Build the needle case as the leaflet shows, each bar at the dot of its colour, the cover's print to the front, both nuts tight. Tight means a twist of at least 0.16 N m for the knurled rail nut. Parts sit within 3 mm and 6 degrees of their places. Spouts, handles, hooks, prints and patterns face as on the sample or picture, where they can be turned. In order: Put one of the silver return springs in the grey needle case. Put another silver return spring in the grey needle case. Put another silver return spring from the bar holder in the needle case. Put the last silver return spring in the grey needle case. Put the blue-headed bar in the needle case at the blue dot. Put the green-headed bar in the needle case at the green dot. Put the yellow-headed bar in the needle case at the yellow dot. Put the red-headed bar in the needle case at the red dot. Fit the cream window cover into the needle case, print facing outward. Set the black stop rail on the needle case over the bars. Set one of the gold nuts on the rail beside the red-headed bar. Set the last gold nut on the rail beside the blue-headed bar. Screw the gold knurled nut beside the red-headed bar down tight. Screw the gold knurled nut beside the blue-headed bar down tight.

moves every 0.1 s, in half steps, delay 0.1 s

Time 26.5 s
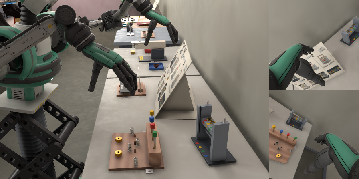C522 R480570425500600499599500489096t515488623i521606624m504606625r487607622l472604602e387559394 L524564529500600500401500512096t515512623i521394624m504394625r487393622l472396602e469552604

hold
B502496501
B508486503
B515473507
B522462510
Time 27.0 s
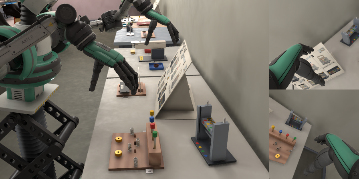C522 R483569422500600498599500490096t515488623i521606624m504606625r487607622l472604602e391559388 L525563526501600499401501511096t515512623i521394624m504394625r487393622l472396602e471552598

B527454511
B529451512
B528452512
B525457511
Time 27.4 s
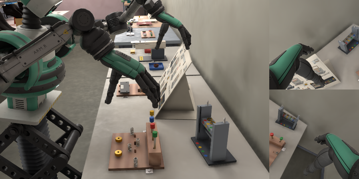C522 R498571402500600500600500493096t515488623i521606624m504606625r487607622l472604602e406559366 L536564507500600500400500507096t515512623i521394624m504394625r487393622l472396602e478552580

B520465509
B513477506
B506490503
hold
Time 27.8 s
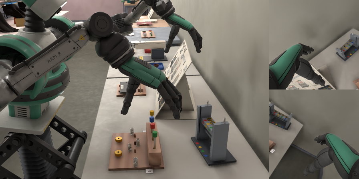C522 R505571392499600500600501495096t515488623i521606624m504606625r487607622l472604602e414559355 L542564498500600501400500505096t515512623i521394624m504394625r487393622l472396602e482552570

hold
L497498506
hold
hold
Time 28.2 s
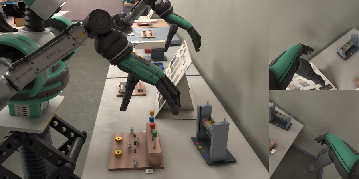C522 R505570394500600499600500495096t515488623i521606624m504606625r487607622l472604602e414559356 L541564499500600500400500505096t515512623i521394624m504394625r487393622l472396602e482551571

hold
hold
hold
hold
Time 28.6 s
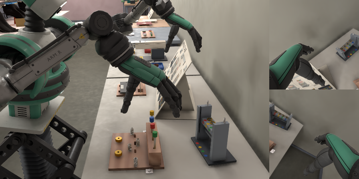C522 R505570393500600499600500495096t515488623i521606624m504606625r487607622l472604602e414559356 L541564499500600500400500505096t515512623i521394624m504394625r487393622l472396602e482551570

hold
R500502500
R502506504500496500500
R503514512500490500500
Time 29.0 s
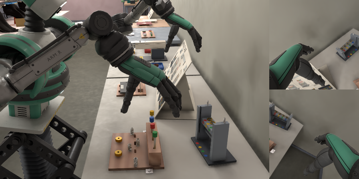C522 R505571394500600499600500498096t515488623i521606624m504606625r487607622l472604602e414559356 L541564499500600500400500505096t515512623i521394624m504394625r487393622l472396602e482551570

R504522519500486500500e506520501
R505530527500482500500e508524501
R506536537498476500500e516524504
R507540547498470500500e520528504
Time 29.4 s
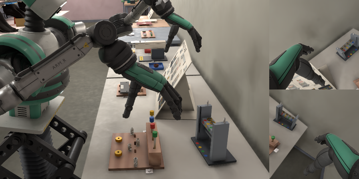C522 R506578400499600498599501513096t515488623i521606624m504606625r487607622l472604602e416563356 L541563499500600500400500505096t515512623i521394624m504394625r487393622l472396602e482551570

R508540559498466496500e523534506
R507544571498462496500e527536507
R505542583499456494500e531532509
R502540593497452492500e537530512
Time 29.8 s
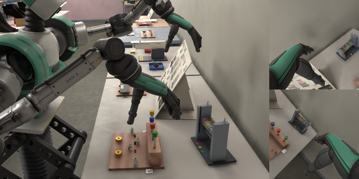C522 R508588416504600497590498543096t515488623i521606624m504606625r487607622l472604602e422570357 L541563499500600500400500505096t515512623i521394624m504394625r487393622l472396602e482552570

R498536600495450491500e543524513
R491534604495450491500e547518515
R487528605495450489500e545512515
R481526603495450487500e544506517
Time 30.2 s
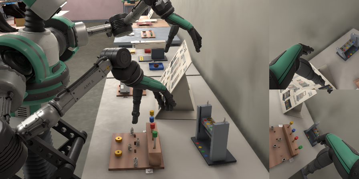C522 R506595438512599495568495573096t515488623i521606624m504606625r487607622l472604602e432575361 L541563499500600500400500505096t515512623i521394624m504394625r487393622l472396602e482551570

R474524596493450487500e543504517
R471522585493454487500e541500516
R472518575493458487500e537496514
R473518562495464489500e531494513
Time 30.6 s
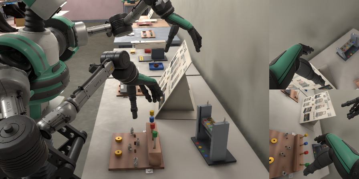C522 R501599454522597495543495590096t515488623i521606624m504606625r487607622l472604602e442575365 L541564499500600500400500505096t515512623i521394624m504394625r487393622l472396602e482552570

R475514550495472493500e525492511
R478512538497478494500e519492510
R483508524496484496500e512494505
R491504511498490498500e506498503
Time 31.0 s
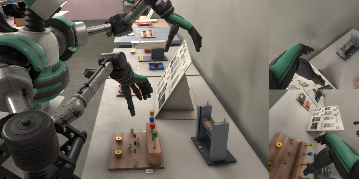C522 R497602463527596496526497597096t515488623i521606624m504606625r487607622l472604602e446574367 L541564499500600500400500505096t515512623i521394624m504394625r487393622l472396602e482551570

R498500504
hold
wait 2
Rr500498500
Ri501500500m501500500r500475500l501490505
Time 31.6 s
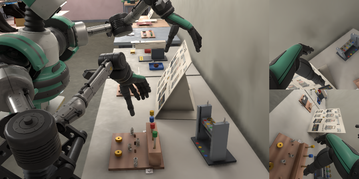C522 R497602464528596496524497597096t515488623i521606624m504606625r487607622l472604602e446574367 L541564499500600500400500505096t515512623i521394624m504394625r487393622l472396602e482551570

Ri502500500m502500500r501445484l504460505
Ri502500500r502441459l507438483
Rr502462446l506448457
Rr502487462l503475456
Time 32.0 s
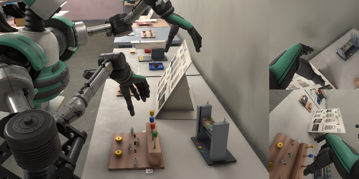C522 R497602463528596496524497597096t515488623i523606624m506606625r489542583l478542587e446574367 L541564499500600500400500505096t515512623i521394624m504394625r487393622l472396602e482551570

Rl500497473
Rr500500496l500500493
Rl501500498
Rl501500498 Li499500500m500508500r500502501
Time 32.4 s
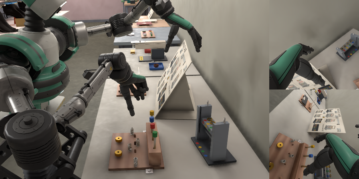C522 R497602463528596496524497597096t515488623i523606624m506606625r490540567l479538562e446574367 L541564499500600500400500505096t515512623i521394624m504394625r487393622l472396602e482551570

Rl501500498 Li497500500m500530494r500525500l501510505
Rl500501499 Li495500500m501553474r501555484l504540505
Rl500501499 Li495500500m502551453r502560458l507562484
Lm502530457r502538446l506552457
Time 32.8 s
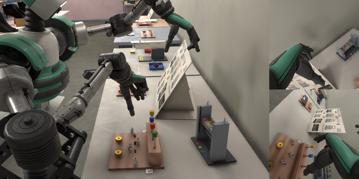C522 R497602463528596496524497597096t515488623i523606624m506606625r490540566l479539560e446574367 L541564499500600500400500505076t515512623i516395624m505447600r488447605l476437607e482551570

Lr501513462l503524454
Lr501501484l500502474
Lr500500496l500499491
Lm500500499
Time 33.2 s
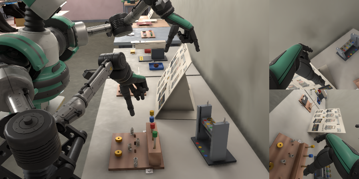C522 R497602463528596496524497597096t515488623i523606624m506606625r490540566l479539560e446574367 L541564499500600500400500505072t515512623i515395624m506456574r490460566l479461561e482551570

Lr500500499
Ll500500499
Rt500502500i501495501m500498500 Lt500498501i500506502
R500504500t500507501i501490501m500493500 L495504514t500493502i500513502
R500508500t500512501i500486501m500488500 L487512533t500488501i500516501
R498510500t500514501i500488500m500488500 L478522558t500487501i500512500
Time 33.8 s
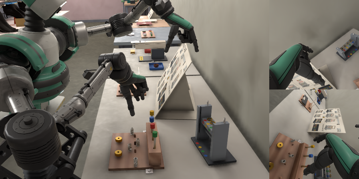C522 R497603463527596496524497597088t515494624i524595626m506599625r490540566l479539560e446574367 L540565502501600500400501505060t515507624i515407626m506456574r490460566l478461560e480553573

R498510500t500511500i500489500m500488500 L470532577500498498500t500490500i500510500
R500510500t500509500i500489500m500488500 L465542585i500511500
R500510500t500511500i500488500m501488500 L465552585t500497498i500511500
R500514500t500513500i500488500m501488500 L467558583500500500500t500492499i500511499
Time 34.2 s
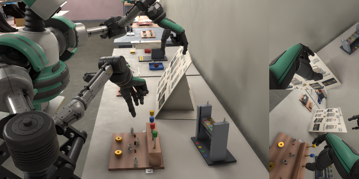C522 R497605463528596496524497597062t515507624i524583626m506586625r490540566l479539560e445575367 L534572517502600500400502504043t515496625i515419626m506456574r490460566l478461560e469559590

R498518498t500511500i500488500m500488500 L467560581t500489500i500512500
R498520498t500510500i500487500m500488500 L467562581500498498500t500488500i500511500
R498522500t500509500i500494500m500488500 L467560581t500489500i500504500
R500524500t500510500i500494500m500495500 L467556583t500490500i500503500
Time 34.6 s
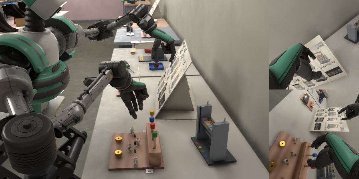C522 R497610463528596496524497597031t515522624i524566626m507569625r490540566l479539560e444576366 L526587537504600500400504503023t515483624i515433625m506456574r490460566l478461560e449563604

R500526500500502500500t500509500m500495500 L467552585500498500500t500490500
R500524500t500507498i499493498m500495498r500500499 L465546589500498498500t500495499i501509498r500500499l501500499
R498524500t500500499i500499500m500499500 L462538593500498498500t499500500i500501500r500499500l501500500
R498526498t500504499i500498499m500498499 L462526595500498498500t500497500r500499500
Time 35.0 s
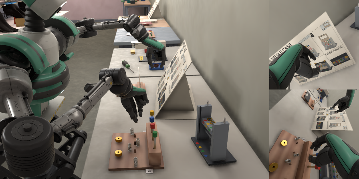C522 R497615463527596496525497597016t515531624i523561625m506563624r490540566l479539560e443578366 L520597554504600500400504502012t515474624i516438625m506456574r490460566l479461560e426557612

R500524498t501517495i499493498m499493497r500500498l500500498 L462518597t501485496i501512496m500500498r500500499l500500499e397464505
R500524500t503529489i498486495m499486494r500500497l501500497 L462514599500498498500t500499500i499499500m500501500r500501500l500500499e404470496
R500524500t500496502i500504501m500502502r500500501l500500501 L461510601t500501501l500500499
R498524500l500500502 L459510600m500500501r500500501l500500501
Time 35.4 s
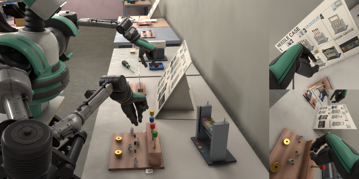C522 R497620463527596496525497597000t516547619i523555623m506555621r490540564l479539557e442580366 L512601575506600500400506501005t515468623i516441624m506457574r490460566l479461559e405550611

R498524500l500500502 L460512598500498500500
R500522500 L464518593500498498500
R500518500 L467528585i500499500
R500514500 L475536562
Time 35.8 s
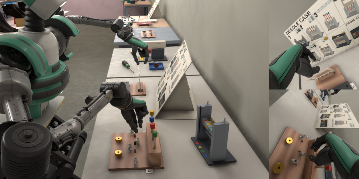C522 R497625463527596496525497597017t515531625i523563625m506563626r490540566l479539560e441581367 L504604596507600500400507500011t515472625i515435625m507456574r490460566l478461560e392545608

R500512500 L487536533
R500510500 L497524512
R500510500
R500510500 L500500498
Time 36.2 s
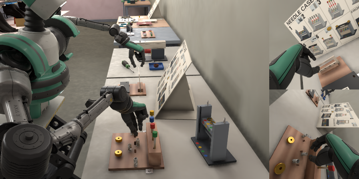C522 R497628463527596496525497597017t515531625i523563625m506564626r490540566l479539560e441582367 L501611603507600500400507500011t515472625i515435625m507456574r490460566l478461560e391545607

R498510500
R498506500
R500502500
hold
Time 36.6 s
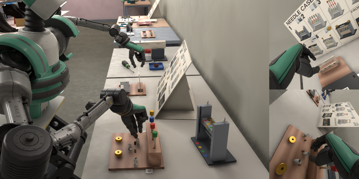C522 R497630463527596496525497597017t515531625i523563625m506564626r490540566l479539560e441583367 L501611602507600500400507500011t515472625i515435625m507456574r490460566l478461560e391545607

hold
R502510498
R506522499
R506528499
R504528498500502498500
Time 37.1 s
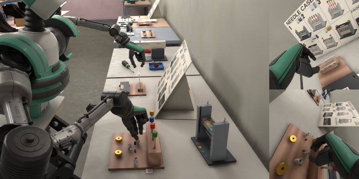C522 R498633463527596496525497597017t515531625i523563625m506564626r490540566l479539560e441584367 L501611602507600500400507500011t515472625i515435625m507456574r490460566l478461560e392545607

R502524500
R500518500
R500510500
hold
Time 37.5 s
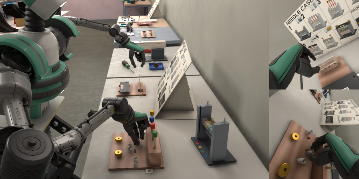C522 R498638463528596496526497597017t515531625i523563625m506564626r490540566l479539560e440586368 L501611602507600500400507500011t515472625i515435625m507456574r490460566l478461560e392545607

hold
Rt500504500i500498500m500496500
Rt500506500i500496500m500494500
Rt500506499i500496500m500494499
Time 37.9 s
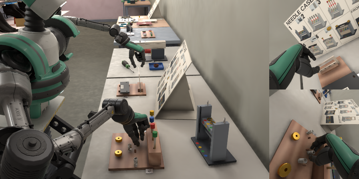C522 R498638463528596496526497597010t515535625i523561625m506559626r490540566l479539560e440586368 L501611602507600500400507500011t515472625i515435625m507456574r490460566l478461560e392545607

Rt500506499i500495500m500494499
Rt499500500i501500500m500494500
Rt500499500
Rt501500500i500498500
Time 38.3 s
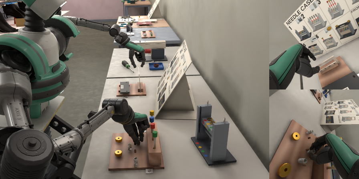C522 R498638463528596496526497597006t515535625i524561626m506553626r490540566l479539560e440586368 L501611602507600500400507500011t515472625i515435625m507456574r490460566l478461560e392545607

Rt501505498i499496499m500500498r500500499l500500499
Rt501506499i499495499m500500499r500500497l501500497
hold
Rr500500497
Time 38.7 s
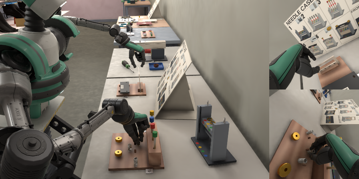C522 R498638463528596496526497597004t515537624i524559626m506553625r490540563l479539557e440586368 L501611602507600500400507500011t515472625i515435625m507456574r490460566l478461560e392545607

Rr500501498l500501498
Rr500501498
R500496500
R500480500
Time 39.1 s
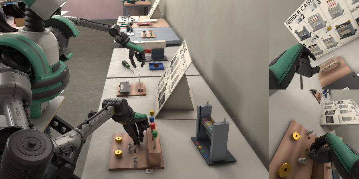C522 R498637463528596496526497597004t515537624i524559626m506553625r490541561l479540555e440586368 L501611602507600500400507500011t515472625i515435625m507456574r490460566l478461560e392545607

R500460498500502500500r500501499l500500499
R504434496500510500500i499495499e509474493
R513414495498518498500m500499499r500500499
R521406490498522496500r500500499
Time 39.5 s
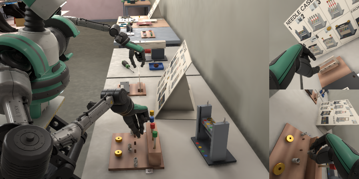C522 R499624462529596493533497594004t515537625i524559626m506553625r490542561l478540555e442581367 L501611602507600500400507500011t515472625i515435625m507456574r490460566l478461560e392545607

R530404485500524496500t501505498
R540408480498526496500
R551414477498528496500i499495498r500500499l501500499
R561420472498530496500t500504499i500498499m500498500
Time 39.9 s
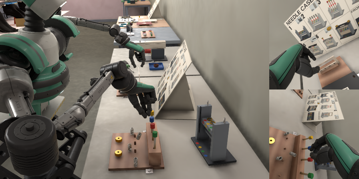C522 R508604457530594487550496586000t515541623i523555625m506552624r490541560l478540554e447576368 L501611602507600500400507500011t515472625i515435625m507456574r490460566l478461560e391545607

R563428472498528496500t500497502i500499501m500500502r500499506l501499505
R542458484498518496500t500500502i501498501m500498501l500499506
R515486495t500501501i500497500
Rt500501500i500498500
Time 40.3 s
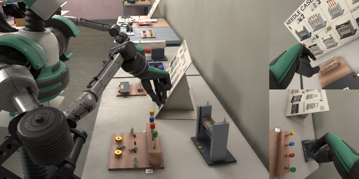C522 R516595454530594482562495579000t515541625i524553625m506551625r490540565l479539559e452574370 L501611602507600500400507500011t515472625i515435625m507456574r490460566l478461560e392545607

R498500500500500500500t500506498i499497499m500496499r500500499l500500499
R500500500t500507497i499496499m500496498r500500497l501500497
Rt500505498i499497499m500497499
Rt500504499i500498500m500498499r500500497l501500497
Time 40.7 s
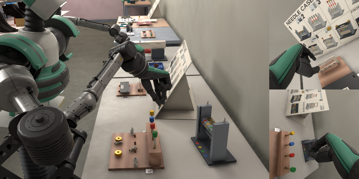C522 R516595454530594482562495579000t515542624i523551625m507550625r490540563l479539557e452574370 L501611602507600500400507500011t515472625i515435625m507456574r490460566l478461560e391545607

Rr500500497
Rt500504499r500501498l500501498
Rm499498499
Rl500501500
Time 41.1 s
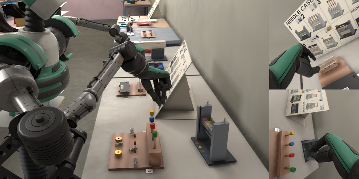C522 R516595454530594482562495579000t515541624i524551626m507550625r490541561l479540555e452574370 L501611602507600500400507500011t515472625i515435625m507456574r490460566l478461560e391545607

hold
Ri499498499
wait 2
R489508513500506500500i500499499m500499499
R475520530502512500500t500498500i500504500m500504500r500500502l500500501
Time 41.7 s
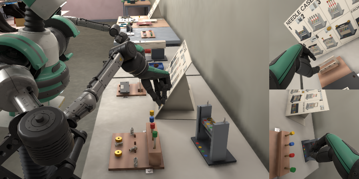C522 R516595455530594482563495578000t515542624i523551625m506550625r490541561l479540555e452574371 L501610602507600500400507500011t515472625i515435625m507456574r490460566l478461560e392545607

R461536548502522502500t500492500i500510500m500511500r500499504l500498503
R449548561502530504500t500489500i501512501m500512500r500499505l500499504
R447554565502534502500i500509500r500499503l500499503
R447556565502536502500
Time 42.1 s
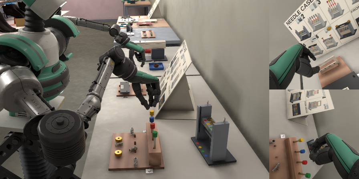C522 R504607468523595478580495560016t515532624i524563625m506562625r490540566l478539559e460582380 L501611602507600500400507500011t515472625i515435625m507456574r490460566l478461560e391545607

R447558563502536502500
R450562559502536502500
R454570554504534502500e522548579
R461574546504530502500e511544570
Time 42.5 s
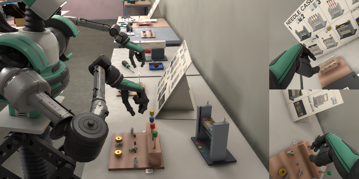C522 R494621480515596475593495537017t515531624i523563625m506563625r490540566l478539559e467593398 L501611602507600500400507500011t515472625i515435625m507456574r490460566l478461560e392545607

R477562528502520502500e500534542
R491546511500510502500e492520517
R498526500
hold
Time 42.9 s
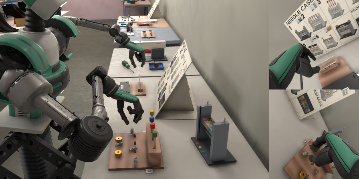C522 R492630482512596474595496530017t515531624i523563625m506563625r490540566l478539559e466598403 L501610602507600500400507500011t515472625i515435625m507456574r490460566l478461560e391545607

hold
hold
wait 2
R500516500
R500530498500502500500
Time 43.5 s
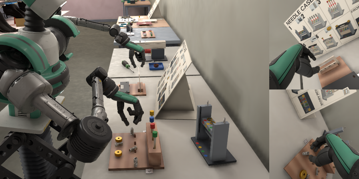C522 R492631482512596474595496531017t515531624i523563625m506563625r490540566l478539559e466598403 L501611602507600500400507500011t515472625i515435625m507456574r490460566l478461560e392545607

R500534498
R500528498
R500516500
hold
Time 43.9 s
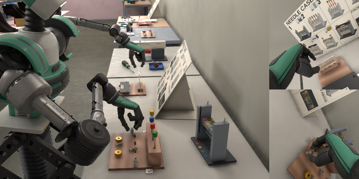C522 R492637482512596474595496530017t515531624i523563625m506563625r490540566l478539559e464600402 L501611602507600500400507500011t515472625i515435625m507456574r490460566l478461560e392545607

hold
Rt500502500i500498500m500497500
Rt500505500i500496500m500495500
Ri500496500
Rt500504500i500495500m500495500
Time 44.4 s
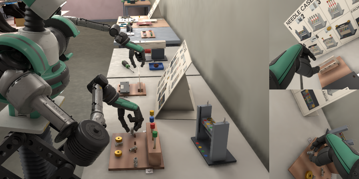C522 R492637482512596474595496530010t515534624i523560625m506559625r490540566l478539559e464600403 L501611602507600500400507500011t515472625i515435625m507456574r490460566l478461560e392545607

Rt500504500i500495500m500495500
Rt500499500i500495500m500499500
Rt500501500i500498500m500499500
Rt500506498i500499499m500497498
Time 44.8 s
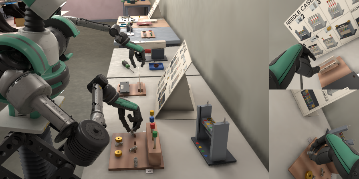C522 R492637482512596474595496530008t515534625i524556626m506557626r490540566l478539559e464600403 L501611602507600500400507500011t515472625i515435625m507456574r490460566l478461560e392545607

Rt501509498m500496498r500500497l501501498
Rt500507498m500497498
Ri499498500m500497499r500500497l501500497
Rm500496499r500500497l500500498
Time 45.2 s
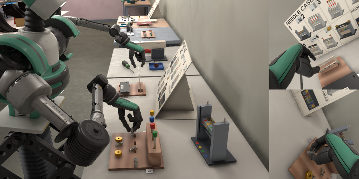C522 R492637482512596474595496530006t516536624i524557625m506557625r491540563l479540557e464600403 L501611602507600500400507500011t515472625i515435625m507456574r490460566l478461560e392545607

Ri499497499l500500498
R500496500r499501498l500501498
R500480500
R500460498t500506498r500501499
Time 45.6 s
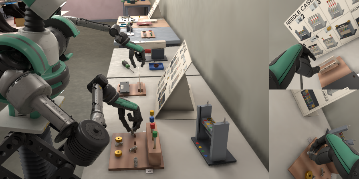C522 R492635482512596474595496530006t515536624i524557625m506557626r490540560l479540555e465600403 L501611602507600500400507500011t515472625i515435625m507456574r490460566l478461560e392545607

R507434495500500498500r500501499l500500499e518476502
R513414489m500496498e524466503
R526410481498502498500r500501499
R539414470496502496500t500507498r500501499
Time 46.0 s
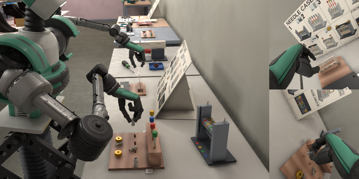C522 R495619480513596474595495529006t515536624i524557625m507556626r490541559l478540554e469594403 L501611602507600500400507500011t515472625i515435625m507456574r490460566l478461560e392545607

R553424459496502496500l500501499
R563434454496500496500i500497499r500501499
R572446449496500496500
R578458448496502496500r500500499
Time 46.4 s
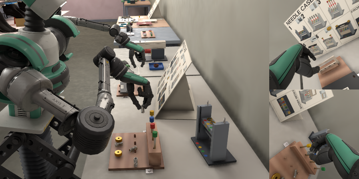C522 R508604470516594471595493529005t515536624i524556625m507556626r490542558l478541553e470586396 L501611602507600500400507500011t515472625i515435625m507456574r490460566l478461560e392545607

R584468448497502494500e494470465
R586476451497502494500e493472469
R589482453499502494500
R591488455499502494500
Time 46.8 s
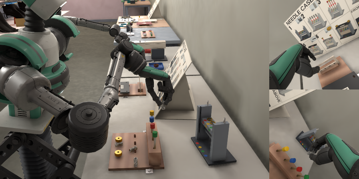C522 R527598459519593469596490528005t515536624i524556625m507556626r490542558l478541553e469580390 L501610602507600500400507500011t515472625i515435625m507456574r490460566l478461560e391545607

R593498459497500494500
R596506464497500494500
R598514470496502496500
R595520476496502496500e514494520
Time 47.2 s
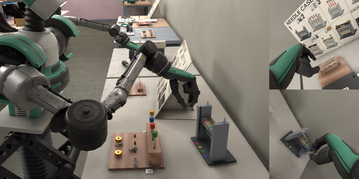C522 R548599451521592467596488527005t515536624i524556625m507556626r490542558l478541553e470579392 L501611602507600500400507500011t515472625i515435625m507456574r490460566l478461560e392545607

R588530481499500494500e514498522
R578540484499500494500e512506523
R549544491
R520538498t501508498m499495498l501500499
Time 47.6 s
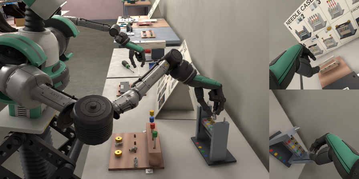C522 R563605448523591465595486526005t515536624i524556625m507556626r490542558l478541553e472579396 L501611602507600500400507500011t515472625i515435625m507456574r490460566l478461560e392545607

R504524500
R498510502
R498502502500500498500
hold
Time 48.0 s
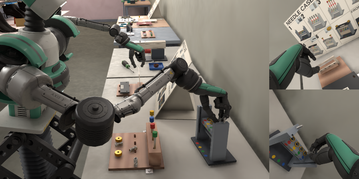C522 R564609447524591465595485527005t516536624i524556625m506556626r490542558l479541552e472581396 L501611602507600500400507500011t515472625i515435625m507456574r490460566l478461560e391545607

hold
R500506500502500502500
R500514500503500506500
R500512502
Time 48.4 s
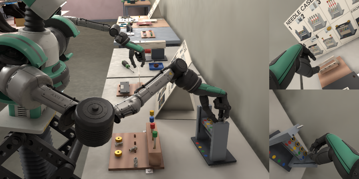C522 R564610448523591466595486526005t516536624i524556625m506556626r490542558l479541552e472581397 L501611602507600500400507500011t515472625i515435625m507456574r490460566l478461560e392545607

R498508502502500502500
R498504502
R498504502
R498502500502500502500
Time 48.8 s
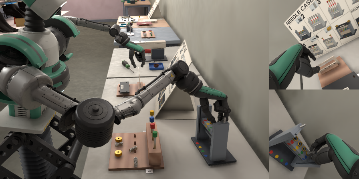C522 R564612448521592467596487526005t516536624i524556625m506556626r490542558l479541552e472582397 L501611602507600500400507500011t515472625i515435625m507456574r490460566l478461560e392545607

R500502498505500507500
R505500494513500511500
R507500495516500516500
R504500496511500513500
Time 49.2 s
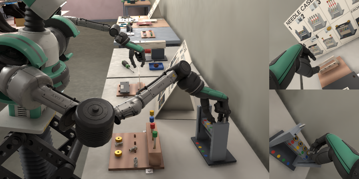C522 R565613447514596475596493526005t516536624i524556625m506556626r490542558l479541552e472581397 L501611602507600500400507500011t515472625i515435625m507456574r490460566l478461560e392545607

hold
hold
hold
R500500498t500503499i499499500m500498499
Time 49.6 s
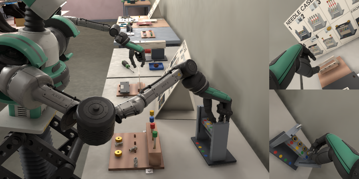C522 R565613448511596476597495526005t516536624i524556625m506556626r490542558l479541552e473581398 L501611602507600500400507500011t515472625i515435625m507456574r490460566l478461560e392545607

Rt499500500i500499500m500499500
Rt500499500i500501500m500501500
Rt500499500i500502500m500502500
Rt500498500i500503500m500503500
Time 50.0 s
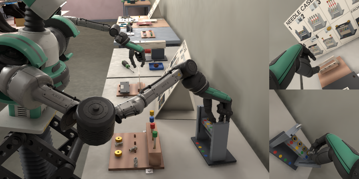C522 R565613447511596476597495526007t516535625i524557625m506557626r490542558l479541552e473581398 L501611602507600500400507500011t515472625i515435625m507456574r490460566l478461560e392545607

Rt500497500i500503500m500503500
Rt500496500i500504500m500505500r500499502l500499502
Ri500504500r500497503l500499504
Rt499498500r500499506l500499503
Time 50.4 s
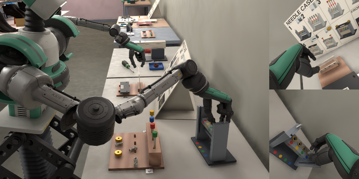C522 R565613447511596476597495526016t516531625i524562625m506562626r490541559l479540554e473581398 L501611602507600500400507500011t515472625i515435625m507456574r490460566l478461560e392545607

Rl501498503
Rl501498503
Rr500500502
R500488500r500500502
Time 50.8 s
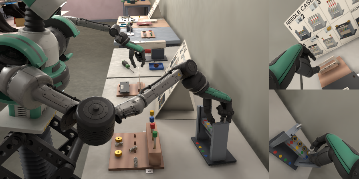C522 R565613447511596476597495526018t515530625i524563625m506563626r490541564l479538558e473581398 L501611602507600500400507500011t515472625i515435625m507456574r490460566l478461560e392545607

R500470500l500500501
R480460496502506500500
R447460488502518498500l500501501
R419468483504528498500e478498459
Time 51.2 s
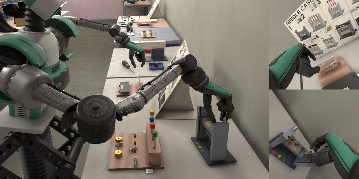C522 R562607447511597477597495522018t515530625i524563625m506563626r491541565l479538559e471580395 L501611602507600500400507500011t515472625i515435625m507456574r490460566l478461560e392545607

R406476480506534501500l500501501e474500457
R404486480506536501500e474506463
R405492482506536501500e475510471
R409498482506536501500e478510478
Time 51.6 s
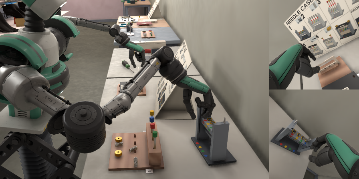C522 R542603443507597478600492498018t515530625i524563625m506563626r490541566l479539560e465581386 L501611602507600500400507500011t515472625i515435625m507456574r490460566l478461560e391545607

R412502481506538501500e480510482
R412506481504538502500
R411510483504536502500
R413518485506536501500e483484474
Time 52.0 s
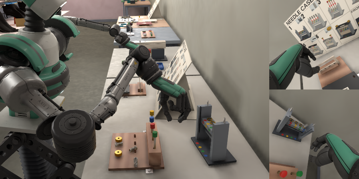C522 R522603439502598481595492471018t515530625i524563625m506563626r490541566l479539560e461584382 L501610602507600500400507500011t515472625i515435625m507456574r490460566l478461560e391545607

R413526483506536501500e488436461
R416538479506538501500e490422461
R420554480506538501500e491442473
R433568485506536503500e495472487
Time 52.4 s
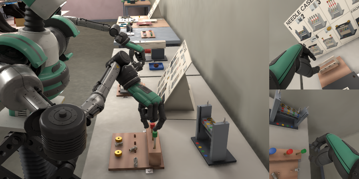C522 R502612435499599486582493443018t515530625i524563625m506563626r490541566l479539560e458571375 L501611602507600500400507500011t515472625i515435625m507456574r490460566l478461560e392545607

R453580489504532502500e500504500
R473578493504526500500e501516506
R486560497502516500500e505508507
R496536500e506498505
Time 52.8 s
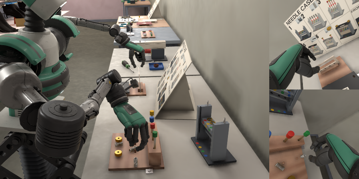C522 R495626433496599489570495429018t515530625i524563625m506563626r490541566l479539560e458572375 L501610602507600500400507500011t515472625i515435625m507456574r490460566l478461560e391545607

hold
R500502500
hold
hold
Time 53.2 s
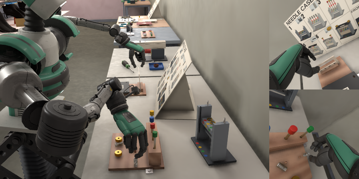C522 R495629433496599489570495428018t515530625i524563625m506563626r490541566l479539560e458572375 L501611602507600500400507500011t515472625i515435625m507456574r490460566l478461560e392545607

R500510502
R500520504502500502500
R502524502
R502524500
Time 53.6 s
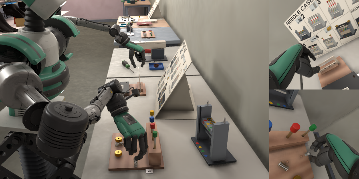C522 R495633434495599490570496428018t515530625i524563625m506563626r490541566l479539560e459574376 L501611602507600500400507500011t515472625i515435625m507456574r490460566l478461560e392545607

R500522502
R500518502
hold
hold
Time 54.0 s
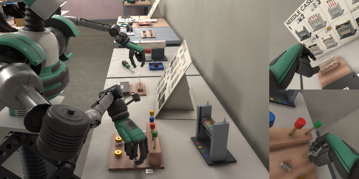C522 R495637434495599490570496428018t515530625i524563625m506563626r490541566l479539560e459575377 L501611602507600500400507500011t515472625i515435625m507456574r490460566l478461560e392545607

hold
Rt500506500i500495500m500494500
hold
Ri500495500m500494499
Rt500505500i499495500m500494499
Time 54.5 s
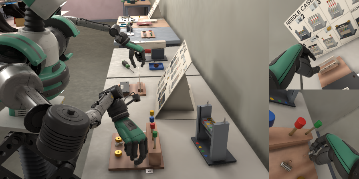C522 R495637434495599490570496428008t515535625i524558626m506557626r490541566l479539560e459575376 L501611602507600500400507500011t515472625i515435625m507456574r490460566l478461560e392545607

Rt500503500i499494500m500494500
Rt500502499i499499499m500499499
Rt501507497i499498498m500499498r500500499l500500499
Rt501510497m500499498r500500497l500500497
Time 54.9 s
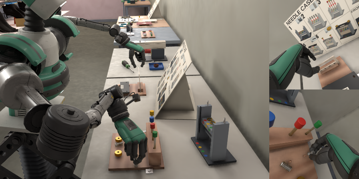C522 R495637434495599490570496428006t515535625i523557625m506556625r490541566l479539559e459575376 L501611602507600500400507500011t515472625i515435625m507456574r490460566l478461560e392545607

Ri500497499
Rt500507498i500495499m500497499r499500497l501500497
Rt500506498i499495499r499500497l501501498
Rl501501498
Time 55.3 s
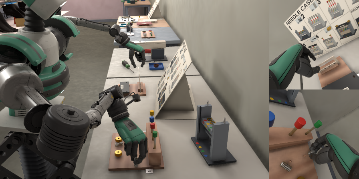C522 R495637434495599490570496428005t515537624i524558626m506556625r490541561l479540556e459575376 L501611602507600500400507500011t515472625i515435625m507456574r490460566l478461560e392545607

Rr500500497l500500498
R500490500l500500498 L498492496t500505500i500494500
R500472500 L497482486t500509500i500491500
R502446500502494500500r500501498l500501498e499472490 L498480462500498500500
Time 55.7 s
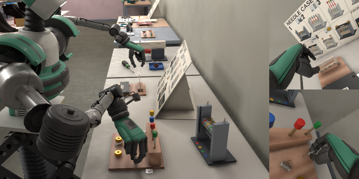C522 R495634434495599490570496428005t515537624i524558626m506556625r490540559l479540553e459575376 L501609601507600500400507500018t515476625i515430625m507456574r490460566l478461560e391544607

R508422501504484500500e494458483 L499492430498496500500
R520410502504478502500e490454481 L506508408498494502500
R531406507506474503500 L514516401498494502500
R547408513506470501500 L524522402498494500500
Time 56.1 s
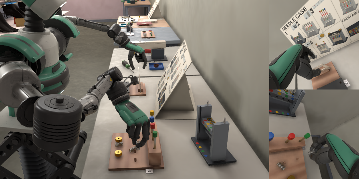C522 R500613436496600493581500442005t515537624i524558626m506556625r490541557l478541552e457565373 L503610580506600499400506496024t515481625i515426625m507456574r490460566l478461560e396545609

R559416514506468501500 L530528403498494500500
R571426517508468503500 L532530403496492502500
R578438520508468503500 L530530403496492502500
R586448521508466501500e515478512 L526530402498494502500
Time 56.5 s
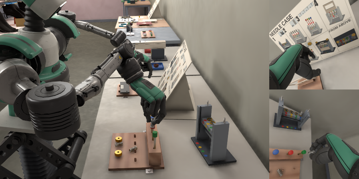C522 R516598440494600497593504464005t515537624i524558626m506556625r490541557l478541552e458559373 L509617559505600497401505491024t515481625i515426625m507456574r490460566l478461560e414553613

R590458522508466499500 L522528402498494500500
R594470522508466499500 L515524399498494500500
R598480524508466501500 L505522398498494500500
R600492525508468501500 L497520397498494500500e596552464
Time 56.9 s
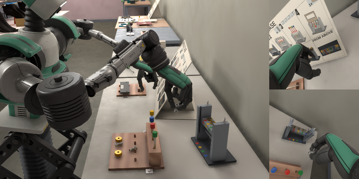C522 R537592445493600502599507489005t515537624i524558626m506556625r490541557l478541552e464557379 L511622537505600496401505486024t515481625i515426625m507456574r490460566l478461560e436565609

R600502525508468501500 L491518398498494502500e593546457
R598516524508468499500 L483514398498494502500e590546449
R594530522506470499500 L472512399498494502500e585546439
R582550521506472499500 L464508402498496500500
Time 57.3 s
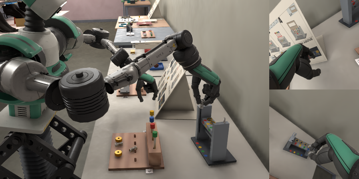C522 R555594450491599505599508510005t515537624i524558626m506556625r490541557l478541552e472559389 L508625518505600495402504482024t515481625i515426625m507456574r490460566l478461560e455575598

R567566517506476499500 L458506405498496500500
R543570511504482500500 L449506408498494502500
R518558504502488500500 L445504410498494502500
R502538500 L441504411498494502500e550538407
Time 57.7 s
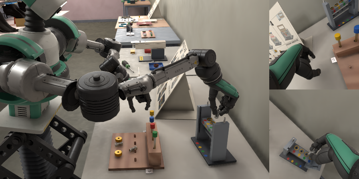C522 R565608453490599507596508526005t515537624i524558626m506556625r490541557l478541552e476565397 L496626495505600493403503477024t515481625i515426625m507456574r490460566l478461560e469586581

R498518500 L437504413498494502500e545536400
R498504500500500498500 L439506413498494500500e539528396
L443508412498494502500e550488389
L453512411498496502500e552458387
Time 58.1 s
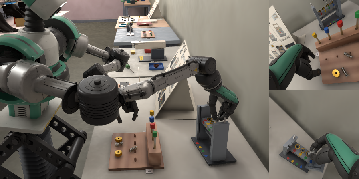C522 R565609453490599507596507526005t515537624i524558626m506556625r490541557l478541552e476566397 L484627479504600491404502473024t515481625i515426625m507456574r490460566l478461560e479589558

L465522412498496500500e534470391
L475528429498496500500e515488415
Re500492500 L486530458498498502500e507486452
L496524483e504486480
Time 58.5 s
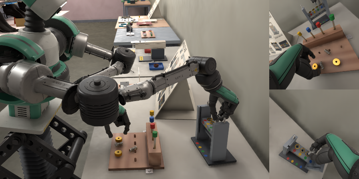C522 R565609452490599507596507526005t515537624i524558626m506556625r490541557l478541552e476566396 L479634463504599491405501470024t515481625i515426625m507456574r490460566l478461560e484584540

L500510498e502492496
hold
hold
hold
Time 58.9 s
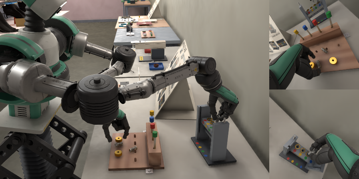C522 R565609453490599507596507526005t515537624i524558626m506556625r490541557l478541552e476566396 L479635463504599490405501470024t515481625i515426625m507456574r490460566l478461560e484583539

hold
R498506500502500502500
R498514500506500505500
R500514500
R502508500
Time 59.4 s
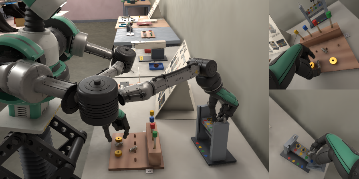C522 R565612452488599510596509526005t515537624i524558626m506556625r490541557l478541552e476567397 L479635463504599490405501470024t515481625i515426625m507456574r490460566l478461560e484583539

R502504500
R500504498 L498500500
R500504498498500498500
R500502500495500493500
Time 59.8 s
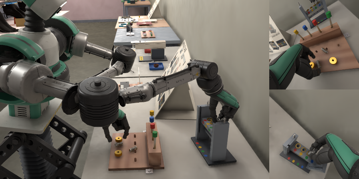C522 R565613452489599509596508526005t515537624i524558626m506556625r490541557l478541552e476567397 L479635463504599490405501470024t515481625i515426625m507456574r490460566l478461560e484584539

R496500504490500485500
R489500507488500481500
R491500505491500487500
hold
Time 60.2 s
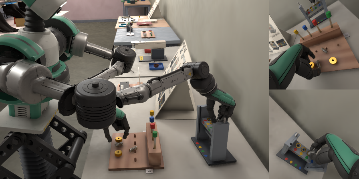C522 R564613453500600502597500525005t515537624i524558626m506556625r490541557l478541552e474567394 L479635463504599490405501470024t515481625i515426625m507456574r490460566l478461560e484584539

R500500500
R500500500500500500500
R500500500 L500500500
L500504500
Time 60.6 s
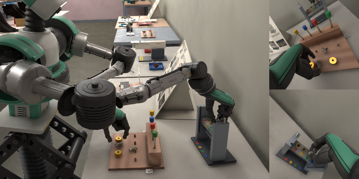C522 R565613453500600502597500525005t515537624i524558626m506556625r490541557l478541552e474567394 L479635463504599490405501470024t515481625i515426625m507456574r490460566l478461560e484584539

L502508500
L504510502
L502510502
L502510500500502500500
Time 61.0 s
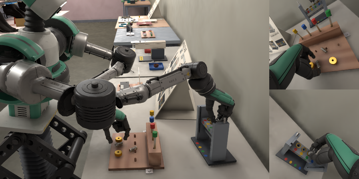C522 R565613453500600502597500525005t515537624i524558626m506556625r490541557l478541552e474567394 L479637464504599490405501470024t515481625i515426625m507456574r490460566l478461560e484584540

L502510500
L500512500
L500512500
L500510500
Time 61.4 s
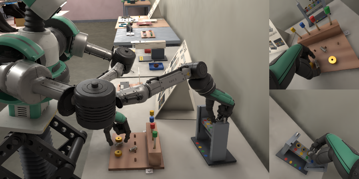C522 R565613453500600502597500525005t515537624i524558626m506556625r490541557l478541552e474567394 L480640464504599490404501471024t515481625i515426625m506456574r490460566l478461560e484585540

L500508500
L500508500
L500506500
L500500500
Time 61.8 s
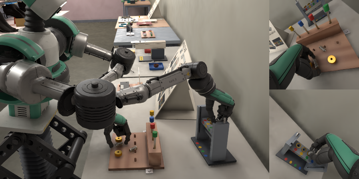C522 R565613453500600502597500525005t515537624i524558626m506556625r490541557l478541552e474567394 L480641463504599490404501471025t515481625i515426625m507456574r490460566l479461560e483586540

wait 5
L498498502
Lt501495499i500502500
Lt500493500i500504500
Li500504500
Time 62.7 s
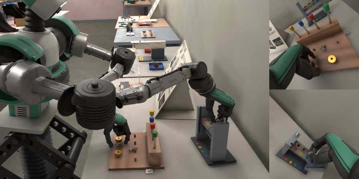C522 R565613453500600502597500525005t515537624i524558626m506556625r490541557l478541552e474567394 L479641464504599490404501471020t515477624i515428625m507456574r490460566l478461560e483586540

Lt500496500i500504500
Lt500496500i500504500
Lt500496500i500504500
Lt500496500i500504500
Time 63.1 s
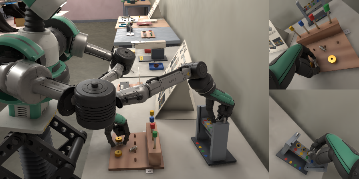C522 R565613453500600502597500525005t515537624i524558626m506556625r490541557l478541552e474567394 L479641464504599490404501471014t515473624i515431625m507456574r490460566l478461560e483586540

L500498500t500497499i500503499r500500499l500500499
Lt500496499i500505499m500500497r500500497l501500497
hold
Lt500494499i500506499m500500497r500500497l501500497
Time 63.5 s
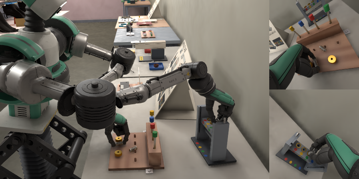C522 R565613453500600502597500525005t515537624i524558626m506556625r490541557l478541552e474567394 L480641464504599490404501471012t515472624i515433625m507456572r490460564l479461558e483586540

Li501506499m500500497r500500497l500500498
Lm500500497r500500497l500500498
Rt500504499i500497499m500498499r500501500 L500496500m500500497l500499498
Rt500501500i500499500m500499500 L500482500
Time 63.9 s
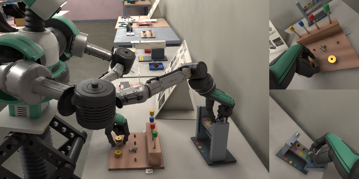C522 R565613453500600502597500525005t515537624i524558626m506556625r490541557l478541552e474567394 L480640464504599490404501471012t515472624i515433625m507456568r490460561l479461555e483586540

Rt500499500i500501500m500501500r500499500 L500462500498502498500m500500498r500499499l500499499
Rt500499500i500502500m500502500r500499500 L500444502497510490500
R500496500t500501500i499500500m500500499 L502432502498518482500
R500484500t500500499i499500500m500501500 L506428503498524478500r500499499l500500499e517448514
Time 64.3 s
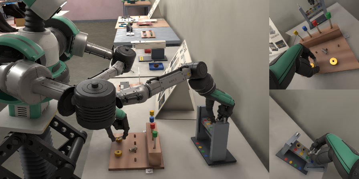C522 R565613453500600502597500525008t515535625i524559626m506557625r490541558l478541552e474567394 L480629464510599488403508478012t515472624i515433625m507456567r490459560l478460554e485581541

R498472502t500497500i500503500m500503500 L512428505497528476500e516440524
R489464509504496502500t500490499i500510499m500511500r500500502l500499502 L521432506497530476500e510440537
R480462518510494505500t500490500i500510499m500511500r500498503l501498503 L534440506497528476500e505444547
R469464527515490508500t500493500i500506500r500499506l501499505 L546446503495528475500e500446556
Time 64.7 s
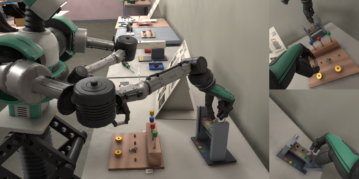C522 R563607454499600504596500527019t515530624i524565625m506564625r490541559l478540553e474565393 L484616465523596483403523496012t515472624i515433625m507456567r490459559l478460553e487568548

R460470534517488510500m500502500 L558456504495528473500e493452566
R456478538519488512500l500499503 L569466509497528474500e486456577
R454486539519486512500r500500502l500500502 L573474516497530474500e475466586
R453494541521486512500r500500502l500500502 L571484530495530475500e464476599
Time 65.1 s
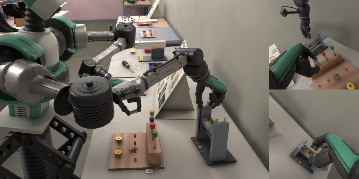C522 R554601462491598516593503535028t515525624i524569626m506568625r490540564l479539558e472566390 L498607466537589474410542515012t515472624i515433625m507456567r490459559l478460553e484559564

R454494539521486512500 L568490543495528475500
R454500537519486512500 L556500556495528473500
R456498540521486512500 L543506567495530473500
R453502541521486512500 L524514575495530475500e411516603
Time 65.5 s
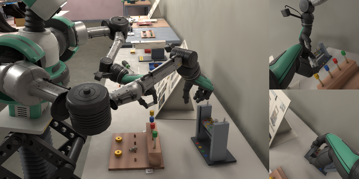C522 R542600472479593530588505547028t515525624i524568626m506568625r490540566l479539559e471570389 L513605477547579461428560534012t515472624i515433625m507456567r490459559l478460553e472558587

R453504541521486512500 L512520576495528475500e406522591
R451508541519486512500 L511526570495528473500e412530569
R454510539519486512500 L512532562497528476500
R458512536517488510500 L514534544498522482500
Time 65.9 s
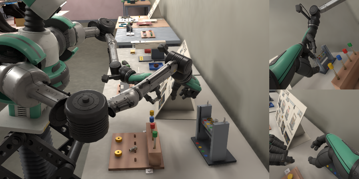C522 R532602481467585540582505557028t515525624i524568626m506568625r490540566l479539559e469575389 L516610491552568448449573544012t515471624i515433625m507456567r490459559l478460553e453564602

R464514532513490507500 L513530526499514488500
R471514525511492507500 L509516511499508494500
R478512518510494505500
R489508509
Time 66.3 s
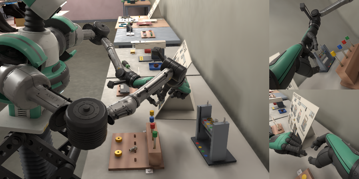C522 R525604487460580545578503562028t515525624i524568626m506568625r490540566l479539559e468580389 L518614495551565444456576547012t515472624i515433625m507456567r490459559l478460553e450566603

hold
hold
hold
R493512505
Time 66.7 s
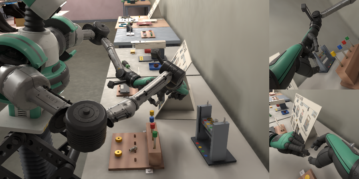C522 R525605488460580546578503563028t515525624i524568626m506568625r490540566l479539559e468580390 L518614495551565444456576547012t515472624i515433625m507456567r490459559l478460553e450566603

R485522512
R482524516
R484520514 L500500500t501494499i500505499
R487518513
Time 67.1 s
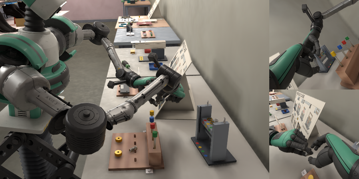C522 R522610491460580546578503562028t515525624i524568626m506568625r490540566l479539559e468582390 L518614495552565444456576547012t515471625i515433625m507456567r490459559l478460553e450566603

R489516513
R493510507
R498504502
Re500494496
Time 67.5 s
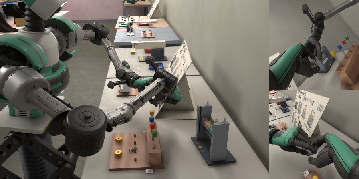C522 R520612492460580546578503562028t515525624i524568626m506568625r490540566l479539559e467583390 L518614495552565444456576547012t515471625i515433625m507456567r490459559l478460553e450566603

Rt500505500i500494500m500496500
hold
Ri500494500m500496500
Rt500504500i500494500m500496500
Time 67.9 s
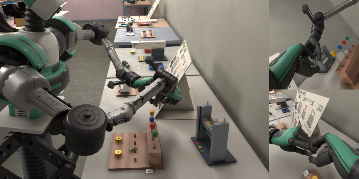C522 R520612492460580546578503562019t515529624i524563626m506564625r490540566l479539559e468582390 L518614495552565444456576547012t515471625i515433625m507456567r490459559l478460553e450567603

Rt500504500i500494500m500496500
Rt500504500i500494499m500496500
Rt500504500i500494499m500496500
Rt500504500i500494500m500496500
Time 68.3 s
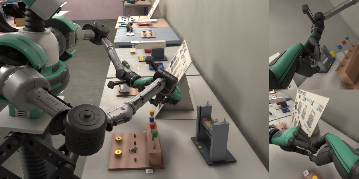C522 R520612492460580546578503562009t515534624i524556626m506559625r490540566l479539559e467582390 L518614495552565444456576547011t515471625i515433625m507456567r490459559l478460553e450567603

Rt500502500i499500500m500495500
Rt500499500i499501499m500495500
Rm500495500
Rt501505499i500495499m500500499
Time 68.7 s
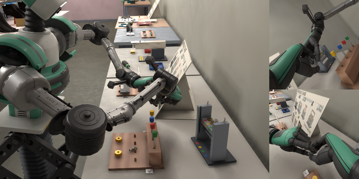C522 R520612492460580546578503562008t515533625i523557625m506555626r490540566l479539559e468582390 L518614495551565444456576547011t516471625i515433625m507456567r490459559l478460553e450567603

Rt501509498i500493499m500499498r500501498l500500498
Rt501507498i500494499r500500497
Rl501500497
Rr500500497
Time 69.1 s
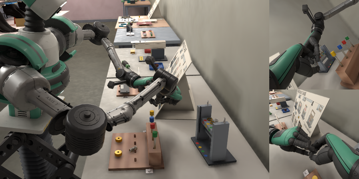C522 R520612492460580546578503562005t515535624i525555626m506556625r490540563l479539557e468582390 L518614495552565444456576547011t515471625i515433625m507456567r490459559l478460553e450567603

Rl501501498
Rt501505499
Ri498495499r500501498l500501499
Lt500497499i501503499
Lt500499500i500500501
Lt500501500i500499500
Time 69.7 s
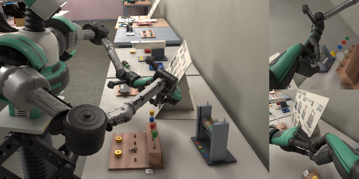C522 R520612492460580546578503562005t515534624i524555626m506555625r490541560l479540555e468582390 L518614495552565444456576547012t515472625i515433626m507456567r490459559l478460553e450567603

Lt500502500i500498500
Lt500502500i500498499
Lt500503500i500497500
Lt500508500i500494500m500500503r500500502l500500502
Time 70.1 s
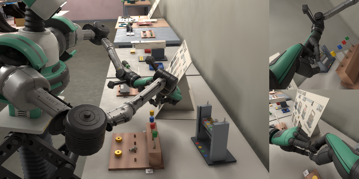C522 R520612492460580546578503562005t515534624i524554626m506555624r490541560l479540555e467582390 L518614495552565444456576547017t515475625i515429625m507456567r490459559l478460553e450567603

Ri499495498m500499500l500500499 Lt500507500i500496500m500500505r500500503l501502503
Li500497500m500500506r500500504l501502503
Ll501501503
Lm499500503
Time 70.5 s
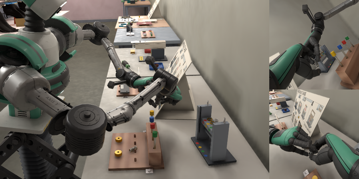C522 R520612492460580546578503562005t515534625i524554626m506555625r490541560l479540554e467582390 L518614495552565444456576547025t515481625i515426625m507456573r490459563l479461557e450567603

Lr499500502l500500502
L496494504
L489486511l500500501
R500500498 L482478518r500501501l500500501
R502504496 L477472524
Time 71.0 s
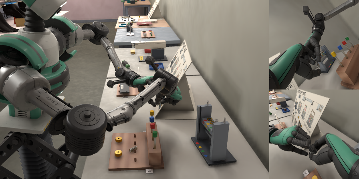C522 R520612492460580546578503562005t515534625i524554626m506555625r490541560l479540554e467582390 L516612497552565444456576547025t515481625i515425625m506457574r490459565l479461559e447565605

R511498491498502500500 L478470520
R520482484494504499500t503506499 L483470508r500500501
R535466474488508495500 L493474493500498502500
R555456459481512492500 L504484478499492506500
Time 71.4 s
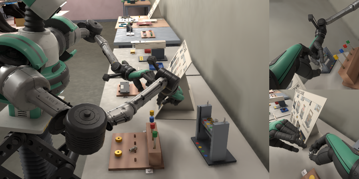C522 R523610490462581544579505561005t515534625i524554626m506555625r490541560l479540554e469580390 L512606500552565444456576547025t515481625i515425625m506457574r490460566l479461559e441564608

R570452449475516489500 L512492461499484510500
R576454446473516489500 L518494444498476516500e585488459
R578462444471518489500 L515496433500472520500e603482440
R578468442469518487500 L507498430502470520500e604484428
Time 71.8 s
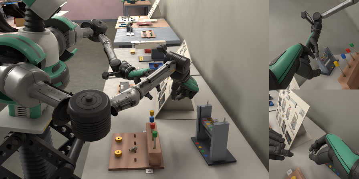C522 R541600477474592530587509548005t516535625i524554626m506555625r490541560l479540554e473570392 L516604488552570451440571538025t515481625i515425625m506457574r490459566l479461559e457561600

R581478440469520487500t501507498 L495500433502470522500e595492419
R581490440469520487500t501508498i498494498r499501499 L484500440500468522500e583498414
R574514445471518489500l500501499 L473502447500468520500e574502411
R563542456473514489500r500501498 L464504456500468520500
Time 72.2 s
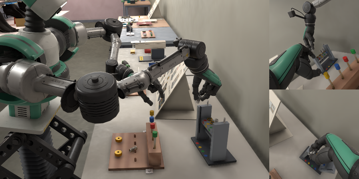C522 R557598465484598514593510534005t515535625i524555626m506555625r490542559l478540554e477562398 L514605477551577462425561524025t515481625i515425625m506457574r490459566l479461559e475560582

R541560470479512492500i498493497 L460508464500470522500
R519554488487508493500l500500499 L459508470500470522500
R504538498 L461510472500470520500
R498516502t502507498i499495498 L463512474500468520500
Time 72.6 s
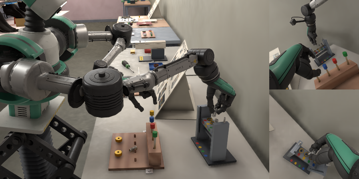C522 R565609459489599502596510526005t515535625i524554626m506556625r490542558l478541553e478565401 L505607470544585472412548506025t515481625i515425625m506457574r490459566l479461559e484566564

Rt501505498r500500501l501500501 L466514474500468520500e519528417
L471518473500470522500e512528421
Rl501499501 L477522471500470522500
Rr500500501 L481526470500470522500
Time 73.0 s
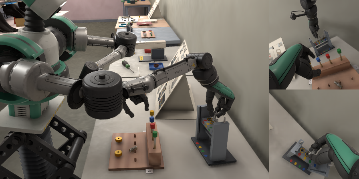C522 R565610459490599502596509526005t515535624i524554626m506555625r490542559l479541553e478565401 L497612463534592482407531482025t515481625i515425625m506457574r490459566l479461559e487573547

L487530470500470520500e501512432
Re500492500 L489536473500470520500e503484436
L493538475500470520500e502484446
L492544479500470522500e497502455
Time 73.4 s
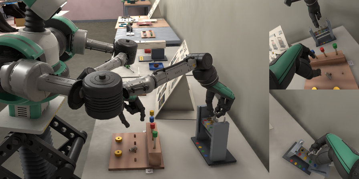C522 R565610459490599502596509526005t515535624i524554626m506555625r490542559l479540554e478564401 L494619458523597489410516460025t515481625i515425625m506457574r490459566l479461559e487573533

L495548485500472522500e492518465
L499548490498474520500e491520475
L499546494498478516500e494516481
L498540498499486510500e495516489
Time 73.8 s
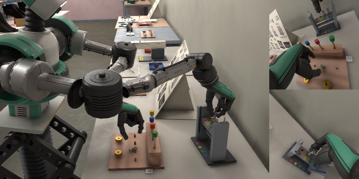C522 R565610459490599502596509526005t515535624i524554626m506555625r490542559l479540554e478564401 L493629455511599491417504445025t515481625i515425625m506457574r490459566l479461559e485577527

L500528500499492506500
hold
L500502500500500500500
hold
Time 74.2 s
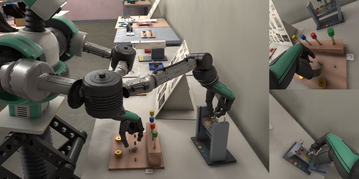C522 R565610459490599502596509526005t515535624i524554626m506555625r490542559l479540554e478564401 L493634455508599491420501440025t515481625i515425625m506457574r490459566l479461559e485579527

hold
R498504500504500500500 L500508500
R498510500508502501500 L500518502
R498512500510502501500 L500522502502500500500
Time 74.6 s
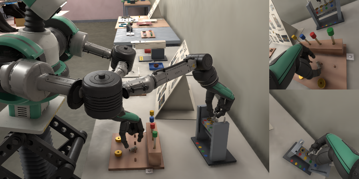C522 R564611459490599505596509526005t515535624i524554626m506555625r490542559l479540554e478565400 L493636455508599491420501440025t515481625i515425625m506457574r490459566l479461559e484580527

R498510500510502501500 L500518502
R498508500 L500514500
R500504498504500500500 L500512500e496514502
R502504498 L498510500
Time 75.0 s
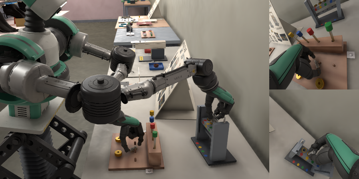C522 R564613459489599510596508526005t515535624i524554626m506555625r490542559l479540554e477567399 L493640455508599492420501440025t515481625i515425625m506457574r490459566l479461559e484582526

R502504498500500500500 L500510502
R500502500496500498500 L500506500
R500502502495500493500
R496502504492500485500 Lt500499500
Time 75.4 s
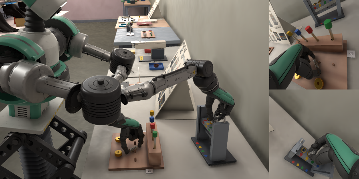C522 R565614459493599508597505525005t515535624i524554626m506556625r490542559l479540554e477567399 L493641455508599492420502440025t515481625i515425625m506457574r490459566l479461559e483583527

R491502505488500481500
R494500503491500487500 Lt500500499
R498500502496500496500
hold
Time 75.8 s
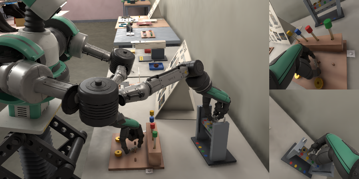C522 R564614460501600502597499525005t515535624i524554626m506555625r490542559l479540554e476567397 L493641455508599492420502440025t515481624i515425625m506457574r490459566l479461559e483583527

hold
Rt502504499i499497499 L500498500t500498501i500503500
Rt501502500i500499500m500499500 Lt500496501i500505500
Rt500499500i500501500m500501500 Li500505500
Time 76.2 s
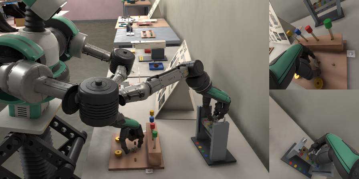C522 R564614460501600502597499525006t515534624i524555626m506555625r490542559l479540554e476567397 L493641455508599492420502440023t515480625i515427626m506457574r490459566l479461559e483583527

Rt500499500i500501500m500502500 L500498502t500495500i500505500
Rt500498500i500502500m500503500 Lt500494500i500505500
Rt500498500i500502500m500503500 Lt500494500i500505500
Rt500495500i500506500m500505500r500500501l500500501 Lt500495500i500506500
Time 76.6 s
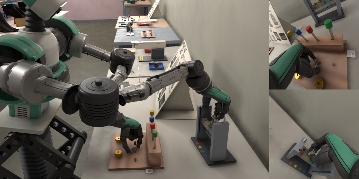C522 R564614460501600502597499525011t515532625i525557626m506559625r490542559l479540554e476567397 L493641456508599492420502440014t515473625i515433626m506457574r490459566l479461559e483583527

Rt500497499i499507499m500505500r500500502l500500503 Lt500497499i500504499
Rt500499500r499500503 Lt500495498i501506498m500500497r500500497l501499498
Rt500501500r499500503l500500503 L500496500
L500482500t500492499i500507499m500500497r500500497l501500497
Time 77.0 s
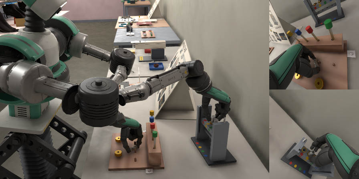C522 R564614460501600502597499525018t515530624i524564625m506563625r490542563l478540557e476567397 L493640456508599492420502440012t515473624i516435625m506456571r490459564l479461558e483583527

Rr500500502l500500502 L500464500500502500500t500492499i500506499m500500497r500500497l500500498
L500450500501510494500m500500497l500500498e514454503
R498496500t500497500i500503500m500504500 L500442504499520486500i501507498m500500497r500500497l500499498e519436508
R498488500t500495500i500504500m500505500r500499501l500499501 L503440508500528480500e516442520
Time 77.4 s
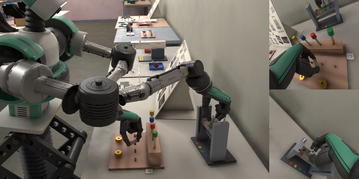C522 R564613459501600502597499525021t515529624i524565625m506565625r490542564l478540559e476567397 L493629456514599491414507449012t515472625i515435625m506456568r490460561l479460555e486574528

R498480500 L505442515502530480500e513452530
R498470504502498500500r500499501l501499501 L508444519500530480500m500499499r500499499l500499499e510450537
R493468505504496502500r500499501 L512450523500532478500
R489460509508494505500 L515454528500532478500
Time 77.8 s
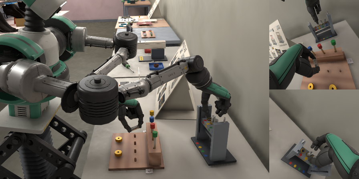C522 R563608460500600504596499526027t515525624i524568625m506568625r490541565l479539560e476565396 L496619459526596487408520468012t515472625i515435625m506456567r490459560l478459554e488564536

R483460512511492507500 L517460530500530478500
R476464516515492508500 L519464530502530478500
R470474519515490510500 L523468531502532478500
R465482523515490510500 L529472531500532478500e486458573
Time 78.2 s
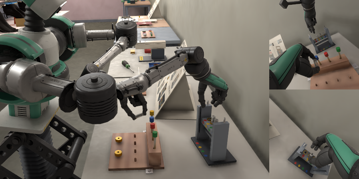C522 R558601464494599513594501533027t515525624i524568625m506568625r490540566l479539560e475564394 L500610466537591481407536490012t515472625i515435625m506455567r490459559l478459554e488555550

R463486526517490510500e494502485 L533476532500530480500e480460578
R463492524517490510500 L537480532500530480500e475468582
R463494524515488510500 L541482532500532478500e467476583
R463500524515490510500 L543488535500532478500e461484584
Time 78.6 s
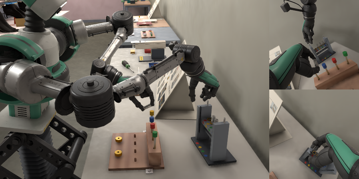C522 R549598470485596525591504542027t515525624i524568625m506568625r490540566l479539560e473566391 L510605473547583470416552514012t515472625i515435625m506455567r490459559l478459554e483548567

R465498525517490510500 L542490541500532478500e453492586
R463504524517490510500 L533498548500532480500e444510593
R465504525515490510500 L522502555498532480500e431534599
R465506525515488510500 L512510562498532478500e415558604
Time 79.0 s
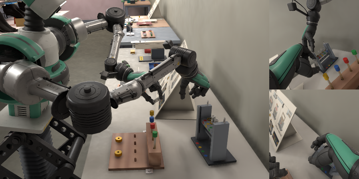C522 R541599475477591534588504548027t515525624i524568625m506568625r490540566l479539560e471569390 L516605482550576460429563531012t515472625i515435625m506455567r490459559l478459554e471549587

R465504527517488510500 L505516563498530478500e406566593
R463506526517490510500 L504528559500530478500e412560569
R461510526515490510500 L503540547500530480500
R463514524515490510500 L503542528502524484500
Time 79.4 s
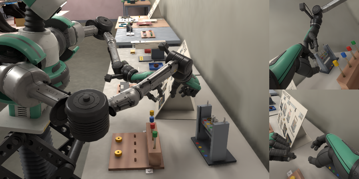C522 R533600481468585542583504555027t515525624i524568625m506568625r490540566l479539560e470574389 L517610493552568448448573544012t515472625i515435625m506455567r490459559l478459554e453562602

R465516525515492508500 L503534512501516490500
R470516519511492507500 L502518504499508494500
R474514515509494507500
R480512514508494505500 Lt502493499
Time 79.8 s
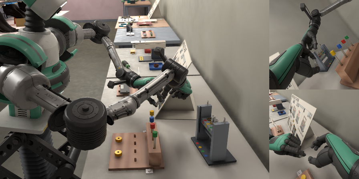C522 R526604486460578548579503561027t515525624i524568625m506568625r490540566l479539560e468578388 L518615495551565445455576548012t515472625i515435625m506455567r490459559l478459554e451565603

R485512510506496503500 L500498498500500500500
R491508505 L500498498
hold
hold
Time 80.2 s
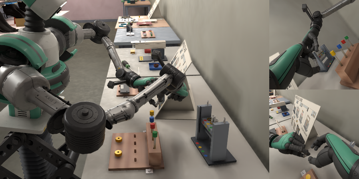C522 R524605487459577549578503562027t515525624i524568625m506568625r490540566l479539560e468580389 L518615495551566445455575548012t516472625i515435625m506455567r490459559l478459554e451565603

R500500500
R500502502
R493510507498498500500
R488520515496496500500 Lt500493498
R484524518496498498500
R484522516
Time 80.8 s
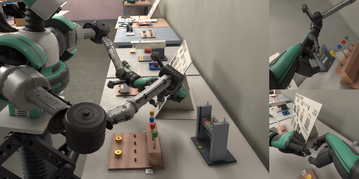C522 R523608490458578547577504563027t515525624i524568625m506568625r490540566l479539560e468581390 L518615495551566445455576548012t516472625i515435625m506455567r490459559l478459554e451565603

R487520513
R489516509
R493510505
hold
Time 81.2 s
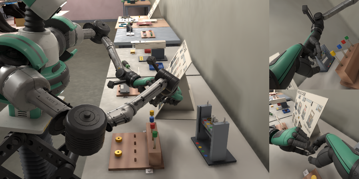C522 R520612492459579546578503563027t515525624i524568625m506568625r490540566l479539560e467583390 L518615495551566445455576548012t516472625i515435625m506455567r490459559l478459554e451565603

hold
Rt500503500i500499500m500498500
Rt500505500i500497500m500496500
Rt500505500m500496500
Rt500505500i500497500m500496500
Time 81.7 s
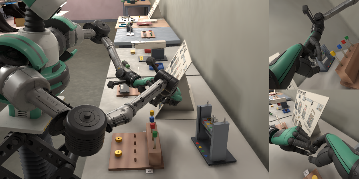C522 R520613492459579546578503563020t515529624i524565625m506565625r490540566l479539560e467583390 L518615495551566445455576548012t516472625i515435625m506455567r490459559l478459554e451565603

Rt500504500i500496500m500496500
Rt500504500m500496500
Rt500504500i500496500m500496500
Rt500504500i500496500m500496500
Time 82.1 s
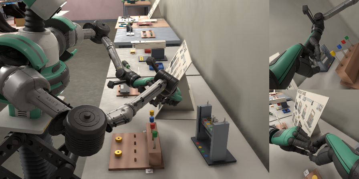C522 R520613492459579546578503563012t515534625i524561625m506560625r490540566l479539560e467583390 L518615495551566445455576548012t516472625i515435625m506455567r490459559l478459554e451565603

Rt500500499i500496500m500496500
Rt500499499i500496500m500495500
Rt500499500i500496500m500495500
Rt500499500i500501500m500495500
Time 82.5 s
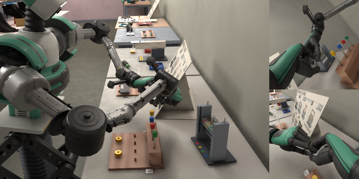C522 R520613492459579546578503563007t515533624i524557626m506554625r490540566l479539560e467583390 L518615495551566445455576548012t516472625i515435625m506455567r490459559l478459554e451565603

Rt500501500i500499500m500500499 Lt499493498
Rt500506498i499498499m500499498r500500499l500500499
Rt500505499m500500499r500500497l500500497
Rm500498500
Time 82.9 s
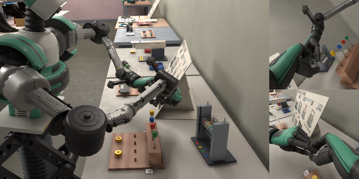C522 R520613492459579546578503563006t515535624i524557625m506554624r490540565l479539559e467583390 L518615495551566445455576548012t515472624i515435625m506455567r490459559l478459554e451565603

Ri500497499m500498500r500500497l501500497
Rr500501497l501501498
hold
Rt501504499m500498499r500501498l500501498 Lt501495499i501505499
Lt500498500i500502500
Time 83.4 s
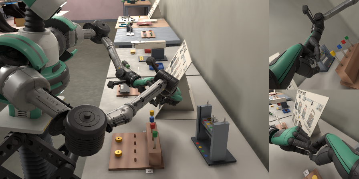C522 R520613492459579546578503563005t515535624i524557625m506553625r490541561l479540555e467583390 L518615495551566445455576548012t515472624i515435625m506455567r490459559l478459554e451565603

Lt500501500i500499500
Lt500501500i500499500
Lt500502500i500498500
Lt500502500i500498500
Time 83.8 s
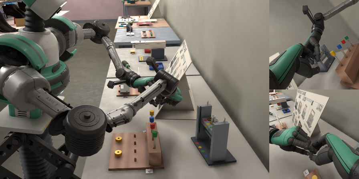C522 R520613492459579546578503563005t515535624i524557625m506553625r490541560l479540554e467583390 L518615495551566445455576548015t515474624i515433626m506455567r490459559l478459554e451565603

Lt500506500i500494500m500500501r500500501l500500501
Lt500506500i500494500m500500502r500500502l500501503
Lm500499503l500501504
Lm500501505r500500502
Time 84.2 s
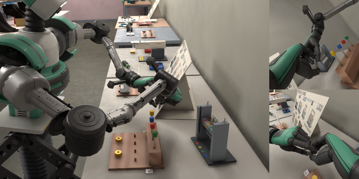C522 R520613492459579546578503563005t515535624i524557625m506553625r490541560l479540554e467583390 L518615495551566445455576548023t515479624i515427626m506455568r490459561l478460556e451565603

Lm500501505r500500502l501501503
Lm500501504r500500502
Rt500505499i499496499m500498499r500501499 L498498502r500500502
L491490507r500500502
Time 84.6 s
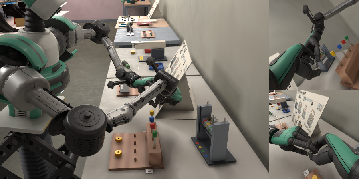C522 R520613492459579546578503563005t515535624i524557625m506553625r490541560l479540554e467583390 L518615495551566445455576548024t514481624i516426626m506456573r490459563l479461559e451565603

Rl500501499 L486482515
R502502498i499497499 L480474520r500501501
R505506494t501506498 L478472522r500501501
Rm500497499r500500499 L486480515e464502516
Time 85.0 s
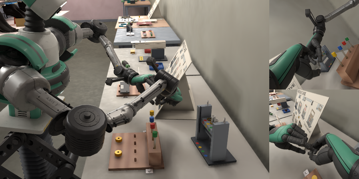C522 R521613492459579546578503563005t515535624i524557625m506553625r490542559l478541553e467583390 L514610498551566445455576548024t515481624i516426626m506456574r490459565l479461559e444563607

L495494506e479514508
Ri499496499 Le485520505
Rl500500499 L500500500
Le490516501
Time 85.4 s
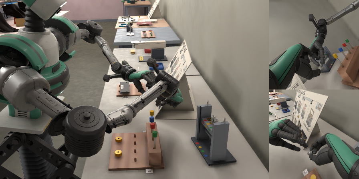C522 R521613491459579546578503563005t515535624i524557626m507553625r490542558l478541553e467583390 L513609500551566445455575548024t515481624i516426626m506456574r490460566l479461559e440566608

Le488522501
Le488522501
R500500500 Le490518501
Le490518499
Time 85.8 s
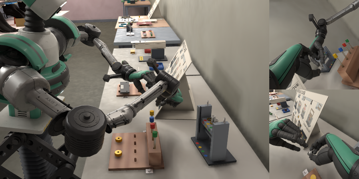C522 R521614491459579546578503563005t515535624i524557626m507553625r490542558l478541552e467583390 L513609500551566445455575548024t515481624i516426626m506456574r490460566l479461559e438571608

Le488520499
hold
Le490518499
Le486524499
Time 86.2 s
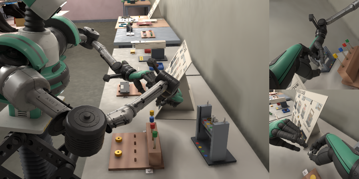C522 R521613491459579546578503563005t515535624i524557626m507553625r490542558l478541552e467583390 L513609500551565445455576548024t515481624i516426626m506456574r490460566l479461559e435574608

Le486522499
Le488520497
Le486524497
Le486524497
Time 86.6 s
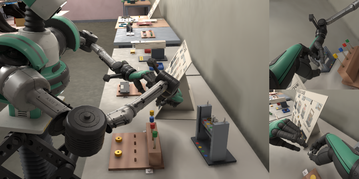C522 R521613491459579546578503563005t515535624i524557626m507553625r490542558l478541552e467583390 L513609500551565445455576548024t515481624i516426626m506456574r490460566l479461559e432579607

R502498498 L500500502t500497500i499503500e486520497
R511488493496502500500 L496498518t500494500i499506500e472510503
R522478486492506499500 L494496536
R528472483490510497500 L491496543t500495500i500506500
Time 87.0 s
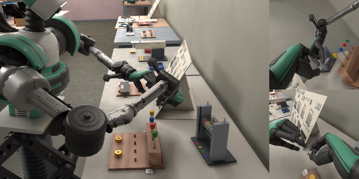C522 R523612490460579545578505562005t515535624i524557626m507553625r490542558l478541552e468581390 L513609503551565445455576548019t515477624i515430626m506456574r490460566l479461559e426581608

R530472483490510497500e510470499 L493496546500500502500t500498500i500502500
R530474481490510497500 L495498548t501496499i501506499m500500499r500500499l500500499
R530472479488512497500 L494498554502496502500t500498500i500502500m500500501r500500501l500500501
R543464474485516494500 L492496574502494504500t500497499i500505499m500500501r499500500l501500500
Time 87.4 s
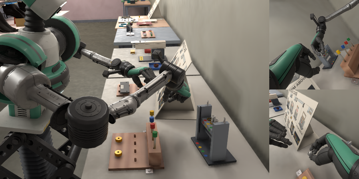C522 R529607486465583542583507555005t515535624i524557626m507553625r490542558l478541552e470575390 L511608513551566445454575548012t515473624i515435625m506456573r490460565l479461559e411590605

R556456468479520494500 L490494593503492506500t500496499i500505499m500500498r500499498l500499498e416526473
R562456462475524493500 L487494605505488511500t500500501i500499500m500500501r500500501l501500500e422506480
R564458462475524491500 L487492605505486513500t500501501m500500501r500500501l500500501
R566466461477524492500 L489492603506482517500
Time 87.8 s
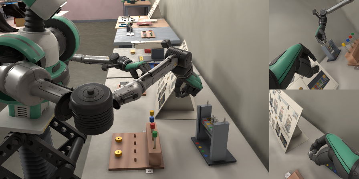C522 R542598478475591533591511540005t515535624i524557626m507552625r490542558l478541552e474566393 L509607533550571451446570546009t515471624i515437625m506457574r490460565l479461559e394593600

R569476459477524494500 L489492601508480521500
R569496459475524493500e517466532 L490492595510478523500
R568516461475524491500 L492490592510476523500e474466503
R551544469477522492500 L493490586512474523500e480488496
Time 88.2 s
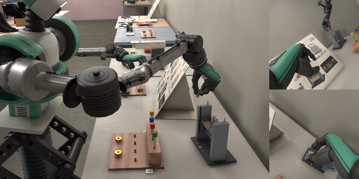C522 R559596468485597518598512518005t515535624i524557626m507552625r490542558l478541552e478559400 L506606558544582464427556540011t515471625i515435625m506456575r490460566l479461560e386585601

R532568481481520494500 L493492582512474523500e489504493
R515568492486514495500 L494496576509474525500e499512494
R504546498492506497500 L496496572510474523500e506506499
R498524502496502498500 L496496560510478519500e508502503
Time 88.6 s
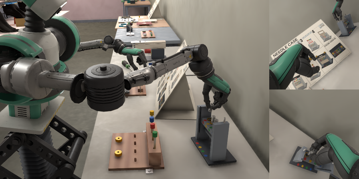C522 R564608465490599509599510506005t515535624i524557626m507552625r490542558l478541552e479562404 L504606576534592479412539527011t515471625i515435625m506456575r490460566l479461560e384586600

L495496544508484517500e510502505
L496498538506486515500e519534492
R500498500 L498498540507486513500e540586468
L497500546508484517500e571618451
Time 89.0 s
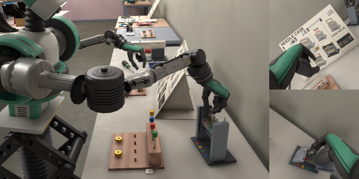C522 R563609465491599509599509506005t515535624i524557626m507552625r490542558l478541552e479562404 L502606586525596487406527518011t515471625i515435625m506456575r490460566l479461560e389595597

L496500554510480521500e590606451
L496502558510478523500e586570465
Rt499506499r500501499 L496506562510478523500e571536479
L495514548508484517500e541516490
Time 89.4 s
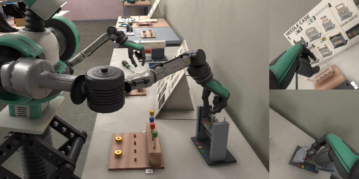C522 R564610465490599509599509506005t515535624i524557626m507552625r490542558l478541552e479562404 L501607599511599496401511503011t515471625i515435625m506456575r490460566l479461560e407612589

L495522526505490511500
L497520508
Rt500504498i500498499m499499499r500499501l501500501 L500506502
hold
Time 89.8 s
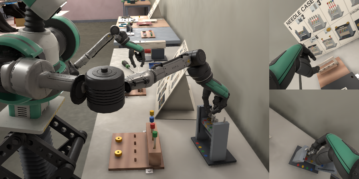C522 R563610465490599509599509506005t515534624i524557625m506553625r490543557l478541552e479562404 L501610602507600498400507499011t515471625i515435625m506456575r490460566l479461560e408612588

Rr500499502 L500498500
Rl500499501
hold
R498502500
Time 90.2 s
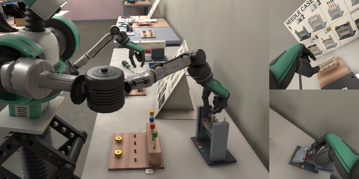C522 R563610465490599509599509506005t514535624i524557625m506553624r490542559l478540554e479562404 L501610602507600498400507499011t515471625i515435625m506456575r490460566l479461560e408612588

R496510500502500500500
R496516500504500500500
R498512500
R502506498
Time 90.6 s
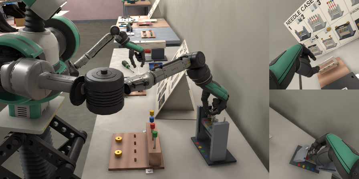C522 R563612465490599510599509506005t514535624i524557625m506553624r490542559l478540554e479564403 L501610602507600498400507499011t515471625i515435625m506456575r490460566l479461560e408612588

R502504496
R502504498498500498500
R500502498496500496500
R498500502493500493500
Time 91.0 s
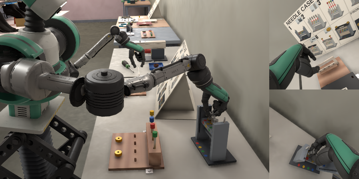C522 R563613465491599509599508506005t514535624i524557625m506553624r490542559l478540554e479564403 L501610602507600498400507499011t515471625i515435625m506456575r490460566l479461560e408612588

R493500505487500487500
R491500509486500482500t501504499i499497499
hold
hold
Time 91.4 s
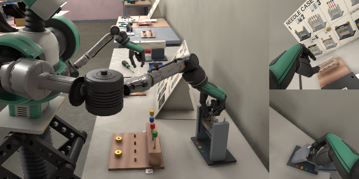C522 R563613466501600501600499506005t515535624i524557625m506553624r490542559l478540554e478564402 L501610602507600498400507499011t515471625i515435625m506456575r490460566l479461560e408612588

hold
hold
hold
L500498498500504498500
L505494492500508496500
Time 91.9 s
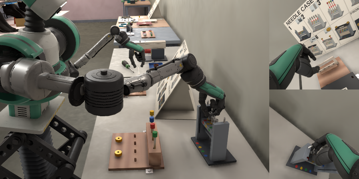C522 R563613466501600501600499506005t515535624i524557625m506553624r490542559l478540554e478564402 L501610602507600498400507500011t515471625i515435625m506456575r490460566l479461560e408612588

Ri499496499 L510490485501514492500e496496504
L512486477499522486500e491494505
Rt501505499r499500499 L515480471500528482500e491494505
Rl500501499 L518476466500532478500e491494505
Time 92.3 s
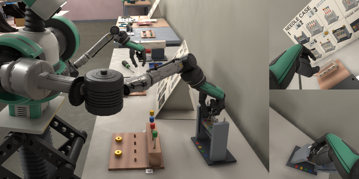C522 R563613466501600501600499506005t515535624i523557625m506553624r490542559l478540554e478564402 L504607597516599497403516516011t515471625i515435625m506456575r490460566l479461560e407611589

L518468460499536472500e491492505
L519460454497538468500e489492505
L519450452496538461500e489490507
Rm500498500r500501499 L517442452495538455500e487490509
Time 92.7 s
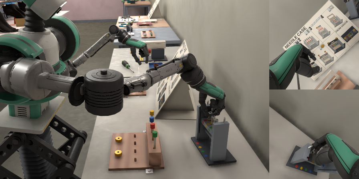C522 R563613466501600501600499506005t515535624i524557626m506553624r490542558l478541553e478563402 L509598587537592489417538541011t515471625i515435625m506456575r490460566l479461560e405609591

L515434451493534451500e487490509
Rm500498499 L513422455491530447500e487488509
L510412461490524445500e487486509
L509406471486518442500e487484509
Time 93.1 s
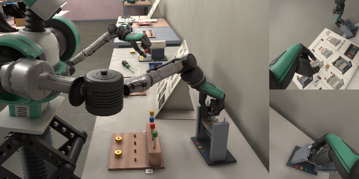C522 R563613466501600501600499506005t515535624i524557626m506552625r490542558l478541553e478564402 L512584578561575475444563554011t515471625i515435625m506456575r490460566l479461560e402606593

L506404485484510442500e487484509
L506404501480500446500e487484509
L506406515477492449500e487484511
L507414531477484455500e489484509
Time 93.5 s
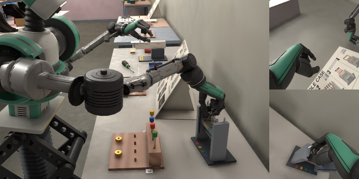C522 R563613466501600501600499506005t515535624i524557626m506552624r490542558l478541553e478564402 L515559576586536465481588544011t515471625i515435625m506456575r490460566l479461560e399602595

L509426545473476465500e489484509
L514440556473470473500e489484509
L517458564476466483500e491484509
L519476568477464494500e491484507
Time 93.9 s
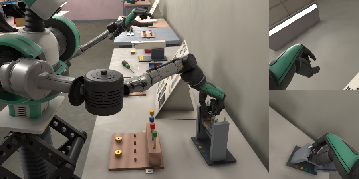C522 R563613466501600501600499506005t515535624i524557626m506552624r490542558l478541553e478564402 L518545588597512479493597525011t515471625i515435625m506456575r490460566l479461560e396598598

L521496569477464504500e491484507
Rt500506499i499495499l501500499 L521514565481466512500e493486507
L522530557484470520500
L521540546487476525500
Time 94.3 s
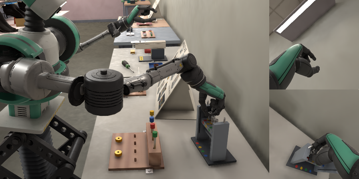C522 R563613466501600501600499506004t515535624i523557626m506552624r490542558l478541552e478564402 L523547602598519501481598507011t515471625i515435625m506456575r490460566l479461560e395594600

L516546536489480527500e495486506
L511552527493484531500e493486505
L508556517495490532500e495486506
L507554509497494530500e500492504
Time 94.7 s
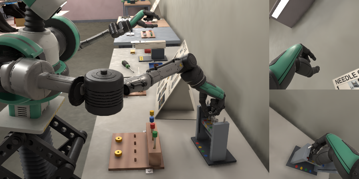C522 R563613466501600501600499506004t514535624i523556626m506552624r490542557l479541552e478564402 L526559609591540511460592498011t515471625i515435625m506456575r490460566l479461560e394591601

L504546504497496526500e500492504
L502540500497498524500e500492504
L500534496498500520500e500492504
L498524496500502516500e500492504
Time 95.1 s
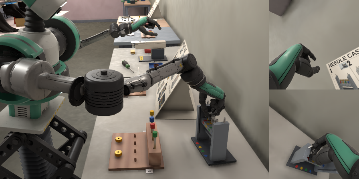C522 R563613466501600501600499506004t514535624i523556626m506552624r490542557l479541552e478564402 L527569610583555511445584496011t515471625i515435625m506456575r490460566l479461560e394590602

L498516498501502510500e498496502
L498508498500500504500e500498500
Le498498500
hold
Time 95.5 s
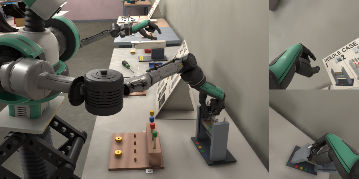C522 R563613466501600501600499506004t514535624i523556626m506552624r490542557l479541552e478564402 L526572609579560511440580496011t515471625i515435625m506456575r490460566l479461560e393589602

hold
hold
Rt501504499i500497499m500499500 L498508500499500506500
Rt500501500i500499500m500499500 L496520498499502512500
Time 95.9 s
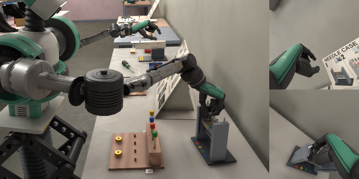C522 R563613466501600501600499506005t514535624i524557626m506553625r490542557l479541552e478564402 L526573609578562510438578496011t515471625i515435625m506456575r490460566l479461560e393588602

Rt500499500i500501500m500501500 L492532495498502518500
R500496500 L490540495497502524500
R500482500 L487544493497504528500
R494466497t500499500i500501500m500502500 L483548492497504530500
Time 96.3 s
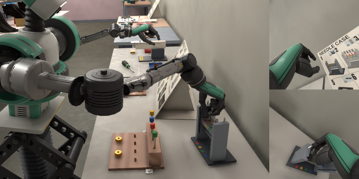C522 R563611466501600501600499506007t514533625i524558626m506554625r490542557l479541552e478563402 L523583608565575507425566496011t515471625i515435625m506456575r490460566l479461560e391583604

R467462487498496500500t500494500i500507500m500508500r500500501l500500501 L481548494497502530500e498488504
R436466475498494498500t500492499i500509499m500512500r500498503l500499504 L477546494497502530500e502502500
R415478471498492498500t501495500i500507500r500498504l500499503 L473544491497504532500e502502500
R404486474498490500500t501499500i500503500r500499502 L471542491499504532500
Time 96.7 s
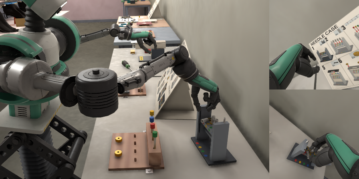C522 R548605461503600500599497510024t515527624i524566626m506565625r490541561l478540555e473561391 L517594606547588504412547496011t515471625i515435625m506456575r490460566l479461560e391582604

R399492483498488500500m501501501r500500502l501499503e458490437 L469542491499504530500e502500498
R398498493498488502500i500499500r500500502 L467542492497502530500e504508498
R397500503498488502500t500501500l501499503 L464538494497502532500
R398502513498488500500r500500502 L465536492497504530500
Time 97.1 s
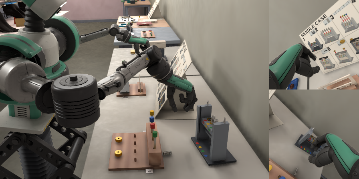C522 R527604460504600498598496519022t515528624i524566626m507565626r490541563l479539558e465559379 L509603604525597502403525498011t515471625i515435625m506456575r490460566l479461560e391582604

R403508522498490500500r500500502l500500502 L465532492497504528500
R413512527498490502500r500500502e493500493 L466528494497502526500e502498500
R439518522498494502500r500500502e498500500 L472520495498502520500e504508498
R468522513 L480512498499502514500e502508498
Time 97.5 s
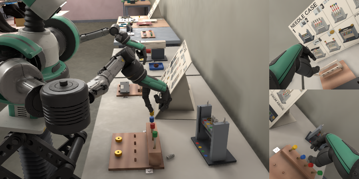C522 R511607464505600497597496524022t515528624i524565626m507565626r490540566l478539560e462560377 L502609603509600500400509499011t515471625i515435625m506456575r490460566l479461560e391582604

R487518505500498502500 L490506499499500508500e502504500
Le504502500
hold
hold
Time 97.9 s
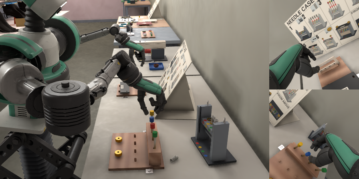C522 R510609464504600497597496525022t515528624i524565626m507565626r490540566l478539560e462561377 L501609603507600499400507499011t515471625i515435625m506456575r490460566l479461560e392583604

R498500502
L500500500
hold
hold
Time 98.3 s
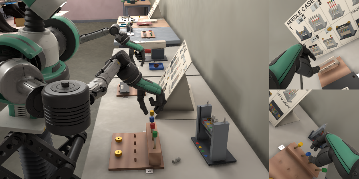C522 R510609465504600497597497525022t515528624i524565626m507565626r490540566l478539560e462561377 L501609603507600499400507499011t515471625i515435625m506456575r490460566l479461560e392583604

hold
hold
hold
hold
Le502514496
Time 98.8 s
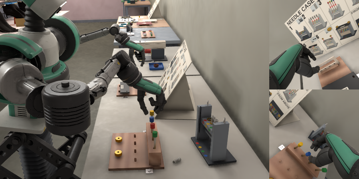C522 R510609465504600497597497525022t515528624i524565626m507565626r490540566l478539560e462561377 L501609603507600499400507499011t515471625i515435625m506456575r490460566l479461560e392583604

Le511536489
Le518554482
L500500500e520554480
Le522552478
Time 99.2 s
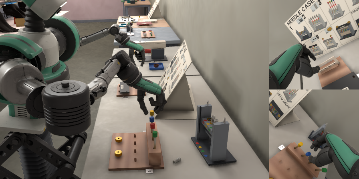C522 R510609465504600497597497525022t515528624i524565626m507565626r490540566l478539560e462561377 L501609603507600499400507499011t515471625i515435625m506456575r490460566l479461560e395592601

Le529552475
Le529552473
Le531550471
Le535548470
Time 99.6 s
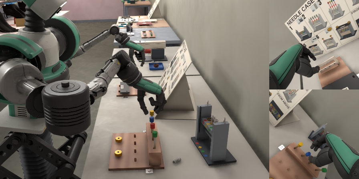C522 R510609465504600497597497525022t515528624i524565626m507565626r490540566l478539560e462561377 L501610603507600499400507499011t515471625i515435625m506456575r490460566l479461560e401604595

Rm500501500 Lt500501500e538546466
R500486500t500497500i500503500m500503500 L505496486t500506500i500494500e533530477
R500466498 L511492467500498502500t500509500i500491500e521510494
R517444496500498500500 L516490443500496502500
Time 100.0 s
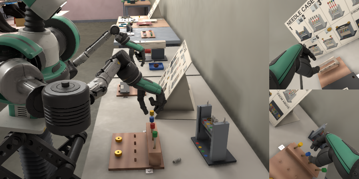C522 R510605465504600497597497525026t515526624i524567626m507567626r490540566l478539560e462560377 L502609600507600499400507498018t515476625i516430625m506456575r490460566l479461560e407610590

R541432492502496500500 L520490420500494500500
R566432487506492501500 L520496404500490502500
R582442482508490503500 L517500397500490502500
R590448481508488503500e511484513 L515500395500490502500
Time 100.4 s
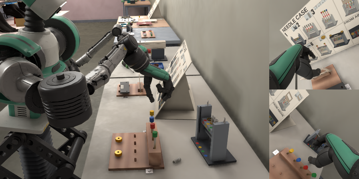C522 R523592462503600500595497530028t515525624i524568626m507568626r490540566l478539560e463556378 L506608580506600500400506492024t515480625i515426625m506456575r490460566l479461560e412609592

R592450482508488501500e514482518 L515502397500490502500
R592450484506490501500 L515502399500490500500
R592450482506490501500 L515502397498490500500
R590452483508490501500 L515502395498490502500e581500490
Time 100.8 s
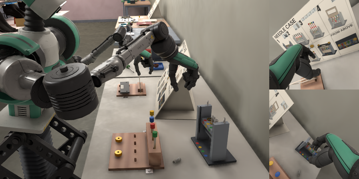C522 R540582459501600505593497537028t515525624i524568626m507568626r490540566l478539560e467553383 L509608560505600501401505486024t515480625i515426625m506456575r490460566l479461560e423607593

R586454483508490501500 L515502395498490502500e589508473
R570462483506492501500 L515502395498490502500e591514455
R549472489504494498500 L513502395498490502500
R527484493 L513502395500490502500
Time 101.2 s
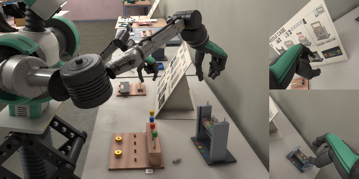C522 R558572456499599511589496545028t515525624i524568626m507568626r490540566l478539560e473551391 L513609535503600500403503476024t515480625i515426625m506456575r490460566l479461560e442609585

L515502395500490502500
L517502393498490502500e588474451
R500500500 L521506396498490502500e596430482
L530512405500488502500e591422475
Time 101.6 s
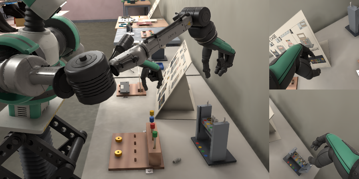C522 R559572456499599511589496545028t515525624i524568626m507568626r490540566l478539560e473551392 L516609512502600500405502469024t515480625i515426625m506456575r490460566l479461560e462603573

L536516407498486502500e578442450
L540518408498486502500e560468428
L544520408498488502500e543488412
L544522406498488502500e530494405
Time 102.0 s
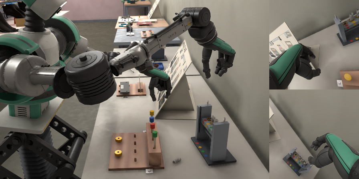C522 R559572456499599511589496545028t515525624i524568626m507568626r490540566l478539560e473551392 L525613492501600500409501459024t515480625i515426625m506456575r490460566l479461560e476595558

L538526405498486502500e526488404
L528526402498486502500e527470410
L518526401498486502500e525454414
L510526401496486502500e518452409
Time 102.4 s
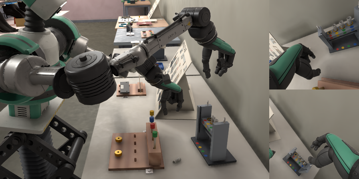C522 R559572456499599511589496545028t515525624i524568626m507568626r490540566l478539560e473551392 L532619471500600500414500449024t515480625i515426625m506456575r490460566l479461560e482588537

L503526398496488502500e506456404
L499528397498488502500e496454399
L498530401498488502500e487450394
L496540421496490502500e481462412
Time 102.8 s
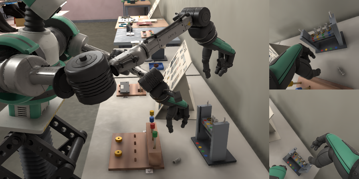C522 R559572456499599511589496545028t515525624i524568626m507568626r490540566l478539560e473551392 L532624449499600500419499441024t515480625i515426625m506456575r490460566l479461560e482578515

L496550445496494502500e477484435
L495554471e480506462
L495548491
L496530500
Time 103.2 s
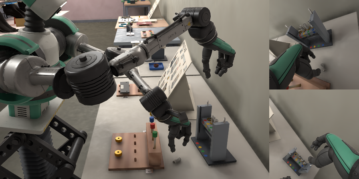C522 R559572456499599511589496545028t515525624i524568626m507568626r490540566l478539560e473551392 L532634442498600499421498439024t515480625i515426625m506456575r490460566l479461560e478577505

L498512500
hold
hold
L496510496
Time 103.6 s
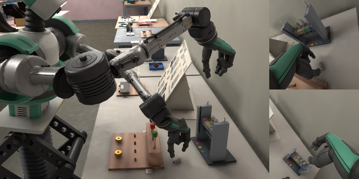C522 R559572456499599511589496545028t515525624i524568626m507568626r490540566l478539560e473551392 L531637442498600498421497439024t515480625i515426625m506456575r490460566l479461560e477578505

L493520493
L493524493
L496520496
L498518498
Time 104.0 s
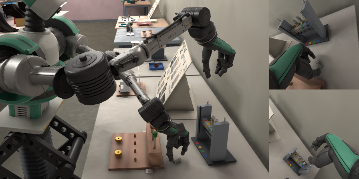C522 R559572456499599511589496545028t515525624i524568626m507568626r490540566l478539560e473551392 L530641440498600498421497439024t515480625i515426625m506456575r490460566l479461560e475580503

L498516500
hold
hold
hold
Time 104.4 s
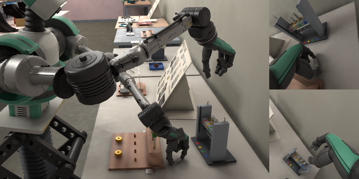C522 R559572456499599511589496545028t515525624i524568626m507568626r490540566l478539560e473551392 L530643440498600498421497439024t515480625i515426625m506456575r490460566l479461560e475581503

Li499500500
hold
hold
L500500500500500498500
L502500500502500496500t500496500i500503500
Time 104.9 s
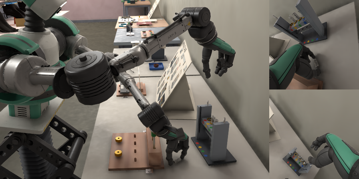C522 R559572456499599511589496545028t515525624i524568626m507568626r490540566l478539560e473551392 L530643440498600498421497439024t515481625i515426625m506456575r490460566l479461560e475581503

L502500500502500496500t500494500i500505500
Li500505500
Lt500495500i500505500
Lt500495500i500505500
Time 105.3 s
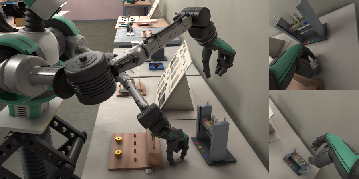C522 R559572456499599511589496545028t515525624i524568626m507568626r490540566l478539560e473551392 L530643440500600499421500439017t515475625i515430625m506457575r490460566l479461560e475581502

Lt500495500i500505500
Lt500499500i500502500
Lt500496499i501505499m500500499r500500499l500500499
Lt500495498i501506498m500500497r500500497l501500497
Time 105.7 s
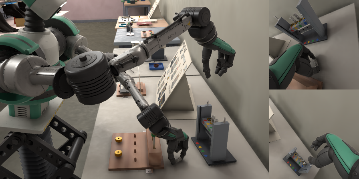C522 R559572456499599511589496545028t515525624i524568626m507568626r490540566l478539560e473551392 L530643440501600499421500439013t515473625i515432626m506457575r490460566l479461560e475581502

Lt501493498i501508498
Lm500500497r500500497l501500497
Lm500500497r500500497l500500498
Lm500500497l500500498
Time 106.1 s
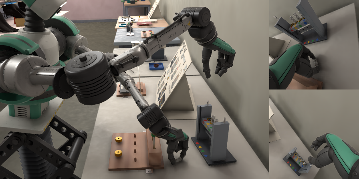C522 R559572456499599511589496545028t515525624i524568626m507568626r490540566l478539560e473551392 L530643440500600499421500439012t515472624i515434625m506456570r490460562l479461556e475581502

L498496502
L498480502m500500497r500499498l500499498
L500460500
L500446500500506496500
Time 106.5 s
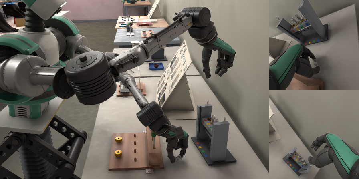C522 R559572456499599511589496545028t515525624i524568626m507568626r490540566l478539560e473551392 L530638440501600499420500440012t515472624i515434625m507456567r490459560l478460554e476579503

L498440500501512492500
R496504504502498502500 L498440502502518484500e526476537
R491508505504494504500 L498442504502524480500e527474545
R489510507505492507500 L497444508502528478500e527476551
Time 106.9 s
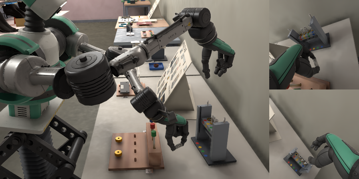C522 R558573456498599512588496546028t515525624i524568626m507568626r490540566l478539560e473551392 L530626441511599499414509450012t515472624i515434625m507456567r490459559l478460554e481574511

R489512507507492507500 L497446510503530476500e525476553
R487516509507490509500 L497448512503530476500
R485518510509488511500 L496450516503530476500
R483518512511488511500 L496454520503528476500
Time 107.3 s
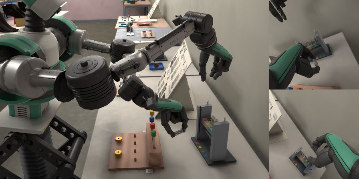C522 R555576458490598517585499553028t515525624i524568626m507568626r490540566l478539560e474554392 L530615443529596496408527471012t515472624i515434625m507456567r490459559l478460554e486569523

R483518512511486511500 L498458522503528476500
R485518510511486511500 L497460526501530476500
R485518510511486513500 L499462532501530476500e509470571
R485518512511486513500 L500468538503528476500e504470575
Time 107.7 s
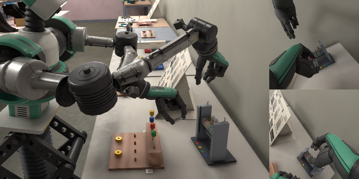C522 R551580461480595524579502561028t515525624i524568626m507568626r490540566l478539560e474558393 L530606449545589489411544492012t515472624i515434625m507456567r490459559l478460554e489564537

R485518512513486511500 L500472542503528476500e498474576
R485518510513486511500 L499478546503530476500e491480584
R485518510511488513500 L499484548503530476500e487484587
R485518512511488513500 L501492552501530476500e481486588
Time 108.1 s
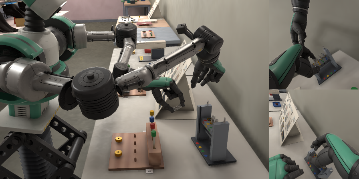C522 R548583464468590529572503569028t515525624i524568626m507568626r490540566l478539560e475562395 L531600458557580480421560511012t515472624i515434625m507456567r490459559l478460554e487559555

R485520512511486511500 L502500557501530476500
R485518510511486511500 L502504561503528476500
R483520510511486511500 L500510558502526478500
R483518512511486511500 L499512546502522484500
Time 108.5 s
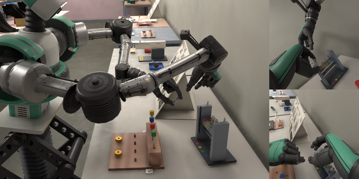C522 R543588467456584533563502578028t515525624i524568626m507568626r490540566l478539560e476566398 L531601471565568467438573529012t515472624i515434625m507456567r490459559l478460554e480559574

R485518512509488511500 L501510532501516488500e474502541
R487516511507490509500 L500506516
R487514507507492507500
R489514505505494507500
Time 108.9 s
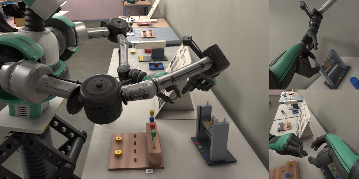C522 R540591469449579534557501582028t515525624i524568626m507568626r490540566l478539560e477569401 L531602474566566463443575532012t515472624i515434625m507456567r490459559l478460554e476559580

R491508505503494506500
R495504506
hold
hold
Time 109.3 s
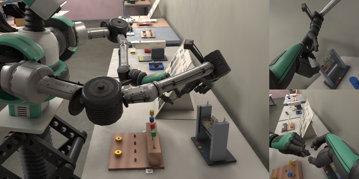C522 R540592469446577534555502583028t515525624i524568626m507568626r490540566l478539560e478570402 L531602474566566464442575532012t515472624i515434625m507456567r490459559l478460554e477559580

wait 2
R490510503
R481522508
R479526510
R481522510
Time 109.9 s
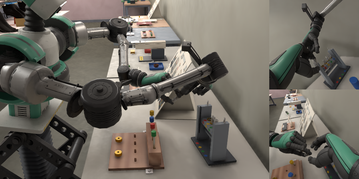C522 R537596471446577534555502583028t515525624i524568626m507568626r490540566l478539560e476572400 L531602474566566464442575532012t515472624i515434625m507456567r490459559l478460554e477559580

R483520508e492508485
R487516509
R491510505
R496502502502500500500
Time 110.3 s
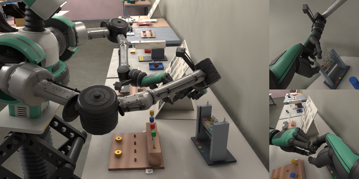C522 R534599473446577534555502583028t515525624i524568626m507568626r490540566l478539560e475574397 L531602474566566464442575532012t515472624i515434625m507456567r490459559l478460554e477559580

hold
Rt500504500i500495500m500497500
Rt500506500i500493500m500494500
Rt500506500i500493500
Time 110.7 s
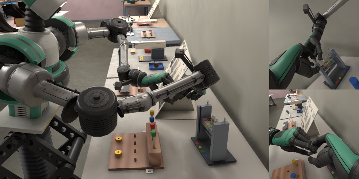C522 R534599472446577534555501583022t515528625i524564626m507565626r490540566l478539560e474574397 L531602474566566464442575532012t515472624i515434625m507456567r490459559l478460554e477559580

Rt500505500i500493500m500494500
Rt500505500i500493500m500494500
Rt500504500i500493500m500494500
Rt500505500i500492499m500494500
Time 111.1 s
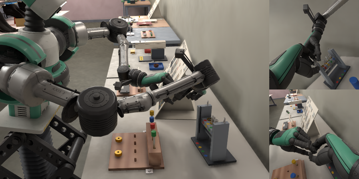C522 R534599472446577534555501583008t515534625i524556626m507558626r490540566l478539560e474574397 L531602474566566464442575532012t515472624i515434625m507456567r490459559l478460554e477559580

Rt500505500m500499499
Rt500504498i499497498m499497498
Rt501508497i498497498m499496497r500500497l501500497
Rt501506497
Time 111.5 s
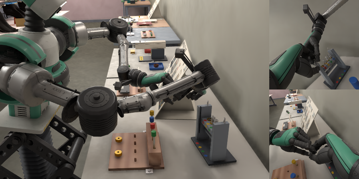C522 R534599473446577534555501583005t515535624i524554625m506557625r490540565l479539559e474574397 L531602474566566464442575532012t516472624i515434625m507456567r490459559l478460554e477559580

Rt501505499i499498500m500497499r500500497
Rt500504499i500497499r500500497l500500498
Rl500501498
Rr500501498
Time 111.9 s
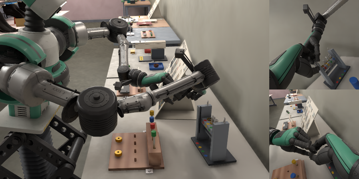C522 R534599472446577534555501583005t515535624i524554626m506557626r490540562l479539556e474574397 L531602474566566464442575532012t516472624i515434625m507456567r490459559l478460554e477559580

Lt500495499i500505499
Lt500498500i500502500
Lt500501500i500499500
Lt500501500i500499500
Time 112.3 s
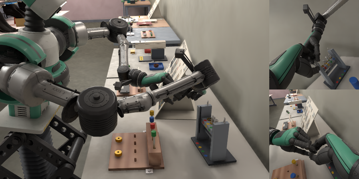C522 R534599472446577534555501583005t515535624i524553625m506557626r490541561l479540555e474574397 L531602474566566463442575532013t515473624i515433626m507456567r490459559l478460554e477559580

Lt500502500i500498500
Lt500503500i500498500
Lt500506500i500494500m500500501r500500501l500500501
Rt500505498r500501499l500501499 Lt500506500m500500502r500500502l500501502
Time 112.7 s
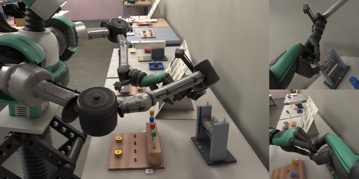C522 R534599472446577534555501583005t515535624i524553625m506557626r490541561l479540555e474574397 L531602474566566464442575532016t515475624i515431626m506456567r490459559l478460554e477559580

Lm500500506r500500504l500501504
Rt501506498 Lm500500506l501501504
Rm500496498r500500499 Lt500501500r500500503l501500503
Lm500500502r500500502
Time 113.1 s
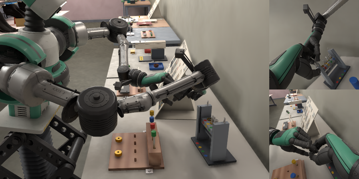C522 R534599472446577534555501583005t515535624i524553625m506557626r490542560l478541554e474574397 L531602474566566464442575532024t515480624i515426626m507457573r490459563l479461558e477559580

Rl500500499 L498498502r500500502l500500501
L491492505
R500500500r500500499 L483484508r500501501l500500501
R504504498i499497499 L479478512
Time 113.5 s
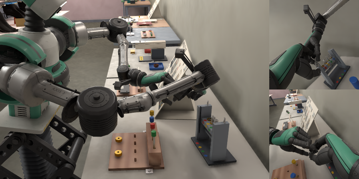C522 R534599472446577534555501583005t515535624i524553625m506557625r490542559l478541553e474574397 L530601475566566463442575532024t515480624i515426626m507457574r490459565l479461559e476559581

R509506495498500498500t500507498 L476476516t500497500i500504500
R513500493496506498500 L482486518501496506500t500495500i500506500
R519492494492512497500l501500499 L490502523503492512500i500506500e491484513
R529488493486520495500r500501499 L490512535506488521500t500496500i500506500e486480517
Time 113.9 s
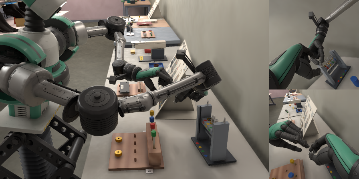C522 R537600471449579534559503581004t515535624i524553625m506557625r490542558l478541553e475573398 L526598479564569466438572531017t515476624i515431626m507457574r490460566l479461560e473556585

R537486492483526492500 L489516547507484529500t500496500e482478518
R537486492481530490500 L488520553509480531500t500498499i500504499
R537486492479530490500 L488522553509480531500t500494499i501507498m500500498r500499498l500500498
R537488492479530490500 L488518553509480533500t499500500i500501500m500500501r500499500l501500500
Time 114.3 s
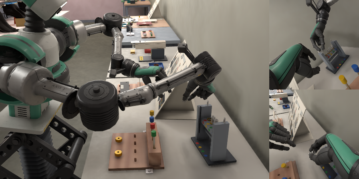C522 R544598470459585533573509568004t515535624i524553625m506557625r490542558l479541552e475568396 L523602489553582477422557526012t516473624i515436625m507457574r490460566l479461560e469552590

R535492492481530492500 L488518555509480533500t500496499i500503499m500500499r500500499l500500499
R535494492481532492500e502468502 L486520559509480533500i500502499m500500497r500500497l500500498e478482520
R535496494479532490500 L487520567509480531500t500501501i500497501m500500501r500500501l500500501e469484527
R535500494479530490500 L485516583509482529500e452492539
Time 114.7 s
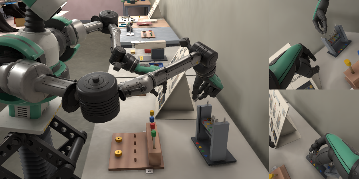C522 R553596468472592527587513547004t515535624i524553625m506557625r490542558l479541552e476561397 L520607502534593488408535516006t516469623i516440624m507457571r490460563l478461558e463549595

R533508493479530492500 L482514597507484527500i499496501r500500502l500500502e435502547
R533514495479530492500 L481504603504488519500r500500501
R529524495479530490500 L481500605503494510500
R520532498481530490500 L483496607503496506500
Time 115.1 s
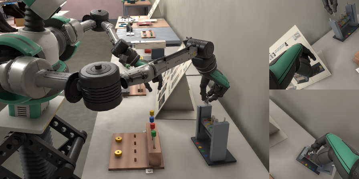C522 R561599466483597518596513524004t515535624i524553625m506557625r490542558l479541552e478558401 L516610523519598495402519508011t515472625i515435625m507457574r490460566l478461560e444552607

R512538499483526492500 L483496607501496506500
R504542500488518495500 L481496607501496506500
R500538500494508497500 L483496607501498506500
R500522500 L483496607503498506500e401544500
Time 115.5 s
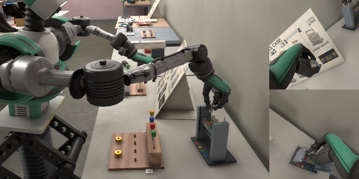C522 R563609465490599509599510506004t515535624i524553625m506557625r490542558l479541552e479559404 L511609550514599496401514505011t515472625i515435625m507457574r490460566l478461560e419561612

R500508500 L483496607503496506500e410544495
L481494605501496506500
L481494607501496506500
L483496607503496506500
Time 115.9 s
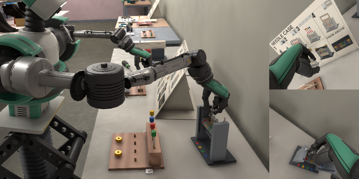C522 R563610465490599509599510506004t515535624i524553625m506557625r490542558l479541552e479560404 L507608573510599498401510502011t515472625i515435625m507457574r490460566l478461560e401569610

L483498607e459516486
L481502603502498504500e463520486
L478508596e469514487
L482510575e477510490
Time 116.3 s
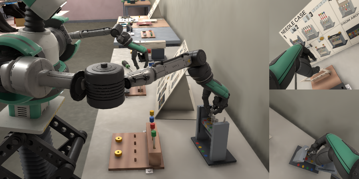C522 R563610465490599509599510506004t515535624i524553625m506557625r490542558l479541552e479560404 L504608593507600499400507501011t515472625i515435625m507457574r490460566l478461560e392572607

L487508551
L493504525
hold
hold
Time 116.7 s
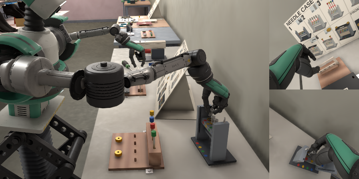C522 R563610466490599509599510506004t515535624i524553625m506557625r490542558l479541552e479560404 L501610602507600499400507501011t515472625i515435625m507457574r490460566l478461560e390573606

hold
R498508502502502500500
R496518504504502500500
R498518500504500500500
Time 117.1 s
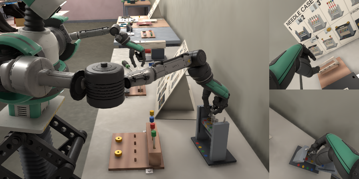C522 R563612466490599511599510506004t515535624i524553625m506557625r490542558l479541552e479561404 L502610602507600499400507501011t515472625i515435625m507457574r490460566l478461560e390573606

R502508498
R502504498
R502504498
R500502498498500498500
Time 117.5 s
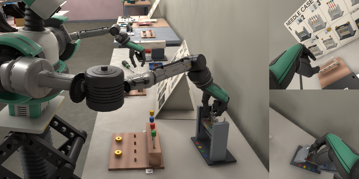C522 R564614465490599511599510506004t515535624i524553625m506557625r490542558l479541552e479562403 L502610602507600499400507501011t515472625i515435625m507457574r490460566l478461560e390573606

R498502500494500495500
R496502504489500489500
R493502507484500482500
R493502505489500487500
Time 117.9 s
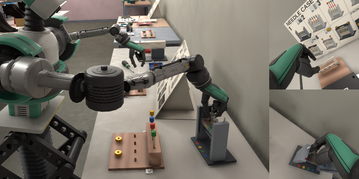C522 R563614466496600506600504506004t515535624i524553625m506557625r490542558l479541552e479561403 L502610602507600499400507501011t515472625i515435625m507457574r490460566l478461560e390573606

hold
hold
hold
hold
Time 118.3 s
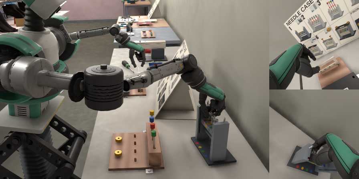C522 R563614466500600503600500505004t515535624i524553625m506557625r490542558l479541552e479561403 L502610602507600499400507501011t515472625i515435625m507457574r490460566l478461560e390573606

R502492498502500502500e502490500
R502486498504500504500
R504484496507500509500
R505486494511500513500
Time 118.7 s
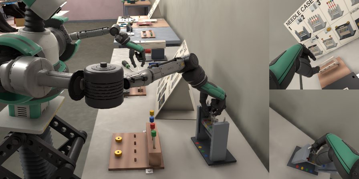C522 R563612466497600504600502506004t515535624i524553625m506557625r490542558l479541552e479559403 L502610602507600499400507501011t515472625i515435625m507457574r490460566l478461560e390573606

R503492494511500511500
R502494496509502507500
hold
R500500500502500502500
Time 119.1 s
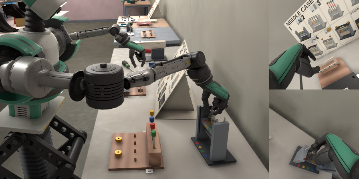C522 R564611465490599512599509505004t515535624i524553625m506557625r490542558l479541552e479560403 L502610602507600499400507501011t515472625i515435625m507457574r490460566l478461560e390573606

hold
hold
R498506502
R496514504502500502500
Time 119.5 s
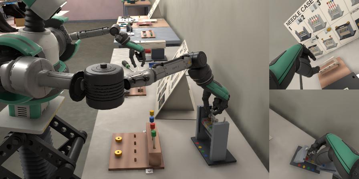C522 R563611466490599512599510506004t515535624i524553625m506557625r490542558l479541552e479560403 L502610602507600499400507501011t515472625i515435625m507457574r490460566l478461560e390573606

R498512502
R502506500
R502504498
R502504498
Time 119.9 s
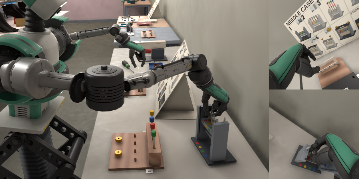C522 R563613466488598513599511506004t515535624i524553625m506557625r490542558l479541552e479561403 L502610602507600499400507501011t515472625i515435625m507457574r490460566l478461560e390573606

R500502498498500498500
R498502500495498493500
R496502504487498487500
R493502505484500482500
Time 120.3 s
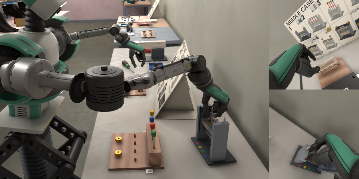C522 R563614466494599508600506506004t515535624i524553625m506557625r490542558l479541552e479561403 L502610602507600499400507501011t515472625i515435625m507457574r490460566l478461560e390573606

R496502504489500489500
R498502502
R500500500500500500500
hold
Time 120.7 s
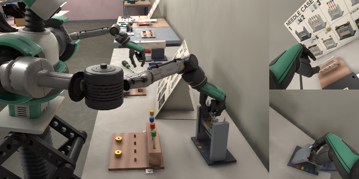C522 R563614466499600503600501506004t515535624i524553625m506557625r490542558l479541552e479561402 L502610602507600499400507501011t515472625i515435625m507457574r490460566l478461560e390573606

hold
R500494500502500502500
R500488498504500504500
R504484496509500509500
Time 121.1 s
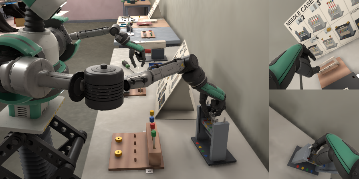C522 R563613466498600504600502506004t515535624i524553625m506557625r490542558l479541552e479560402 L502610602507600499400507501011t515472625i515435625m507457574r490460566l478461560e390573606

R507488495513502513500
R505492494511502511500
R502494496507500507500
R502496498504500504500
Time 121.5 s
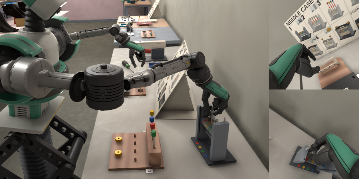C522 R563611465490599512599509506004t515535624i524553625m506557625r490542558l479541552e479561403 L502610602507600499400507501011t515472625i515435625m507457574r490460566l478461560e390573606

hold
hold
hold
R496506502
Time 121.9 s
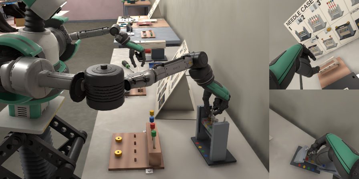C522 R564611465489599513599511506004t515535624i524553625m506557625r490542558l479541552e479561403 L502610602507600499400507501011t515472625i515435625m507457574r490460566l478461560e390573606

R494512503
R496512502
R500506500
R502504498
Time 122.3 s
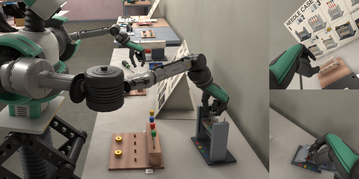C522 R563613466489599513599511506004t515535624i524553625m506557625r490542558l479541552e479562403 L502610602507600499400507501011t515472625i515435625m507457574r490460566l478461560e390573606

R502504498
R502502498498498498500e500494500
R500502500495498493500
R496500504489500487500
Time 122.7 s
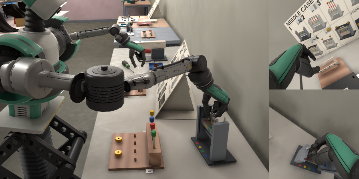C522 R563614465491599511599509506004t515535624i524553625m506557625r490542558l479541552e479561403 L502610602507600499400507501011t515472625i515435625m507457574r490460566l478461560e390573606

R491502507486500482500
R493502505489500487500
hold
hold
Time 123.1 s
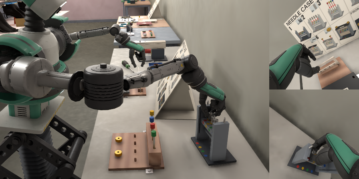C522 R563614466500600504600500506004t515535624i524553625m506557625r490542558l479541552e479560402 L502610602507600499400507501011t515472625i515435625m507457574r490460566l478461560e390573606

hold
hold
R500500500t500504499i499498499m500498499
Rt500499500i500499500m500499500
Ri500501500m500501500
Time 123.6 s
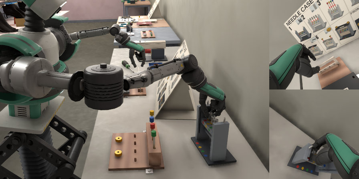C522 R563614466499600504600500506005t515535624i524554625m506557625r490542558l479541552e479560402 L502610602507600499400507501011t515472625i515435625m507457574r490460566l478461560e390573606

Rt500499500i500502500m500502500
Rt500498500i500503500m500503500
Rt500497500i500504500m500503500
Rt500495500i500509500m500505500r500499502l500499502
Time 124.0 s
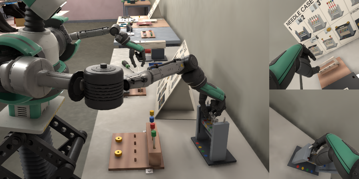C522 R563614466499600504600500506010t515533624i524556625m506559625r490542558l479541552e479560402 L502610602507600499400507501011t515472625i515435625m507457574r490460566l478461560e390573606

Rt500497500r500498504l500499504
Rt500499500m500503500r500498504l500499503
Rr500498504
R500494500r500499503l500500502
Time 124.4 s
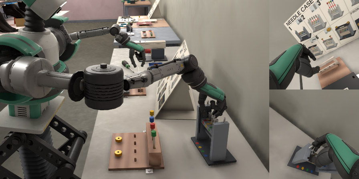C522 R563614466499600504600500506019t515529624i524564625m506564625r490540562l479540556e479560402 L502610602507600499400507501011t515472625i515435625m507457574r490460566l478461560e390573606

R500484500
R500474500r500500502
R500464498l500500502
R498458500498500500500t500498500i499502500m500502500
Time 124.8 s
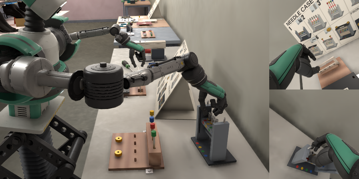C522 R563610466499600504600501506019t515530624i524564625m506564625r491539565l478540557e479558402 L502610602507600499400507501011t515472625i515435625m507457574r490460566l478461560e390573606

R496458500r500501501
R480456500498496500500l501499501e495476487
R450452499498494500500e483470466
R424462498498492498500e475476451
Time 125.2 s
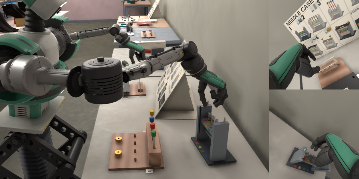C522 R560601466500600502600500507023t515528624i523566625m507566625r491540566l479539559e477553398 L502610602507600499400507501011t515472625i515435625m507457574r490460566l478461560e390573606

R406480498498490498500e470486445
R398500497496490500500
R398510497496488500500
R400516498496488500500
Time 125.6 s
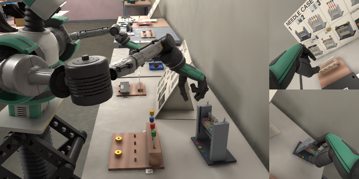C522 R537598465502600500599498515023t515528624i523566625m507566625r491540566l479539559e470552387 L502610602507600499400507501011t515472625i515435625m507457574r490460566l478461560e390573606

R400524498496488500500e468504458
R402528498496490500500e472504465
R408532498498492500500e475508471
R428536498498492500500
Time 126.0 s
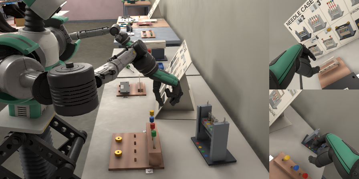C522 R519602465504600498597496522023t515528624i523566625m507566625r491540566l479539559e464553379 L502610602507600499400507501011t515472625i515435625m507457574r490460566l478461560e390573606

R456536499
R478526500 L500500500
hold
hold
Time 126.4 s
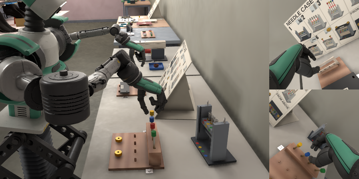C522 R510609464505600497597496525023t515528624i523566625m507566625r491540566l479539559e462556377 L502610602507600499400507501011t515472625i515435625m507457574r490460566l478461560e390573606

R500500500
hold
R500508500
R500524500
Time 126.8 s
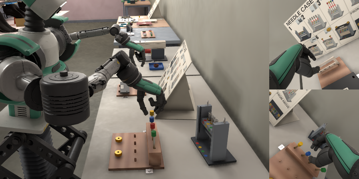C522 R510609464504600497597496525023t515528624i523566625m507566625r491540566l479539559e462556377 L501610602507600499400507501011t515472625i515435625m507457574r490460566l478461560e390573606

R500532500500498498500
R500530500
R500520500500500500500
R500510500
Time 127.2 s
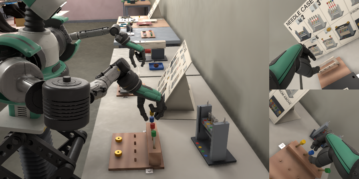C522 R510615465505600497597496525023t515528624i523566625m507566625r491540566l479539559e462559377 L502610602507600499400507501011t515472625i515435625m507457574r490460566l478461560e390573606

hold
hold
Rt500505500i500495500m500495500
hold
Ri500495500m500495500
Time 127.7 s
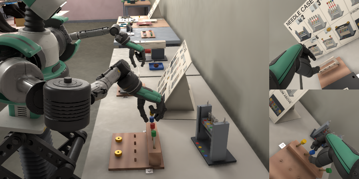C522 R510616465505600497597496525016t515531624i523563625m507562625r491540566l479539559e462559377 L502610602507600499400507501011t515472625i515435625m507457574r490460566l478461560e390573606

Rt500504500i500495500m500495500
Ri500495500m500495500
Rt500504500i500495500m500495500
Rt500501500i500499500m500499500
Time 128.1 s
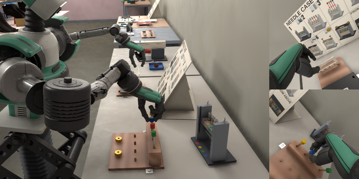C522 R510616465505600497597496525010t515533625i524558626m507558626r491540566l479539559e462559377 L502610602507600499400507501011t515472625i515435625m507457574r490460566l478461560e390573606

Rt501506498i500498499m500498499r499500499l500500499
Rt501511497i499496498m499497498r499500497l500500498
Rt501512496i499494497m499495497l501500497
Ri499494498r500500497
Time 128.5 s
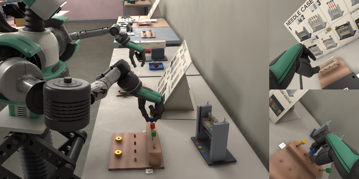C522 R510616465505600497597496525008t515535624i524558625m506557625r490540564l479539558e462559377 L502610602507600499400507501011t515472625i515435625m507457574r490460566l478461560e390573606

Rt501511497i499493498m500495498r500500497l501501497
hold
Rr500500497l500500498
Ri498492498r500501497l500500498
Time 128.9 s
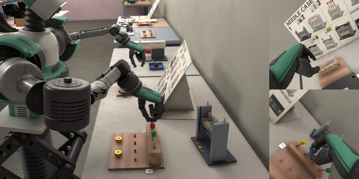C522 R510616465505600497597496525007t515535624i524558626m506557625r490540561l479540555e462559377 L502610602507600499400507501011t515472625i515435625m507457574r490460566l478461560e390573606

R500488500
R500468500r500501497l500501498
R500440500e498468500
R500412500e498456502
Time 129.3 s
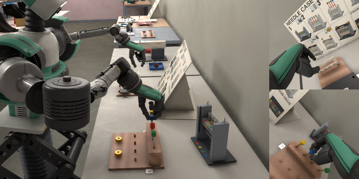C522 R510611465505600497597496525007t514535624i524558626m506556625r490541558l479540552e462556377 L502610602507600499400507501011t515472625i515435625m507457574r490460566l478461560e390573606

R517406494t502511496r500501499l500501499e496460500
R548420485e498470502
R577438476e503478508
R591454471i498493497r499502499e507488509
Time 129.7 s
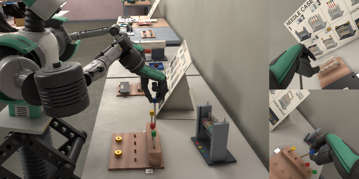C522 R517593462505600497597496525007t514535624i524558626m506556625r490542556l478541551e462549377 L501609602507600499400507501011t515472625i515435625m507457574r490460566l478461560e390573606

R598464468e511496511
R602466466e516496518
R602468466e520492524
R602474466e523494529
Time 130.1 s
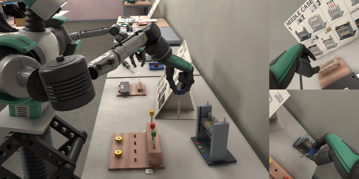C522 R538585456504600497597497526007t515535624i523558626m506556625r490543556l478541551e465548381 L502610602507600499400507501011t515472625i515435625m507457574r490460566l478461560e390573606

R600476466
R600484466
R584492471
R556506482
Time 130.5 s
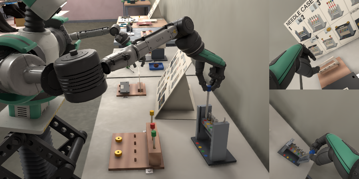C522 R561581448504600498597497526007t515535624i523558626m506556625r489543556l478541551e472548390 L502610602507600499400507501011t515472625i515435625m507457574r490460566l478461560e390574606

R529512491
hold
R500502498
hold
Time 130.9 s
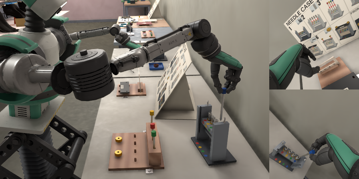C522 R565582447504600498597497526007t515535624i523558626m506556625r489543556l478541551e473549391 L502610602507600499400507501011t515472625i515435625m507457574r490460566l478461560e390574606

hold
R500510502
R498522504
R498530502
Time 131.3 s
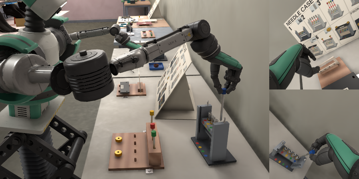C522 R565584447504600498597496526007t515535624i523558626m506556625r489543556l478541551e473550391 L502610602507600499400507501011t515472625i515435625m507457574r490460566l478461560e390574606

R500534500e495508493
R500538500502500500500
R498538500
R498540500
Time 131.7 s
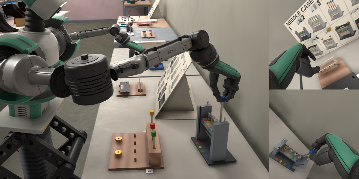C522 R565593447504600498597496526007t515535624i523558626m506556625r489543556l478541551e472552390 L502610602507600499400507501011t515472625i515435625m507457574r490460566l478461560e390573606

R500540500
R500538500
R498536498
R498528498
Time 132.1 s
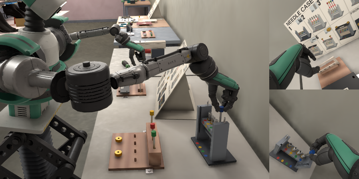C522 R565601447504600498597496525007t515535624i523558626m506556625r489543556l478541551e472556390 L502610602507600499400507501011t515472625i515435625m507457574r490460566l478461560e390573606

R498526500
R500524500
R500524500
R498524500
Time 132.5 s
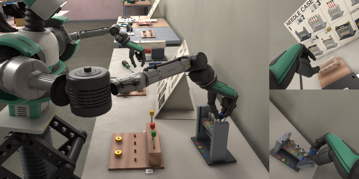C522 R565607447504600498597496525007t515535624i523558626m506556625r489543556l478541551e472559390 L502610602507600499400507501011t515472625i515435625m507457574r490460566l478461560e390573606

R498520500i499491497m500496499e500502500
R500510500
R500502500
hold
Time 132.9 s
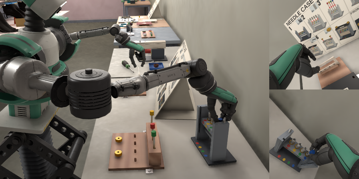C522 R565609447504600498597496525007t515535624i524558626m506556625r489543556l478541551e472559390 L502610602507600499400507501011t515472625i515435625m507457574r490460566l478461560e390573606

hold
Rt501505499i499496499m500498499
Rt500499500i499500500m500499500
Ri500501500m500501500
Rt500499500i500502500m500502500
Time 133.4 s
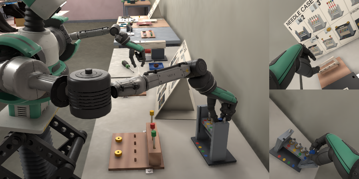C522 R565609447504600498597496525009t514533624i524559626m506557626r489543556l478541551e472559390 L501610602507600499400507501011t515472625i515435625m507457574r490460566l478461560e390573606

Rt500498500i500502500m500503500
Rt500497500i500503500m500503500
Rt500495500i500505500m500507500r500498504l500499502
Rt501498500m500505500r500499503l501498505
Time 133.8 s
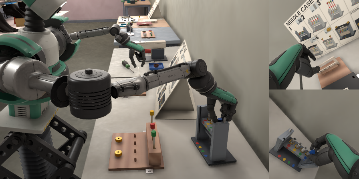C522 R565610447504600498597496525014t514531624i524561626m506560626r489543556l478541551e472559390 L502610602507600499400507501011t515472625i515435625m507457574r490460566l478461560e390573606

Ri499502500r500498507l500499504
Rr500500504
Rr500500504l500500502
Rr500500502
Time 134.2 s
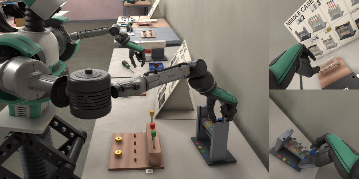C522 R565610447504600498597496525020t515530624i524564626m506564626r490541563l478540556e472559390 L502610602507600499400507501011t515472625i515435625m507457574r490460566l478461560e390573606

R500488500t500499501i500501500m500501500r500500502l501500502
R500468500l501500502
R488450499t500499500r500500501
R466444496r500499501
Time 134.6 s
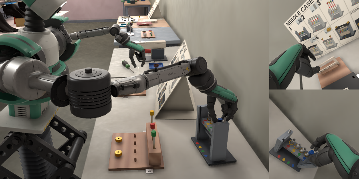C522 R565605447504600498597496525021t515529625i524565626m506565626r490541565l478540558e472557389 L502610602507600499400507501011t515472625i515435625m507457574r490460566l478461560e390573606

R439456492l500499501
R411480487r500499501e452484441
R395502485
R391512487
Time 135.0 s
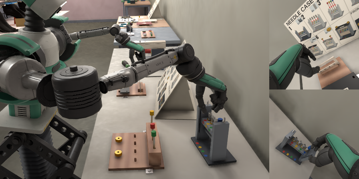C522 R547599444505600498597495525022t515528624i524565626m506565626r490540566l478539559e462554377 L502610602507600499400507501011t515472625i515435625m507457574r490460566l478461560e390573606

R391516487
R393518487
R395522485498500502500
R397526487e439504463
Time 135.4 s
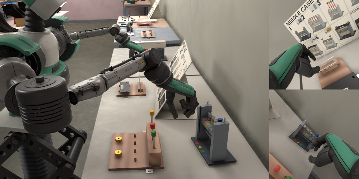C522 R524602441506600497597495525022t515528624i524565626m506565626r490540566l478539559e449556366 L502610602507600499400507501011t515472625i515435625m507457574r490460566l478461560e390573606

R417530489e449504472
R447532492
R474526497
R490516499
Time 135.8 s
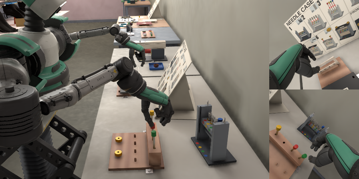C522 R511608440506600497597495525022t515528624i524565626m506565626r490540566l478539559e440558362 L501610602507600499400507501011t515472625i515435625m507457574r490460566l478461560e390573606

hold
hold
R500498500
hold
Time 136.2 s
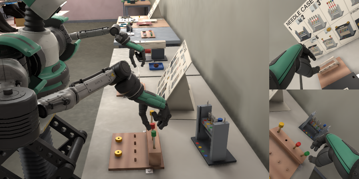C522 R511609440505600497597496525022t515528624i524565626m506565626r490540566l478539559e440558362 L501610602507600499400507501011t515472625i515435625m507457574r490460566l478461560e390573606

R500502500
R498516504
R495528508500500502500
R495530508
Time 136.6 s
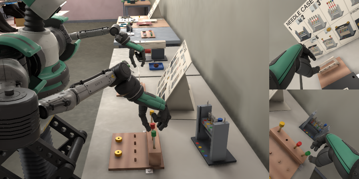C522 R510612440504600496597497525022t515528624i524565626m506565626r490540566l478539559e441559362 L501610602507600499400507501011t515472625i515435625m507457574r490460566l478461560e390573606

R498526504
R498516502
hold
hold
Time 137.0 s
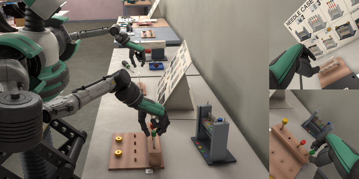C522 R510616441504600497597497525022t515528624i524565626m506565626r490540566l478539559e442560363 L501610602507600499400507501011t515472625i515435625m507457574r490460566l478461560e390573606

Rt500503500i500495500m500497500
Rt500505500i500493500m500494500
Ri500493500
Rt500505500i500493499m500494499
Rt500504500i500493499m500494499
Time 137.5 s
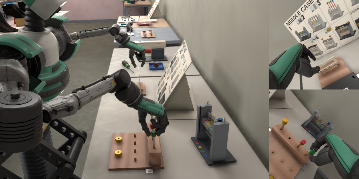C522 R510616441504600496597497525011t515533625i524558626m506559626r490540566l478539559e442560363 L502610602507600499400507501011t515472625i515435625m507457574r490460566l478461560e390573606

Rt500499500i500496500m500497500
Rt501505498i499498499m500499499
Rt501510497i499497498m500497498r500500498l501501498
Rt501514496i499496498m500496497r500500497l501501497
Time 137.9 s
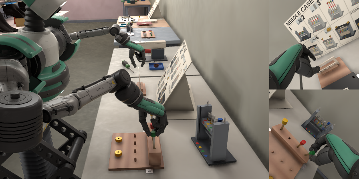C522 R510616441504600496597497525008t515533624i524556626m506558625r490540566l478539559e442560363 L502610602507600499400507501011t515472625i515435625m507457574r490460566l478461560e390573606

Rt501512497i499495498m500495498
Ri499494498m500494498r500500497l501501498
Rr500500497l501501498
Rl500500498
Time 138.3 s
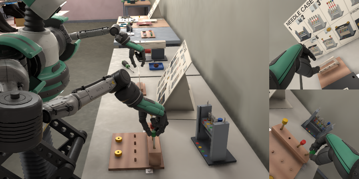C522 R510616441504600496597497525007t515535624i524556625m507558626r490540562l479540556e442560363 L502610602507600499400507501011t515472625i515435625m507457574r490460566l478461560e390573606

R500496500i498494498m499494497r500500497l500500498
R500478500
R502456500r500501497l500501498
R502428500
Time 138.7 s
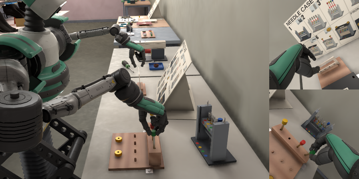C522 R510611441504600497597497525007t515535624i524556625m506558625r490540559l478540553e441559362 L502610602507600499400507501011t515472625i515435625m507457574r490460566l478461560e390573606

R506410501e502468500
R529412507r500501498l500501498e523464512
R557426514
R581444518
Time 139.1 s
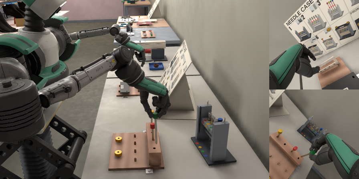C522 R514595442504600496597497525007t515535624i524556625m506558625r490541557l478542551e446552365 L501609602507600499400507501011t515472625i515435625m507457574r490460566l478461560e390573606

R594460520r500502499
R600466523
R602468523e561484553
R602470523e558482558
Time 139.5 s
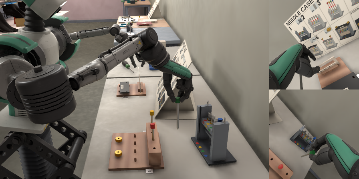C522 R537585447503600497597498526007t515535624i524556625m506558625r490543556l478542551e460549376 L502610602507600499400507501011t515472625i515435625m507457574r490460566l478461560e390573606

R602474523e556490562
R600478523e553492568
R594486520e545492567
R569498515e533500552
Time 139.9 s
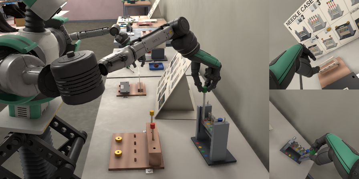C522 R556581451503600497597498526007t515535624i524556625m506558625r490543556l478542551e472547391 L502610602507600499400507501011t515472625i515435625m507457574r490460566l478461560e390573606

R541512508e521508532
R520510502
hold
hold
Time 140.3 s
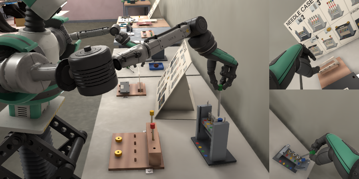C522 R564582453503600497597498526007t515535624i524556625m506558625r490543556l478542551e475548395 L502610602507600499400507501011t515472625i515435625m507457574r490460566l478461560e390573606

R498500500500500498500
hold
R500500500
R500500500
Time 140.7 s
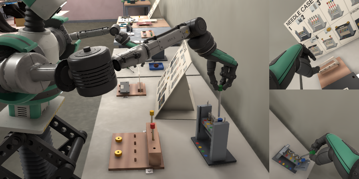C522 R564582453504600497597497526007t515535624i524556625m506558625r490543556l478542551e474548395 L502610602507600499400507501011t515472625i515435625m507457574r490460566l478461560e390573606

R500508502502500504500
R498516504503500506500
R498524502
R500532500
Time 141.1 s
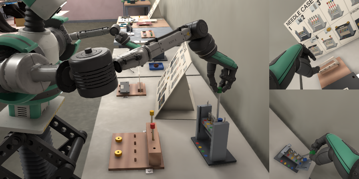C522 R564586454501600499597499526007t515535624i524556625m506558625r490543556l478542551e475549395 L502610602507600499400507501011t515472625i515435625m507457574r490460566l478461560e390573606

R500538500
R498540500
R498540500
R500542500
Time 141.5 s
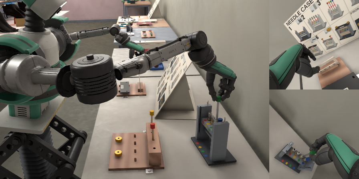C522 R564594454501600499597499526007t515535624i524556625m506558625r490543556l478542551e475553394 L502610602507600499400507501011t515472625i515435625m507457574r490460566l478461560e390573606

R500540500
R498538500e500508498
R498532498
R500526500
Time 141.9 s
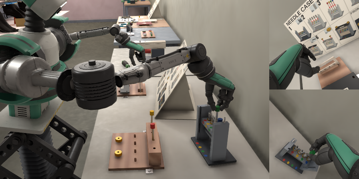C522 R564602454501600499597499525007t515535624i524556625m506558625r490543556l478542551e475556394 L502610602507600499400507501011t515472625i515435625m507457574r490460566l478461560e390574606

R500524500
R500524500
R500524500
R500520500
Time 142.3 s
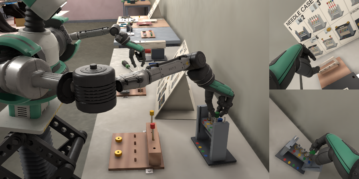C522 R564609454501600499597499525007t515535624i524556625m506558625r490543556l478542551e475558394 L502610602507600499400507501011t515472625i515435625m507457574r490460566l478461560e390574606

R498512500
hold
hold
hold
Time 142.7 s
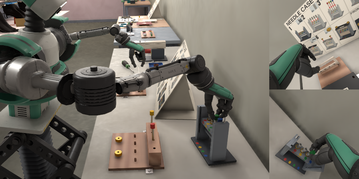C522 R564609454501600499597499525007t515535624i524556625m506558625r490543556l478542551e475559394 L501610602507600499400507501011t515472625i515435625m507457574r490460566l478461560e390574606

Rt500509497i499496498m500496498
Rt500503499i500499499m500499499
Rt500499500i500501500m500501500
Rt500498500i500501500m500501500
Rt500498500i500502500m500502500
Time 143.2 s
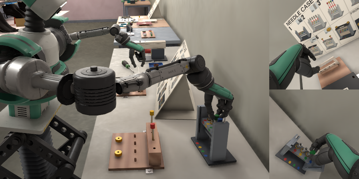C522 R564609454501600499597499525010t515533624i524557625m506559625r490543556l478542551e475559394 L501610602507600499400507501011t515472625i515435625m507457574r490460566l478461560e390574606

Rt500498500i500502500m500502500
Rt500496500i500507500m500505500r500499501l500499501
Rt500497500r500499502
Rr500498506l501498505
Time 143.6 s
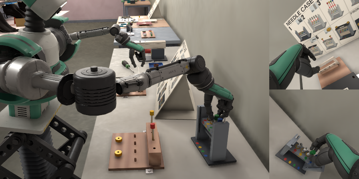C522 R564610454501600499597499525019t515529624i524563625m506564625r490542556l478541551e475559394 L502610602507600499400507501011t515472625i515435625m507457574r490460566l478461560e390574606

Rr500499504l501499504
Rr500498507l501499506
hold
R500496500t500499500i500501500m500501500r500499504l500499504
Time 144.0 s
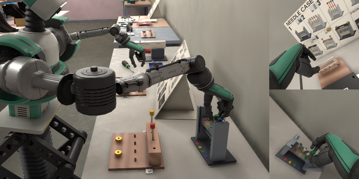C522 R564610454501600499597499525020t515529624i524564625m506565625r490540564l479539558e475559394 L502610602507600499400507501011t515472625i515435625m507457574r490460566l478461560e390574606

R500482500l500500502
R498464500l500500501
R487448505r500500501
R470442513
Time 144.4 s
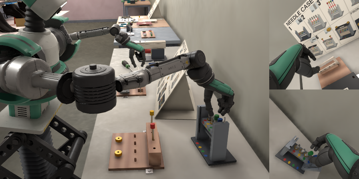C522 R562601454501600499597499525022t515528624i524565625m506566625r490540566l478539560e474557393 L502610602507600499400507501011t515472625i515435625m507457574r490460566l478461560e390574606

R445462526e486474480
R422488536
R409504539500500500500
R407510539500500500500
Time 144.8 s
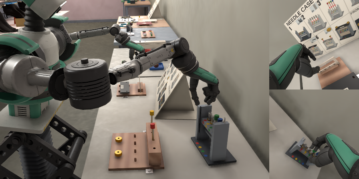C522 R545599462503600498597498525022t515528624i524565625m506566625r490540566l479539560e471553388 L501610602507600499400507501011t515472625i515435625m507457574r490460566l478461560e390573606

R409512541498500500500
R409514541498500500500e493496489
R409518541e497498494
R411518541500500498500e502500502
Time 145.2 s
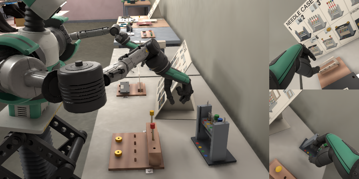C522 R526602471504600498597497525022t515528624i524565625m506566625r490540566l479539560e469553385 L501610602507600499400507501011t515472625i515435625m507457574r490460566l478461560e390573606

R415522539e505504507
R424524534e509506513
R447526523
R471526511
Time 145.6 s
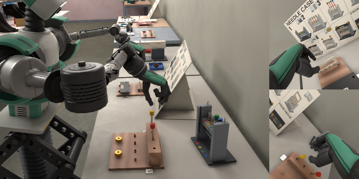C522 R513606476505600497597496525022t515528624i524565625m506566625r490540566l479539560e471554387 L501610602507600499400507501011t515472625i515435625m507457574r490460566l478461560e390573606

R487516505
hold
R500500500498500500500
hold
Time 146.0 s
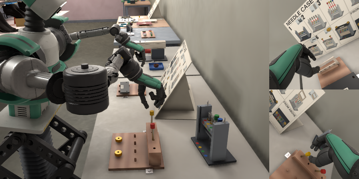C522 R511609477505600497597496525022t515528624i524565625m506566625r490540566l479539560e471555388 L502610602507600499400507501011t515472625i515435625m507457574r490460566l478461560e390573606

hold
R502516498
R500530498
R500532500
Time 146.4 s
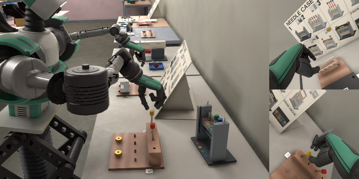C522 R511612477505600496597496525022t515528624i524565625m506566625r490540566l479539560e471557388 L501610602507600499400507501011t515472625i515435625m507457574r490460566l478461560e390573606

R500526500
R498516500
hold
hold
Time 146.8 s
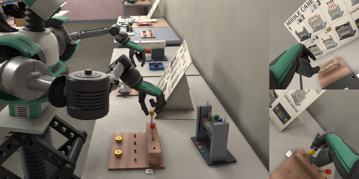C522 R511616477505600497597496525022t515528624i524565625m506566625r490540566l479539560e471559388 L501610602507600499400507501011t515472625i515435625m507457574r490460566l478461560e390573606

R500498500t500503500i500497500m500497500
Rt500505500i500495500m500495500
hold
Rt500504500i500495500m500495500
Rt500504500i500495500m500495500
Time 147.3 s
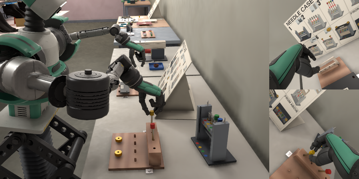C522 R511616477505600497597496525012t515533624i524560625m506560625r490540566l479539560e471559388 L502610602507600499400507501011t515472625i515435625m507457574r490460566l478461560e390573606

Rt500504500i500495500m500495500
Rt500499500i499500500m500495500
Rt501504499i499498499m500499499
Rt501509497i499496498m500498498r500501498l500500498
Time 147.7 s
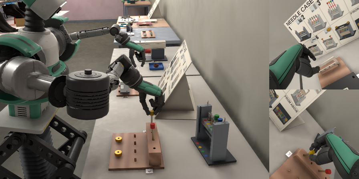C522 R511616477505600497597496525010t515532625i524558626m506556626r490540566l479539560e471559388 L501610602507600499400507501011t515472625i515435625m507457574r490460566l478461560e390573606

Rt501513496i499495498m500498498r500500497l501500497
Rt501509498i499496499
Rt501508498i499495499r500500497l501501497
Rr500500497
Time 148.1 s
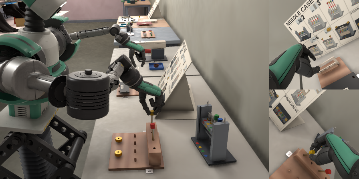C522 R511616477505600497597496525008t514535624i524559626m506557625r491540563l479540556e471559388 L502610602507600499400507501011t515472625i515435625m507457574r490460566l478461560e390573606

Ri499494498l500500498
Rt501508497m500496498r500500497l500500498
R500496500t501509497l500500498
R500480500r499500497l500501498
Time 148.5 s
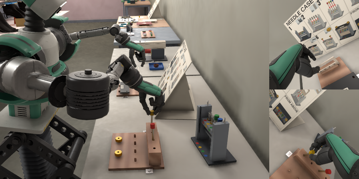C522 R511615477505600497597496525007t514535624i524558626m506557625r491540559l479540554e471559388 L502610602507600499400507501011t515472625i515435625m507457574r490460566l478461560e390573606

R500458500t502510497r499501498l500501498e498474496
R502428500r500501498e498462500
R506408499e496456500
R529412491r500501499l500501499
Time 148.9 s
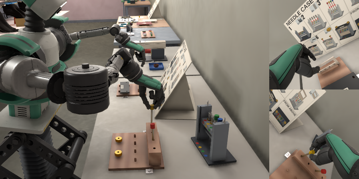C522 R512602477505600497597496525007t514535624i524558626m506557625r490541557l479541552e471552388 L502610602507600499400507501011t515472625i515435625m507457574r490460566l478461560e390573606

R554426482t502511497i498494498
R577444474r499501499
R592458469r500501499
R596464466i499493498r500502499e503492506
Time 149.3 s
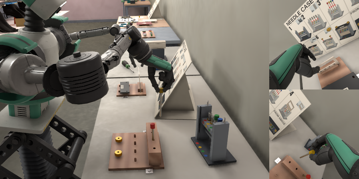C522 R524590473504600497597497525007t514535624i524558626m506557625r490542556l478542551e470548388 L501610602507600499400507501011t515472625i515435625m507457574r490460566l478461560e390573606

R596468466e507490513
R598470466e510496517
R598472468e515498526
R596480468e517498530
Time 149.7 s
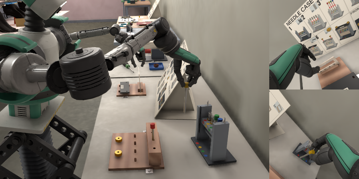C522 R545583466504600497597497525007t515535624i524558626m506557625r490543556l478542551e473547392 L501610602507600499400507501011t515472625i515435625m507457574r490460566l478461560e390573606

R590486469
R567500477
R539510488
R517510494
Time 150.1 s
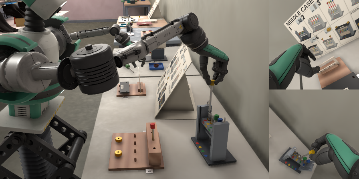C522 R562581460503600497597498525007t515535624i524558626m506557625r490543556l478542551e476548398 L502610602507600499400507501011t515472625i515435625m507457574r490460566l478461560e390573606

hold
hold
hold
R498508500504500498500
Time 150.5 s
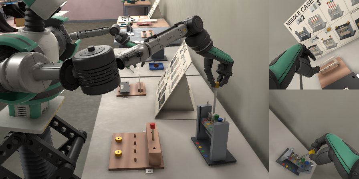C522 R563582460504600497597497525007t515535624i524558626m506557625r490543556l478542551e476548398 L501610602507600499400507501011t515472625i515435625m507457574r490460566l478461560e390573606

R498516500508500499500
R498526500506500499500
R498532500
R500538500
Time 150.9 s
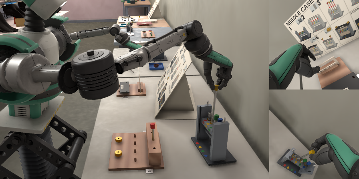C522 R563587460505600501597495525007t515535624i524558626m506557625r490543556l478542551e475551395 L502610602507600499400507501011t515472625i515435625m507457574r490460566l478461560e390573606

R500540500
R498540500e497512494
R498542500e498510496
R500538500
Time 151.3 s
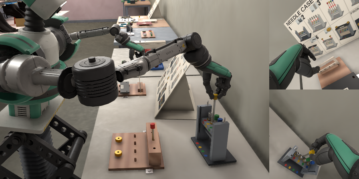C522 R563596460505600501597495525007t515535624i524558626m506557625r490543556l478542551e475554395 L502610602507600499400507501011t515472625i515435625m507457574r490460566l478461560e390573606

R500538500
R500532500
R498528500
R498522500
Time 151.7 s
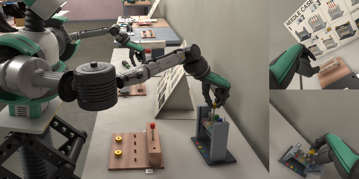C522 R563603460505600501597495525007t515535624i524558626m506557625r490543556l478542551e475558395 L502610602507600499400507501011t515472625i515435625m507457574r490460566l478461560e390573606

R498524498
R500524498
R500522500
R500512500
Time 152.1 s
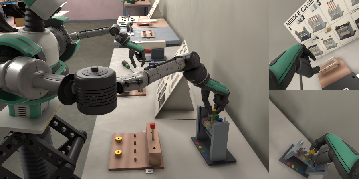C522 R563608459505600501597495525007t515535624i524558626m506557625r490543556l478542551e475560395 L502610602507600499400507501011t515472625i515435625m507457574r490460566l478461560e390573606

hold
hold
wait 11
Ri498492497m500497499
hold
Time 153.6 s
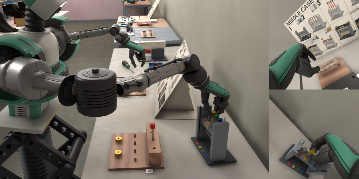C522 R563609459505600501597495525007t514535624i524558626m506557625r490543556l478542551e475560394 L501610602507600499400507501011t515472625i515435625m507457574r490460566l478461560e390573606

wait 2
Rt502506499i499496499m500498500
Rt500501500i500499500m500499500
Rt500499500i500501500m500501500
R500502500t500499500i500502500m500502500
Rt500498500i500502500m500503500
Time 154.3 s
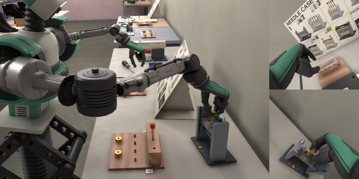C522 R563609459505600501597495525010t514533625i525559626m506558625r490543556l478542551e475560395 L501610602507600499400507501011t515472625i515435625m507457574r490460566l478461560e390573606

Rt500498500i500503500m500503500
Rt500496500i500505500m500505500r500499502l500499501
Rt501497500i499504500r500498506l501498505
Rr500498504l500498504
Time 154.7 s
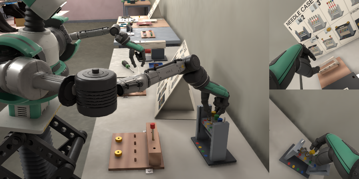C522 R563609459505600501597495525018t514530625i524564626m506563625r490542558l478541552e475560395 L502610602507600499400507501011t515472625i515435625m507457574r490460566l478461560e390573606

Rr500497504l501498506
Rr500498504
Rl501500504
R500490500t500499500m500501500l500500502
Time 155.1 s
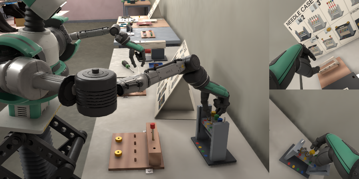C522 R563609459505600501597495525020t515529625i524565626m506564625r490539563l479539558e475560395 L502610602507600499400507501011t515472625i515435625m507457574r490460566l478461560e390573606

R500472500r500500502
R490454499m500501500
R470444497r500501501e488470479
R444450494r500501501
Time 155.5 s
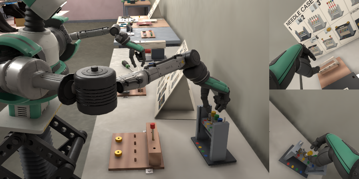C522 R562603459505600501597495525021t515529625i524565626m506565625r490539565l479539559e474556392 L502610602507600499400507501011t515472625i515435625m507457574r490460566l478461560e390573606

R415478489
R399500487498500502500
R393512487e455498445
R393516489498500504500e455498449
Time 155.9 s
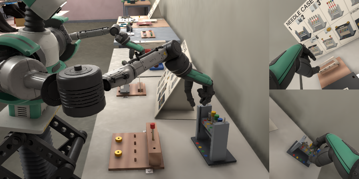C522 R543599457506600500597494525021t515529625i524565626m506565625r490540566l479539560e465555380 L501610602507600499400507501011t515472625i515435625m507457574r490460566l478461560e390573606

R393518489e455504453
R395524489498500502500e456506459
R399528487496500502500
R417530489
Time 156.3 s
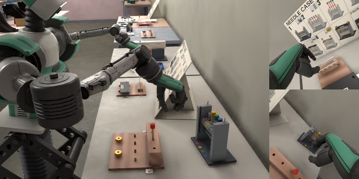C522 R518604454506600497597495525021t515529625i524565626m506565625r490540566l479539560e456556371 L502610602507600499400507501011t515472625i515435625m507457574r490460566l478461560e390573606

R446532494
R472526497
R490514501
hold
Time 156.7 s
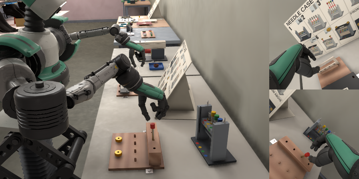C522 R510609453505600497597496525021t515529625i524565626m506565625r490540566l479539560e452558369 L501610602507600499400507501011t515472625i515435625m507457574r490460566l478461560e390573606

hold
hold
R500516500
R500530500
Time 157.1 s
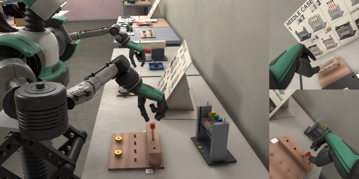C522 R510610453505600497597496525021t515529625i524565626m506565625r490540566l479539560e453559369 L501610602507600499400507501011t515472625i515435625m507457574r490460566l478461560e390573606

R500534498
R500526498
R498514500
hold
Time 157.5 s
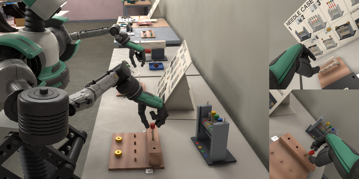C522 R510616453505600497597496525021t515529625i524565626m506565625r490540566l479539560e453561369 L502610602507600499400507501011t515472625i515435625m507457574r490460566l478461560e390573606

R500500500
R500500500500500502500t500504500i500495500m500497500
Rt500506500i500493500m500495500
Rt500506500i500493499m500495500
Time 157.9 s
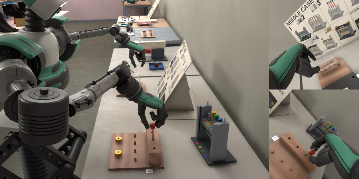C522 R510616453504600497597497525013t515533625i524560626m506562625r490540566l479539560e453561369 L502610602507600499400507501011t515472625i515435625m507457574r490460566l478461560e390573606

Rt500505500i500493499m500495500
Ri500493500m500495500
Rt500503499i500499500m500499500
Rt501508497i499498498m500498498r500500499l500500499
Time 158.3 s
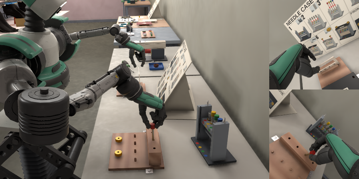C522 R510616453504600497597497525009t515533625i524555627m507559626r490540566l479539560e453561369 L501610602507600499400507501011t515472625i515435625m507457574r490460566l478461560e390573606

Rt501513495i498497497m499496497r500500497l501500497
Ri499495498
Rt501511497m500494498r500500497l501501497
Rt501510497i499494498r500500497l501501497
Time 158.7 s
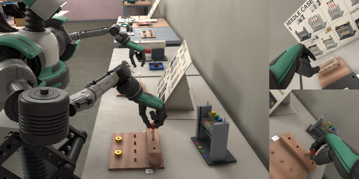C522 R510616453504600497597497525007t515536624i524557625m506560625r490540563l479539557e453561369 L502610602507600499400507501011t515472625i515435625m507457574r490460566l478461560e390573606

hold
Rr500500497l500500498
R500496500
R500480500r499500497l500500498
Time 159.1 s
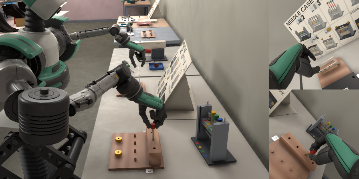C522 R510616453504600497597497525007t515536624i524556625m507560625r491540560l479540554e453561369 L502610602507600499400507501011t515472625i515435625m507457574r490460566l478461560e390573606

R500458500e500478500
R502430500e500466500
R506412501m499494497r500501499l500501499
R527412507500502500500
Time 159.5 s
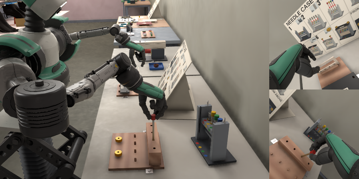C522 R511602453504600497597497525007t515536624i524556625m506560625r490540558l479540552e453555369 L502610602507600499400507501011t515472625i515435625m507457574r490460566l478461560e390574606

R553424514500506500500
R576442520500508500500r500501499l500501499
R590458522500510500500e551478550
R596466524500512500500e552476558 L500500500
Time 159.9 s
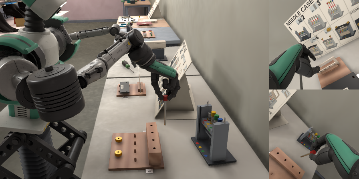C522 R528588457503600497598498518007t515536624i524556625m506559625r490541557l478542551e462550377 L502610602507600499400507501011t515472625i515435625m507457574r490460566l478461560e390574606

R598468524500512498500r500502499
R598470524500512498500
R598474522500512498500
R598478522500510498500
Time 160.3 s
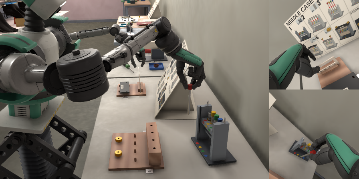C522 R549582463502600497599498510007t515536624i524556625m506559625r490543556l478542551e473547392 L501610602507600499400507501011t515472625i515435625m507457574r490460566l478461560e390573606

R592486522498510498500
R567500515e524498555
R539510508500504496500e513502530
R518510502e505504511
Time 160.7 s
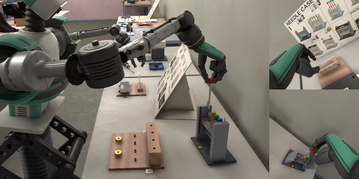C522 R562582466503600497600497506007t515536624i524556625m506559625r490543556l478542551e478547404 L502610602507600499400507501011t515472625i515435625m507457574r490460566l478461560e390574606

Re500498502
hold
hold
R498512502
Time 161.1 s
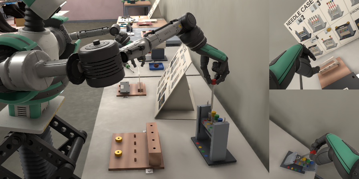C522 R562582466504600497600497506007t515536624i524556625m506559625r490543556l478542551e478546404 L501610602507600499400507501011t515472625i515435625m507457574r490460566l478461560e390573606

R496522504
R496528504500500502500
R498532502
R500538500
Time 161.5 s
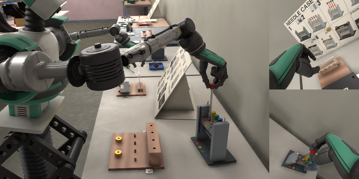C522 R562588467503600497600498506007t515536624i524556625m506559625r490543556l478542551e479549404 L501610602507600499400507501011t515472625i515435625m507457574r490460566l478461560e390573606

R500540500
R500540500
R498540500
R498538500
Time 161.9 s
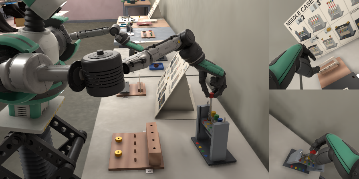C522 R562598467503600497600498506007t515536624i524556625m506559625r490543556l478542551e479553403 L502610602507600499400507501011t515472625i515435625m507457574r490460566l478461560e390573606

R498536500
R500532500e500508498
R500528498e500506498
R500524500e500508500
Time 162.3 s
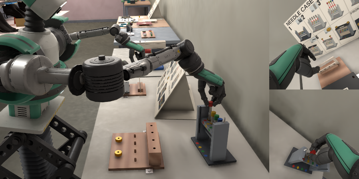C522 R562605467503600497600498506007t515536624i524556625m506559625r490543556l478542551e479556403 L501610602507600499400507501011t515472625i515435625m507457574r490460566l478461560e390574606

R500522500
R498524500
R498522500
R500512500
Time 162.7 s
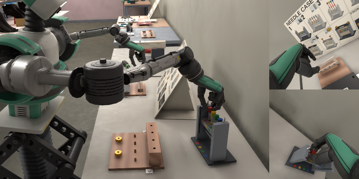C522 R562609467503600497600498505007t515536624i524556625m506559625r490543556l478542551e479558403 L501610602507600499400507501011t515472625i515435625m507457574r490460566l478461560e390573606

hold
hold
hold
Rt500507498i499496499m500496499 L500510498
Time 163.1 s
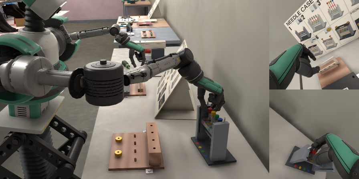C522 R562610467503600497600497505007t515536624i524556625m506559625r490543556l478542551e479558403 L501610602507600499400507501011t515472625i515435625m507457574r490460566l478461560e390573606

Rt500502499i500499499m500499499 L500522498500500498500
Rt500499500i500501500m500501500 L498528498500500496500
R500498498 L498526498500500496500
R500480498i500501500 L498522498
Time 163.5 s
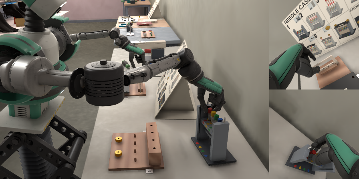C522 R562610467503600497600498505010t515534624i524557625m506561625r490543556l478542551e479558403 L501615602509600499400509501011t515472625i515435625m507457574r490460566l478461560e389574606

R496460500t500499500i500501500m500501500 L500518500t500495499i500502500
R480444502502504500500t500495500i500505500m500505500 L500510500t500493499i501505500
R458442502500508500500t500497500m500503500r500499502l500499501 Lt500494500
R427470504500514500500t500493500i500509500m500508500e487476472 Lt500496500i501505500
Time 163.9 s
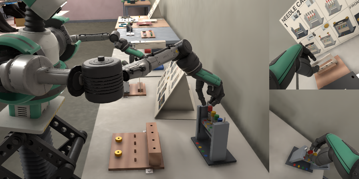C522 R555599467503600497600497501018t515531624i524562625m506565625r490542557l478541551e478554400 L501618602509600499400509501003t515466624i516439625m507457574r490460566l478461560e388573606

R403502506502520500500t500491500i500511500m500509500r500498506l501498505e483484466 Lt500497500i500504500
R395524505502524500500m500507500r500499504l501499504 Lt500496500i500504500
R395534505500526500500 Lt500496500i500505500
R395538507500526500500r500498503l501499503 Lt500496500i501505500
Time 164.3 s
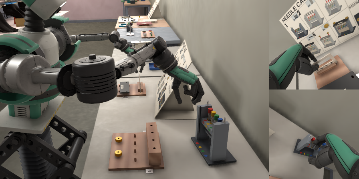C522 R533604468504600497599496483035t515522624i524572625m506572625r490541561l479540555e475553394 L501618602509600499400509501000t515462624i516444626m507457574r490460566l478461560e388573606

R395538507500526502500r500498503e500512498 Lt500496500i501505500
R397540507500528502500r500499503e505512507 Lt500498500
R397542507500528502500l500500502e508518515 Lt500492497i501509497m500500499r500500499l501500499
R397544505500528500500r500501501e510526519 Lt502484493i503517492m500500497r500500497l501500497
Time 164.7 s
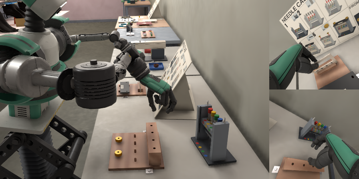C522 R514611469504600497594496466035t515522624i524572625m506572625r491540564l479539558e475557395 L501617602509600499400509501000t515461625i517447626m507457574r490460566l479461560e388574606

R399546507502526500500r500501501e513516528 Lt502477490i504522489
R399548507502526502500r500500501e518494540 Lt502478490m500500497r500500497l501500497
R399548505500524502500e521480552 Lm500500497r500500497l501500497
R403550506500522500500e523470565 Lm500500497r500500497
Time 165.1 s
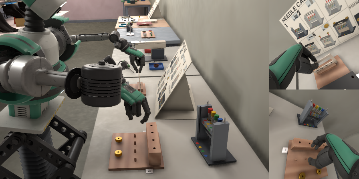C522 R492621470504600498586495449035t515522624i524572625m506572625r491540566l479539559e479557403 L501617602509600499400509501000t515460624i517448625m507457570r490460562l479461556e388573606

R413552505500520502500e521474571 Lm500500497r500500497l500500498
R441548502500514502500e514486558 Lm500500497r500500497l500500498
R470540501500508502500e508500535
R488524499 Lt503479491m500500497r500499498l500499498
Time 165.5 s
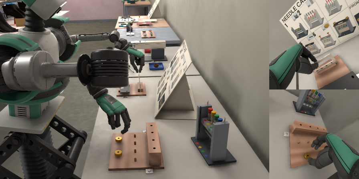C522 R479632471504600497580496440035t515522624i524572625m506572625r491540566l479539559e482554414 L501618602509600499400509501000t515460624i517448625m507457566r491460559l479461553e388574606

hold
hold
Lm500499498r499499499l500499499
L500496500
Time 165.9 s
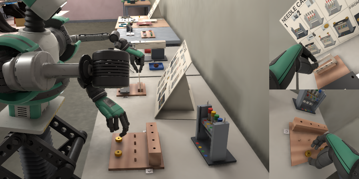C522 R479632471503600497580496440035t515522624i524572625m506572625r491540566l479539559e482554414 L501617602509600499400509501000t516460624i517448625m507456564r490459557l479459552e388574606

L500478500
L500454500m500499499r500499499l500499499
L500426500e506502503
R500500500 L500404496e515502506
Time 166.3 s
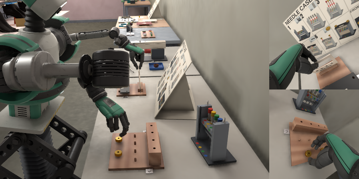C522 R479632471503600497580496440035t515522624i524572625m506572625r491540566l479539559e482554414 L501608602509600499400509501000t515460624i517448625m507455563r490458556l478458551e389573606

L505398486
L513408469500498500500
L525434438
L535460413500498502500
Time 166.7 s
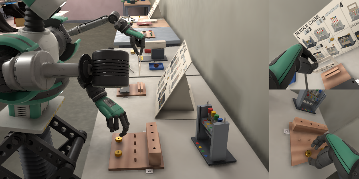C522 R479632471503600497580496440035t515522624i524572625m506572625r491540566l479539559e482554415 L505588592510600500400510500000t515460624i517448625m507455563r490458556l478458551e396570609

L540476402500498502500e568468519
L541482398500498502500e575472516
L539486396500496500500
L541486396
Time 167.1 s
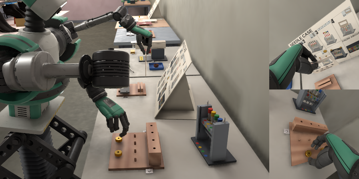C522 R479632471503600497580496440035t515522624i524572625m506572625r491540566l479539559e482554415 L514585570509600500400509497000t515460624i517448625m507455563r490458556l478458551e413562612

L539490396498498502500
L541490398498498502500
L541490398500496500500
L539484397500496500500
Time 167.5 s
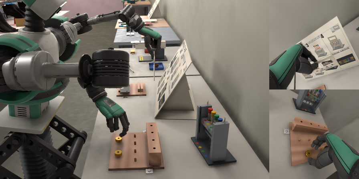C522 R479632471503600497580496440035t515522624i524572625m506572625r491540566l479539559e482554415 L521583550507600500400507496000t515460624i517448625m507455563r490458556l478458551e434552610

L539476399e597446456
L538468401500498500500e592444447
L536458403500496500500
L534452403
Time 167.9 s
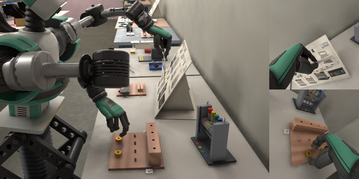C522 R479632471503600497580496440035t515522624i524572625m506572625r491540566l479539559e482554415 L531575526506600500400506493000t515460624i517448625m507455563r490458556l478458551e455541599

L534448407500498500500t505479491r500499499
L536448409500496500500
L536448409e555456415
L534448407500498500500e548458410
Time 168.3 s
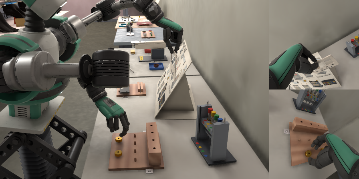C522 R479632471503600497580496440035t515522624i524572625m506572625r491540566l479539559e482554415 L538564506506600500401506491000t516460624i517448625m507455563r490457555l478458551e470532581

L534450407500498500500e542464406
L536458405498498500500e538474401
L538468401498496500500e533480395
L539482399e528488390
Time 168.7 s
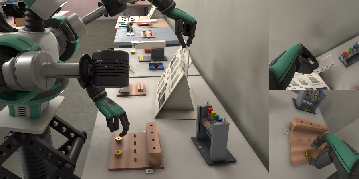C522 R479632471503600497580496440035t515522624i524572625m506572625r491540566l479539559e482554415 L546556485504600500401504488000t516460624i517448625m507455563r490457555l478458550e478525559

L539500399500498500500e522498388
L538520401500498500500
L536540407500498498500
L533560417500498498500
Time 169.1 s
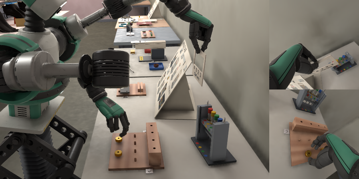C522 R479632471503600497580496440035t515522624i524572625m506572625r491540566l479539559e482554415 L553560466503600500401503487000t516460624i517448625m507455563r490457555l478458550e482528535

L527576434
L519584454500498498500e513556453
L510574477e514554479
L505554492498498500500e512544497
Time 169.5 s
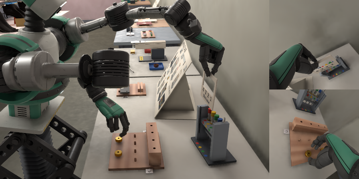C522 R479632471503600497580496440035t515522624i524572625m506572625r491540566l479539559e482554415 L558578455504600501401504486000t516460624i517448625m507455563r490457555l478458550e484538523

L502528500
hold
hold
hold
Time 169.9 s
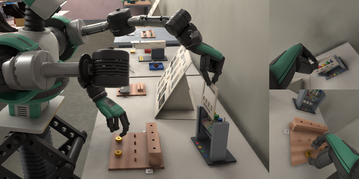C522 R479632471503600497580496440035t515522624i524572625m506572625r491540566l479539559e482554415 L558580455503600500401503485000t516460624i517448625m507455563r490457555l478458550e485541524

L498504502500496496500
L498508504501490494500
L496510502501488494500
L496510500501490494500
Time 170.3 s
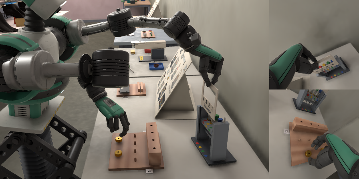C522 R479632471503600497580496440035t515522624i524572625m506572625r491540566l479539559e482554415 L557581455507600500402507479000t516460624i517448625m507455563r490457555l478458550e485542524

hold
hold
hold
L498500500
L498502500
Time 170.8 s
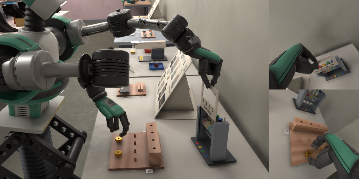C522 R479632471503600497580496440035t515522624i524572625m506572625r491540566l479539559e482554415 L557582455508600501403508477000t516460624i517448625m507455563r490457555l478458550e485542524

hold
L500502500
L500504500
L500504500
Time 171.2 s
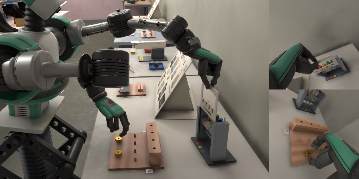C522 R479632471503600497580496440035t515522624i524572625m506572625r491540566l479539559e482554415 L557583455508600501403508477000t516460624i517448625m507455563r490457555l478458550e485542524

L498502500
hold
hold
hold
L500514502
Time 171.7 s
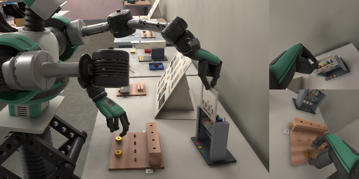C522 R479632471503600497580496440035t515522624i524572625m506572625r491540566l479539559e482554415 L557583455508600501403508477000t516460624i517448625m507455563r490457555l478458550e485542524

L500530502e508528505
L500546500e507536507
L500558500e506532505
L500562500e504528504
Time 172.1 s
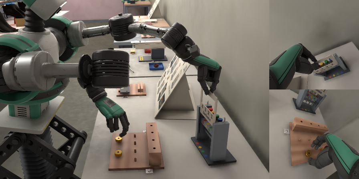C522 R479632471503600497580496440035t515522624i524572625m506572625r491540566l479539559e482554415 L557593455508600501403508477000t516460624i517448625m507455563r490457555l478458550e487549525

L498564500e504536504
L500562502e504546502
L500556500
L500542500
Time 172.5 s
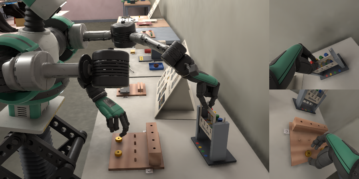C522 R479632471503600497580496440035t515522624i524572625m506572625r491540566l479539559e482554415 L557605455508600501403508477000t516460624i517448625m507455563r490457555l478458550e487557525

L500526500
L498512500
L498504500
hold
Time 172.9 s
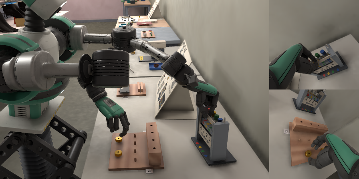C522 R479632471503600497580496440035t515522624i524572625m506572625r491540566l479539559e482554415 L557610455508600500403508477000t516460624i517448625m507455563r490457555l478458550e487559525

hold
Lt503489496i502511496
Lt500499500i500501500
Lt500501500i500499500
Lt500502500i499499499
Lt500502499i500498499
Lt500502500
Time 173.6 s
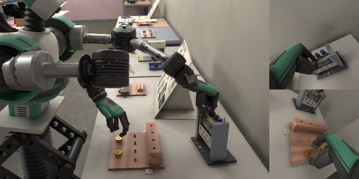C522 R479632471503600497580496440035t515522624i524572625m506572625r491540566l479539559e482554415 L557610455508600501403508477000t515462624i517445625m507455563r490457555l478458550e487559525

Lt501502500i500498500
Lt500501500i499497500m500500502r500501502l500501501
Lt500501500m500501505r500502504l500501503
Lt499501500m500503506r500502507l501502506
L500488500t499507501i499493501m500501504l500501504
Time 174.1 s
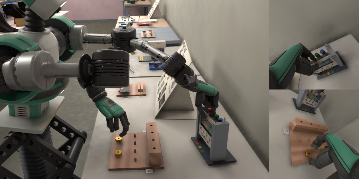C522 R479632471503600497580496440035t515522624i524572625m506572625r491540566l479539559e482554415 L557610455508600501403508477000t516464624i516442625m507456567r490459560l478459554e487559525

L500468500t499512501i499488501
L500440500t500517500i499484500m500500502r500500502l500500502
L500414500t500518500i499483500r500500502
L497396506t500517500i500483500m499500502r500500502e498450504
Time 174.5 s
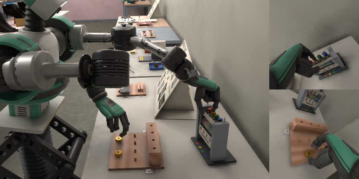C522 R479632471503600497580496440035t515522624i524572625m506572625r491540566l479539559e482554415 L557601455508600500403508477020t515478625i515428626m507457569r490459563l478460557e487554525

L493392513m499500504r500500502l500500502e497446512
L483402530500502500500e498452536
L470416553500504502500
L460436576l501501501
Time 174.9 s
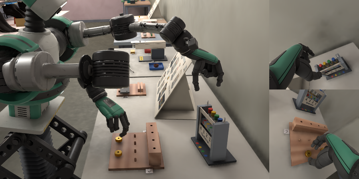C522 R479632471503600497580496440035t515522624i524572625m506572625r491540566l479539559e482554415 L554579460509600500403508478041t515491625i515414626m506457573r490459565l478460559e487543533

L454458590500502502500
L452484594500504502500e491496610
L450508595e482506613
L450530593502504502500e477520608
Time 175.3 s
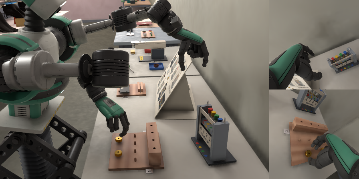C522 R479632471503600497580496440035t515522624i524572625m506572625r491540566l479539559e482554415 L543572482508600500402508481041t515492625i515414626m506457574r490459566l479461560e485542556

L452544590e471528600
L455556586500502502500e464530597
L457564584500504504500
L459568582
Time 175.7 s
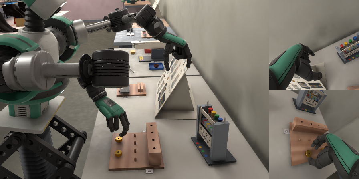C522 R479632471503600497580496440035t515522624i524572625m506572625r491540566l479539559e482554415 L534583500508600499402508483041t515492625i515414626m506457574r490459566l479461560e477549577

L459568580502504502500
L461568580
L463568581500504502500
L463564583500504502500
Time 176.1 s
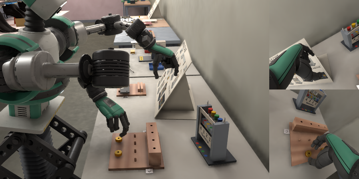C522 R479632471503600497580496440035t515522624i524572625m506572625r491540566l479539559e482554415 L525598518507600499401507486041t515492625i515414626m506457574r490459566l479461560e464556594

L465560585
L467554589500504502500
L466548593
L466540599500504500500
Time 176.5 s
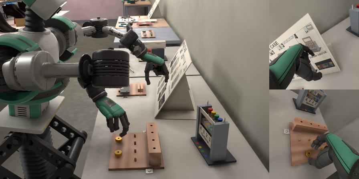C522 R479632471503600497580496440035t515522624i524572625m506572625r491540566l479539559e482554415 L519609535506600499401506489041t515492625i515414626m506457574r490459566l479461560e443560607

L467528601
L465518603500502502500
L461512603500504502500
L455510600e379492503
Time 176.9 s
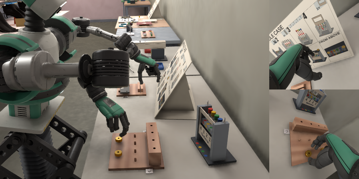C522 R479632471503600497580496440035t515522624i524572625m506572625r491540566l479539559e482554415 L510615560506600499401506491041t515492625i515414626m506457574r490459566l479461560e417558613

L450512597500502500500
L444514593500504500500
L436516590
L431516585500502502500e401482466
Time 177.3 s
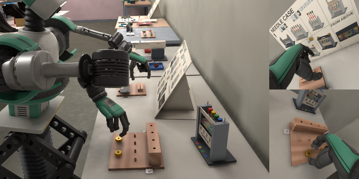C522 R479632471503600497580496440035t515522624i524572625m506572625r491540566l479539559e482554415 L498618580506600499400506494041t515492625i515414626m506457574r490459566l479461560e393555609

L427520581500502502500e412480461
L430528573502504502500e430478462
L439540564e453480471
L457550546e477490486
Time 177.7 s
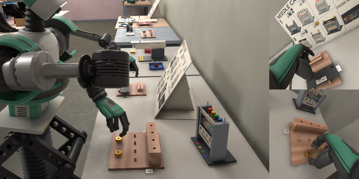C522 R479632471503600497580496440035t515522624i524572625m506572625r491540566l479539559e482554415 L485623594505600499400505496041t515492625i515414626m506457574r490459566l479461560e377551601

L480550522
L495538506500502500500
L500518500
hold
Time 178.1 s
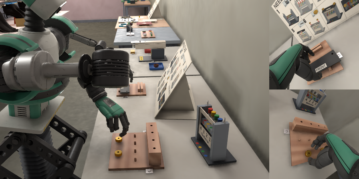C522 R479632471503600497580496440035t515522624i524572625m506572625r491540566l479539559e482554415 L481632599505600499400505497041t515492625i515414626m506457574r490459566l479461560e377551602

hold
hold
hold
R502510500 L502514498
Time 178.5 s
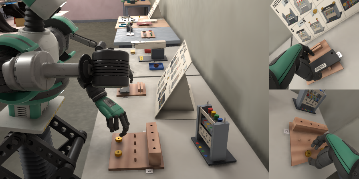C522 R479632471503600497580496440035t515522624i524572625m506572625r491540566l479539559e482554415 L481632599505600499400505497041t515492625i515414626m506457574r490459566l479461560e377551602

R502520500 L504530498502500500500
R500524500 L502532498
R500524500 L500526500t500499500i500501500
R500522498 L500514500t500496500i500504500
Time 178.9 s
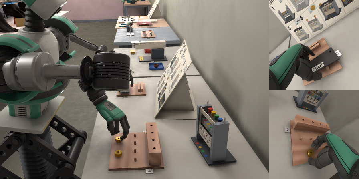C522 R479638471503600497580496440035t515522624i524572625m506572625r491540566l479539559e482557416 L482639599505600500400505497041t515492625i515415626m506457574r490459566l479461560e380553603

R500516500
R500508500 Li500504500
Lt500497500i500504500
Lt500497500i500504500
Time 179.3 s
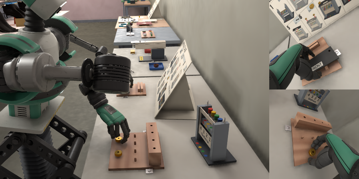C522 R479639471503600497580496440035t515522624i524572625m506572625r491540566l479539559e483558416 L482639599505600500400505497034t515487625i515420626m506457574r490459566l479461560e380553603

Rt500502500i499498500m501498500 Li500505500
Rt500508500i499492500m501492500 Lt501496500i500505500
Rt500511500i500488500m500488500 Li500506500
Rt500506500i500494500m500494500 Li500504499
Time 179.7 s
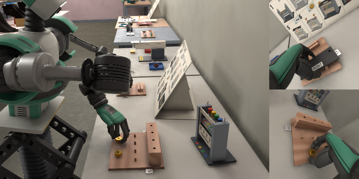C522 R479639471503600497580496440022t515528624i524565625m507566625r491540566l479539559e483558416 L482639599505600500400505497030t515486625i515423626m506457574r490459566l479461560e380553603

Rt501505499i500498499m500498499 Lt500489499i501512498m500500498r500500498l500500498
Rt502514496i499496498m500496497r500500498l500501498 Lt501479496i502520495m501500497r500500497
Rt503521493i498491497m499491496r500500497l501500497 Lt501476495i502522495l501500497
Rt502520493m499491496l501500497 Lt502475494i503524494m500500497r500500497
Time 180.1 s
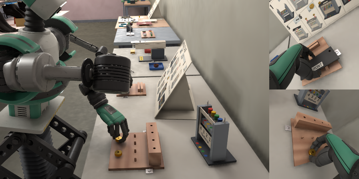C522 R479639471503600497580496440018t515531624i524565625m506564625r491540564l479539558e483558416 L481639599505600500400505497028t515484625i515425625m507457571r490459563l479461557e380553603

Rt502520493i498488497m499489496r500500497l501500497 Lt501476495m500500497r500500497l501499497
Rr500500497 Lm500500497
Rl500500498 Lm500500497r500500497l500500498
Rr499500497l500500498 Lm500500497l500500498
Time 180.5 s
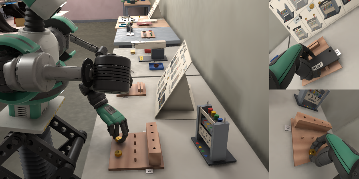C522 R479639471503600497580496440017t515531624i523564625m505563625r491540560l479539554e483558416 L482639599505600500400505497028t514484624i516425625m506457567r491460560l479460554e380553603

Lt502476495m500500497r500499497l500500498
L500496500
Rm500491496r500501498l500501498 L500478500m500499498r499499498l500499498
L500456500e485490490
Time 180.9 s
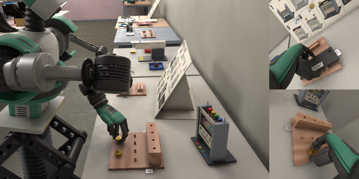C522 R479639471503600497580496440017t515531624i523564625m505563625r490540558l479540553e483558416 L482637599505600500400505497028t514484624i516425625m506457564r490459557l479460552e380552603

L500428498e476484483
R498500500 L502408496m500499499r500499499l500499499e474480481
Rt501520493r500502499l500501499 L514406485e487486491
L531416471e508498505
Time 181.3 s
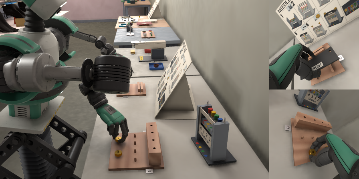C522 R479639471503600497580496440017t514531624i523564625m505563625r490541557l478541551e483558416 L484617597505600500400505497029t514484624i516425625m506455563r490458556l478459551e375549600

L551442451498498500500e540508524
L567466433e572514538
L574478423500498500500e588516543
L571484419e601520539
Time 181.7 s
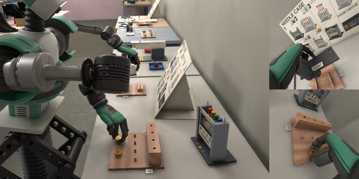C522 R479639471503600497580496440017t514531624i523564625m505564625r490542556l478541551e483558416 L498610582504600500400504495029t514484624i516425625m506455563r490458556l478458551e388551607

L563484414500498500500e599520532
L556486409
L550488405500498500500
L546490402500498498500
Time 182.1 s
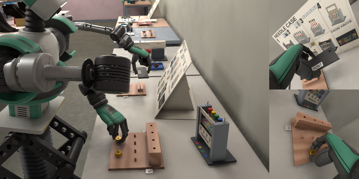C522 R479639471503600497580496440017t514531624i523564625m505564625r490542556l478541551e483558416 L508608565504600500400504494029t514484624i516425625m506455563r490458556l478458551e411556612

L541490400500498498500
L535488399500498500500
L533482401500498500500
L533476401e612510466
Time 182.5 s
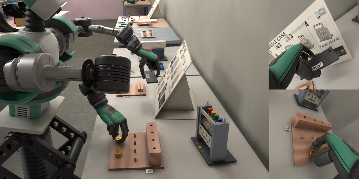C522 R479640471503600497580496440017t514531624i523564625m505564625r490542556l478541551e483558416 L517605541504600500400504492029t514484624i516425625m506455563r490458556l478458551e436560610

L530468403500498500500e609502455
L530460407e604496445
L532454409500498500500t503476495r500499500
L531450411
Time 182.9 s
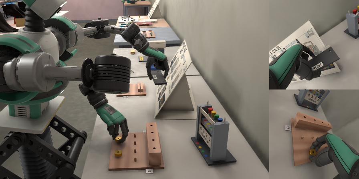C522 R479640471503600497580496440017t514531624i523564625m505564625r490542556l478541551e483558416 L524596521504600500401504491029t515484624i516425625m506455563r490457556l478458551e459560598

L533448413500498498500
L537446415
L541448416500498500500e565472418
L543450416e557468414
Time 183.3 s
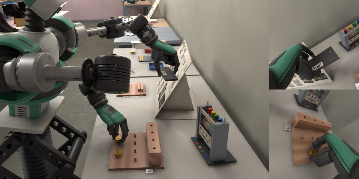C522 R479640471503600497580496440017t514531624i523564625m505564625r490542556l478541551e483558416 L533585502504600500401504489029t515484624i516425625m506455563r490457556l478458551e476556581

L547452414e550472411
L551460413498498498500e542476408
L558470412e534476403
L560484410500498498500
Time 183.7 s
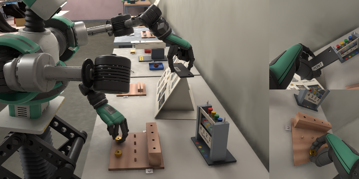C522 R479639471503600497580496440017t513531624i523564625m505564625r490542556l478541551e483558416 L543578485504600500401504488029t515484624i516425625m506455563r490457556l478458551e485550560

L560502410
L560520412498498498500
Rt504520493i498488496m501491497r499501499l500501500 L555540417
L550556425
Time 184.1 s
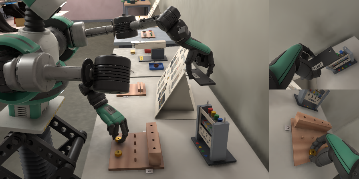C522 R479640471503600497580496440017t514531624i523564625m506564625r490543556l478542551e483558416 L556583464503600500401503487029t515484624i516425625m506455563r490457556l478458551e488550537

L540572440500498498500
L529578457
L516570478
L509552493e499518492
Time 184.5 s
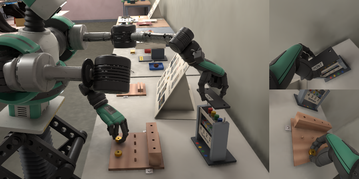C522 R479640471503600497580496440017t514531624i523564625m507564625r490543556l478542551e483558416 L562598455504600501401504486029t515484624i516425625m506455563r490457556l478458551e487557523

L504528502
hold
hold
L500498500
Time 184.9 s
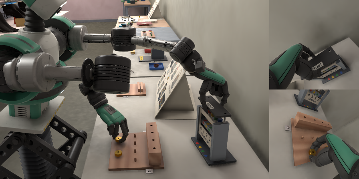C522 R479640471503600497580496440017t514531624i523564625m507564625r490543556l478542551e483558416 L562600456504600500401504486029t515484624i516425625m506455563r490457556l478458551e487558523

L500500500
L498506500
L498512500
L500512502
L500508502
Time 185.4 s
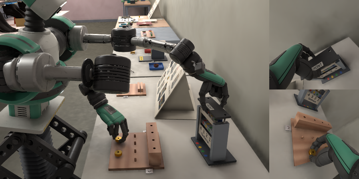C522 R479640471503600497580496440017t514531624i523564625m507564625r490543556l478542551e483558416 L562602456504600500401504486029t515484624i516425625m506455563r490457556l478458551e487559524

L498504500502500500500
hold
hold
hold
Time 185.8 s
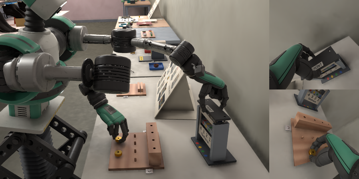C522 R479640471503600497580496440017t514531624i523564625m507564625r490543556l478542551e483558416 L562603456504600501401504486029t516484624i516425625m506455563r490457556l478458551e487559523

L500506500
L500512500
L500514500502500500500
L500512500
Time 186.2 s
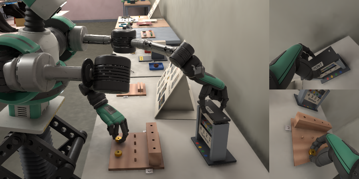C522 R479640471503600497580496440017t514531624i523564625m507564625r490543556l478542551e483558416 L562606456504600502401504486029t516484624i516425625m506455563r490457556l478458551e487560523

L498508500
hold
hold
hold
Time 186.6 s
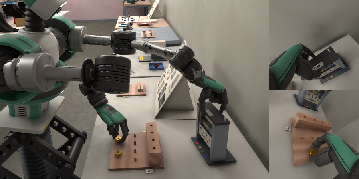C522 R479640471503600497580496440017t514531624i523564625m507564625r490543556l478542551e483558416 L562607456504600502401504486029t516484624i516425625m506455563r490457556l478458551e487561523

hold
Lt501481496i501518496
Lt500494499i500506499
Lt500501500i500499500
Lt500501500
Lt500501500i501498500
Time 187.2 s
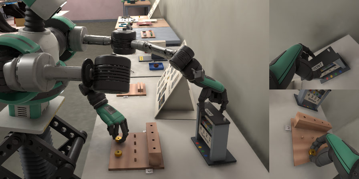C522 R479640471503600497580496440017t514531624i523564625m507564625r490543556l478542551e483558416 L562607456504600502401504486033t515487624i516422625m506455563r490457556l478458551e487561523

Lt500502500i500498500
Lt500505500i500494500m500501502r500501501l500501501
Lt500505500i500494500m500501505r500500503
Lt500503500i500495500m500502507r500501504l500501504
L500500500m500501507r500502507
R500496500 Lm500500506l501501506
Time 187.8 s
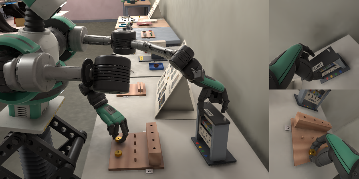C522 R479640471503600497580496440017t514531624i523564625m507564625r490543556l478542551e483558416 L562607456504600502401504486039t515491624i516416625m506457570r490459561l478460554e487561523

R500480500 Lr500501504
R506462501 L500496500t500497500i500503500m500499503r500500503l501501504
R532448501500490500500 L500480500t500495500i500505500
R562442500498480500500e488442463 L498460502
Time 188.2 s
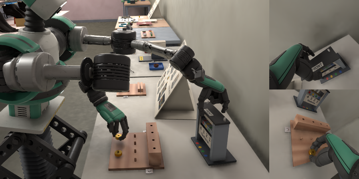C522 R482633471503600497582496442017t514531624i523564625m507564625r490543556l478542551e482554413 L562605456504600502401504486037t515489624i516419625m506456574r490460566l479461559e487560523

R580440500500472500500e481440456 L497438514500502500500t500496500i500505500
R588442501500470500500e477448449 L495426530500504500500t500497500i500505500
R590446503500468500500e477460455 L492428553500510500500t500497500i500505500
R592448504500466500500e476468457 L490436575500514500500t500496500i500505500
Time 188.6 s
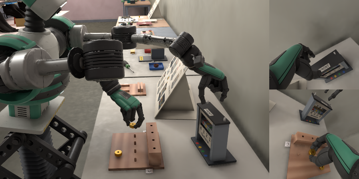C522 R498622471503600498591496458017t514531624i523564625m507564625r490543556l478542551e477542403 L561593460504600502401505488030t515485624i516424625m506456575r490460566l479461559e488554531

R592450502500464500500e476476457 L487444589498516502500t500496500i500505500
R592448502500464498500e480480464 L486444591498518502500t500496500i500505500
R592452502502464498500e482486476 L487448589500518502500t499496500i499505500
R592454502502464498500t504520493m499490496 L487450589500518502500t499496500i499505500
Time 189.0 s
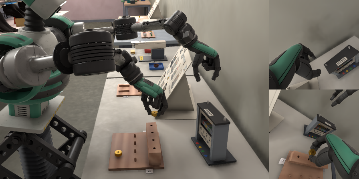C522 R520610472503600499599497487017t514531624i523564625m507564625r490543556l478542551e473538396 L558579481505600500400505502022t515480624i515431625m506456575r490460566l479461559e487551553

R595454500500464498500 L486448591500518500500t500495500i500505500
R597458500500464500500 L486452591500516500500t500495500i500506500e472488579
R596460502502466500500 L487452587498516502500t500495500i500506500
R596464502502468498500 L487456581498514502500t500495500i500506500
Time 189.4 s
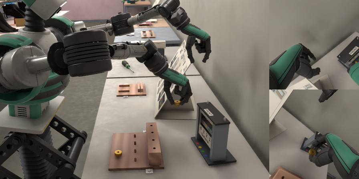C522 R539601472503600500599497511017t515531624i523564625m506564625r490543556l478542551e473538396 L556570498505600500401505513014t515475625i515436626m506456575r490460566l479461559e481549571

R596470502500470498500 L491466563500510500500t500495500i501506500
R588482503500474500500e522516539 L494478542500506500500t500495500i501506500
R562502502502482500500e517516530 L498488520t500495500i501506500
R534518502502490498500 Lt500495500i501506500
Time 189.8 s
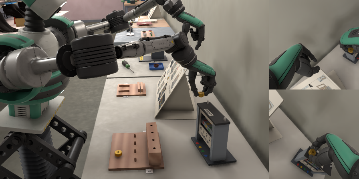C522 R559596473503600502594497533017t515531624i523564625m506563625r490543556l478542551e477542402 L554563511505600498402505520004t515469625i516444626m506456575r490460566l479461559e477549578

R514518499 Lt500495500i501505500
L498498498t500494500i500504499
R498500502 Lt500494500
Lt500494500
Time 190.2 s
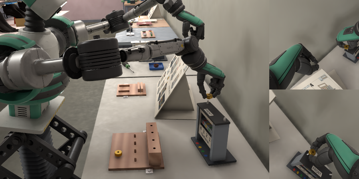C522 R561598473503600502594496534017t515531624i523564625m506563625r490543556l478542551e477543403 L554563510505600499402505520000t515463625i517449625m506456575r490460566l479461559e477549577

Rt502520493i498487495m500492497
Lt500493498i501507498m500500499r500500499
R498502500500500502500 Lt500495498i501506498m500500497r500500497l500499498
R498506500502500504500 Ll500500498
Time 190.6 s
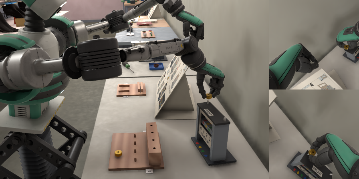C522 R561598473503600502594497534017t515531624i523563625m506564625r490543556l478542551e478544403 L554563511505600499402505520000t515460625i517449626m506456574r490460566l479461559e477549577

R498508500 Li501504499m500500497r500500497l500500497
R498510500 Lt501496499i500499500r500500499l500500499
R500510500 Lm500501501r500500501l500500501
R500510500 Lt500495499
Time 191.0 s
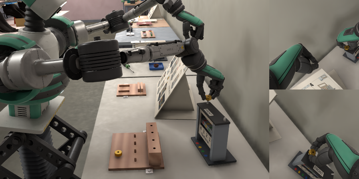C522 R561601473501600503594498534017t515531624i523563625m506564625r490543556l478542551e478545403 L554563511505600499402505520000t515462625i517450625m506456571r490460563l479461557e477549577

R498508500 Lt500496499i500499500m500500502r500500502l500500502
R498506500
R500504500 Lt500497499i500498500m500500501r500500502
R498498500 Lm500500501
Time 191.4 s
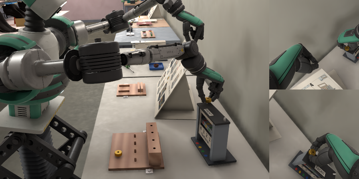C522 R561602473501600503594498534017t515531624i523563625m506564625r490543556l478542551e478546403 L554563511505600499402505520000t515462625i517451625m506456573r490460565l478461559e477549577

Ll500500501
R500498500
hold
hold
Lt500496499
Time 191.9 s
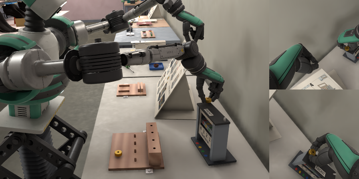C522 R561602473501600503594498534017t515531624i523564625m506564625r490543556l478542551e478546403 L554563510505600499402505520000t515462625i517450625m506456574r490460566l478461560e477549577

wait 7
Rt502520493i499488496m500491496
Lt500497499
hold
hold
Lt500496499
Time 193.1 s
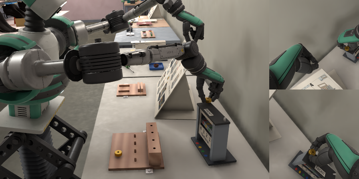C522 R561602473501600503594498534017t514531624i524563625m507564625r490543556l478542551e478545403 L554563510505600499402505520000t514462625i517450625m506456574r490460566l478461560e477549577

hold
hold
hold
hold
hold
Lt500497499
hold
hold
Lt500496499
hold
Lr500500499l501500499
hold
hold
hold
Lt500497499
hold
hold
Lt500496499
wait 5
Lt500497499
hold
hold
Rt504520493i497488496
hold
Lt500496499
Lm500500499
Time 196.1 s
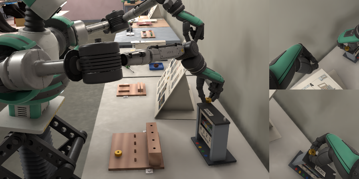C522 R561602473501600503594498534017t515531624i523563625m507564625r490543556l478542551e478545403 L554563510505600499402505520000t514462625i517450625m506456573r490460565l479461559e477549577

hold
hold
hold
hold
hold
hold
hold
hold
hold
Lt500497499
hold
hold
hold
hold
hold
Rt502520493m499491497
hold
hold
hold
hold
Li500499500
hold
hold
hold
hold
hold
hold
hold
hold
Li500498500
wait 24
Rt501520493i499488496m500491496 Li500496501
Lt500506501i500488503m499500507
Lt500525503i499467504m498492530
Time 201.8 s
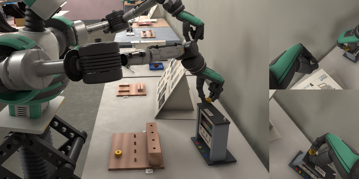C522 R561602473501600503594498534017t514531624i524563625m506564625r490543556l478542551e478545403 L554563510505600499402505520000t514462625i518448626m506457574r490460565l479461559e477549577

Lt501538501i503453500m499466547
Lt501540498i505456497m500443542r500500501l500500501
Lt501530495i506475496m501446522
Lt500517496i504486497m502473505
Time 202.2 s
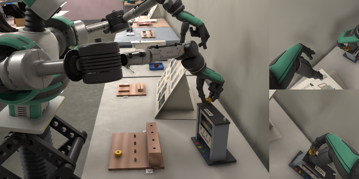C522 R561602473501600503594498534017t514531624i524563625m506564625r490543556l478542551e478545403 L554563511505600499402505520094t515509624i522399626m506401626r491460566l479461559e477549577

Li502493498m501488500
hold
hold
Rt502512497i498493498m500494498 Lt500495501i500506501m500505499
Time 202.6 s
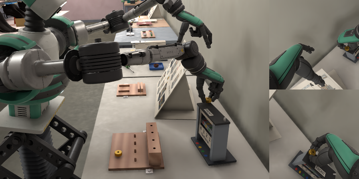C522 R561602473501600503594498534017t514531624i524563625m506564625r490543556l478542551e478545403 L554563510505600499402505520096t515513623i524394624m506394626r491460566l479461560e477549577

Rt500502500i500499500m500499500 Lt500490501i500512501m500511499
Rt500499500i500501500m500501500 Lt500487502i500513501m500511500
R498498500500500502500t500499500i500502500m500502500 Lt500486501i500512500m500512500
Rt500499500i500502500m500502500 Lt500487500i500512500m500512500
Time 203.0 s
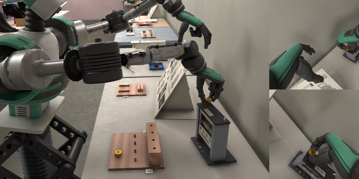C522 R561602473501600503594498534021t513529624i524565625m506566625r490543556l478542551e478545403 L554563511505600499402505520077t515500625i523409626m506407625r491460566l479461560e477549577

Rt500498500i500502500m500502500 Lt500490500i500511500m500512500
Rt501493500i500506500m500507500r500498502l500499502 Lt500490500i500511500m500512500
R500500500m500506500r500499503l500499503 Lt500489500i500511500m500512500
Rt501495500r500498507l501498506 Lt500490500i500505500m500505500
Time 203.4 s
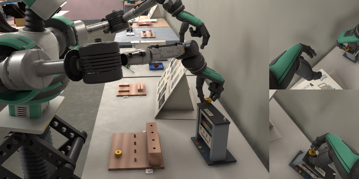C522 R561602473500600503594499534034t514523624i524571625m506572626r490541558l478541553e478545403 L554563510505600499402505520045t515484625i523425626m506424625r491460566l479461560e477549577

Rl501499503 Lt500493500i500505500m500505500
Rr500499503l501498504 Lt500498499i500504499
Rr500500502l501499503 Li500502500m500501500
Rr500500502l501499503 Lt500498500i500502500m500501500
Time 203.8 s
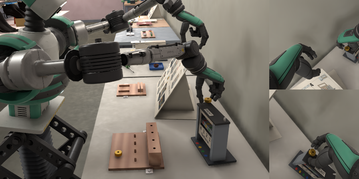C522 R561602473500600503594499534035t514522624i524572625m506573626r490540563l479539558e478546403 L554563510505600499402505520038t515480624i523428625m506427625r491460566l479461560e477549577

Lt501489498i500505499m500505498r500500498l500500498
Rr500500502l500500501 Lt500499500i500499500m500501500r499500500l500501500
Rl500500501 Li500498500l500500501
R500492500 Lr500500501l500500501
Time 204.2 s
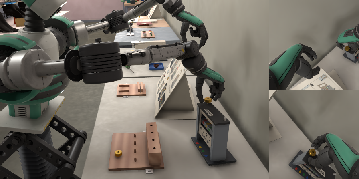C522 R561602473500600503594499534035t514522624i524572625m506573626r490540565l479539559e478546403 L554563510505600499402505520034t515478624i523428625m506428625r490460566l479461560e477549577

R500474500
R492458497500498500500
R475454493500492498500
R451466485500486500500
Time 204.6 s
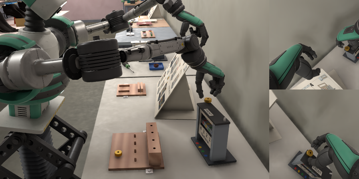C522 R557594472501600503593498538035t514522624i524572625m506573626r490540566l479539560e476543401 L554563511505600499402505520036t515479624i524428625m506428625r490460566l479461560e477549577

R428496476500478500500
R412524473500470500500e458510423
R406538472502464500500e454514425
R406540472502464502500
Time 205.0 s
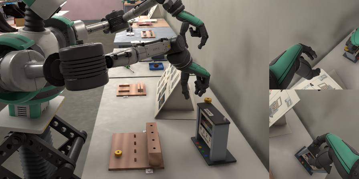C522 R539598466502600503582497558035t514522624i524572625m506573626r490540566l479539560e468544386 L554563510505600499402505520036t515479624i524428625m506428625r490460566l479461560e477549577

R408542472500464502500
R412538475500462500500
R412538475500462500500
R414540475500462502500
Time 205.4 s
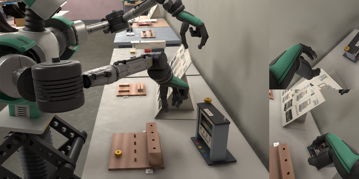C522 R522606461502600503566497575035t514522624i524572625m506573626r490540566l479539560e457550373 L554563511505600499402505520036t515479624i524428625m506428625r490460566l479461560e477549577

R416542475502462502500e452524461
R414542475502464502500e448520462
R414542475500464500500e447522466
R412544473500464500500e445524470
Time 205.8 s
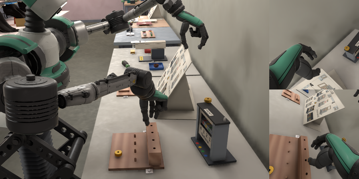C522 R504614456501600504543496590035t514522624i524572625m506573626r490540566l479539560e446555365 L554563510505600499402505520036t515479624i524428625m506428625r490460566l479461560e477549577

R410548473500464502500e448522474
R412548473500466502500
R416550475500468500500
R430546479500474500500
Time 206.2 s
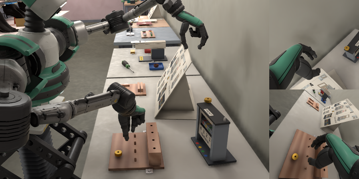C522 R483626450500600504516496599035t514522624i524572625m506573626r490540566l479539560e434560359 L554563510505600499402505520036t515479624i524428625m506428625r490460566l479461560e477549577

R457542487500484502500
R482534496500492502500
R496518500
hold
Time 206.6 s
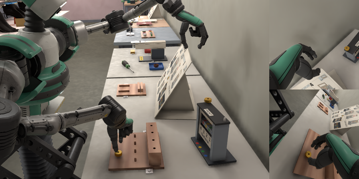C522 R479632448499600504510496599035t514522624i524572625m506573626r490540566l479539560e431562359 L554563510505600499402505520036t515479624i524428625m506428625r490460566l479461560e477549577

hold
hold
hold
R500510500
R502522500498500498500
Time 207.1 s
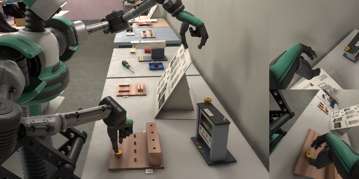C522 R479632448499600504511496599035t514522624i524572625m506573626r490540566l479539560e432562359 L554563510505600499402505520036t515479624i524428625m506428625r490460566l479461560e477549577

R502526500
R500526500
R500522500
R500516500
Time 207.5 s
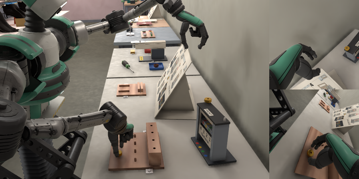C522 R480638448500600504511496599035t514522624i524572625m506573626r490540566l479539560e433563359 L554563510505600499402505520036t515479624i524428625m506428625r490460566l479461560e478549577

R500508500
hold
R500500500
Rt501506500i499495500m500494500
Rt501511500i499489500m500488500
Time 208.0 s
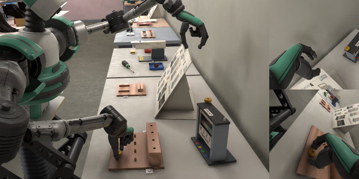C522 R480639448500600503511497599033t515523624i524571625m506572626r490540566l479539560e434564359 L554563510505600499402505520036t515479624i524428625m506428625r490460566l479461560e477549577

Rt500512500i500488500m500488500
Rt500504499i500498500m500498499
Rt501511496i499497498m500497497r500500498l500501498
Rt502518494i498494497m499493496r500500497l501500497
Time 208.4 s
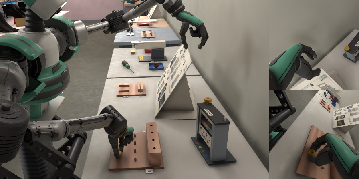C522 R480639448500600504511496599020t515529625i524564626m507565626r490540566l479539560e434563359 L554563510505600499402505520036t515479624i524428625m506428625r490460566l479461560e477549577

Rt502518494i499492497m499491496l501501497
Ri499490498r500500497l501501497
Rt502517495m500491497r500500497
Ri498490497l500500498
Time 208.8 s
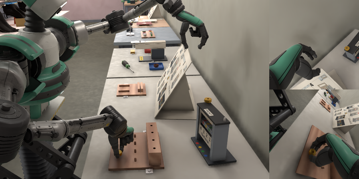C522 R480639448500600504511496599017t515531624i524564625m506564625r490540561l479540555e434564359 L554563510505600499402505520036t515479624i524428625m506428625r490460566l479461560e477549577

Rr500501497l500500498
R500488500
R500468500t502518494r500501497l500501498
R520452498500504500500
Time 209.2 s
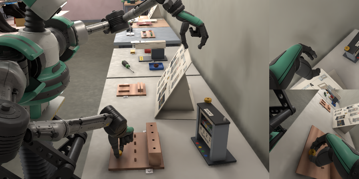C522 R480636448500600504511496599017t515531624i523563625m506563625r490541558l478540553e433563359 L554563510505600499402505520036t515479624i524428625m506428625r490460566l479461560e478549577

R553444495500512500500e514478503
R579442492500518500500r500501498l500501498
R591442491500520500500
R593446492500522500500
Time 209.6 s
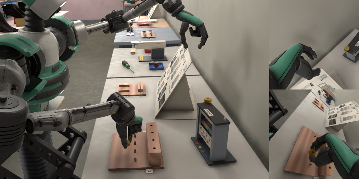C522 R492626447501600504520496598017t515531624i523563625m506563625r490542556l478542551e438559361 L554563510505600499402505520036t515479624i524428625m506428625r490460566l479461560e477549577

R595448492500524500500
R596450490500526500500
R598450490500526498500e542478522
R598452490500526498500e542476524
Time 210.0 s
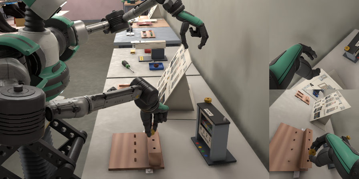C522 R513615445500600504538496593017t515531624i523563625m506563625r490542556l478542551e447555365 L554563510505600499402505520036t515479624i524428625m506428625r490460566l479461560e477549577

R598454490500526500500e543478529
R598456490498526500500
R598456490498526498500
R598458490500526498500
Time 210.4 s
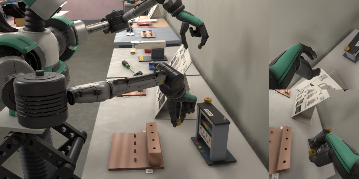C522 R534605443501600503555497584017t515531624i523563625m506563625r490542556l478542551e457551372 L554563510505600499402505520036t515479624i524428625m506428625r490460566l479461560e477549577

R600462490500524498500e549484547
R600468490498522498500e549484553
R600474490498520498500e548490559
R581488490500518498500
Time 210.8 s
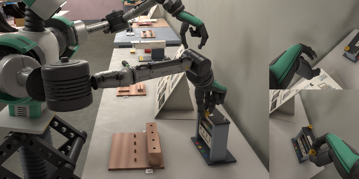C522 R559596441501600504570497572017t515531624i523563625m506563625r490542556l478542551e468549384 L554563510505600499402505520036t515479624i524428625m506428625r490460566l479461560e477549577

R551508493500512498500
R524516497498506498500
R508512497
hold
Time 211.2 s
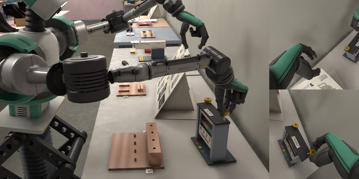C522 R566598440502600503574497567017t515531624i523563625m506563625r490542556l478542551e472550389 L554563510505600499402505520036t515479624i524428625m506428625r490460566l479461560e477549577

hold
hold
R500500502500500502500
R499504506500500504500
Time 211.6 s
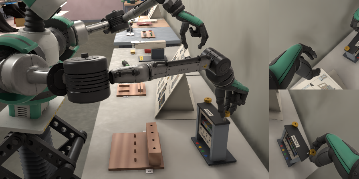C522 R566598440501600503574497567017t515531624i523563625m506563625r490542556l478542551e472550390 L554563510505600499402505520036t515479624i524428625m506428625r490460566l479461560e477549577

R499506506499500506500
R500508502
R498508502
R498508500
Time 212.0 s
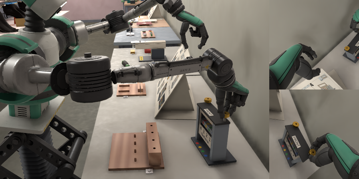C522 R566600441499600503574499567017t515531624i523563625m506563625r490542556l478542551e473551391 L554563511505600499402505520036t515479624i524428625m506428625r490460566l479461560e477549577

R500508500
R500508500
hold
hold
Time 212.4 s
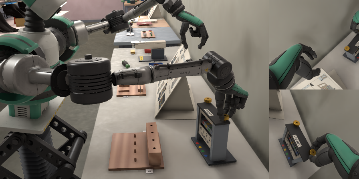C522 R566602441499600503574499567017t515531624i523563625m506563625r490542556l478542551e473552391 L554563510505600499402505520036t515479624i524428625m506428625r490460566l479461560e477549577

R498500500m500493497r500501500
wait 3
Rt502514496i499493498m500494498
Rt501505499i500498500m500498500
Rt500499500i500501500m500501500
Rt500499500i500501500m500501500
Rt500498500i500502500m500502500
Rt500498500i500502500m500502500
Rt500494500i500505500m500505500r500499501l500499501
Rm500505500r500499502
Rr500498506l501498505
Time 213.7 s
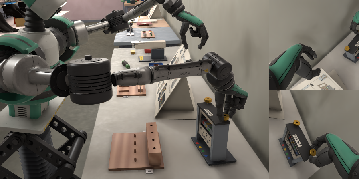C522 R566602441499600503574499567028t515525624i524569625m506569625r490542556l478541551e473552391 L554563510505600499402505520036t515479624i524428625m506428625r490460566l479461560e477549577

Rr500499504l501499504
Ri500501500l501499506
Rr500498503
Rr500498503l500499504 L500502498
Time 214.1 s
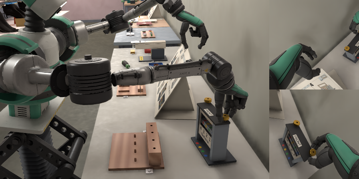C522 R566602441499600503574499567033t515523624i524571625m506571625r490541561l479540557e473552391 L554563510505600499402505520036t515479624i524428625m506428625r490460566l479461560e477549577

Rr500499503l500500502 L502512482500494500500
R500496500m500499500r500501503 L506526464500486500500
R500482500502500498500t501505499i500497499m500497499 L512542443500474500500
R500468502506500497500t500502500i500498500m500497500 L515554429500466500500
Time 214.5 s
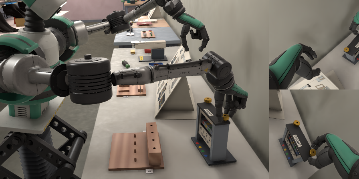C522 R566601441499600503574499567033t515523624i524571625m506571625r490540565l478539559e473551391 L555567505505600499401505512036t515479624i524428625m506428625r490460566l479461560e481550572

R493468511515500492500t500506500i500493500m500493500 L514558423500462500500
R486476521524500484500t500508501i500491501m500496501 L514558425500462500500
R483488528528500481500t500503500i500496500m500495500e468516456 L514556425500462498500e524506410
R483498532530500479500t500503500i500496500m500495500e470524461 L512558427500462498500e520506404
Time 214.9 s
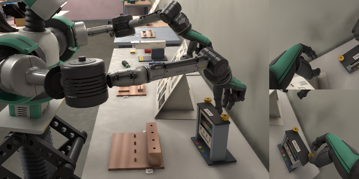C522 R564595446510598518573481566017t515531624i524562626m506565626r490540566l479539559e468553384 L559581487505600500402504481036t515479624i524428625m506428625r490460566l479461560e487552554

R481512530530500479500t500502499i500497499m500497499e470534463 L511562429500462500500
R483524526530500483500t501509498i499494499m500496498r500500498l500500498 L513568433500464500500
R490526515521500488500t500502500i500499500m500499500r499500500l501500500 L511556451500474498500
R495528506511500493500t500504499i500498499m500497499 L505544472500486498500
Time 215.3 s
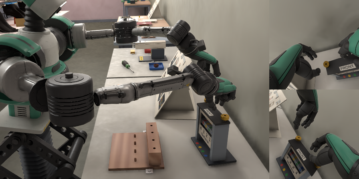C522 R562598451521591536569460560009t515535623i523559625m506560624r490540565l478539559e463561378 L561594474504600501409504458036t515479624i524428625m506428625r490460566l479461560e489556533

R498518504504500496500t499497501i500502500m500500501r500500501l500500501 L501522492500494500500
Rt500503499i500498499m500499499
Rt501509497i499495499m500496498r500500497l500500497
Rt500501500i500501500m500499500r500500501l501500500
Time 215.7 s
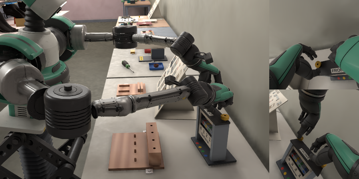C522 R561601452523589539568457559007t515536623i523558624m506559624r490540566l478539559e462563377 L562598472504600501411504454036t515479624i524428625m506428625r490460566l479461560e488557531

R500502498t500504499i499500500m500498500r500500499l500500499
R500514500t499492503i501504502m500504502r500500502l500500502
R500526500m500503501
R500532500i501502501
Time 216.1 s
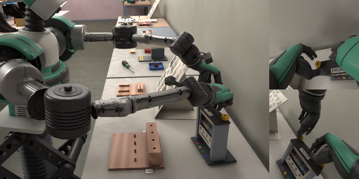C522 R562603452523589539568456558005t516539623i524560626m506560625r490540566l479539559e462564378 L561598472504600501411504454036t515479624i524428625m506428625r490460566l479461560e488557531

R498540500t499493502
R500546502t498489503
R502546504t497483505
R502548504t496479506
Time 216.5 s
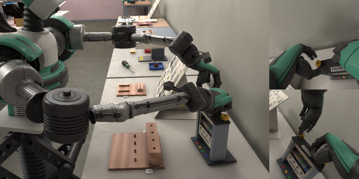C522 R561605451525588540568454558000t518548619i524560626m506560624r490540566l479539560e462567378 L561597472505600501411505455036t515479624i524428625m506428625r490460566l479461560e488557531

R500552502t495475507
Rt494472507m500501502
Rt494468508
Rt493465508m500501503
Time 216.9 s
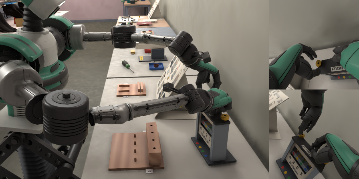C522 R561605452526588541568453557000t518548620i524560626m506559624r490540566l479539560e462567378 L561597472505600501411505454036t515479624i524428625m506428625r490460566l479461560e488557531

Rt492462507
Rt492458507 L508504499
R502554502t491456506m501502503 L512516501500500500500
R502552502t491454505 L516526504
R500552502t491453505 L516524504
R500552502t490453505 L514518503
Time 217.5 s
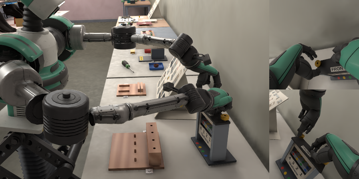C522 R562604452526588541568453557000t518546620i524560626m507560626r490540566l479539560e462567378 L562600473505600501411505454036t515479624i524428625m506428625r490460566l479461560e488559531

Rm500502501 L512512501
R500550500 L514506505
R500550500m499500499 L512504517
Rt491454504m499499498 L513504530
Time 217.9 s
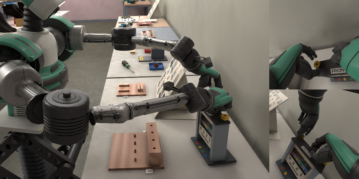C522 R562604452526588541568454557000t517546621i524560626m507562627r490540566l479539560e462567378 L563601475505600501411505455037t515480624i524428625m506428625r490460566l479461560e488559532

L523506531
R500550500t491455504 L536504524t500497500
L544504507
L544504484t502495500
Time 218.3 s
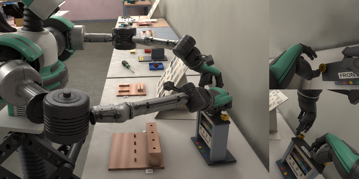C522 R562604452525588541568454557000t517545621i524560626m506561625r490540566l479539560e462567378 L568602480505600501411505454037t513480624i524428625m506428625r490460566l479461560e488559533

L528504465
L507504454t504499501
L486504460t504502501
L472506475t504507502e503496510
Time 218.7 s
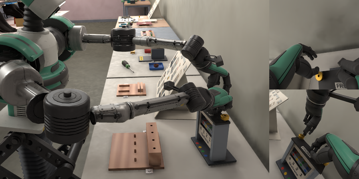C522 R562604452525588541568454557000t518545621i524560626m506561625r490540566l479539560e462567378 L570601473505600501411505454025t517468623i524428625m506428625r490460566l479461560e487559524

R498548500 L466506494t500512502
L472506513t496513502
L485506527t493510501
L500506534t493504500
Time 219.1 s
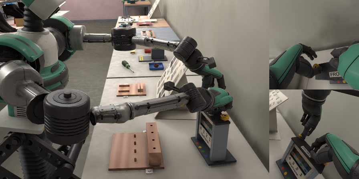C522 R562604452525588541568454557000t517545621i524560626m506561625r490540566l479539560e462567378 L563602475505600501411505454040t518483625i524428625m506428625r490460566l479461560e488559532

L519506532t495500499
L532506521t497498499
L542506504t499497499
L542504484t501496499
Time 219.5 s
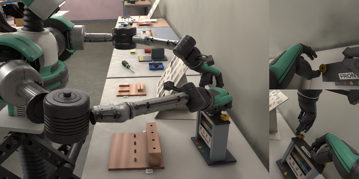C522 R562604452525588541568454557000t517545621i524560626m506561625r490540566l479539560e462567378 L568602480505600501411505454041t511483624i524428625m506428625r490460566l479461560e488559533

L528504467
L507504454t506497500
L486504458t508502501
L471504471t506507502
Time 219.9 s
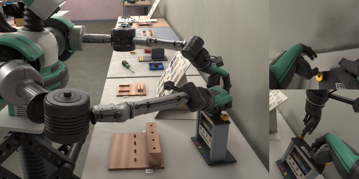C522 R562604452525588541568454557001t517545621i524560626m506561625r490540566l479539560e462567378 L571602474505600501411505454027t513470622i524428625m506428625r490460566l479461560e487559524

L465504492t503513503
L469506511t498514503e508498543
L485506512t495510501
L499506506t495505500
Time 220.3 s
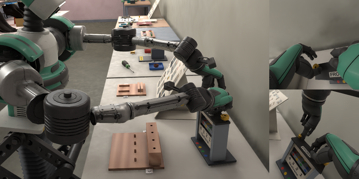C522 R562604452525588541568454557001t517545621i524560626m506561625r490540566l479539560e462567378 L564602473505600501411505454039t519482625i524428625m506428625r490460566l479461560e488559531

Lt497499500
Lt498496500
Lt499495499
hold
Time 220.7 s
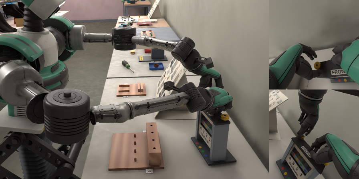C522 R562604452525588541568454557001t517545621i524560626m506561625r490540566l479539560e462567378 L563602474505600501411505454038t515481624i524428625m506428625r490460566l479461560e488559531

Lt500497499
L510506497t500497500
L512508497t500497500
Lt501496500
hold
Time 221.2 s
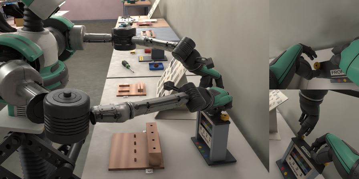C522 R562604452525588541568454557000t517545621i524560626m506561625r490540566l479539560e462567378 L564602473505600501411505455039t514482624i524428625m506428625r490460566l479461560e488559530

Lt502494500
hold
L509506511t502494499
L509506525t502493499
L519508532
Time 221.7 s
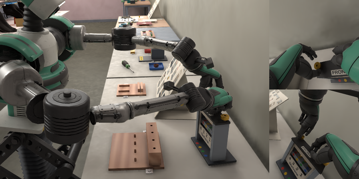C522 R562604452525588541568454557000t517545621i524560626m506561625r490540566l479539560e462567378 L564602475505600501411505455040t516483625i524428625m506428625r490460566l479461560e488559533

Rt492455504 L533506532t500490499
L545506515t502489499
L547506491t504491499
Rt493456505 L531506469t503496499
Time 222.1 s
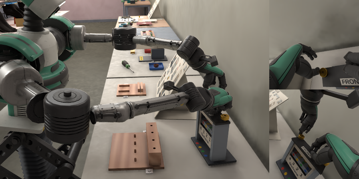C522 R562604452525588540568454557001t517544620i524560626m506561625r490540566l479539560e462567378 L571603479505600501411505455031t515473624i524428625m506428625r490460566l479461560e488559530

L512504459t501502500
L492502463t499505501
L478504476t499506501
L472506495t498507501
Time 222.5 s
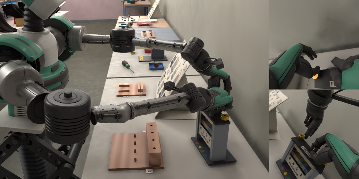C522 R562604452525588541568454557001t518544620i524560626m506561625r490540566l479539560e462567378 L568603471505600501411505454031t518474624i524428625m506428625r490460566l479461560e487559523

L471506511t497508501
L481506524t494507501
Rt491456505 L496506536t493503500e505496545
L514504536
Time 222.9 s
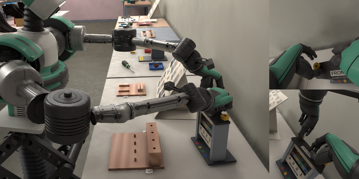C522 R562604452525588541568454557001t517545620i524560626m506561625r490540566l479539560e462567378 L564603476505600501411505454042t515485625i524428625m506428625r490460566l479461560e488560533

L531504529t496496499
L541506510t499494499
L545504491t501493499
L531504471t503495500
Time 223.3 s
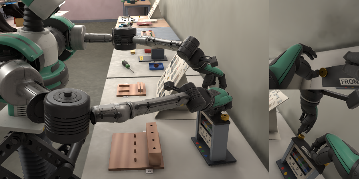C522 R562604452525588540568454557001t517544620i524560626m506561625r490540566l479539560e462567378 L570603479505600501411505454037t509480624i524428625m506428625r490460566l479461560e488559530

L512504459t505497500
L492506459t506500501
L475506469t505504501
L469506491t503508502
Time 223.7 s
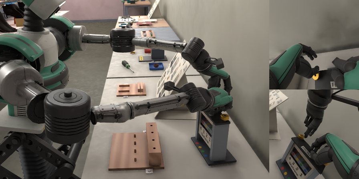C522 R562605452525588541568454557001t518545619i524560626m506561625r490540566l479539560e462567378 L568603471505600501411505455028t519471623i524428625m506428625r490460566l479461560e487559524

L469506509t499510502
Rt492456506 L480506514t496509501
Rt496483506i499496499m500497499r500500499l500500499 L495506510t493506500
Rt498496502i499493497m500493497r500500497l500500497 Lt494502500
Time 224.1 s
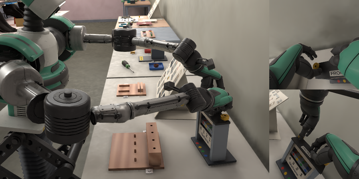C522 R562605452525588540568454557000t518545619i524560625m506561625r490540566l478539560e462567378 L564603473505600501411505454040t518483625i524428625m506428625r490460566l479461560e488560530

Rt499502500i498491497m500490496l501500497 Lt495499500
R500544500t499502500r500500497 Lt497498500
R500544500r500500497l501501498 L504504502t500496500
R498544500l501500498 L503504508t501496499
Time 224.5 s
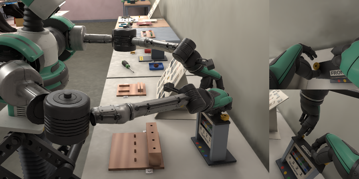C522 R562605452526588540567454558000t518549618i523557625m507562624r490540562l479540556e462567378 L564603474505600501411505454040t513483625i524428625m506428625r490460566l479461560e488560530

R498546500t499498501i499495498m499491498r500500497l500500498 L505504511t501495499
R498546500t499496502i500496498m499492498r500500497l500500498 L507504511t501495499
Rt499494503i500497499m499492499l500500498 L507504513t501493499
R498546500m499493499r500501497l500501498 L509504513
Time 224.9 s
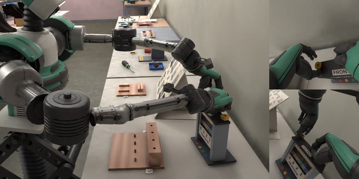C522 R562605452527588540567453558000t517549618i523557624m507562624r490540559l479540554e462567378 L564603476505600501411505455040t515483625i524428625m506428625r490460566l479461560e488560533

R498548500t499494503m499492499l500501498 L513504513t500492499
L515504510t501492499
L515504508t502491499
Rr499501499l500501499 L515504508e502492504
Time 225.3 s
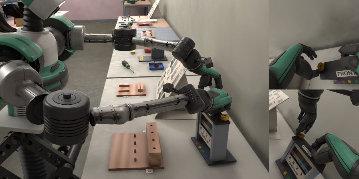C522 R562605452527588540567453557000t517549618i523557625m506562624r490541557l478541552e462568378 L565603478505600501411505455037t512480624i524428625m506428625r490460566l479461560e489560535

L517504506
L518504504t504495500
Rt499493503r500502499 L518504502t504497500
L518504500t504499500
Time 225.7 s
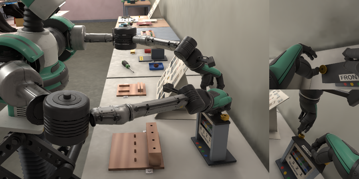C522 R562605452527588540567453558000t517549618i523557625m506562624r490542556l478542551e462568378 L567603480505600501411505454030t515473624i524428625m506428625r490460566l479461560e489559535

L516504498t503501500
L516506498t502503501
L519506496t502504501
L517506494t502504501
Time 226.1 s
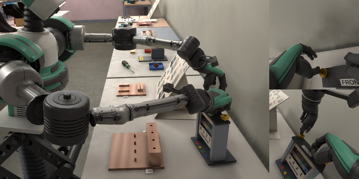C522 R562605452527588540567453558000t517549618i523557625m506562624r490543556l478542551e462568378 L569603480505600501411505455032t516475624i524428625m506428625r490460566l479461560e489559532

L515504492t502504500
L515504490t501504500
L515504490t501505500
L513506489
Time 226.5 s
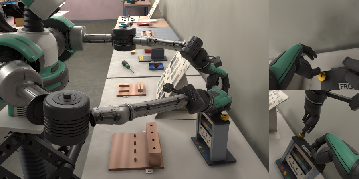C522 R562605452527588540567453558000t517549618i523557625m506562624r490543556l478542551e462568378 L572603478505600501411505455034t516477624i524428625m506428625r490460566l479461560e488559528

L509506487t501504501
L507506487t501504501
L507506487t500505501
L505506486
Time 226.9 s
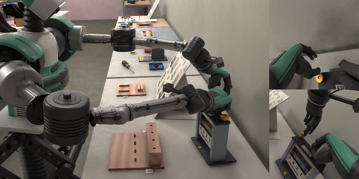C522 R562605452527588540567453558000t517549618i523557625m506562624r490543556l478542551e462568378 L572603476505600501411505454034t516477624i524428625m506428625r490460566l479461560e487559525

L501506486
L499506486t500506500
L499506486
L499506488
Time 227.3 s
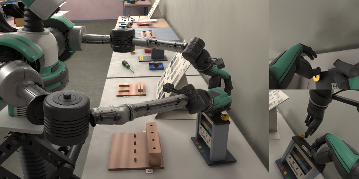C522 R562605452527588540567453558000t517549618i523557625m506562624r490543556l478542551e462568378 L571603473505600501411505455035t517478624i524428625m506428625r490460566l479461560e487559523

L497504492t498506501
L495504493t497505501
L494506495
L494506495t496503500
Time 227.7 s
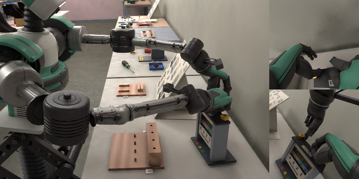C522 R562605452527588540567453558000t517549618i523557625m506562624r490543556l478542551e462568378 L570603472505600501411505454038t517481625i524428625m506428625r490460566l479461560e487559523

L494506497t496502500
L494504499t496500500
L496504502
L496504504t496498499
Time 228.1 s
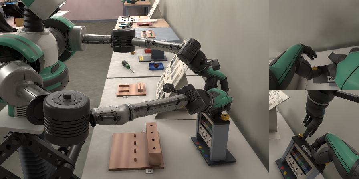C522 R562605452527588540567453557000t517549618i523557625m506562624r490543556l478542551e462568378 L567603471505600501411505454040t515483625i524428625m506428625r490460566l479461560e487559525

L496506504t497497499
L495506506t497496499
L497504508t497496499
L499504510t497496499
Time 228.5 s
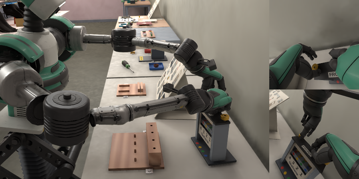C522 R562605452527587540567453557000t517549618i523557625m506562624r490543556l478542551e462568378 L565603472505600501411505454039t514482625i524428625m506428625r490460566l479461560e488560529

L501504508t498495499
hold
Lt498494499
Lt498494500
hold
Lt499494500
L504504500t500497499
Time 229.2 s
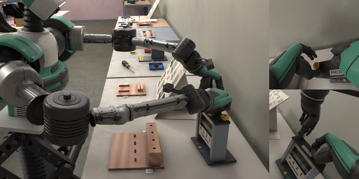C522 R562605452527587540567453557000t517549618i523557625m506562624r490543556l478542551e462568378 L564603473505600501411505454037t514480625i524428625m506428625r490460566l479461560e488560530

L495506493t501492499i500502500m500503500r500500499
L489506491t501485497i500506499m500506498r500500497l500500498
Lt502479495i499510498m500510497l501500497
Lt502481495i499511498m500510497r500500497
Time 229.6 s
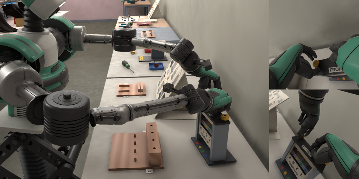C522 R562605452527588540567453558000t517549618i523557625m506562624r490543556l478542551e462568378 L561603472505600501411505454021t515469623i523433624m506433624r490460564l479461558e488560531

Lt500508502i500497501m500497502r500500502l500500502
Lt499510502m500496502r500500502l500500502
hold
L506506499t499503500i501499500m500499500r500500501l500500501
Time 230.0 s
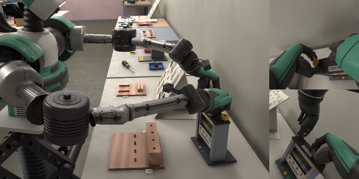C522 R562605452527588540567453558000t517549618i523557625m506562624r490543556l478542551e462568378 L561603472505600501411505454031t515477625i523431625m506431626r490460565l479461559e488560531

L506508499t500493500i500504500m500505500
Li500510500
Lm500505500
Lt500495500i500499500m500501500
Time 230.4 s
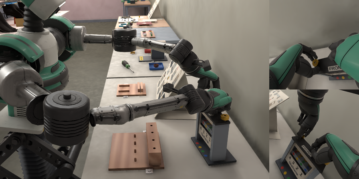C522 R562605452527588540567453558000t517549618i523557625m506562624r490543556l478542551e462568378 L561603472505600501411505454021t515471625i524436626m506435626r490460566l479461560e488561531

Lt501494498i499503499m500503499
Lt502482494i498509497m500509496r500500498l500500498
Lt503474489i498515495m499514494r500500497l501500497
Lt502479493i498512496m499512495
Lt501480493r500500497l501499497
Lm500510496r500500497
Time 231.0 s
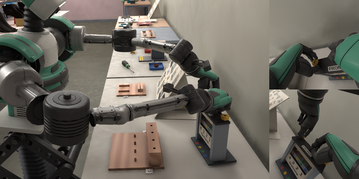C522 R562605452527588540567453558000t517549618i523557625m506562624r490543556l478542551e462568378 L561604472505600501411505454018t515469624i523436625m505436625r491460562l479461557e488561531

Ll500500498
Lr500500497l500500498
hold
L504504498500506500500r500499497l500499498e501492508
L504504500500520500500
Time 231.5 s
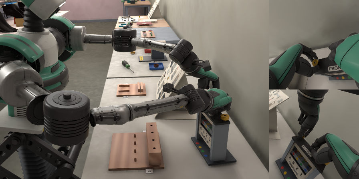C522 R562605452527588540567453558000t517549618i523557625m506562624r490543556l478542551e462568378 L561604472505600501410505456018t515469624i523436625m505436625r491460558l479460553e488560531

L506504501500532502500
L506504501500538502500t500477491i499513495m500512495r499499499l500499498
L506504501500538502500t500475490i498515495m500513494
L506504501500536500500t500472488i498515495m500514494r499499499
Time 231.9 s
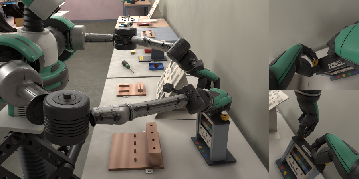C522 R562605452527588540567453558000t517549618i523557625m506562624r490543556l478542551e462568378 L561604472505600500402505480017t517468624i524437625m505436625r490458557l478459551e489561540

L506502501500536500500r500499499
L506502503500538502500r500498499
L506504503500538502500t499473489
L508504501500536500500e494500534
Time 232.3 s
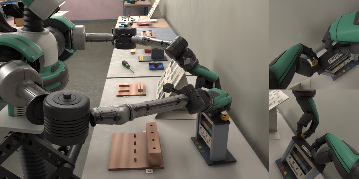C522 R562605452527588540567453558000t517549618i523557625m506562624r490543556l478542551e462568378 L561604472505600499400505508016t517468624i524437625m505436625r490457556l478459551e488562547

L508504501498536500500
L508504501498538502500
L508504501500534502500t497472488
L506504499500522500500
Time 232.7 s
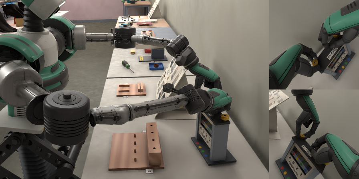C522 R562605452527588540567453557000t517549618i523557625m506562624r490543556l478542551e462568378 L561604473504600497405505531016t518468624i524437625m505437625r490457556l478459551e488563552

L506504499500514500500
L506504499500514500500t496473488i497516494
L506504499500514502500
L506504499500512502500
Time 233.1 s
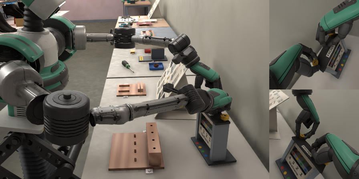C522 R562605452527588540567453558000t517549618i523557625m506562624r490543556l478542551e462568378 L561603473504600497410505543016t517468624i523436625m505438625r490457556l478459551e487563553

L506504499500516500500
L506504499500528500500
L506504499500530502500t495473488
L506504499500524502500
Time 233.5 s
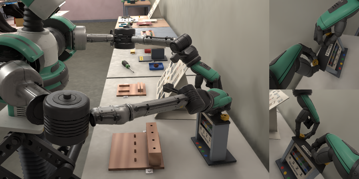C522 R562605452527588540567453558000t517549618i523557625m506562624r490543556l478542551e462568378 L561603473504600496418505558016t517468624i523436625m505438625r490457556l478459551e487565554

L506504499500516500500
L506504499500514500500
L506504499500514500500
L506504499500514502500t494473489m501511495
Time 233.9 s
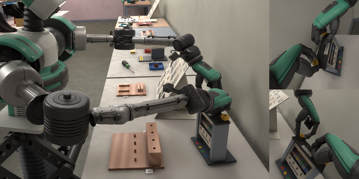C522 R562605452527588540567453558000t517549618i523557625m506562624r490543556l478542551e462568378 L561603473504600496424505565016t517468624i523436625m505438625r490457556l478459551e487565554

L506504499500510502500e500494500
L506504497500506500500
hold
hold
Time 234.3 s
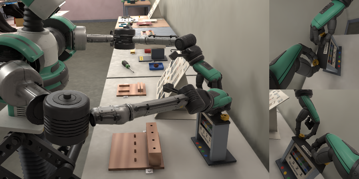C522 R562605452527588540567453558000t517549618i523557625m506562624r490543556l478542551e462568378 L561603473504600496428506569017t516469624i523436625m506438625r490457556l478459551e487565554

R500530500t499493503i499498499m500493499r500500501 L504504498t496484494i499509497m500506497
R500512500t498485505i500504500m500499501r500498503l501499503 Lt500498500i500501500m500501500
R502492500t498476506i501512501m500507501r500499505l501497505 Lt500501500i500499500m500499500
R500472500t498473506i501514501m500511501r500498506l501498507 Lt500501500i500498500m500498500
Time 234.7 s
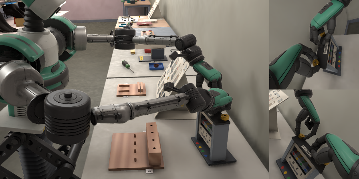C522 R562604452524589539568456558003t517544620i523562625m506562625r490542559l479540553e462566378 L562604473503600496428505570020t517472625i523436625m505438625r490457556l478459551e487565554

R502460498498500504500t498473505m500510501 Lt499500499i500497500m500497500
R504462496493500505500t499481502r500500502l500500504e508466505 L502498500t499498499i500499500m500499500
R509466491485500510500t500495500r500500502e515456514 L502486500t499504499i500495500m500495500r500501501l500500501
R514472481476500516500t500502500r500500502e524454525 L500472500498498498500t499504500i500497500r500502504l500501503
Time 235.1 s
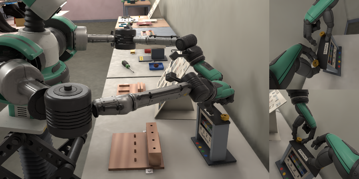C522 R562597451521591536569460560039t515517625i524572626m506572625r490541563l479539559e464559379 L562603472503600496428505570024t517473624i523434625m505436625r490457556l478459551e487564554

R515480471470500519500r500500502 L499468492491490493500t498504500m501496500r500501503l501503504
R515490467470500521500t500503500r500500502 L496474483483482488500t499498501i501503500m501502501r500502509l501502508
R515500467470500519500 L494484477480478484500t499491501i500505500
R515510471472500517500 L495494471480478482500t500495500i500505500m500504500
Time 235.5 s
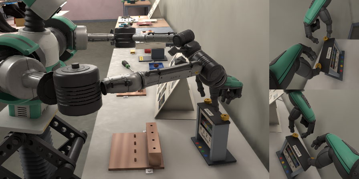C522 R565594444507598516573484566036t515521625i524572626m506572625r490541565l479539560e470552387 L562597470511599488423516562028t515476624i524432625m506433625r490459563l479461557e486564558

R510518481478500514500 L495502469478478482500t500494500i500505500m500505500
R505518490485500508500 L493506469478480482500i500501500m500501500
R500512496 L493514473480480484500t501491498i500503499m500503499r500500499l500500499
L494518477481480486500t500498500i500502500m500502500r499500500l501500500
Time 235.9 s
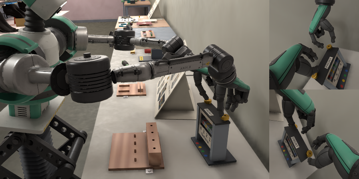C522 R567598440498600502574500567036t515521625i524572626m506572625r490541566l479539560e473551392 L561597463527593475418535545017t515468625i524437625m506437625r490460566l479461560e485569560

R498502500 L498524484485486488500t501492498i500504499m500505499r500500499l500500499
L499526494493494493500t501484494i499509498m499509497r500500497l500500498
L498516498496498498500t500498500i500501500m500501500r501500500l500500501
L500504500t499507502i500498501m500498501r500500501l500500501
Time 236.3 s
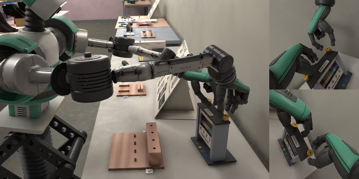C522 R567598440499600502574500567036t515521625i524572626m506572625r490541566l479539560e473551392 L561602460535589470417545535000t516455621i523444624m506444623r490460564l479461558e484576559

Lr500500502
hold
hold
Lt500501500
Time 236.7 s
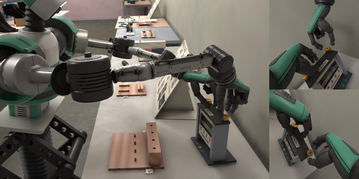C522 R566598440499600502574500567036t515521625i524572626m506572625r490541566l479539560e473551392 L561602460535589469417545534011t515466624i523440625m506440625r490460566l478461560e484576559

L498500502
L494498501
L494496501
hold
hold
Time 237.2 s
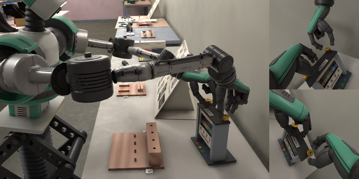C522 R566598440499600502574500567036t515521625i524572626m506572625r490541566l479539560e473551392 L560601460535589469417545534011t515466624i523440625m506440625r490460566l478461560e484576560

hold
L500510502
L500524502502498500500
L500532502
L502538500
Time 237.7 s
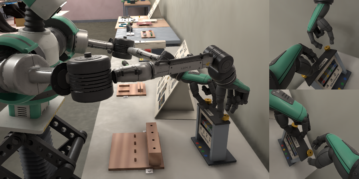C522 R566598440499600502574500567036t515521625i524572626m506572625r490541566l479539560e473551392 L560603460535589470417545534007t516463623i523440625m506440625r490460566l478461560e483577559

L504544500t499507502
L504546498t498512504
L506546499t496518506
L506550499t497512504i500502499m500501500
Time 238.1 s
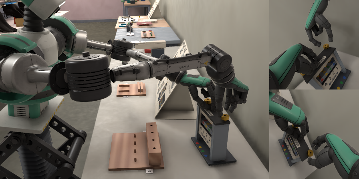C522 R566597441499600502574500567036t515521625i524572626m506572625r490541566l479539560e473551392 L560605460537588469418546534000t518453619i523440625m506440624r490460566l478461560e483579559

L504550500t498506502i499505498m500504499r500500497l501500498
Lt498500500i499508497m500507498
R508504497500500502500 L506548499t499496499i499509497m499511498r500500497l501499497
Lt500491496i498511496m499514496r500500497
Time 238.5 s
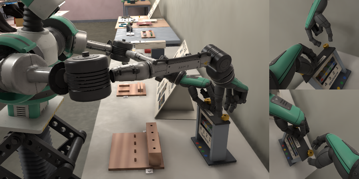C522 R566598440499600501574500567036t515521625i524572626m506572625r490541566l479539560e473551392 L560606460538587469419548534000t518450618i523443624m506439622r490460563l479461557e482580559

Lt500491496i498511496m499513497r500500497l501500497
R508510503502500498500 Lt500493497i498509497m499511498r500500497l500500498
R509518507503500494500 L502548502t501496498i499508497m500510498r500500497l500500498
R509522507 Lt499517507i501495502m500499504r500500503l500500503
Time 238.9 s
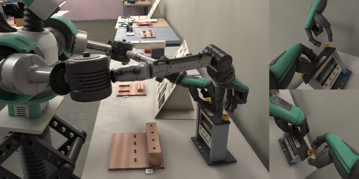C522 R566599441501600502574498567036t515521625i524572626m506572625r490541566l479539560e473552391 L560606460539587469419548534000t516449618i523444624m506440622r490460560l479460554e483580559

R508514503502500498500
R508508501 L502548500t498518507m500499505
Lt498522507m500499505r500500502l500500502
Lt498526507i500501499m500499505r500500502l500500502
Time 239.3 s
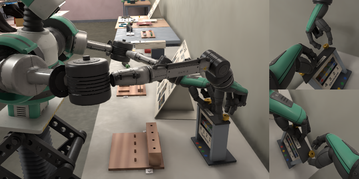C522 R567600442502600503574496567036t515521625i524572626m506572625r490541566l479539560e473553391 L560606460539587469419548534000t517450619i524439626m506440623r490460564l479461558e482580559

R510508499 Lt497529507m500498505r500500502
R514512499 Lt497531507m500498505
R514512501 Lt497534507m500497505r500500501
R514508503500500500500 Lt496536507m500496505
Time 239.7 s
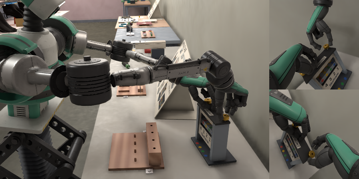C522 R567602442502600503574496567036t515521625i524572626m506572625r490541566l479539560e474553392 L560605460539587469419548533000t517453620i524440625m506442625r490460566l479461560e483580559

R511504513 L504552500t496538506
R505504527 Lt495540506m500494504
R512504535 Lt495541506
R527504535t501506499 L504552500t495542505m500493503
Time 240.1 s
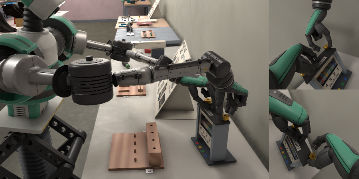C522 R567602446502600503574496567041t515516625i524572626m506572625r490541566l479539560e475553395 L560605460538587469419548533000t517455620i524440625m506442626r490460566l479461560e483580559

R540504518t499508499 Lt495544505
R548506499t497508499
R539506476t495505499 Lt495545505
R522506460 Lt494545505m501500499
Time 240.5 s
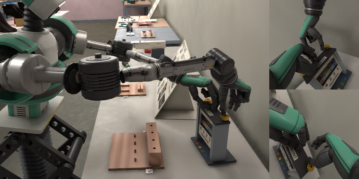C522 R574602449502600503574496567033t516524624i524572626m506572625r490541566l479539560e479555404 L560605461538587468418547533002t518455620i524440625m506436628r490460566l479461560e483579559

R500506458t498498500 L502550498
R483506468 Lt493545505m500501498
R473506487t501494501e479488454 Lm500503498
R472506503t502493501
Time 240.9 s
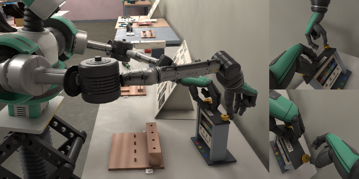C522 R572602441503600503574496567032t511525623i524572626m506572625r490541566l479539560e476555396 L560605460537587468418547533002t517456620i524440625m507438626r490460566l479461560e483579559

R478504520t505494501 Lm500502499
R489504533t506498501
R508504537t506502501
R524504537t504505500
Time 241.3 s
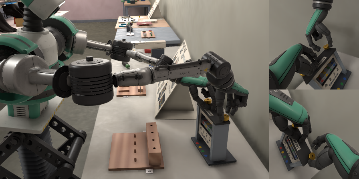C522 R568602446502600503574496567043t516514625i524572626m506572625r490541566l479539560e475553395 L560605460537587469418547533001t517456619i524440625m507439625r490460566l479461560e483579559

R540504520t502508500
R548504501t499508499
R539506478t496507499
R522506460t494503499
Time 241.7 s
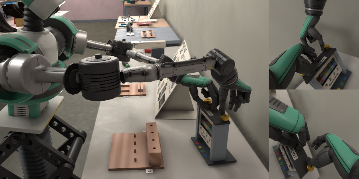C522 R575602449502600503574496567034t520523625i524572626m506572625r490541566l479539560e479555404 L560605460537587468418547533001t518455619i524440625m507439625r490460566l479461560e483579559

R500506458t494500500
R481508468t495496500
R471508485t498494501e477490449
R470506501t500492501e482486460
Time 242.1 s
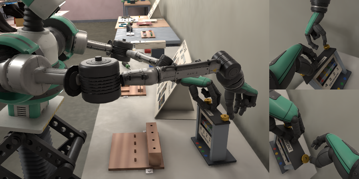C522 R572602441503600503574496567031t511526623i524572626m506572625r490541566l479539560e476555396 L560605460537587468418547533001t517456619i524440625m507439625r490460566l479461560e483579559

R481504510t503494501
Rt505497501
Rt506499501
Rt505501500
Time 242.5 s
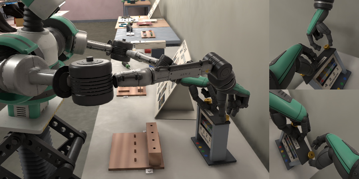C522 R569602442502600503574496567039t512518625i524572626m506572625r490541566l479539560e474554393 L560605460537587468418547533001t517456619i524440625m507439625r490460566l479461560e483579559

Rt504503500
R503504512
R501504526t502505500
R511504533t502506499
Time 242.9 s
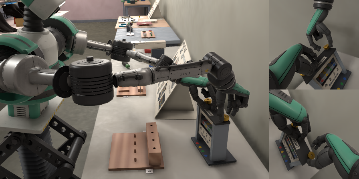C522 R568602445502600503574496567041t516516625i524572626m506572625r490541566l479539560e475553394 L560605460537587469418547533001t517456619i524440625m507439625r490460566l479461560e483579559

R525504533t501508499
R538504518t499508499
R546506499t497506499
R537508476t497503499
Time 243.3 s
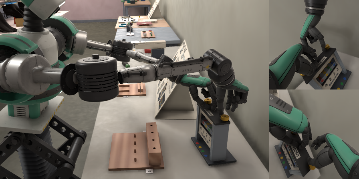C522 R574602449502600503574496567033t517524624i524572626m506572625r490541566l479539560e479555402 L560605460537587468418547533001t518456619i524440625m507439625r490460566l479461560e483579559

R520506462t498499500
R500504460t498496501
R481506468t499494501
R471508485t500492502e477490449
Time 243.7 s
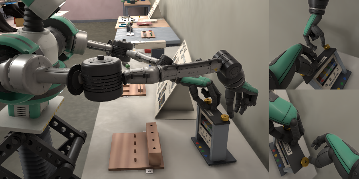C522 R574602442502600503574496567030t513527623i524572626m506572625r490541566l479539560e477556399 L560605460537587468418547533001t518456619i524440625m507439625r490460566l479461560e483579559

R470508503t502492501e478486459
R478506522t504495501
R489504533t506498500
R506504537t506502500
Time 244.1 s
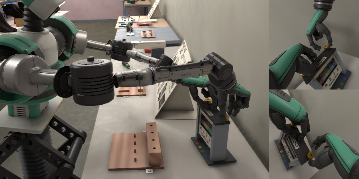C522 R568602445502600503574496567042t514514625i524572626m506572625r490541566l479539560e475554394 L560605460537587469418547533001t517456619i524440625m507439625r490460566l479461560e483579559

R523504535t504505500
R538504520t501508500
R546506499t499508499
R539506476t496507499
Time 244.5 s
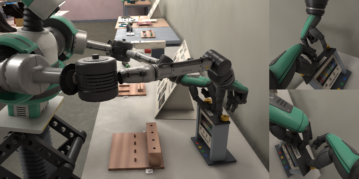C522 R572602450502600503574496567038t521519625i524572626m506572625r490541566l479539560e479555402 L560605460537587468418547533001t518456619i524440625m507439625r490460566l479461560e483579559

R520508460t495504499
R498508460t494500500
R481508466
R472508483t498492501
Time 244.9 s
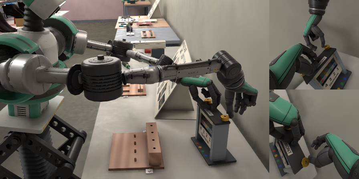C522 R574602442502600503574496567027t513530623i524572626m506572625r490541566l479539560e477556399 L560605460537587468418547533001t518456619i524440625m507439625r490460566l479461560e483579559

R470508501t501490502 Lt493545506
R479506510t504492501e485488474
Rt506496501
Rt506500500
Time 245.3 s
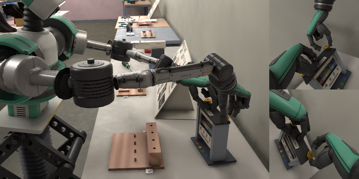C522 R568603442503600503574496567039t512517624i524572626m506572625r490541566l479539560e474554393 L560605460537587468418547533001t517455620i524440625m507439625r490460566l479461560e483579559

Rt505502500
hold
Rt502504500
Rt501505500
R510508499
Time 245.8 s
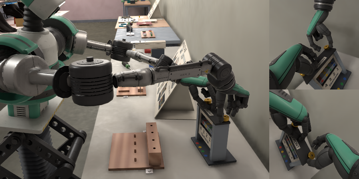C522 R568603443502600503574496567039t516517625i524572626m506572625r490541566l479539560e474554393 L560605460537587468418547533001t517455620i524440625m507439625r490460566l479461560e483579559

R512508499t501506499 Lt494546505
R512508499t500507499
Lt495546505
Rt499509499
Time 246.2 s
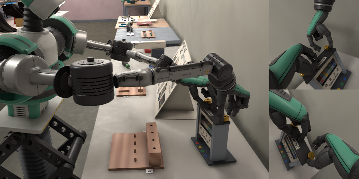C522 R569603443502600503574496567040t517517625i524572626m506572625r490541566l479539560e475554394 L560605460537587468418547533001t517455620i524440625m507439625r490460566l479461560e483579559

Rt498510499
R508506505t498511499
R506506517t498512498
R507506529
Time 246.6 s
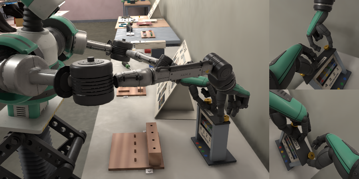C522 R569603444502600503574497567041t514516625i524572626m506572625r490541566l479539560e475554394 L560605460537587469418547533001t517456620i524440625m507439625r490460566l479461560e483579559

R518506536t500515498
R535506534t501518498
R549506513t497518497
R547508489t496508498
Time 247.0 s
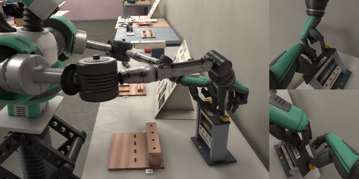C522 R574603450502600503574496567027t516530623i524572626m506572625r490541566l479539560e479555402 L560605461537587468418547533001t518456620i524440625m507439625r490460566l479461560e483579559

R529508469t499495501
R514506461t500490502
R509504475
L502550500
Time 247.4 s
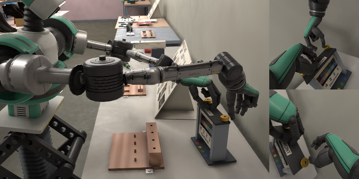C522 R577603444502600504574496567034t515523624i524572626m506572625r490541566l479539560e480557405 L560605460537587468418547533001t517456620i524440625m507439625r490460566l479461560e483579559

R506506499t500498500
hold
hold
R500504496 Lt494545505
R497502494
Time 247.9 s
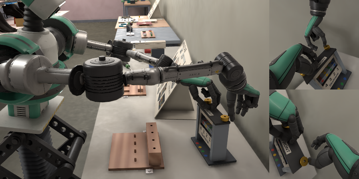C522 R576603444502600503574496567035t515522624i524572626m506572625r490541566l479539560e479557404 L560605460537587468418547533001t518456620i524440625m507439625r490460566l479461560e483579559

R497502492 Lt493545505
R497502492500500500500
R495504493t501499501
R494504495
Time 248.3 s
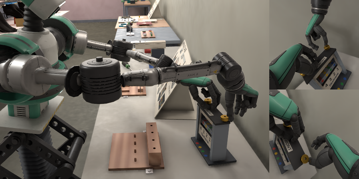C522 R574603442503600503574496567034t513523624i524572626m506572625r490541566l479539560e478556400 L560605460537587468418547533001t517456620i524440625m507439625r490460566l479461560e483579559

R494504495t502497501
R494506495t503497500
R492506497
R492506501t504499500e492490485
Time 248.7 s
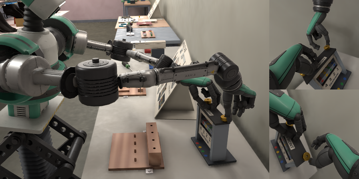C522 R572603441503600503574496567037t513520624i524572626m506572625r490541566l479539560e476556396 L560605460537587468418547533001t517456620i524440625m507439625r490460566l479461560e483579559

R494504501t505500500
R496504504
R495506508t505502500
R497504508
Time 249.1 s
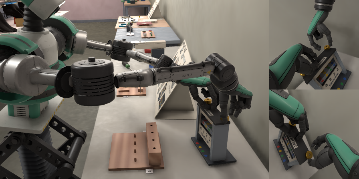C522 R570603442503600503574496567039t514518625i524572626m506572625r490541566l479539560e475554394 L560605460537587468418547533001t517455620i524440625m507439625r490460566l479461560e483579559

R499504508t504504500
R501504510t504505500
R501504510t502506500
R503504510t501507499
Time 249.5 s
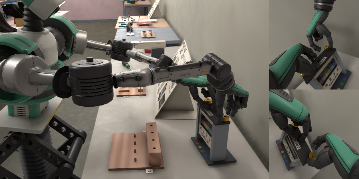C522 R568603444503600503574496567039t518518625i524572626m506572625r490541566l479539560e474554393 L560605460537587468418547533001t517455620i524440625m507439625r490460566l479461560e483579559

R507504513t500507499
R509504513t499507499
R509504511t498507499
R511504509t497507499
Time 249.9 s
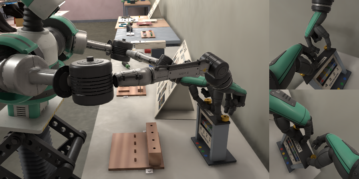C522 R568603447502600503574496567035t519522625i524572626m506572625r490541566l479539560e475554394 L560605460537587468418547533001t517455620i524440625m507439625r490460566l479461560e483579559

R513504507t496505499
R513504507t495503499
R515504506t495502499
R516506504t495500500
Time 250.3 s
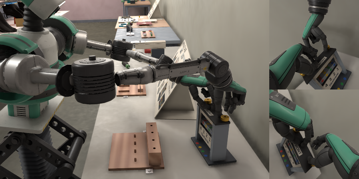C522 R569603449502600503574496567032t517525624i524572626m506572625r490541566l479539560e476554396 L560605460537587468418547533001t517455620i524440625m507439625r490460566l479461560e483579559

R516506504
R518506502t495499500
R518506500t495499500
R518506498t496497500
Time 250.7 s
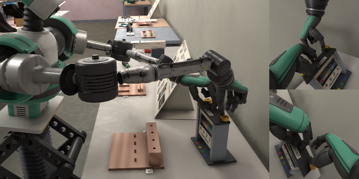C522 R571602450502600503574496567032t515525624i524572626m506572625r490541566l479539560e477554399 L560605460537587468418547533001t517455620i524440625m507439625r490460566l479461560e483579559

R518506498
R517506496t497496500
R517506494
R517506494t498495501
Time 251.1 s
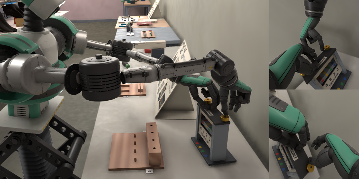C522 R573603450502600503574496567033t513524624i524572626m506572625r490541566l479539560e479555402 L560605460537587468418547533001t517455620i524440625m507439625r490460566l479461560e483579559

R517506492
R515506490t499496501
R511506487t499496500
R509506487t500496500
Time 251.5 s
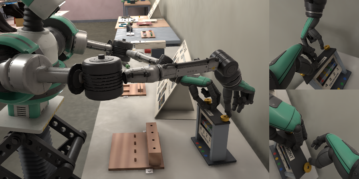C522 R576603448503600503574496567035t513522625i524572626m506572625r490541566l479539560e479556404 L560605460537587468418547533001t517456620i524440625m507439625r490460566l479461560e483579559

R509506487t501496500
R507506487
R505506486t501495500
R503506486
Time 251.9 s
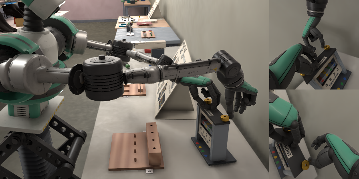C522 R576603446503600503574496567034t513522624i524572626m506572625r490541566l479539560e479556404 L560605460537587468418547533001t517456620i524440625m507439625r490460566l479461560e483579559

R501506486 Lt492545504
R499506488t502494501
R497506490 Lt492545505
R497504490
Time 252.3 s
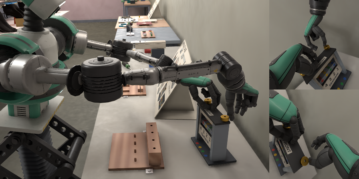C522 R575603443503600503574496567035t513521624i524572626m506572625r490541566l479539560e478556402 L560605460537587468418547533001t517456619i524440625m507439625r490460566l479461560e483579559

R497504492t503495501 L502548500
R498504496
Lt493545505
Rt504499500
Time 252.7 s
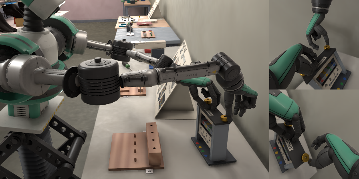C522 R574603442503600503574496567039t514517625i524572626m506572625r490541566l479539560e477556399 L560605460537587468418547533001t517456620i524440625m507439625r490460566l479461560e483579559

Rt504501500
Rt504502500
R502504498t504503500
R496506498 Lt494545505
R494506497t504503500
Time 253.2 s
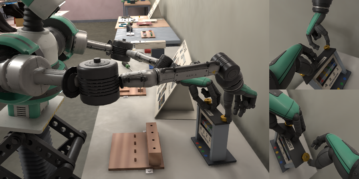C522 R573603442503600503574496567038t514519625i524572626m506572625r490541566l479539560e477556398 L560605460537587468418547533001t517456620i524440625m507439625r490460566l479461560e483579559

R494504499t504503500e492490485
R494504501
R492504503t505502500
R491504505
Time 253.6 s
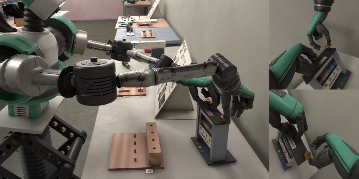C522 R571603441503600503574496567035t512522624i524572626m506572625r490541566l479539560e475555395 L560605460537587468418547533001t517456619i524440625m507439625r490460566l479461560e483579559

R493504507t508500500
R495504510t508502499
R497504512
R499504512t505505499
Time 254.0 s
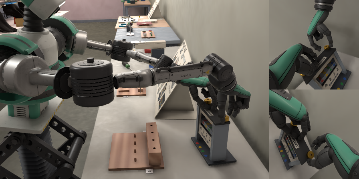C522 R569603442502600503574496567039t518518624i524572626m506572625r490541566l479539560e474554393 L560605460537587468418547533001t517456619i524440625m507439625r490460566l479461560e483579559

R501502512t503506499
R503502510t501507499
R505504511t499507499
R507504513t498507500
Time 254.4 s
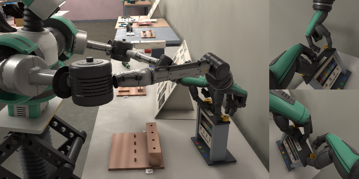C522 R568603445502600503574496567037t521520624i524572626m506572625r490541566l479539560e474554393 L560605460537587468418547533001t517456619i524440625m507439625r490460566l479461560e483579559

R509504513t496506500
R511504511t495505500 Lt494545505
R513504507t495504499
R513504507t495502499 Lt494545506
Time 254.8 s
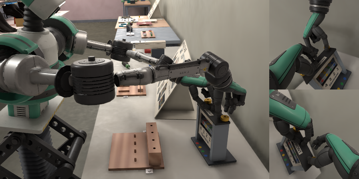C522 R568603448502600503574496567032t519525624i524572626m506572625r490541566l479539560e475554395 L560605460537587468418547533001t518456619i524440625m507439625r490460566l479461560e483579559

R514504505t494501500
R515504506t494501500
R516506504t494500500
R514508501t495498500
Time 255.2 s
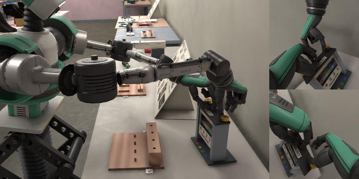C522 R570603450502600503574496567032t515525624i524572626m506572625r490541566l479539560e477554398 L560605460537587468418547533001t518456620i524440625m507439625r490460566l479461560e483579559

hold
Rt496498500
R507506495t496497500
Lt493545505
R504506498
R500506504t496496500
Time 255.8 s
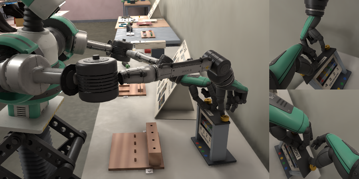C522 R570603451503600503574496567034t513523624i524572626m506572625r490541566l479539560e477554398 L560605460537587468418547533001t517456619i524440625m507439625r490460566l479461560e483579559

R492506497
R484506482t499497500
R483504466t501498500
R492504457t502498500
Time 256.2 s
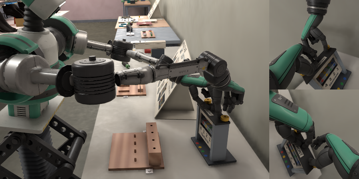C522 R566603447503600503574496567036t513521624i524572626m506572625r490541566l479539560e474554393 L560605460537587468418547533001t517456619i524440625m507439625r490460566l479461560e483579559

R502504458t502502500i499498500m500499500e492496483
R507506469t502510499i499495499m500496499r500500499l500500499
R508506479t502517497i499492498m500492498r500500497l501500497
Rt500501500i500499500m500499500r500499500l501500500
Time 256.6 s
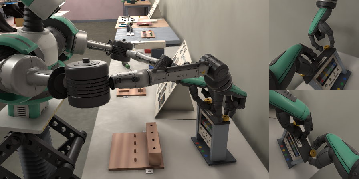C522 R566603441503600503574496567024t516528623i523567625m506568625r490541565l479539559e472554390 L560605460537587468418547533001t517456619i524440625m507439625r490460566l479461560e483579559

Rm500501501l500500501
Rt499493501i501503501r500500502
Rt500497500
R506504499t500499500
hold
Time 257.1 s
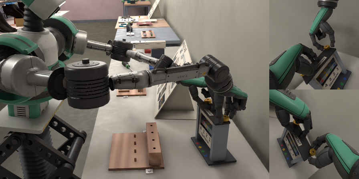C522 R566603440503600503574496567030t515524624i524570625m506569626r490540566l478539560e472554390 L560605460537587469418547533001t517456618i524440625m507440625r490460566l479461560e483579559

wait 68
Lt493544505
hold
hold
R506504501i500499500m500499500
Rt501506499i499496499m500497499r500500499l501500499
R506506501500500502500t500502501i500497500m500497500r499500500l501500500
Rt500506500i500495500m500495500r500500501
Rt500505500m500496500r500500501 Lt493542506
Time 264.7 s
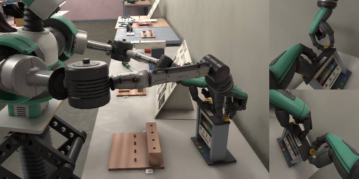C522 R567603441502600503574497567024t515527624i524566625m506566625r490540566l479539559e473554390 L560605460537587469418547533002t517456618i524440625m507440625r490460566l479461560e483579559

Rt500504500i500495500m500495500 Lm499500501
Ri499498499m500499499
Rt501514496i499493498m500494497r500500498l500500498
Rt502525491i498488496m499489495r500500497 Lt493541506m500499501
Rt503530488i498485495m499486494l500500497 Lt494540507
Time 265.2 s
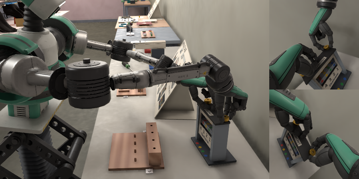C522 R566603440502600503574497567017t515531624i524564625m506562625r490540564l479539558e473554390 L560605460537587469418547533002t517457618i524440625m506440625r490460566l479461560e483579559

Rr500500497
Rt504529488i497484494m500486494r500500497l501501498
Rr500500497l501501498
Rr500500497l501501498
R506504501500504500500
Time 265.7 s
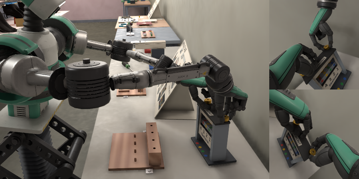C522 R566603440502600503574497567017t515531624i524563625m507562625r490540561l479540555e473554390 L560605460537587469418547533001t517456619i524440625m506440625r490460566l479461560e483579559

R506502501500516500500r500501497l500500498
R504502500500528500500 Lm501500501
R504502500502536500500i497485495l500500498
R506502501502538500500
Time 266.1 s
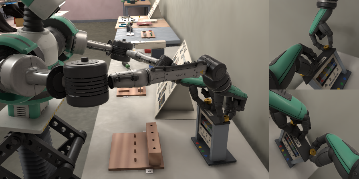C522 R566603441503600503585496553017t513531624i524563625m507563625r490541558l479540553e471551388 L560605460537587469418547533001t517456619i524440625m507440625r490460566l479461560e483579559

R506502501500536500500t506529488r499501498l500501499 Lm500499501
R506502501500536500500e498472504
R506500503500536500500
R506500503500538500500t509529488r500502499l500501499
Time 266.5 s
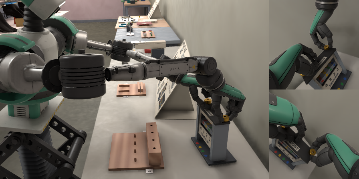C522 R566603440504600502596496528016t511531624i524563625m507562625r490542556l478541551e471546389 L560605460537587469418547533001t517456619i524440625m507440626r490460566l479461560e483579559

R504502502500538502500 Lt494541506
R506500503500538500500
R506500503500538500500e508480521
R506500505500536500500t512529488 Lm500499500
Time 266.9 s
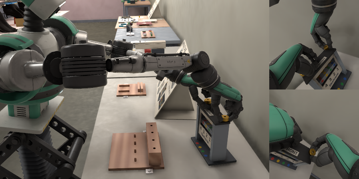C522 R566604440504600501600496503016t510531624i524563625m507562625r490543556l478542551e472542392 L560605460537587469418547533001t517456619i524440625m507440626r490460566l479461560e483579559

R506500505500536500500
R506500505500538502500
R506500505500538502500t514529487i498485494m498485493 Lm500499500
R506500505500536500500
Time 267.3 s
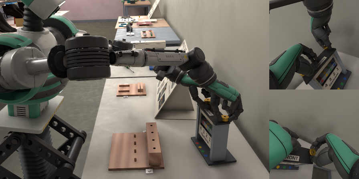C522 R566604441504600500597496476016t510532624i524562625m507562625r490543556l478542551e474541397 L560605460537587469418547533001t517456619i524440625m506439625r490460566l479461560e483579559

R506500505500528500500e509492525
R506504501500500500500t516529488m500486494
Ri496484494m500488495 Lt494542506m500501500
hold
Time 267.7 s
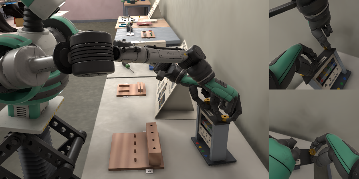C522 R566604440505600499594495467014t511532623i526563625m505559624r490543556l478542551e474540398 L560605460537587469418547533001t517456619i524440625m507439625r490460566l479461560e483579559

hold
Rt516529487i495483494m501491496
R506504501
hold
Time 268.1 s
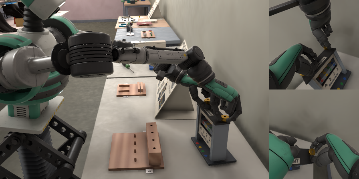C522 R566604440505600499594495467014t512532623i524564625m506558624r490543556l478542551e474540398 L560605460537587469418547533001t517456619i524440625m507439625r490460566l479461560e483579559

Lm500502500
Ri498480492m499494497
hold
Rt508517495i498489497m500497499
R509502509t500502500i499499500m501501501 Lm499501499
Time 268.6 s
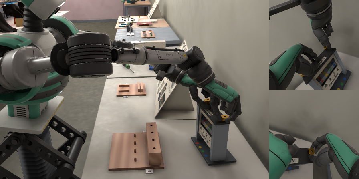C522 R566604439505600499594495467012t515532623i524564626m505554622r490543556l478542551e474540397 L560605460537587469418547533001t517456619i524440625m507439626r490460566l479461560e483579559

R509502511t500499500i499501500m501502501
Rt501499500i499502500m500503500
Rt502499500i499502500m500503500 Lm500501500
Rt502499500i500503500m500503500
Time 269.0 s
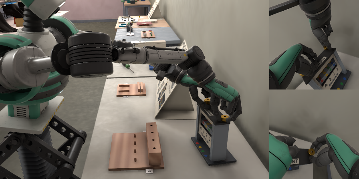C522 R566604440505600499594495467018t513529624i523566626m506558624r490543556l478542551e475540398 L560605460537587469418547533001t517456619i524440625m506440625r490460566l479461560e483579559

Rt502494500i500507500m501511501r500499502l500499501
Rt502487500i501512500m501519501r500498506l501497503
Rt501485500i501511500m501523500r500498504l501498506 Lt495542506
Rt500491500i501506499m500512500r500497504l500499503
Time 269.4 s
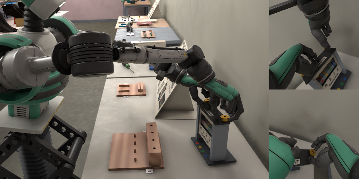C522 R566603441505600499594495467045t515517624i523578626m507577625r490541560l479540554e475540398 L560605460537587468418547533001t517456619i524440625m506440625r490460566l479461560e483579559

Rm500503500r500498504l500500502
Rm500497501l500500502
hold
Rr500500502
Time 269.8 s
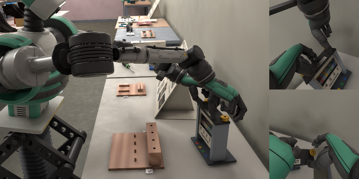C522 R566603441504600499594495467050t515514624i524579625m507579626r490539564l478540557e475540398 L560605460537587469418547533001t517456619i524440625m506440625r490460566l479461560e483579559

Rt500501500l500500502
Rr500501501 Lt494541507
R506498499t500495500i500505500m500505499r500501501 L502540500t494551504i500491500m501491500
R506482499 L502524500t494558501i500486500m501483500
R497466492m500504500 L502506498t495563499i500482500m500480500
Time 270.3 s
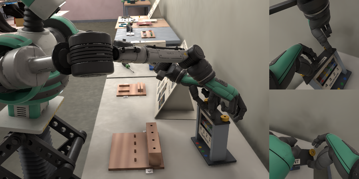C522 R566601440504600499594496467058t515510624i524583625m507584625r490540566l478540559e474540398 L561603460537588469418546534021t516465622i524430625m507428625r490460566l479461560e483579559

R478454480l501499501 L498492500t494557498m500488500
R457454467 L496488502t492544497i500496500m500498500
R440464456e454476441 L498486500t494537494i500495500m500497500
R433476449500500502500e446482436 L492472501t501512497i500494500m500495500
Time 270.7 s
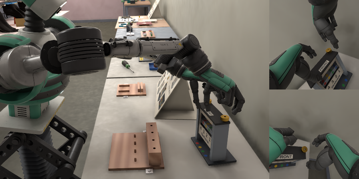C522 R556592433505600499594495467060t515509624i524584625m507584625r490540566l479539560e467535388 L560599460535589471417544534079t509514620i524420625m507420625r490460566l479461560e484576559

R433482449e444486440 L471448507t504485503
R440486458e451498449 L446450514t506479504
R455488471e465500466 L427462523t504482503
R474494483 L419476526t501491501
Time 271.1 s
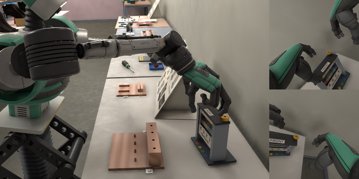C522 R546589425505600499594495467060t515509624i524584625m507584625r490540566l479539560e456534377 L550590463536589470417545534064t515495624i524416625m507416625r490460566l479461560e482573565

R491498493 L421480524e483492543
R498502498 L433484521e486490535
L450490515t500499500e489494525
L469496509
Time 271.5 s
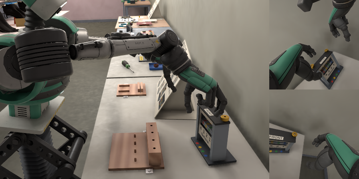C522 R544589424504600499594496467060t515509624i524584625m507584625r490540566l479539560e455534376 L536586468536589470417545534061t515491625i524415625m507416625r490460566l479461560e479572573

L486498503
hold
hold
hold
hold
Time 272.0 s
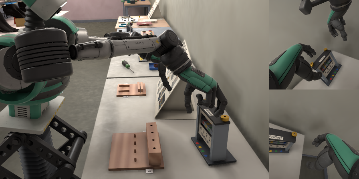C522 R544589424504600499594496467060t515509624i524584625m507584625r490540566l479539560e455534376 L534586468535589471417544534060t515491624i524415625m507416625r490460566l479461560e479572573

hold
R496498500
R494496501
R494496501
hold
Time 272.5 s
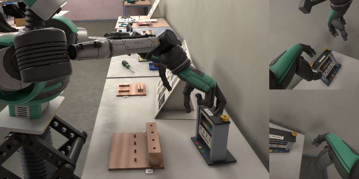C522 R543588424504600499594496467060t515509624i524584625m507584625r490540566l479539560e455533376 L534586468535589471417544534060t515491624i524415625m507416625r490460566l479461560e479572573

hold
hold
hold
hold
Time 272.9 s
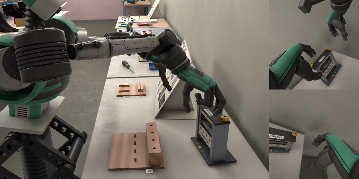C522 R543588424504600499594496467060t515509624i524584625m507584625r490540566l479539560e455534376 L534586468535589471417544534060t515491624i524415625m507416625r490460566l479461560e479572573

hold
hold
hold
hold
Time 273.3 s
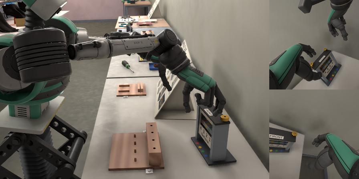C522 R543588424504600499594496467060t515509624i524584625m507584625r490540566l479539560e455534376 L534586468535589471417544534060t515491624i524415625m507416625r490460566l479461560e479572573

done
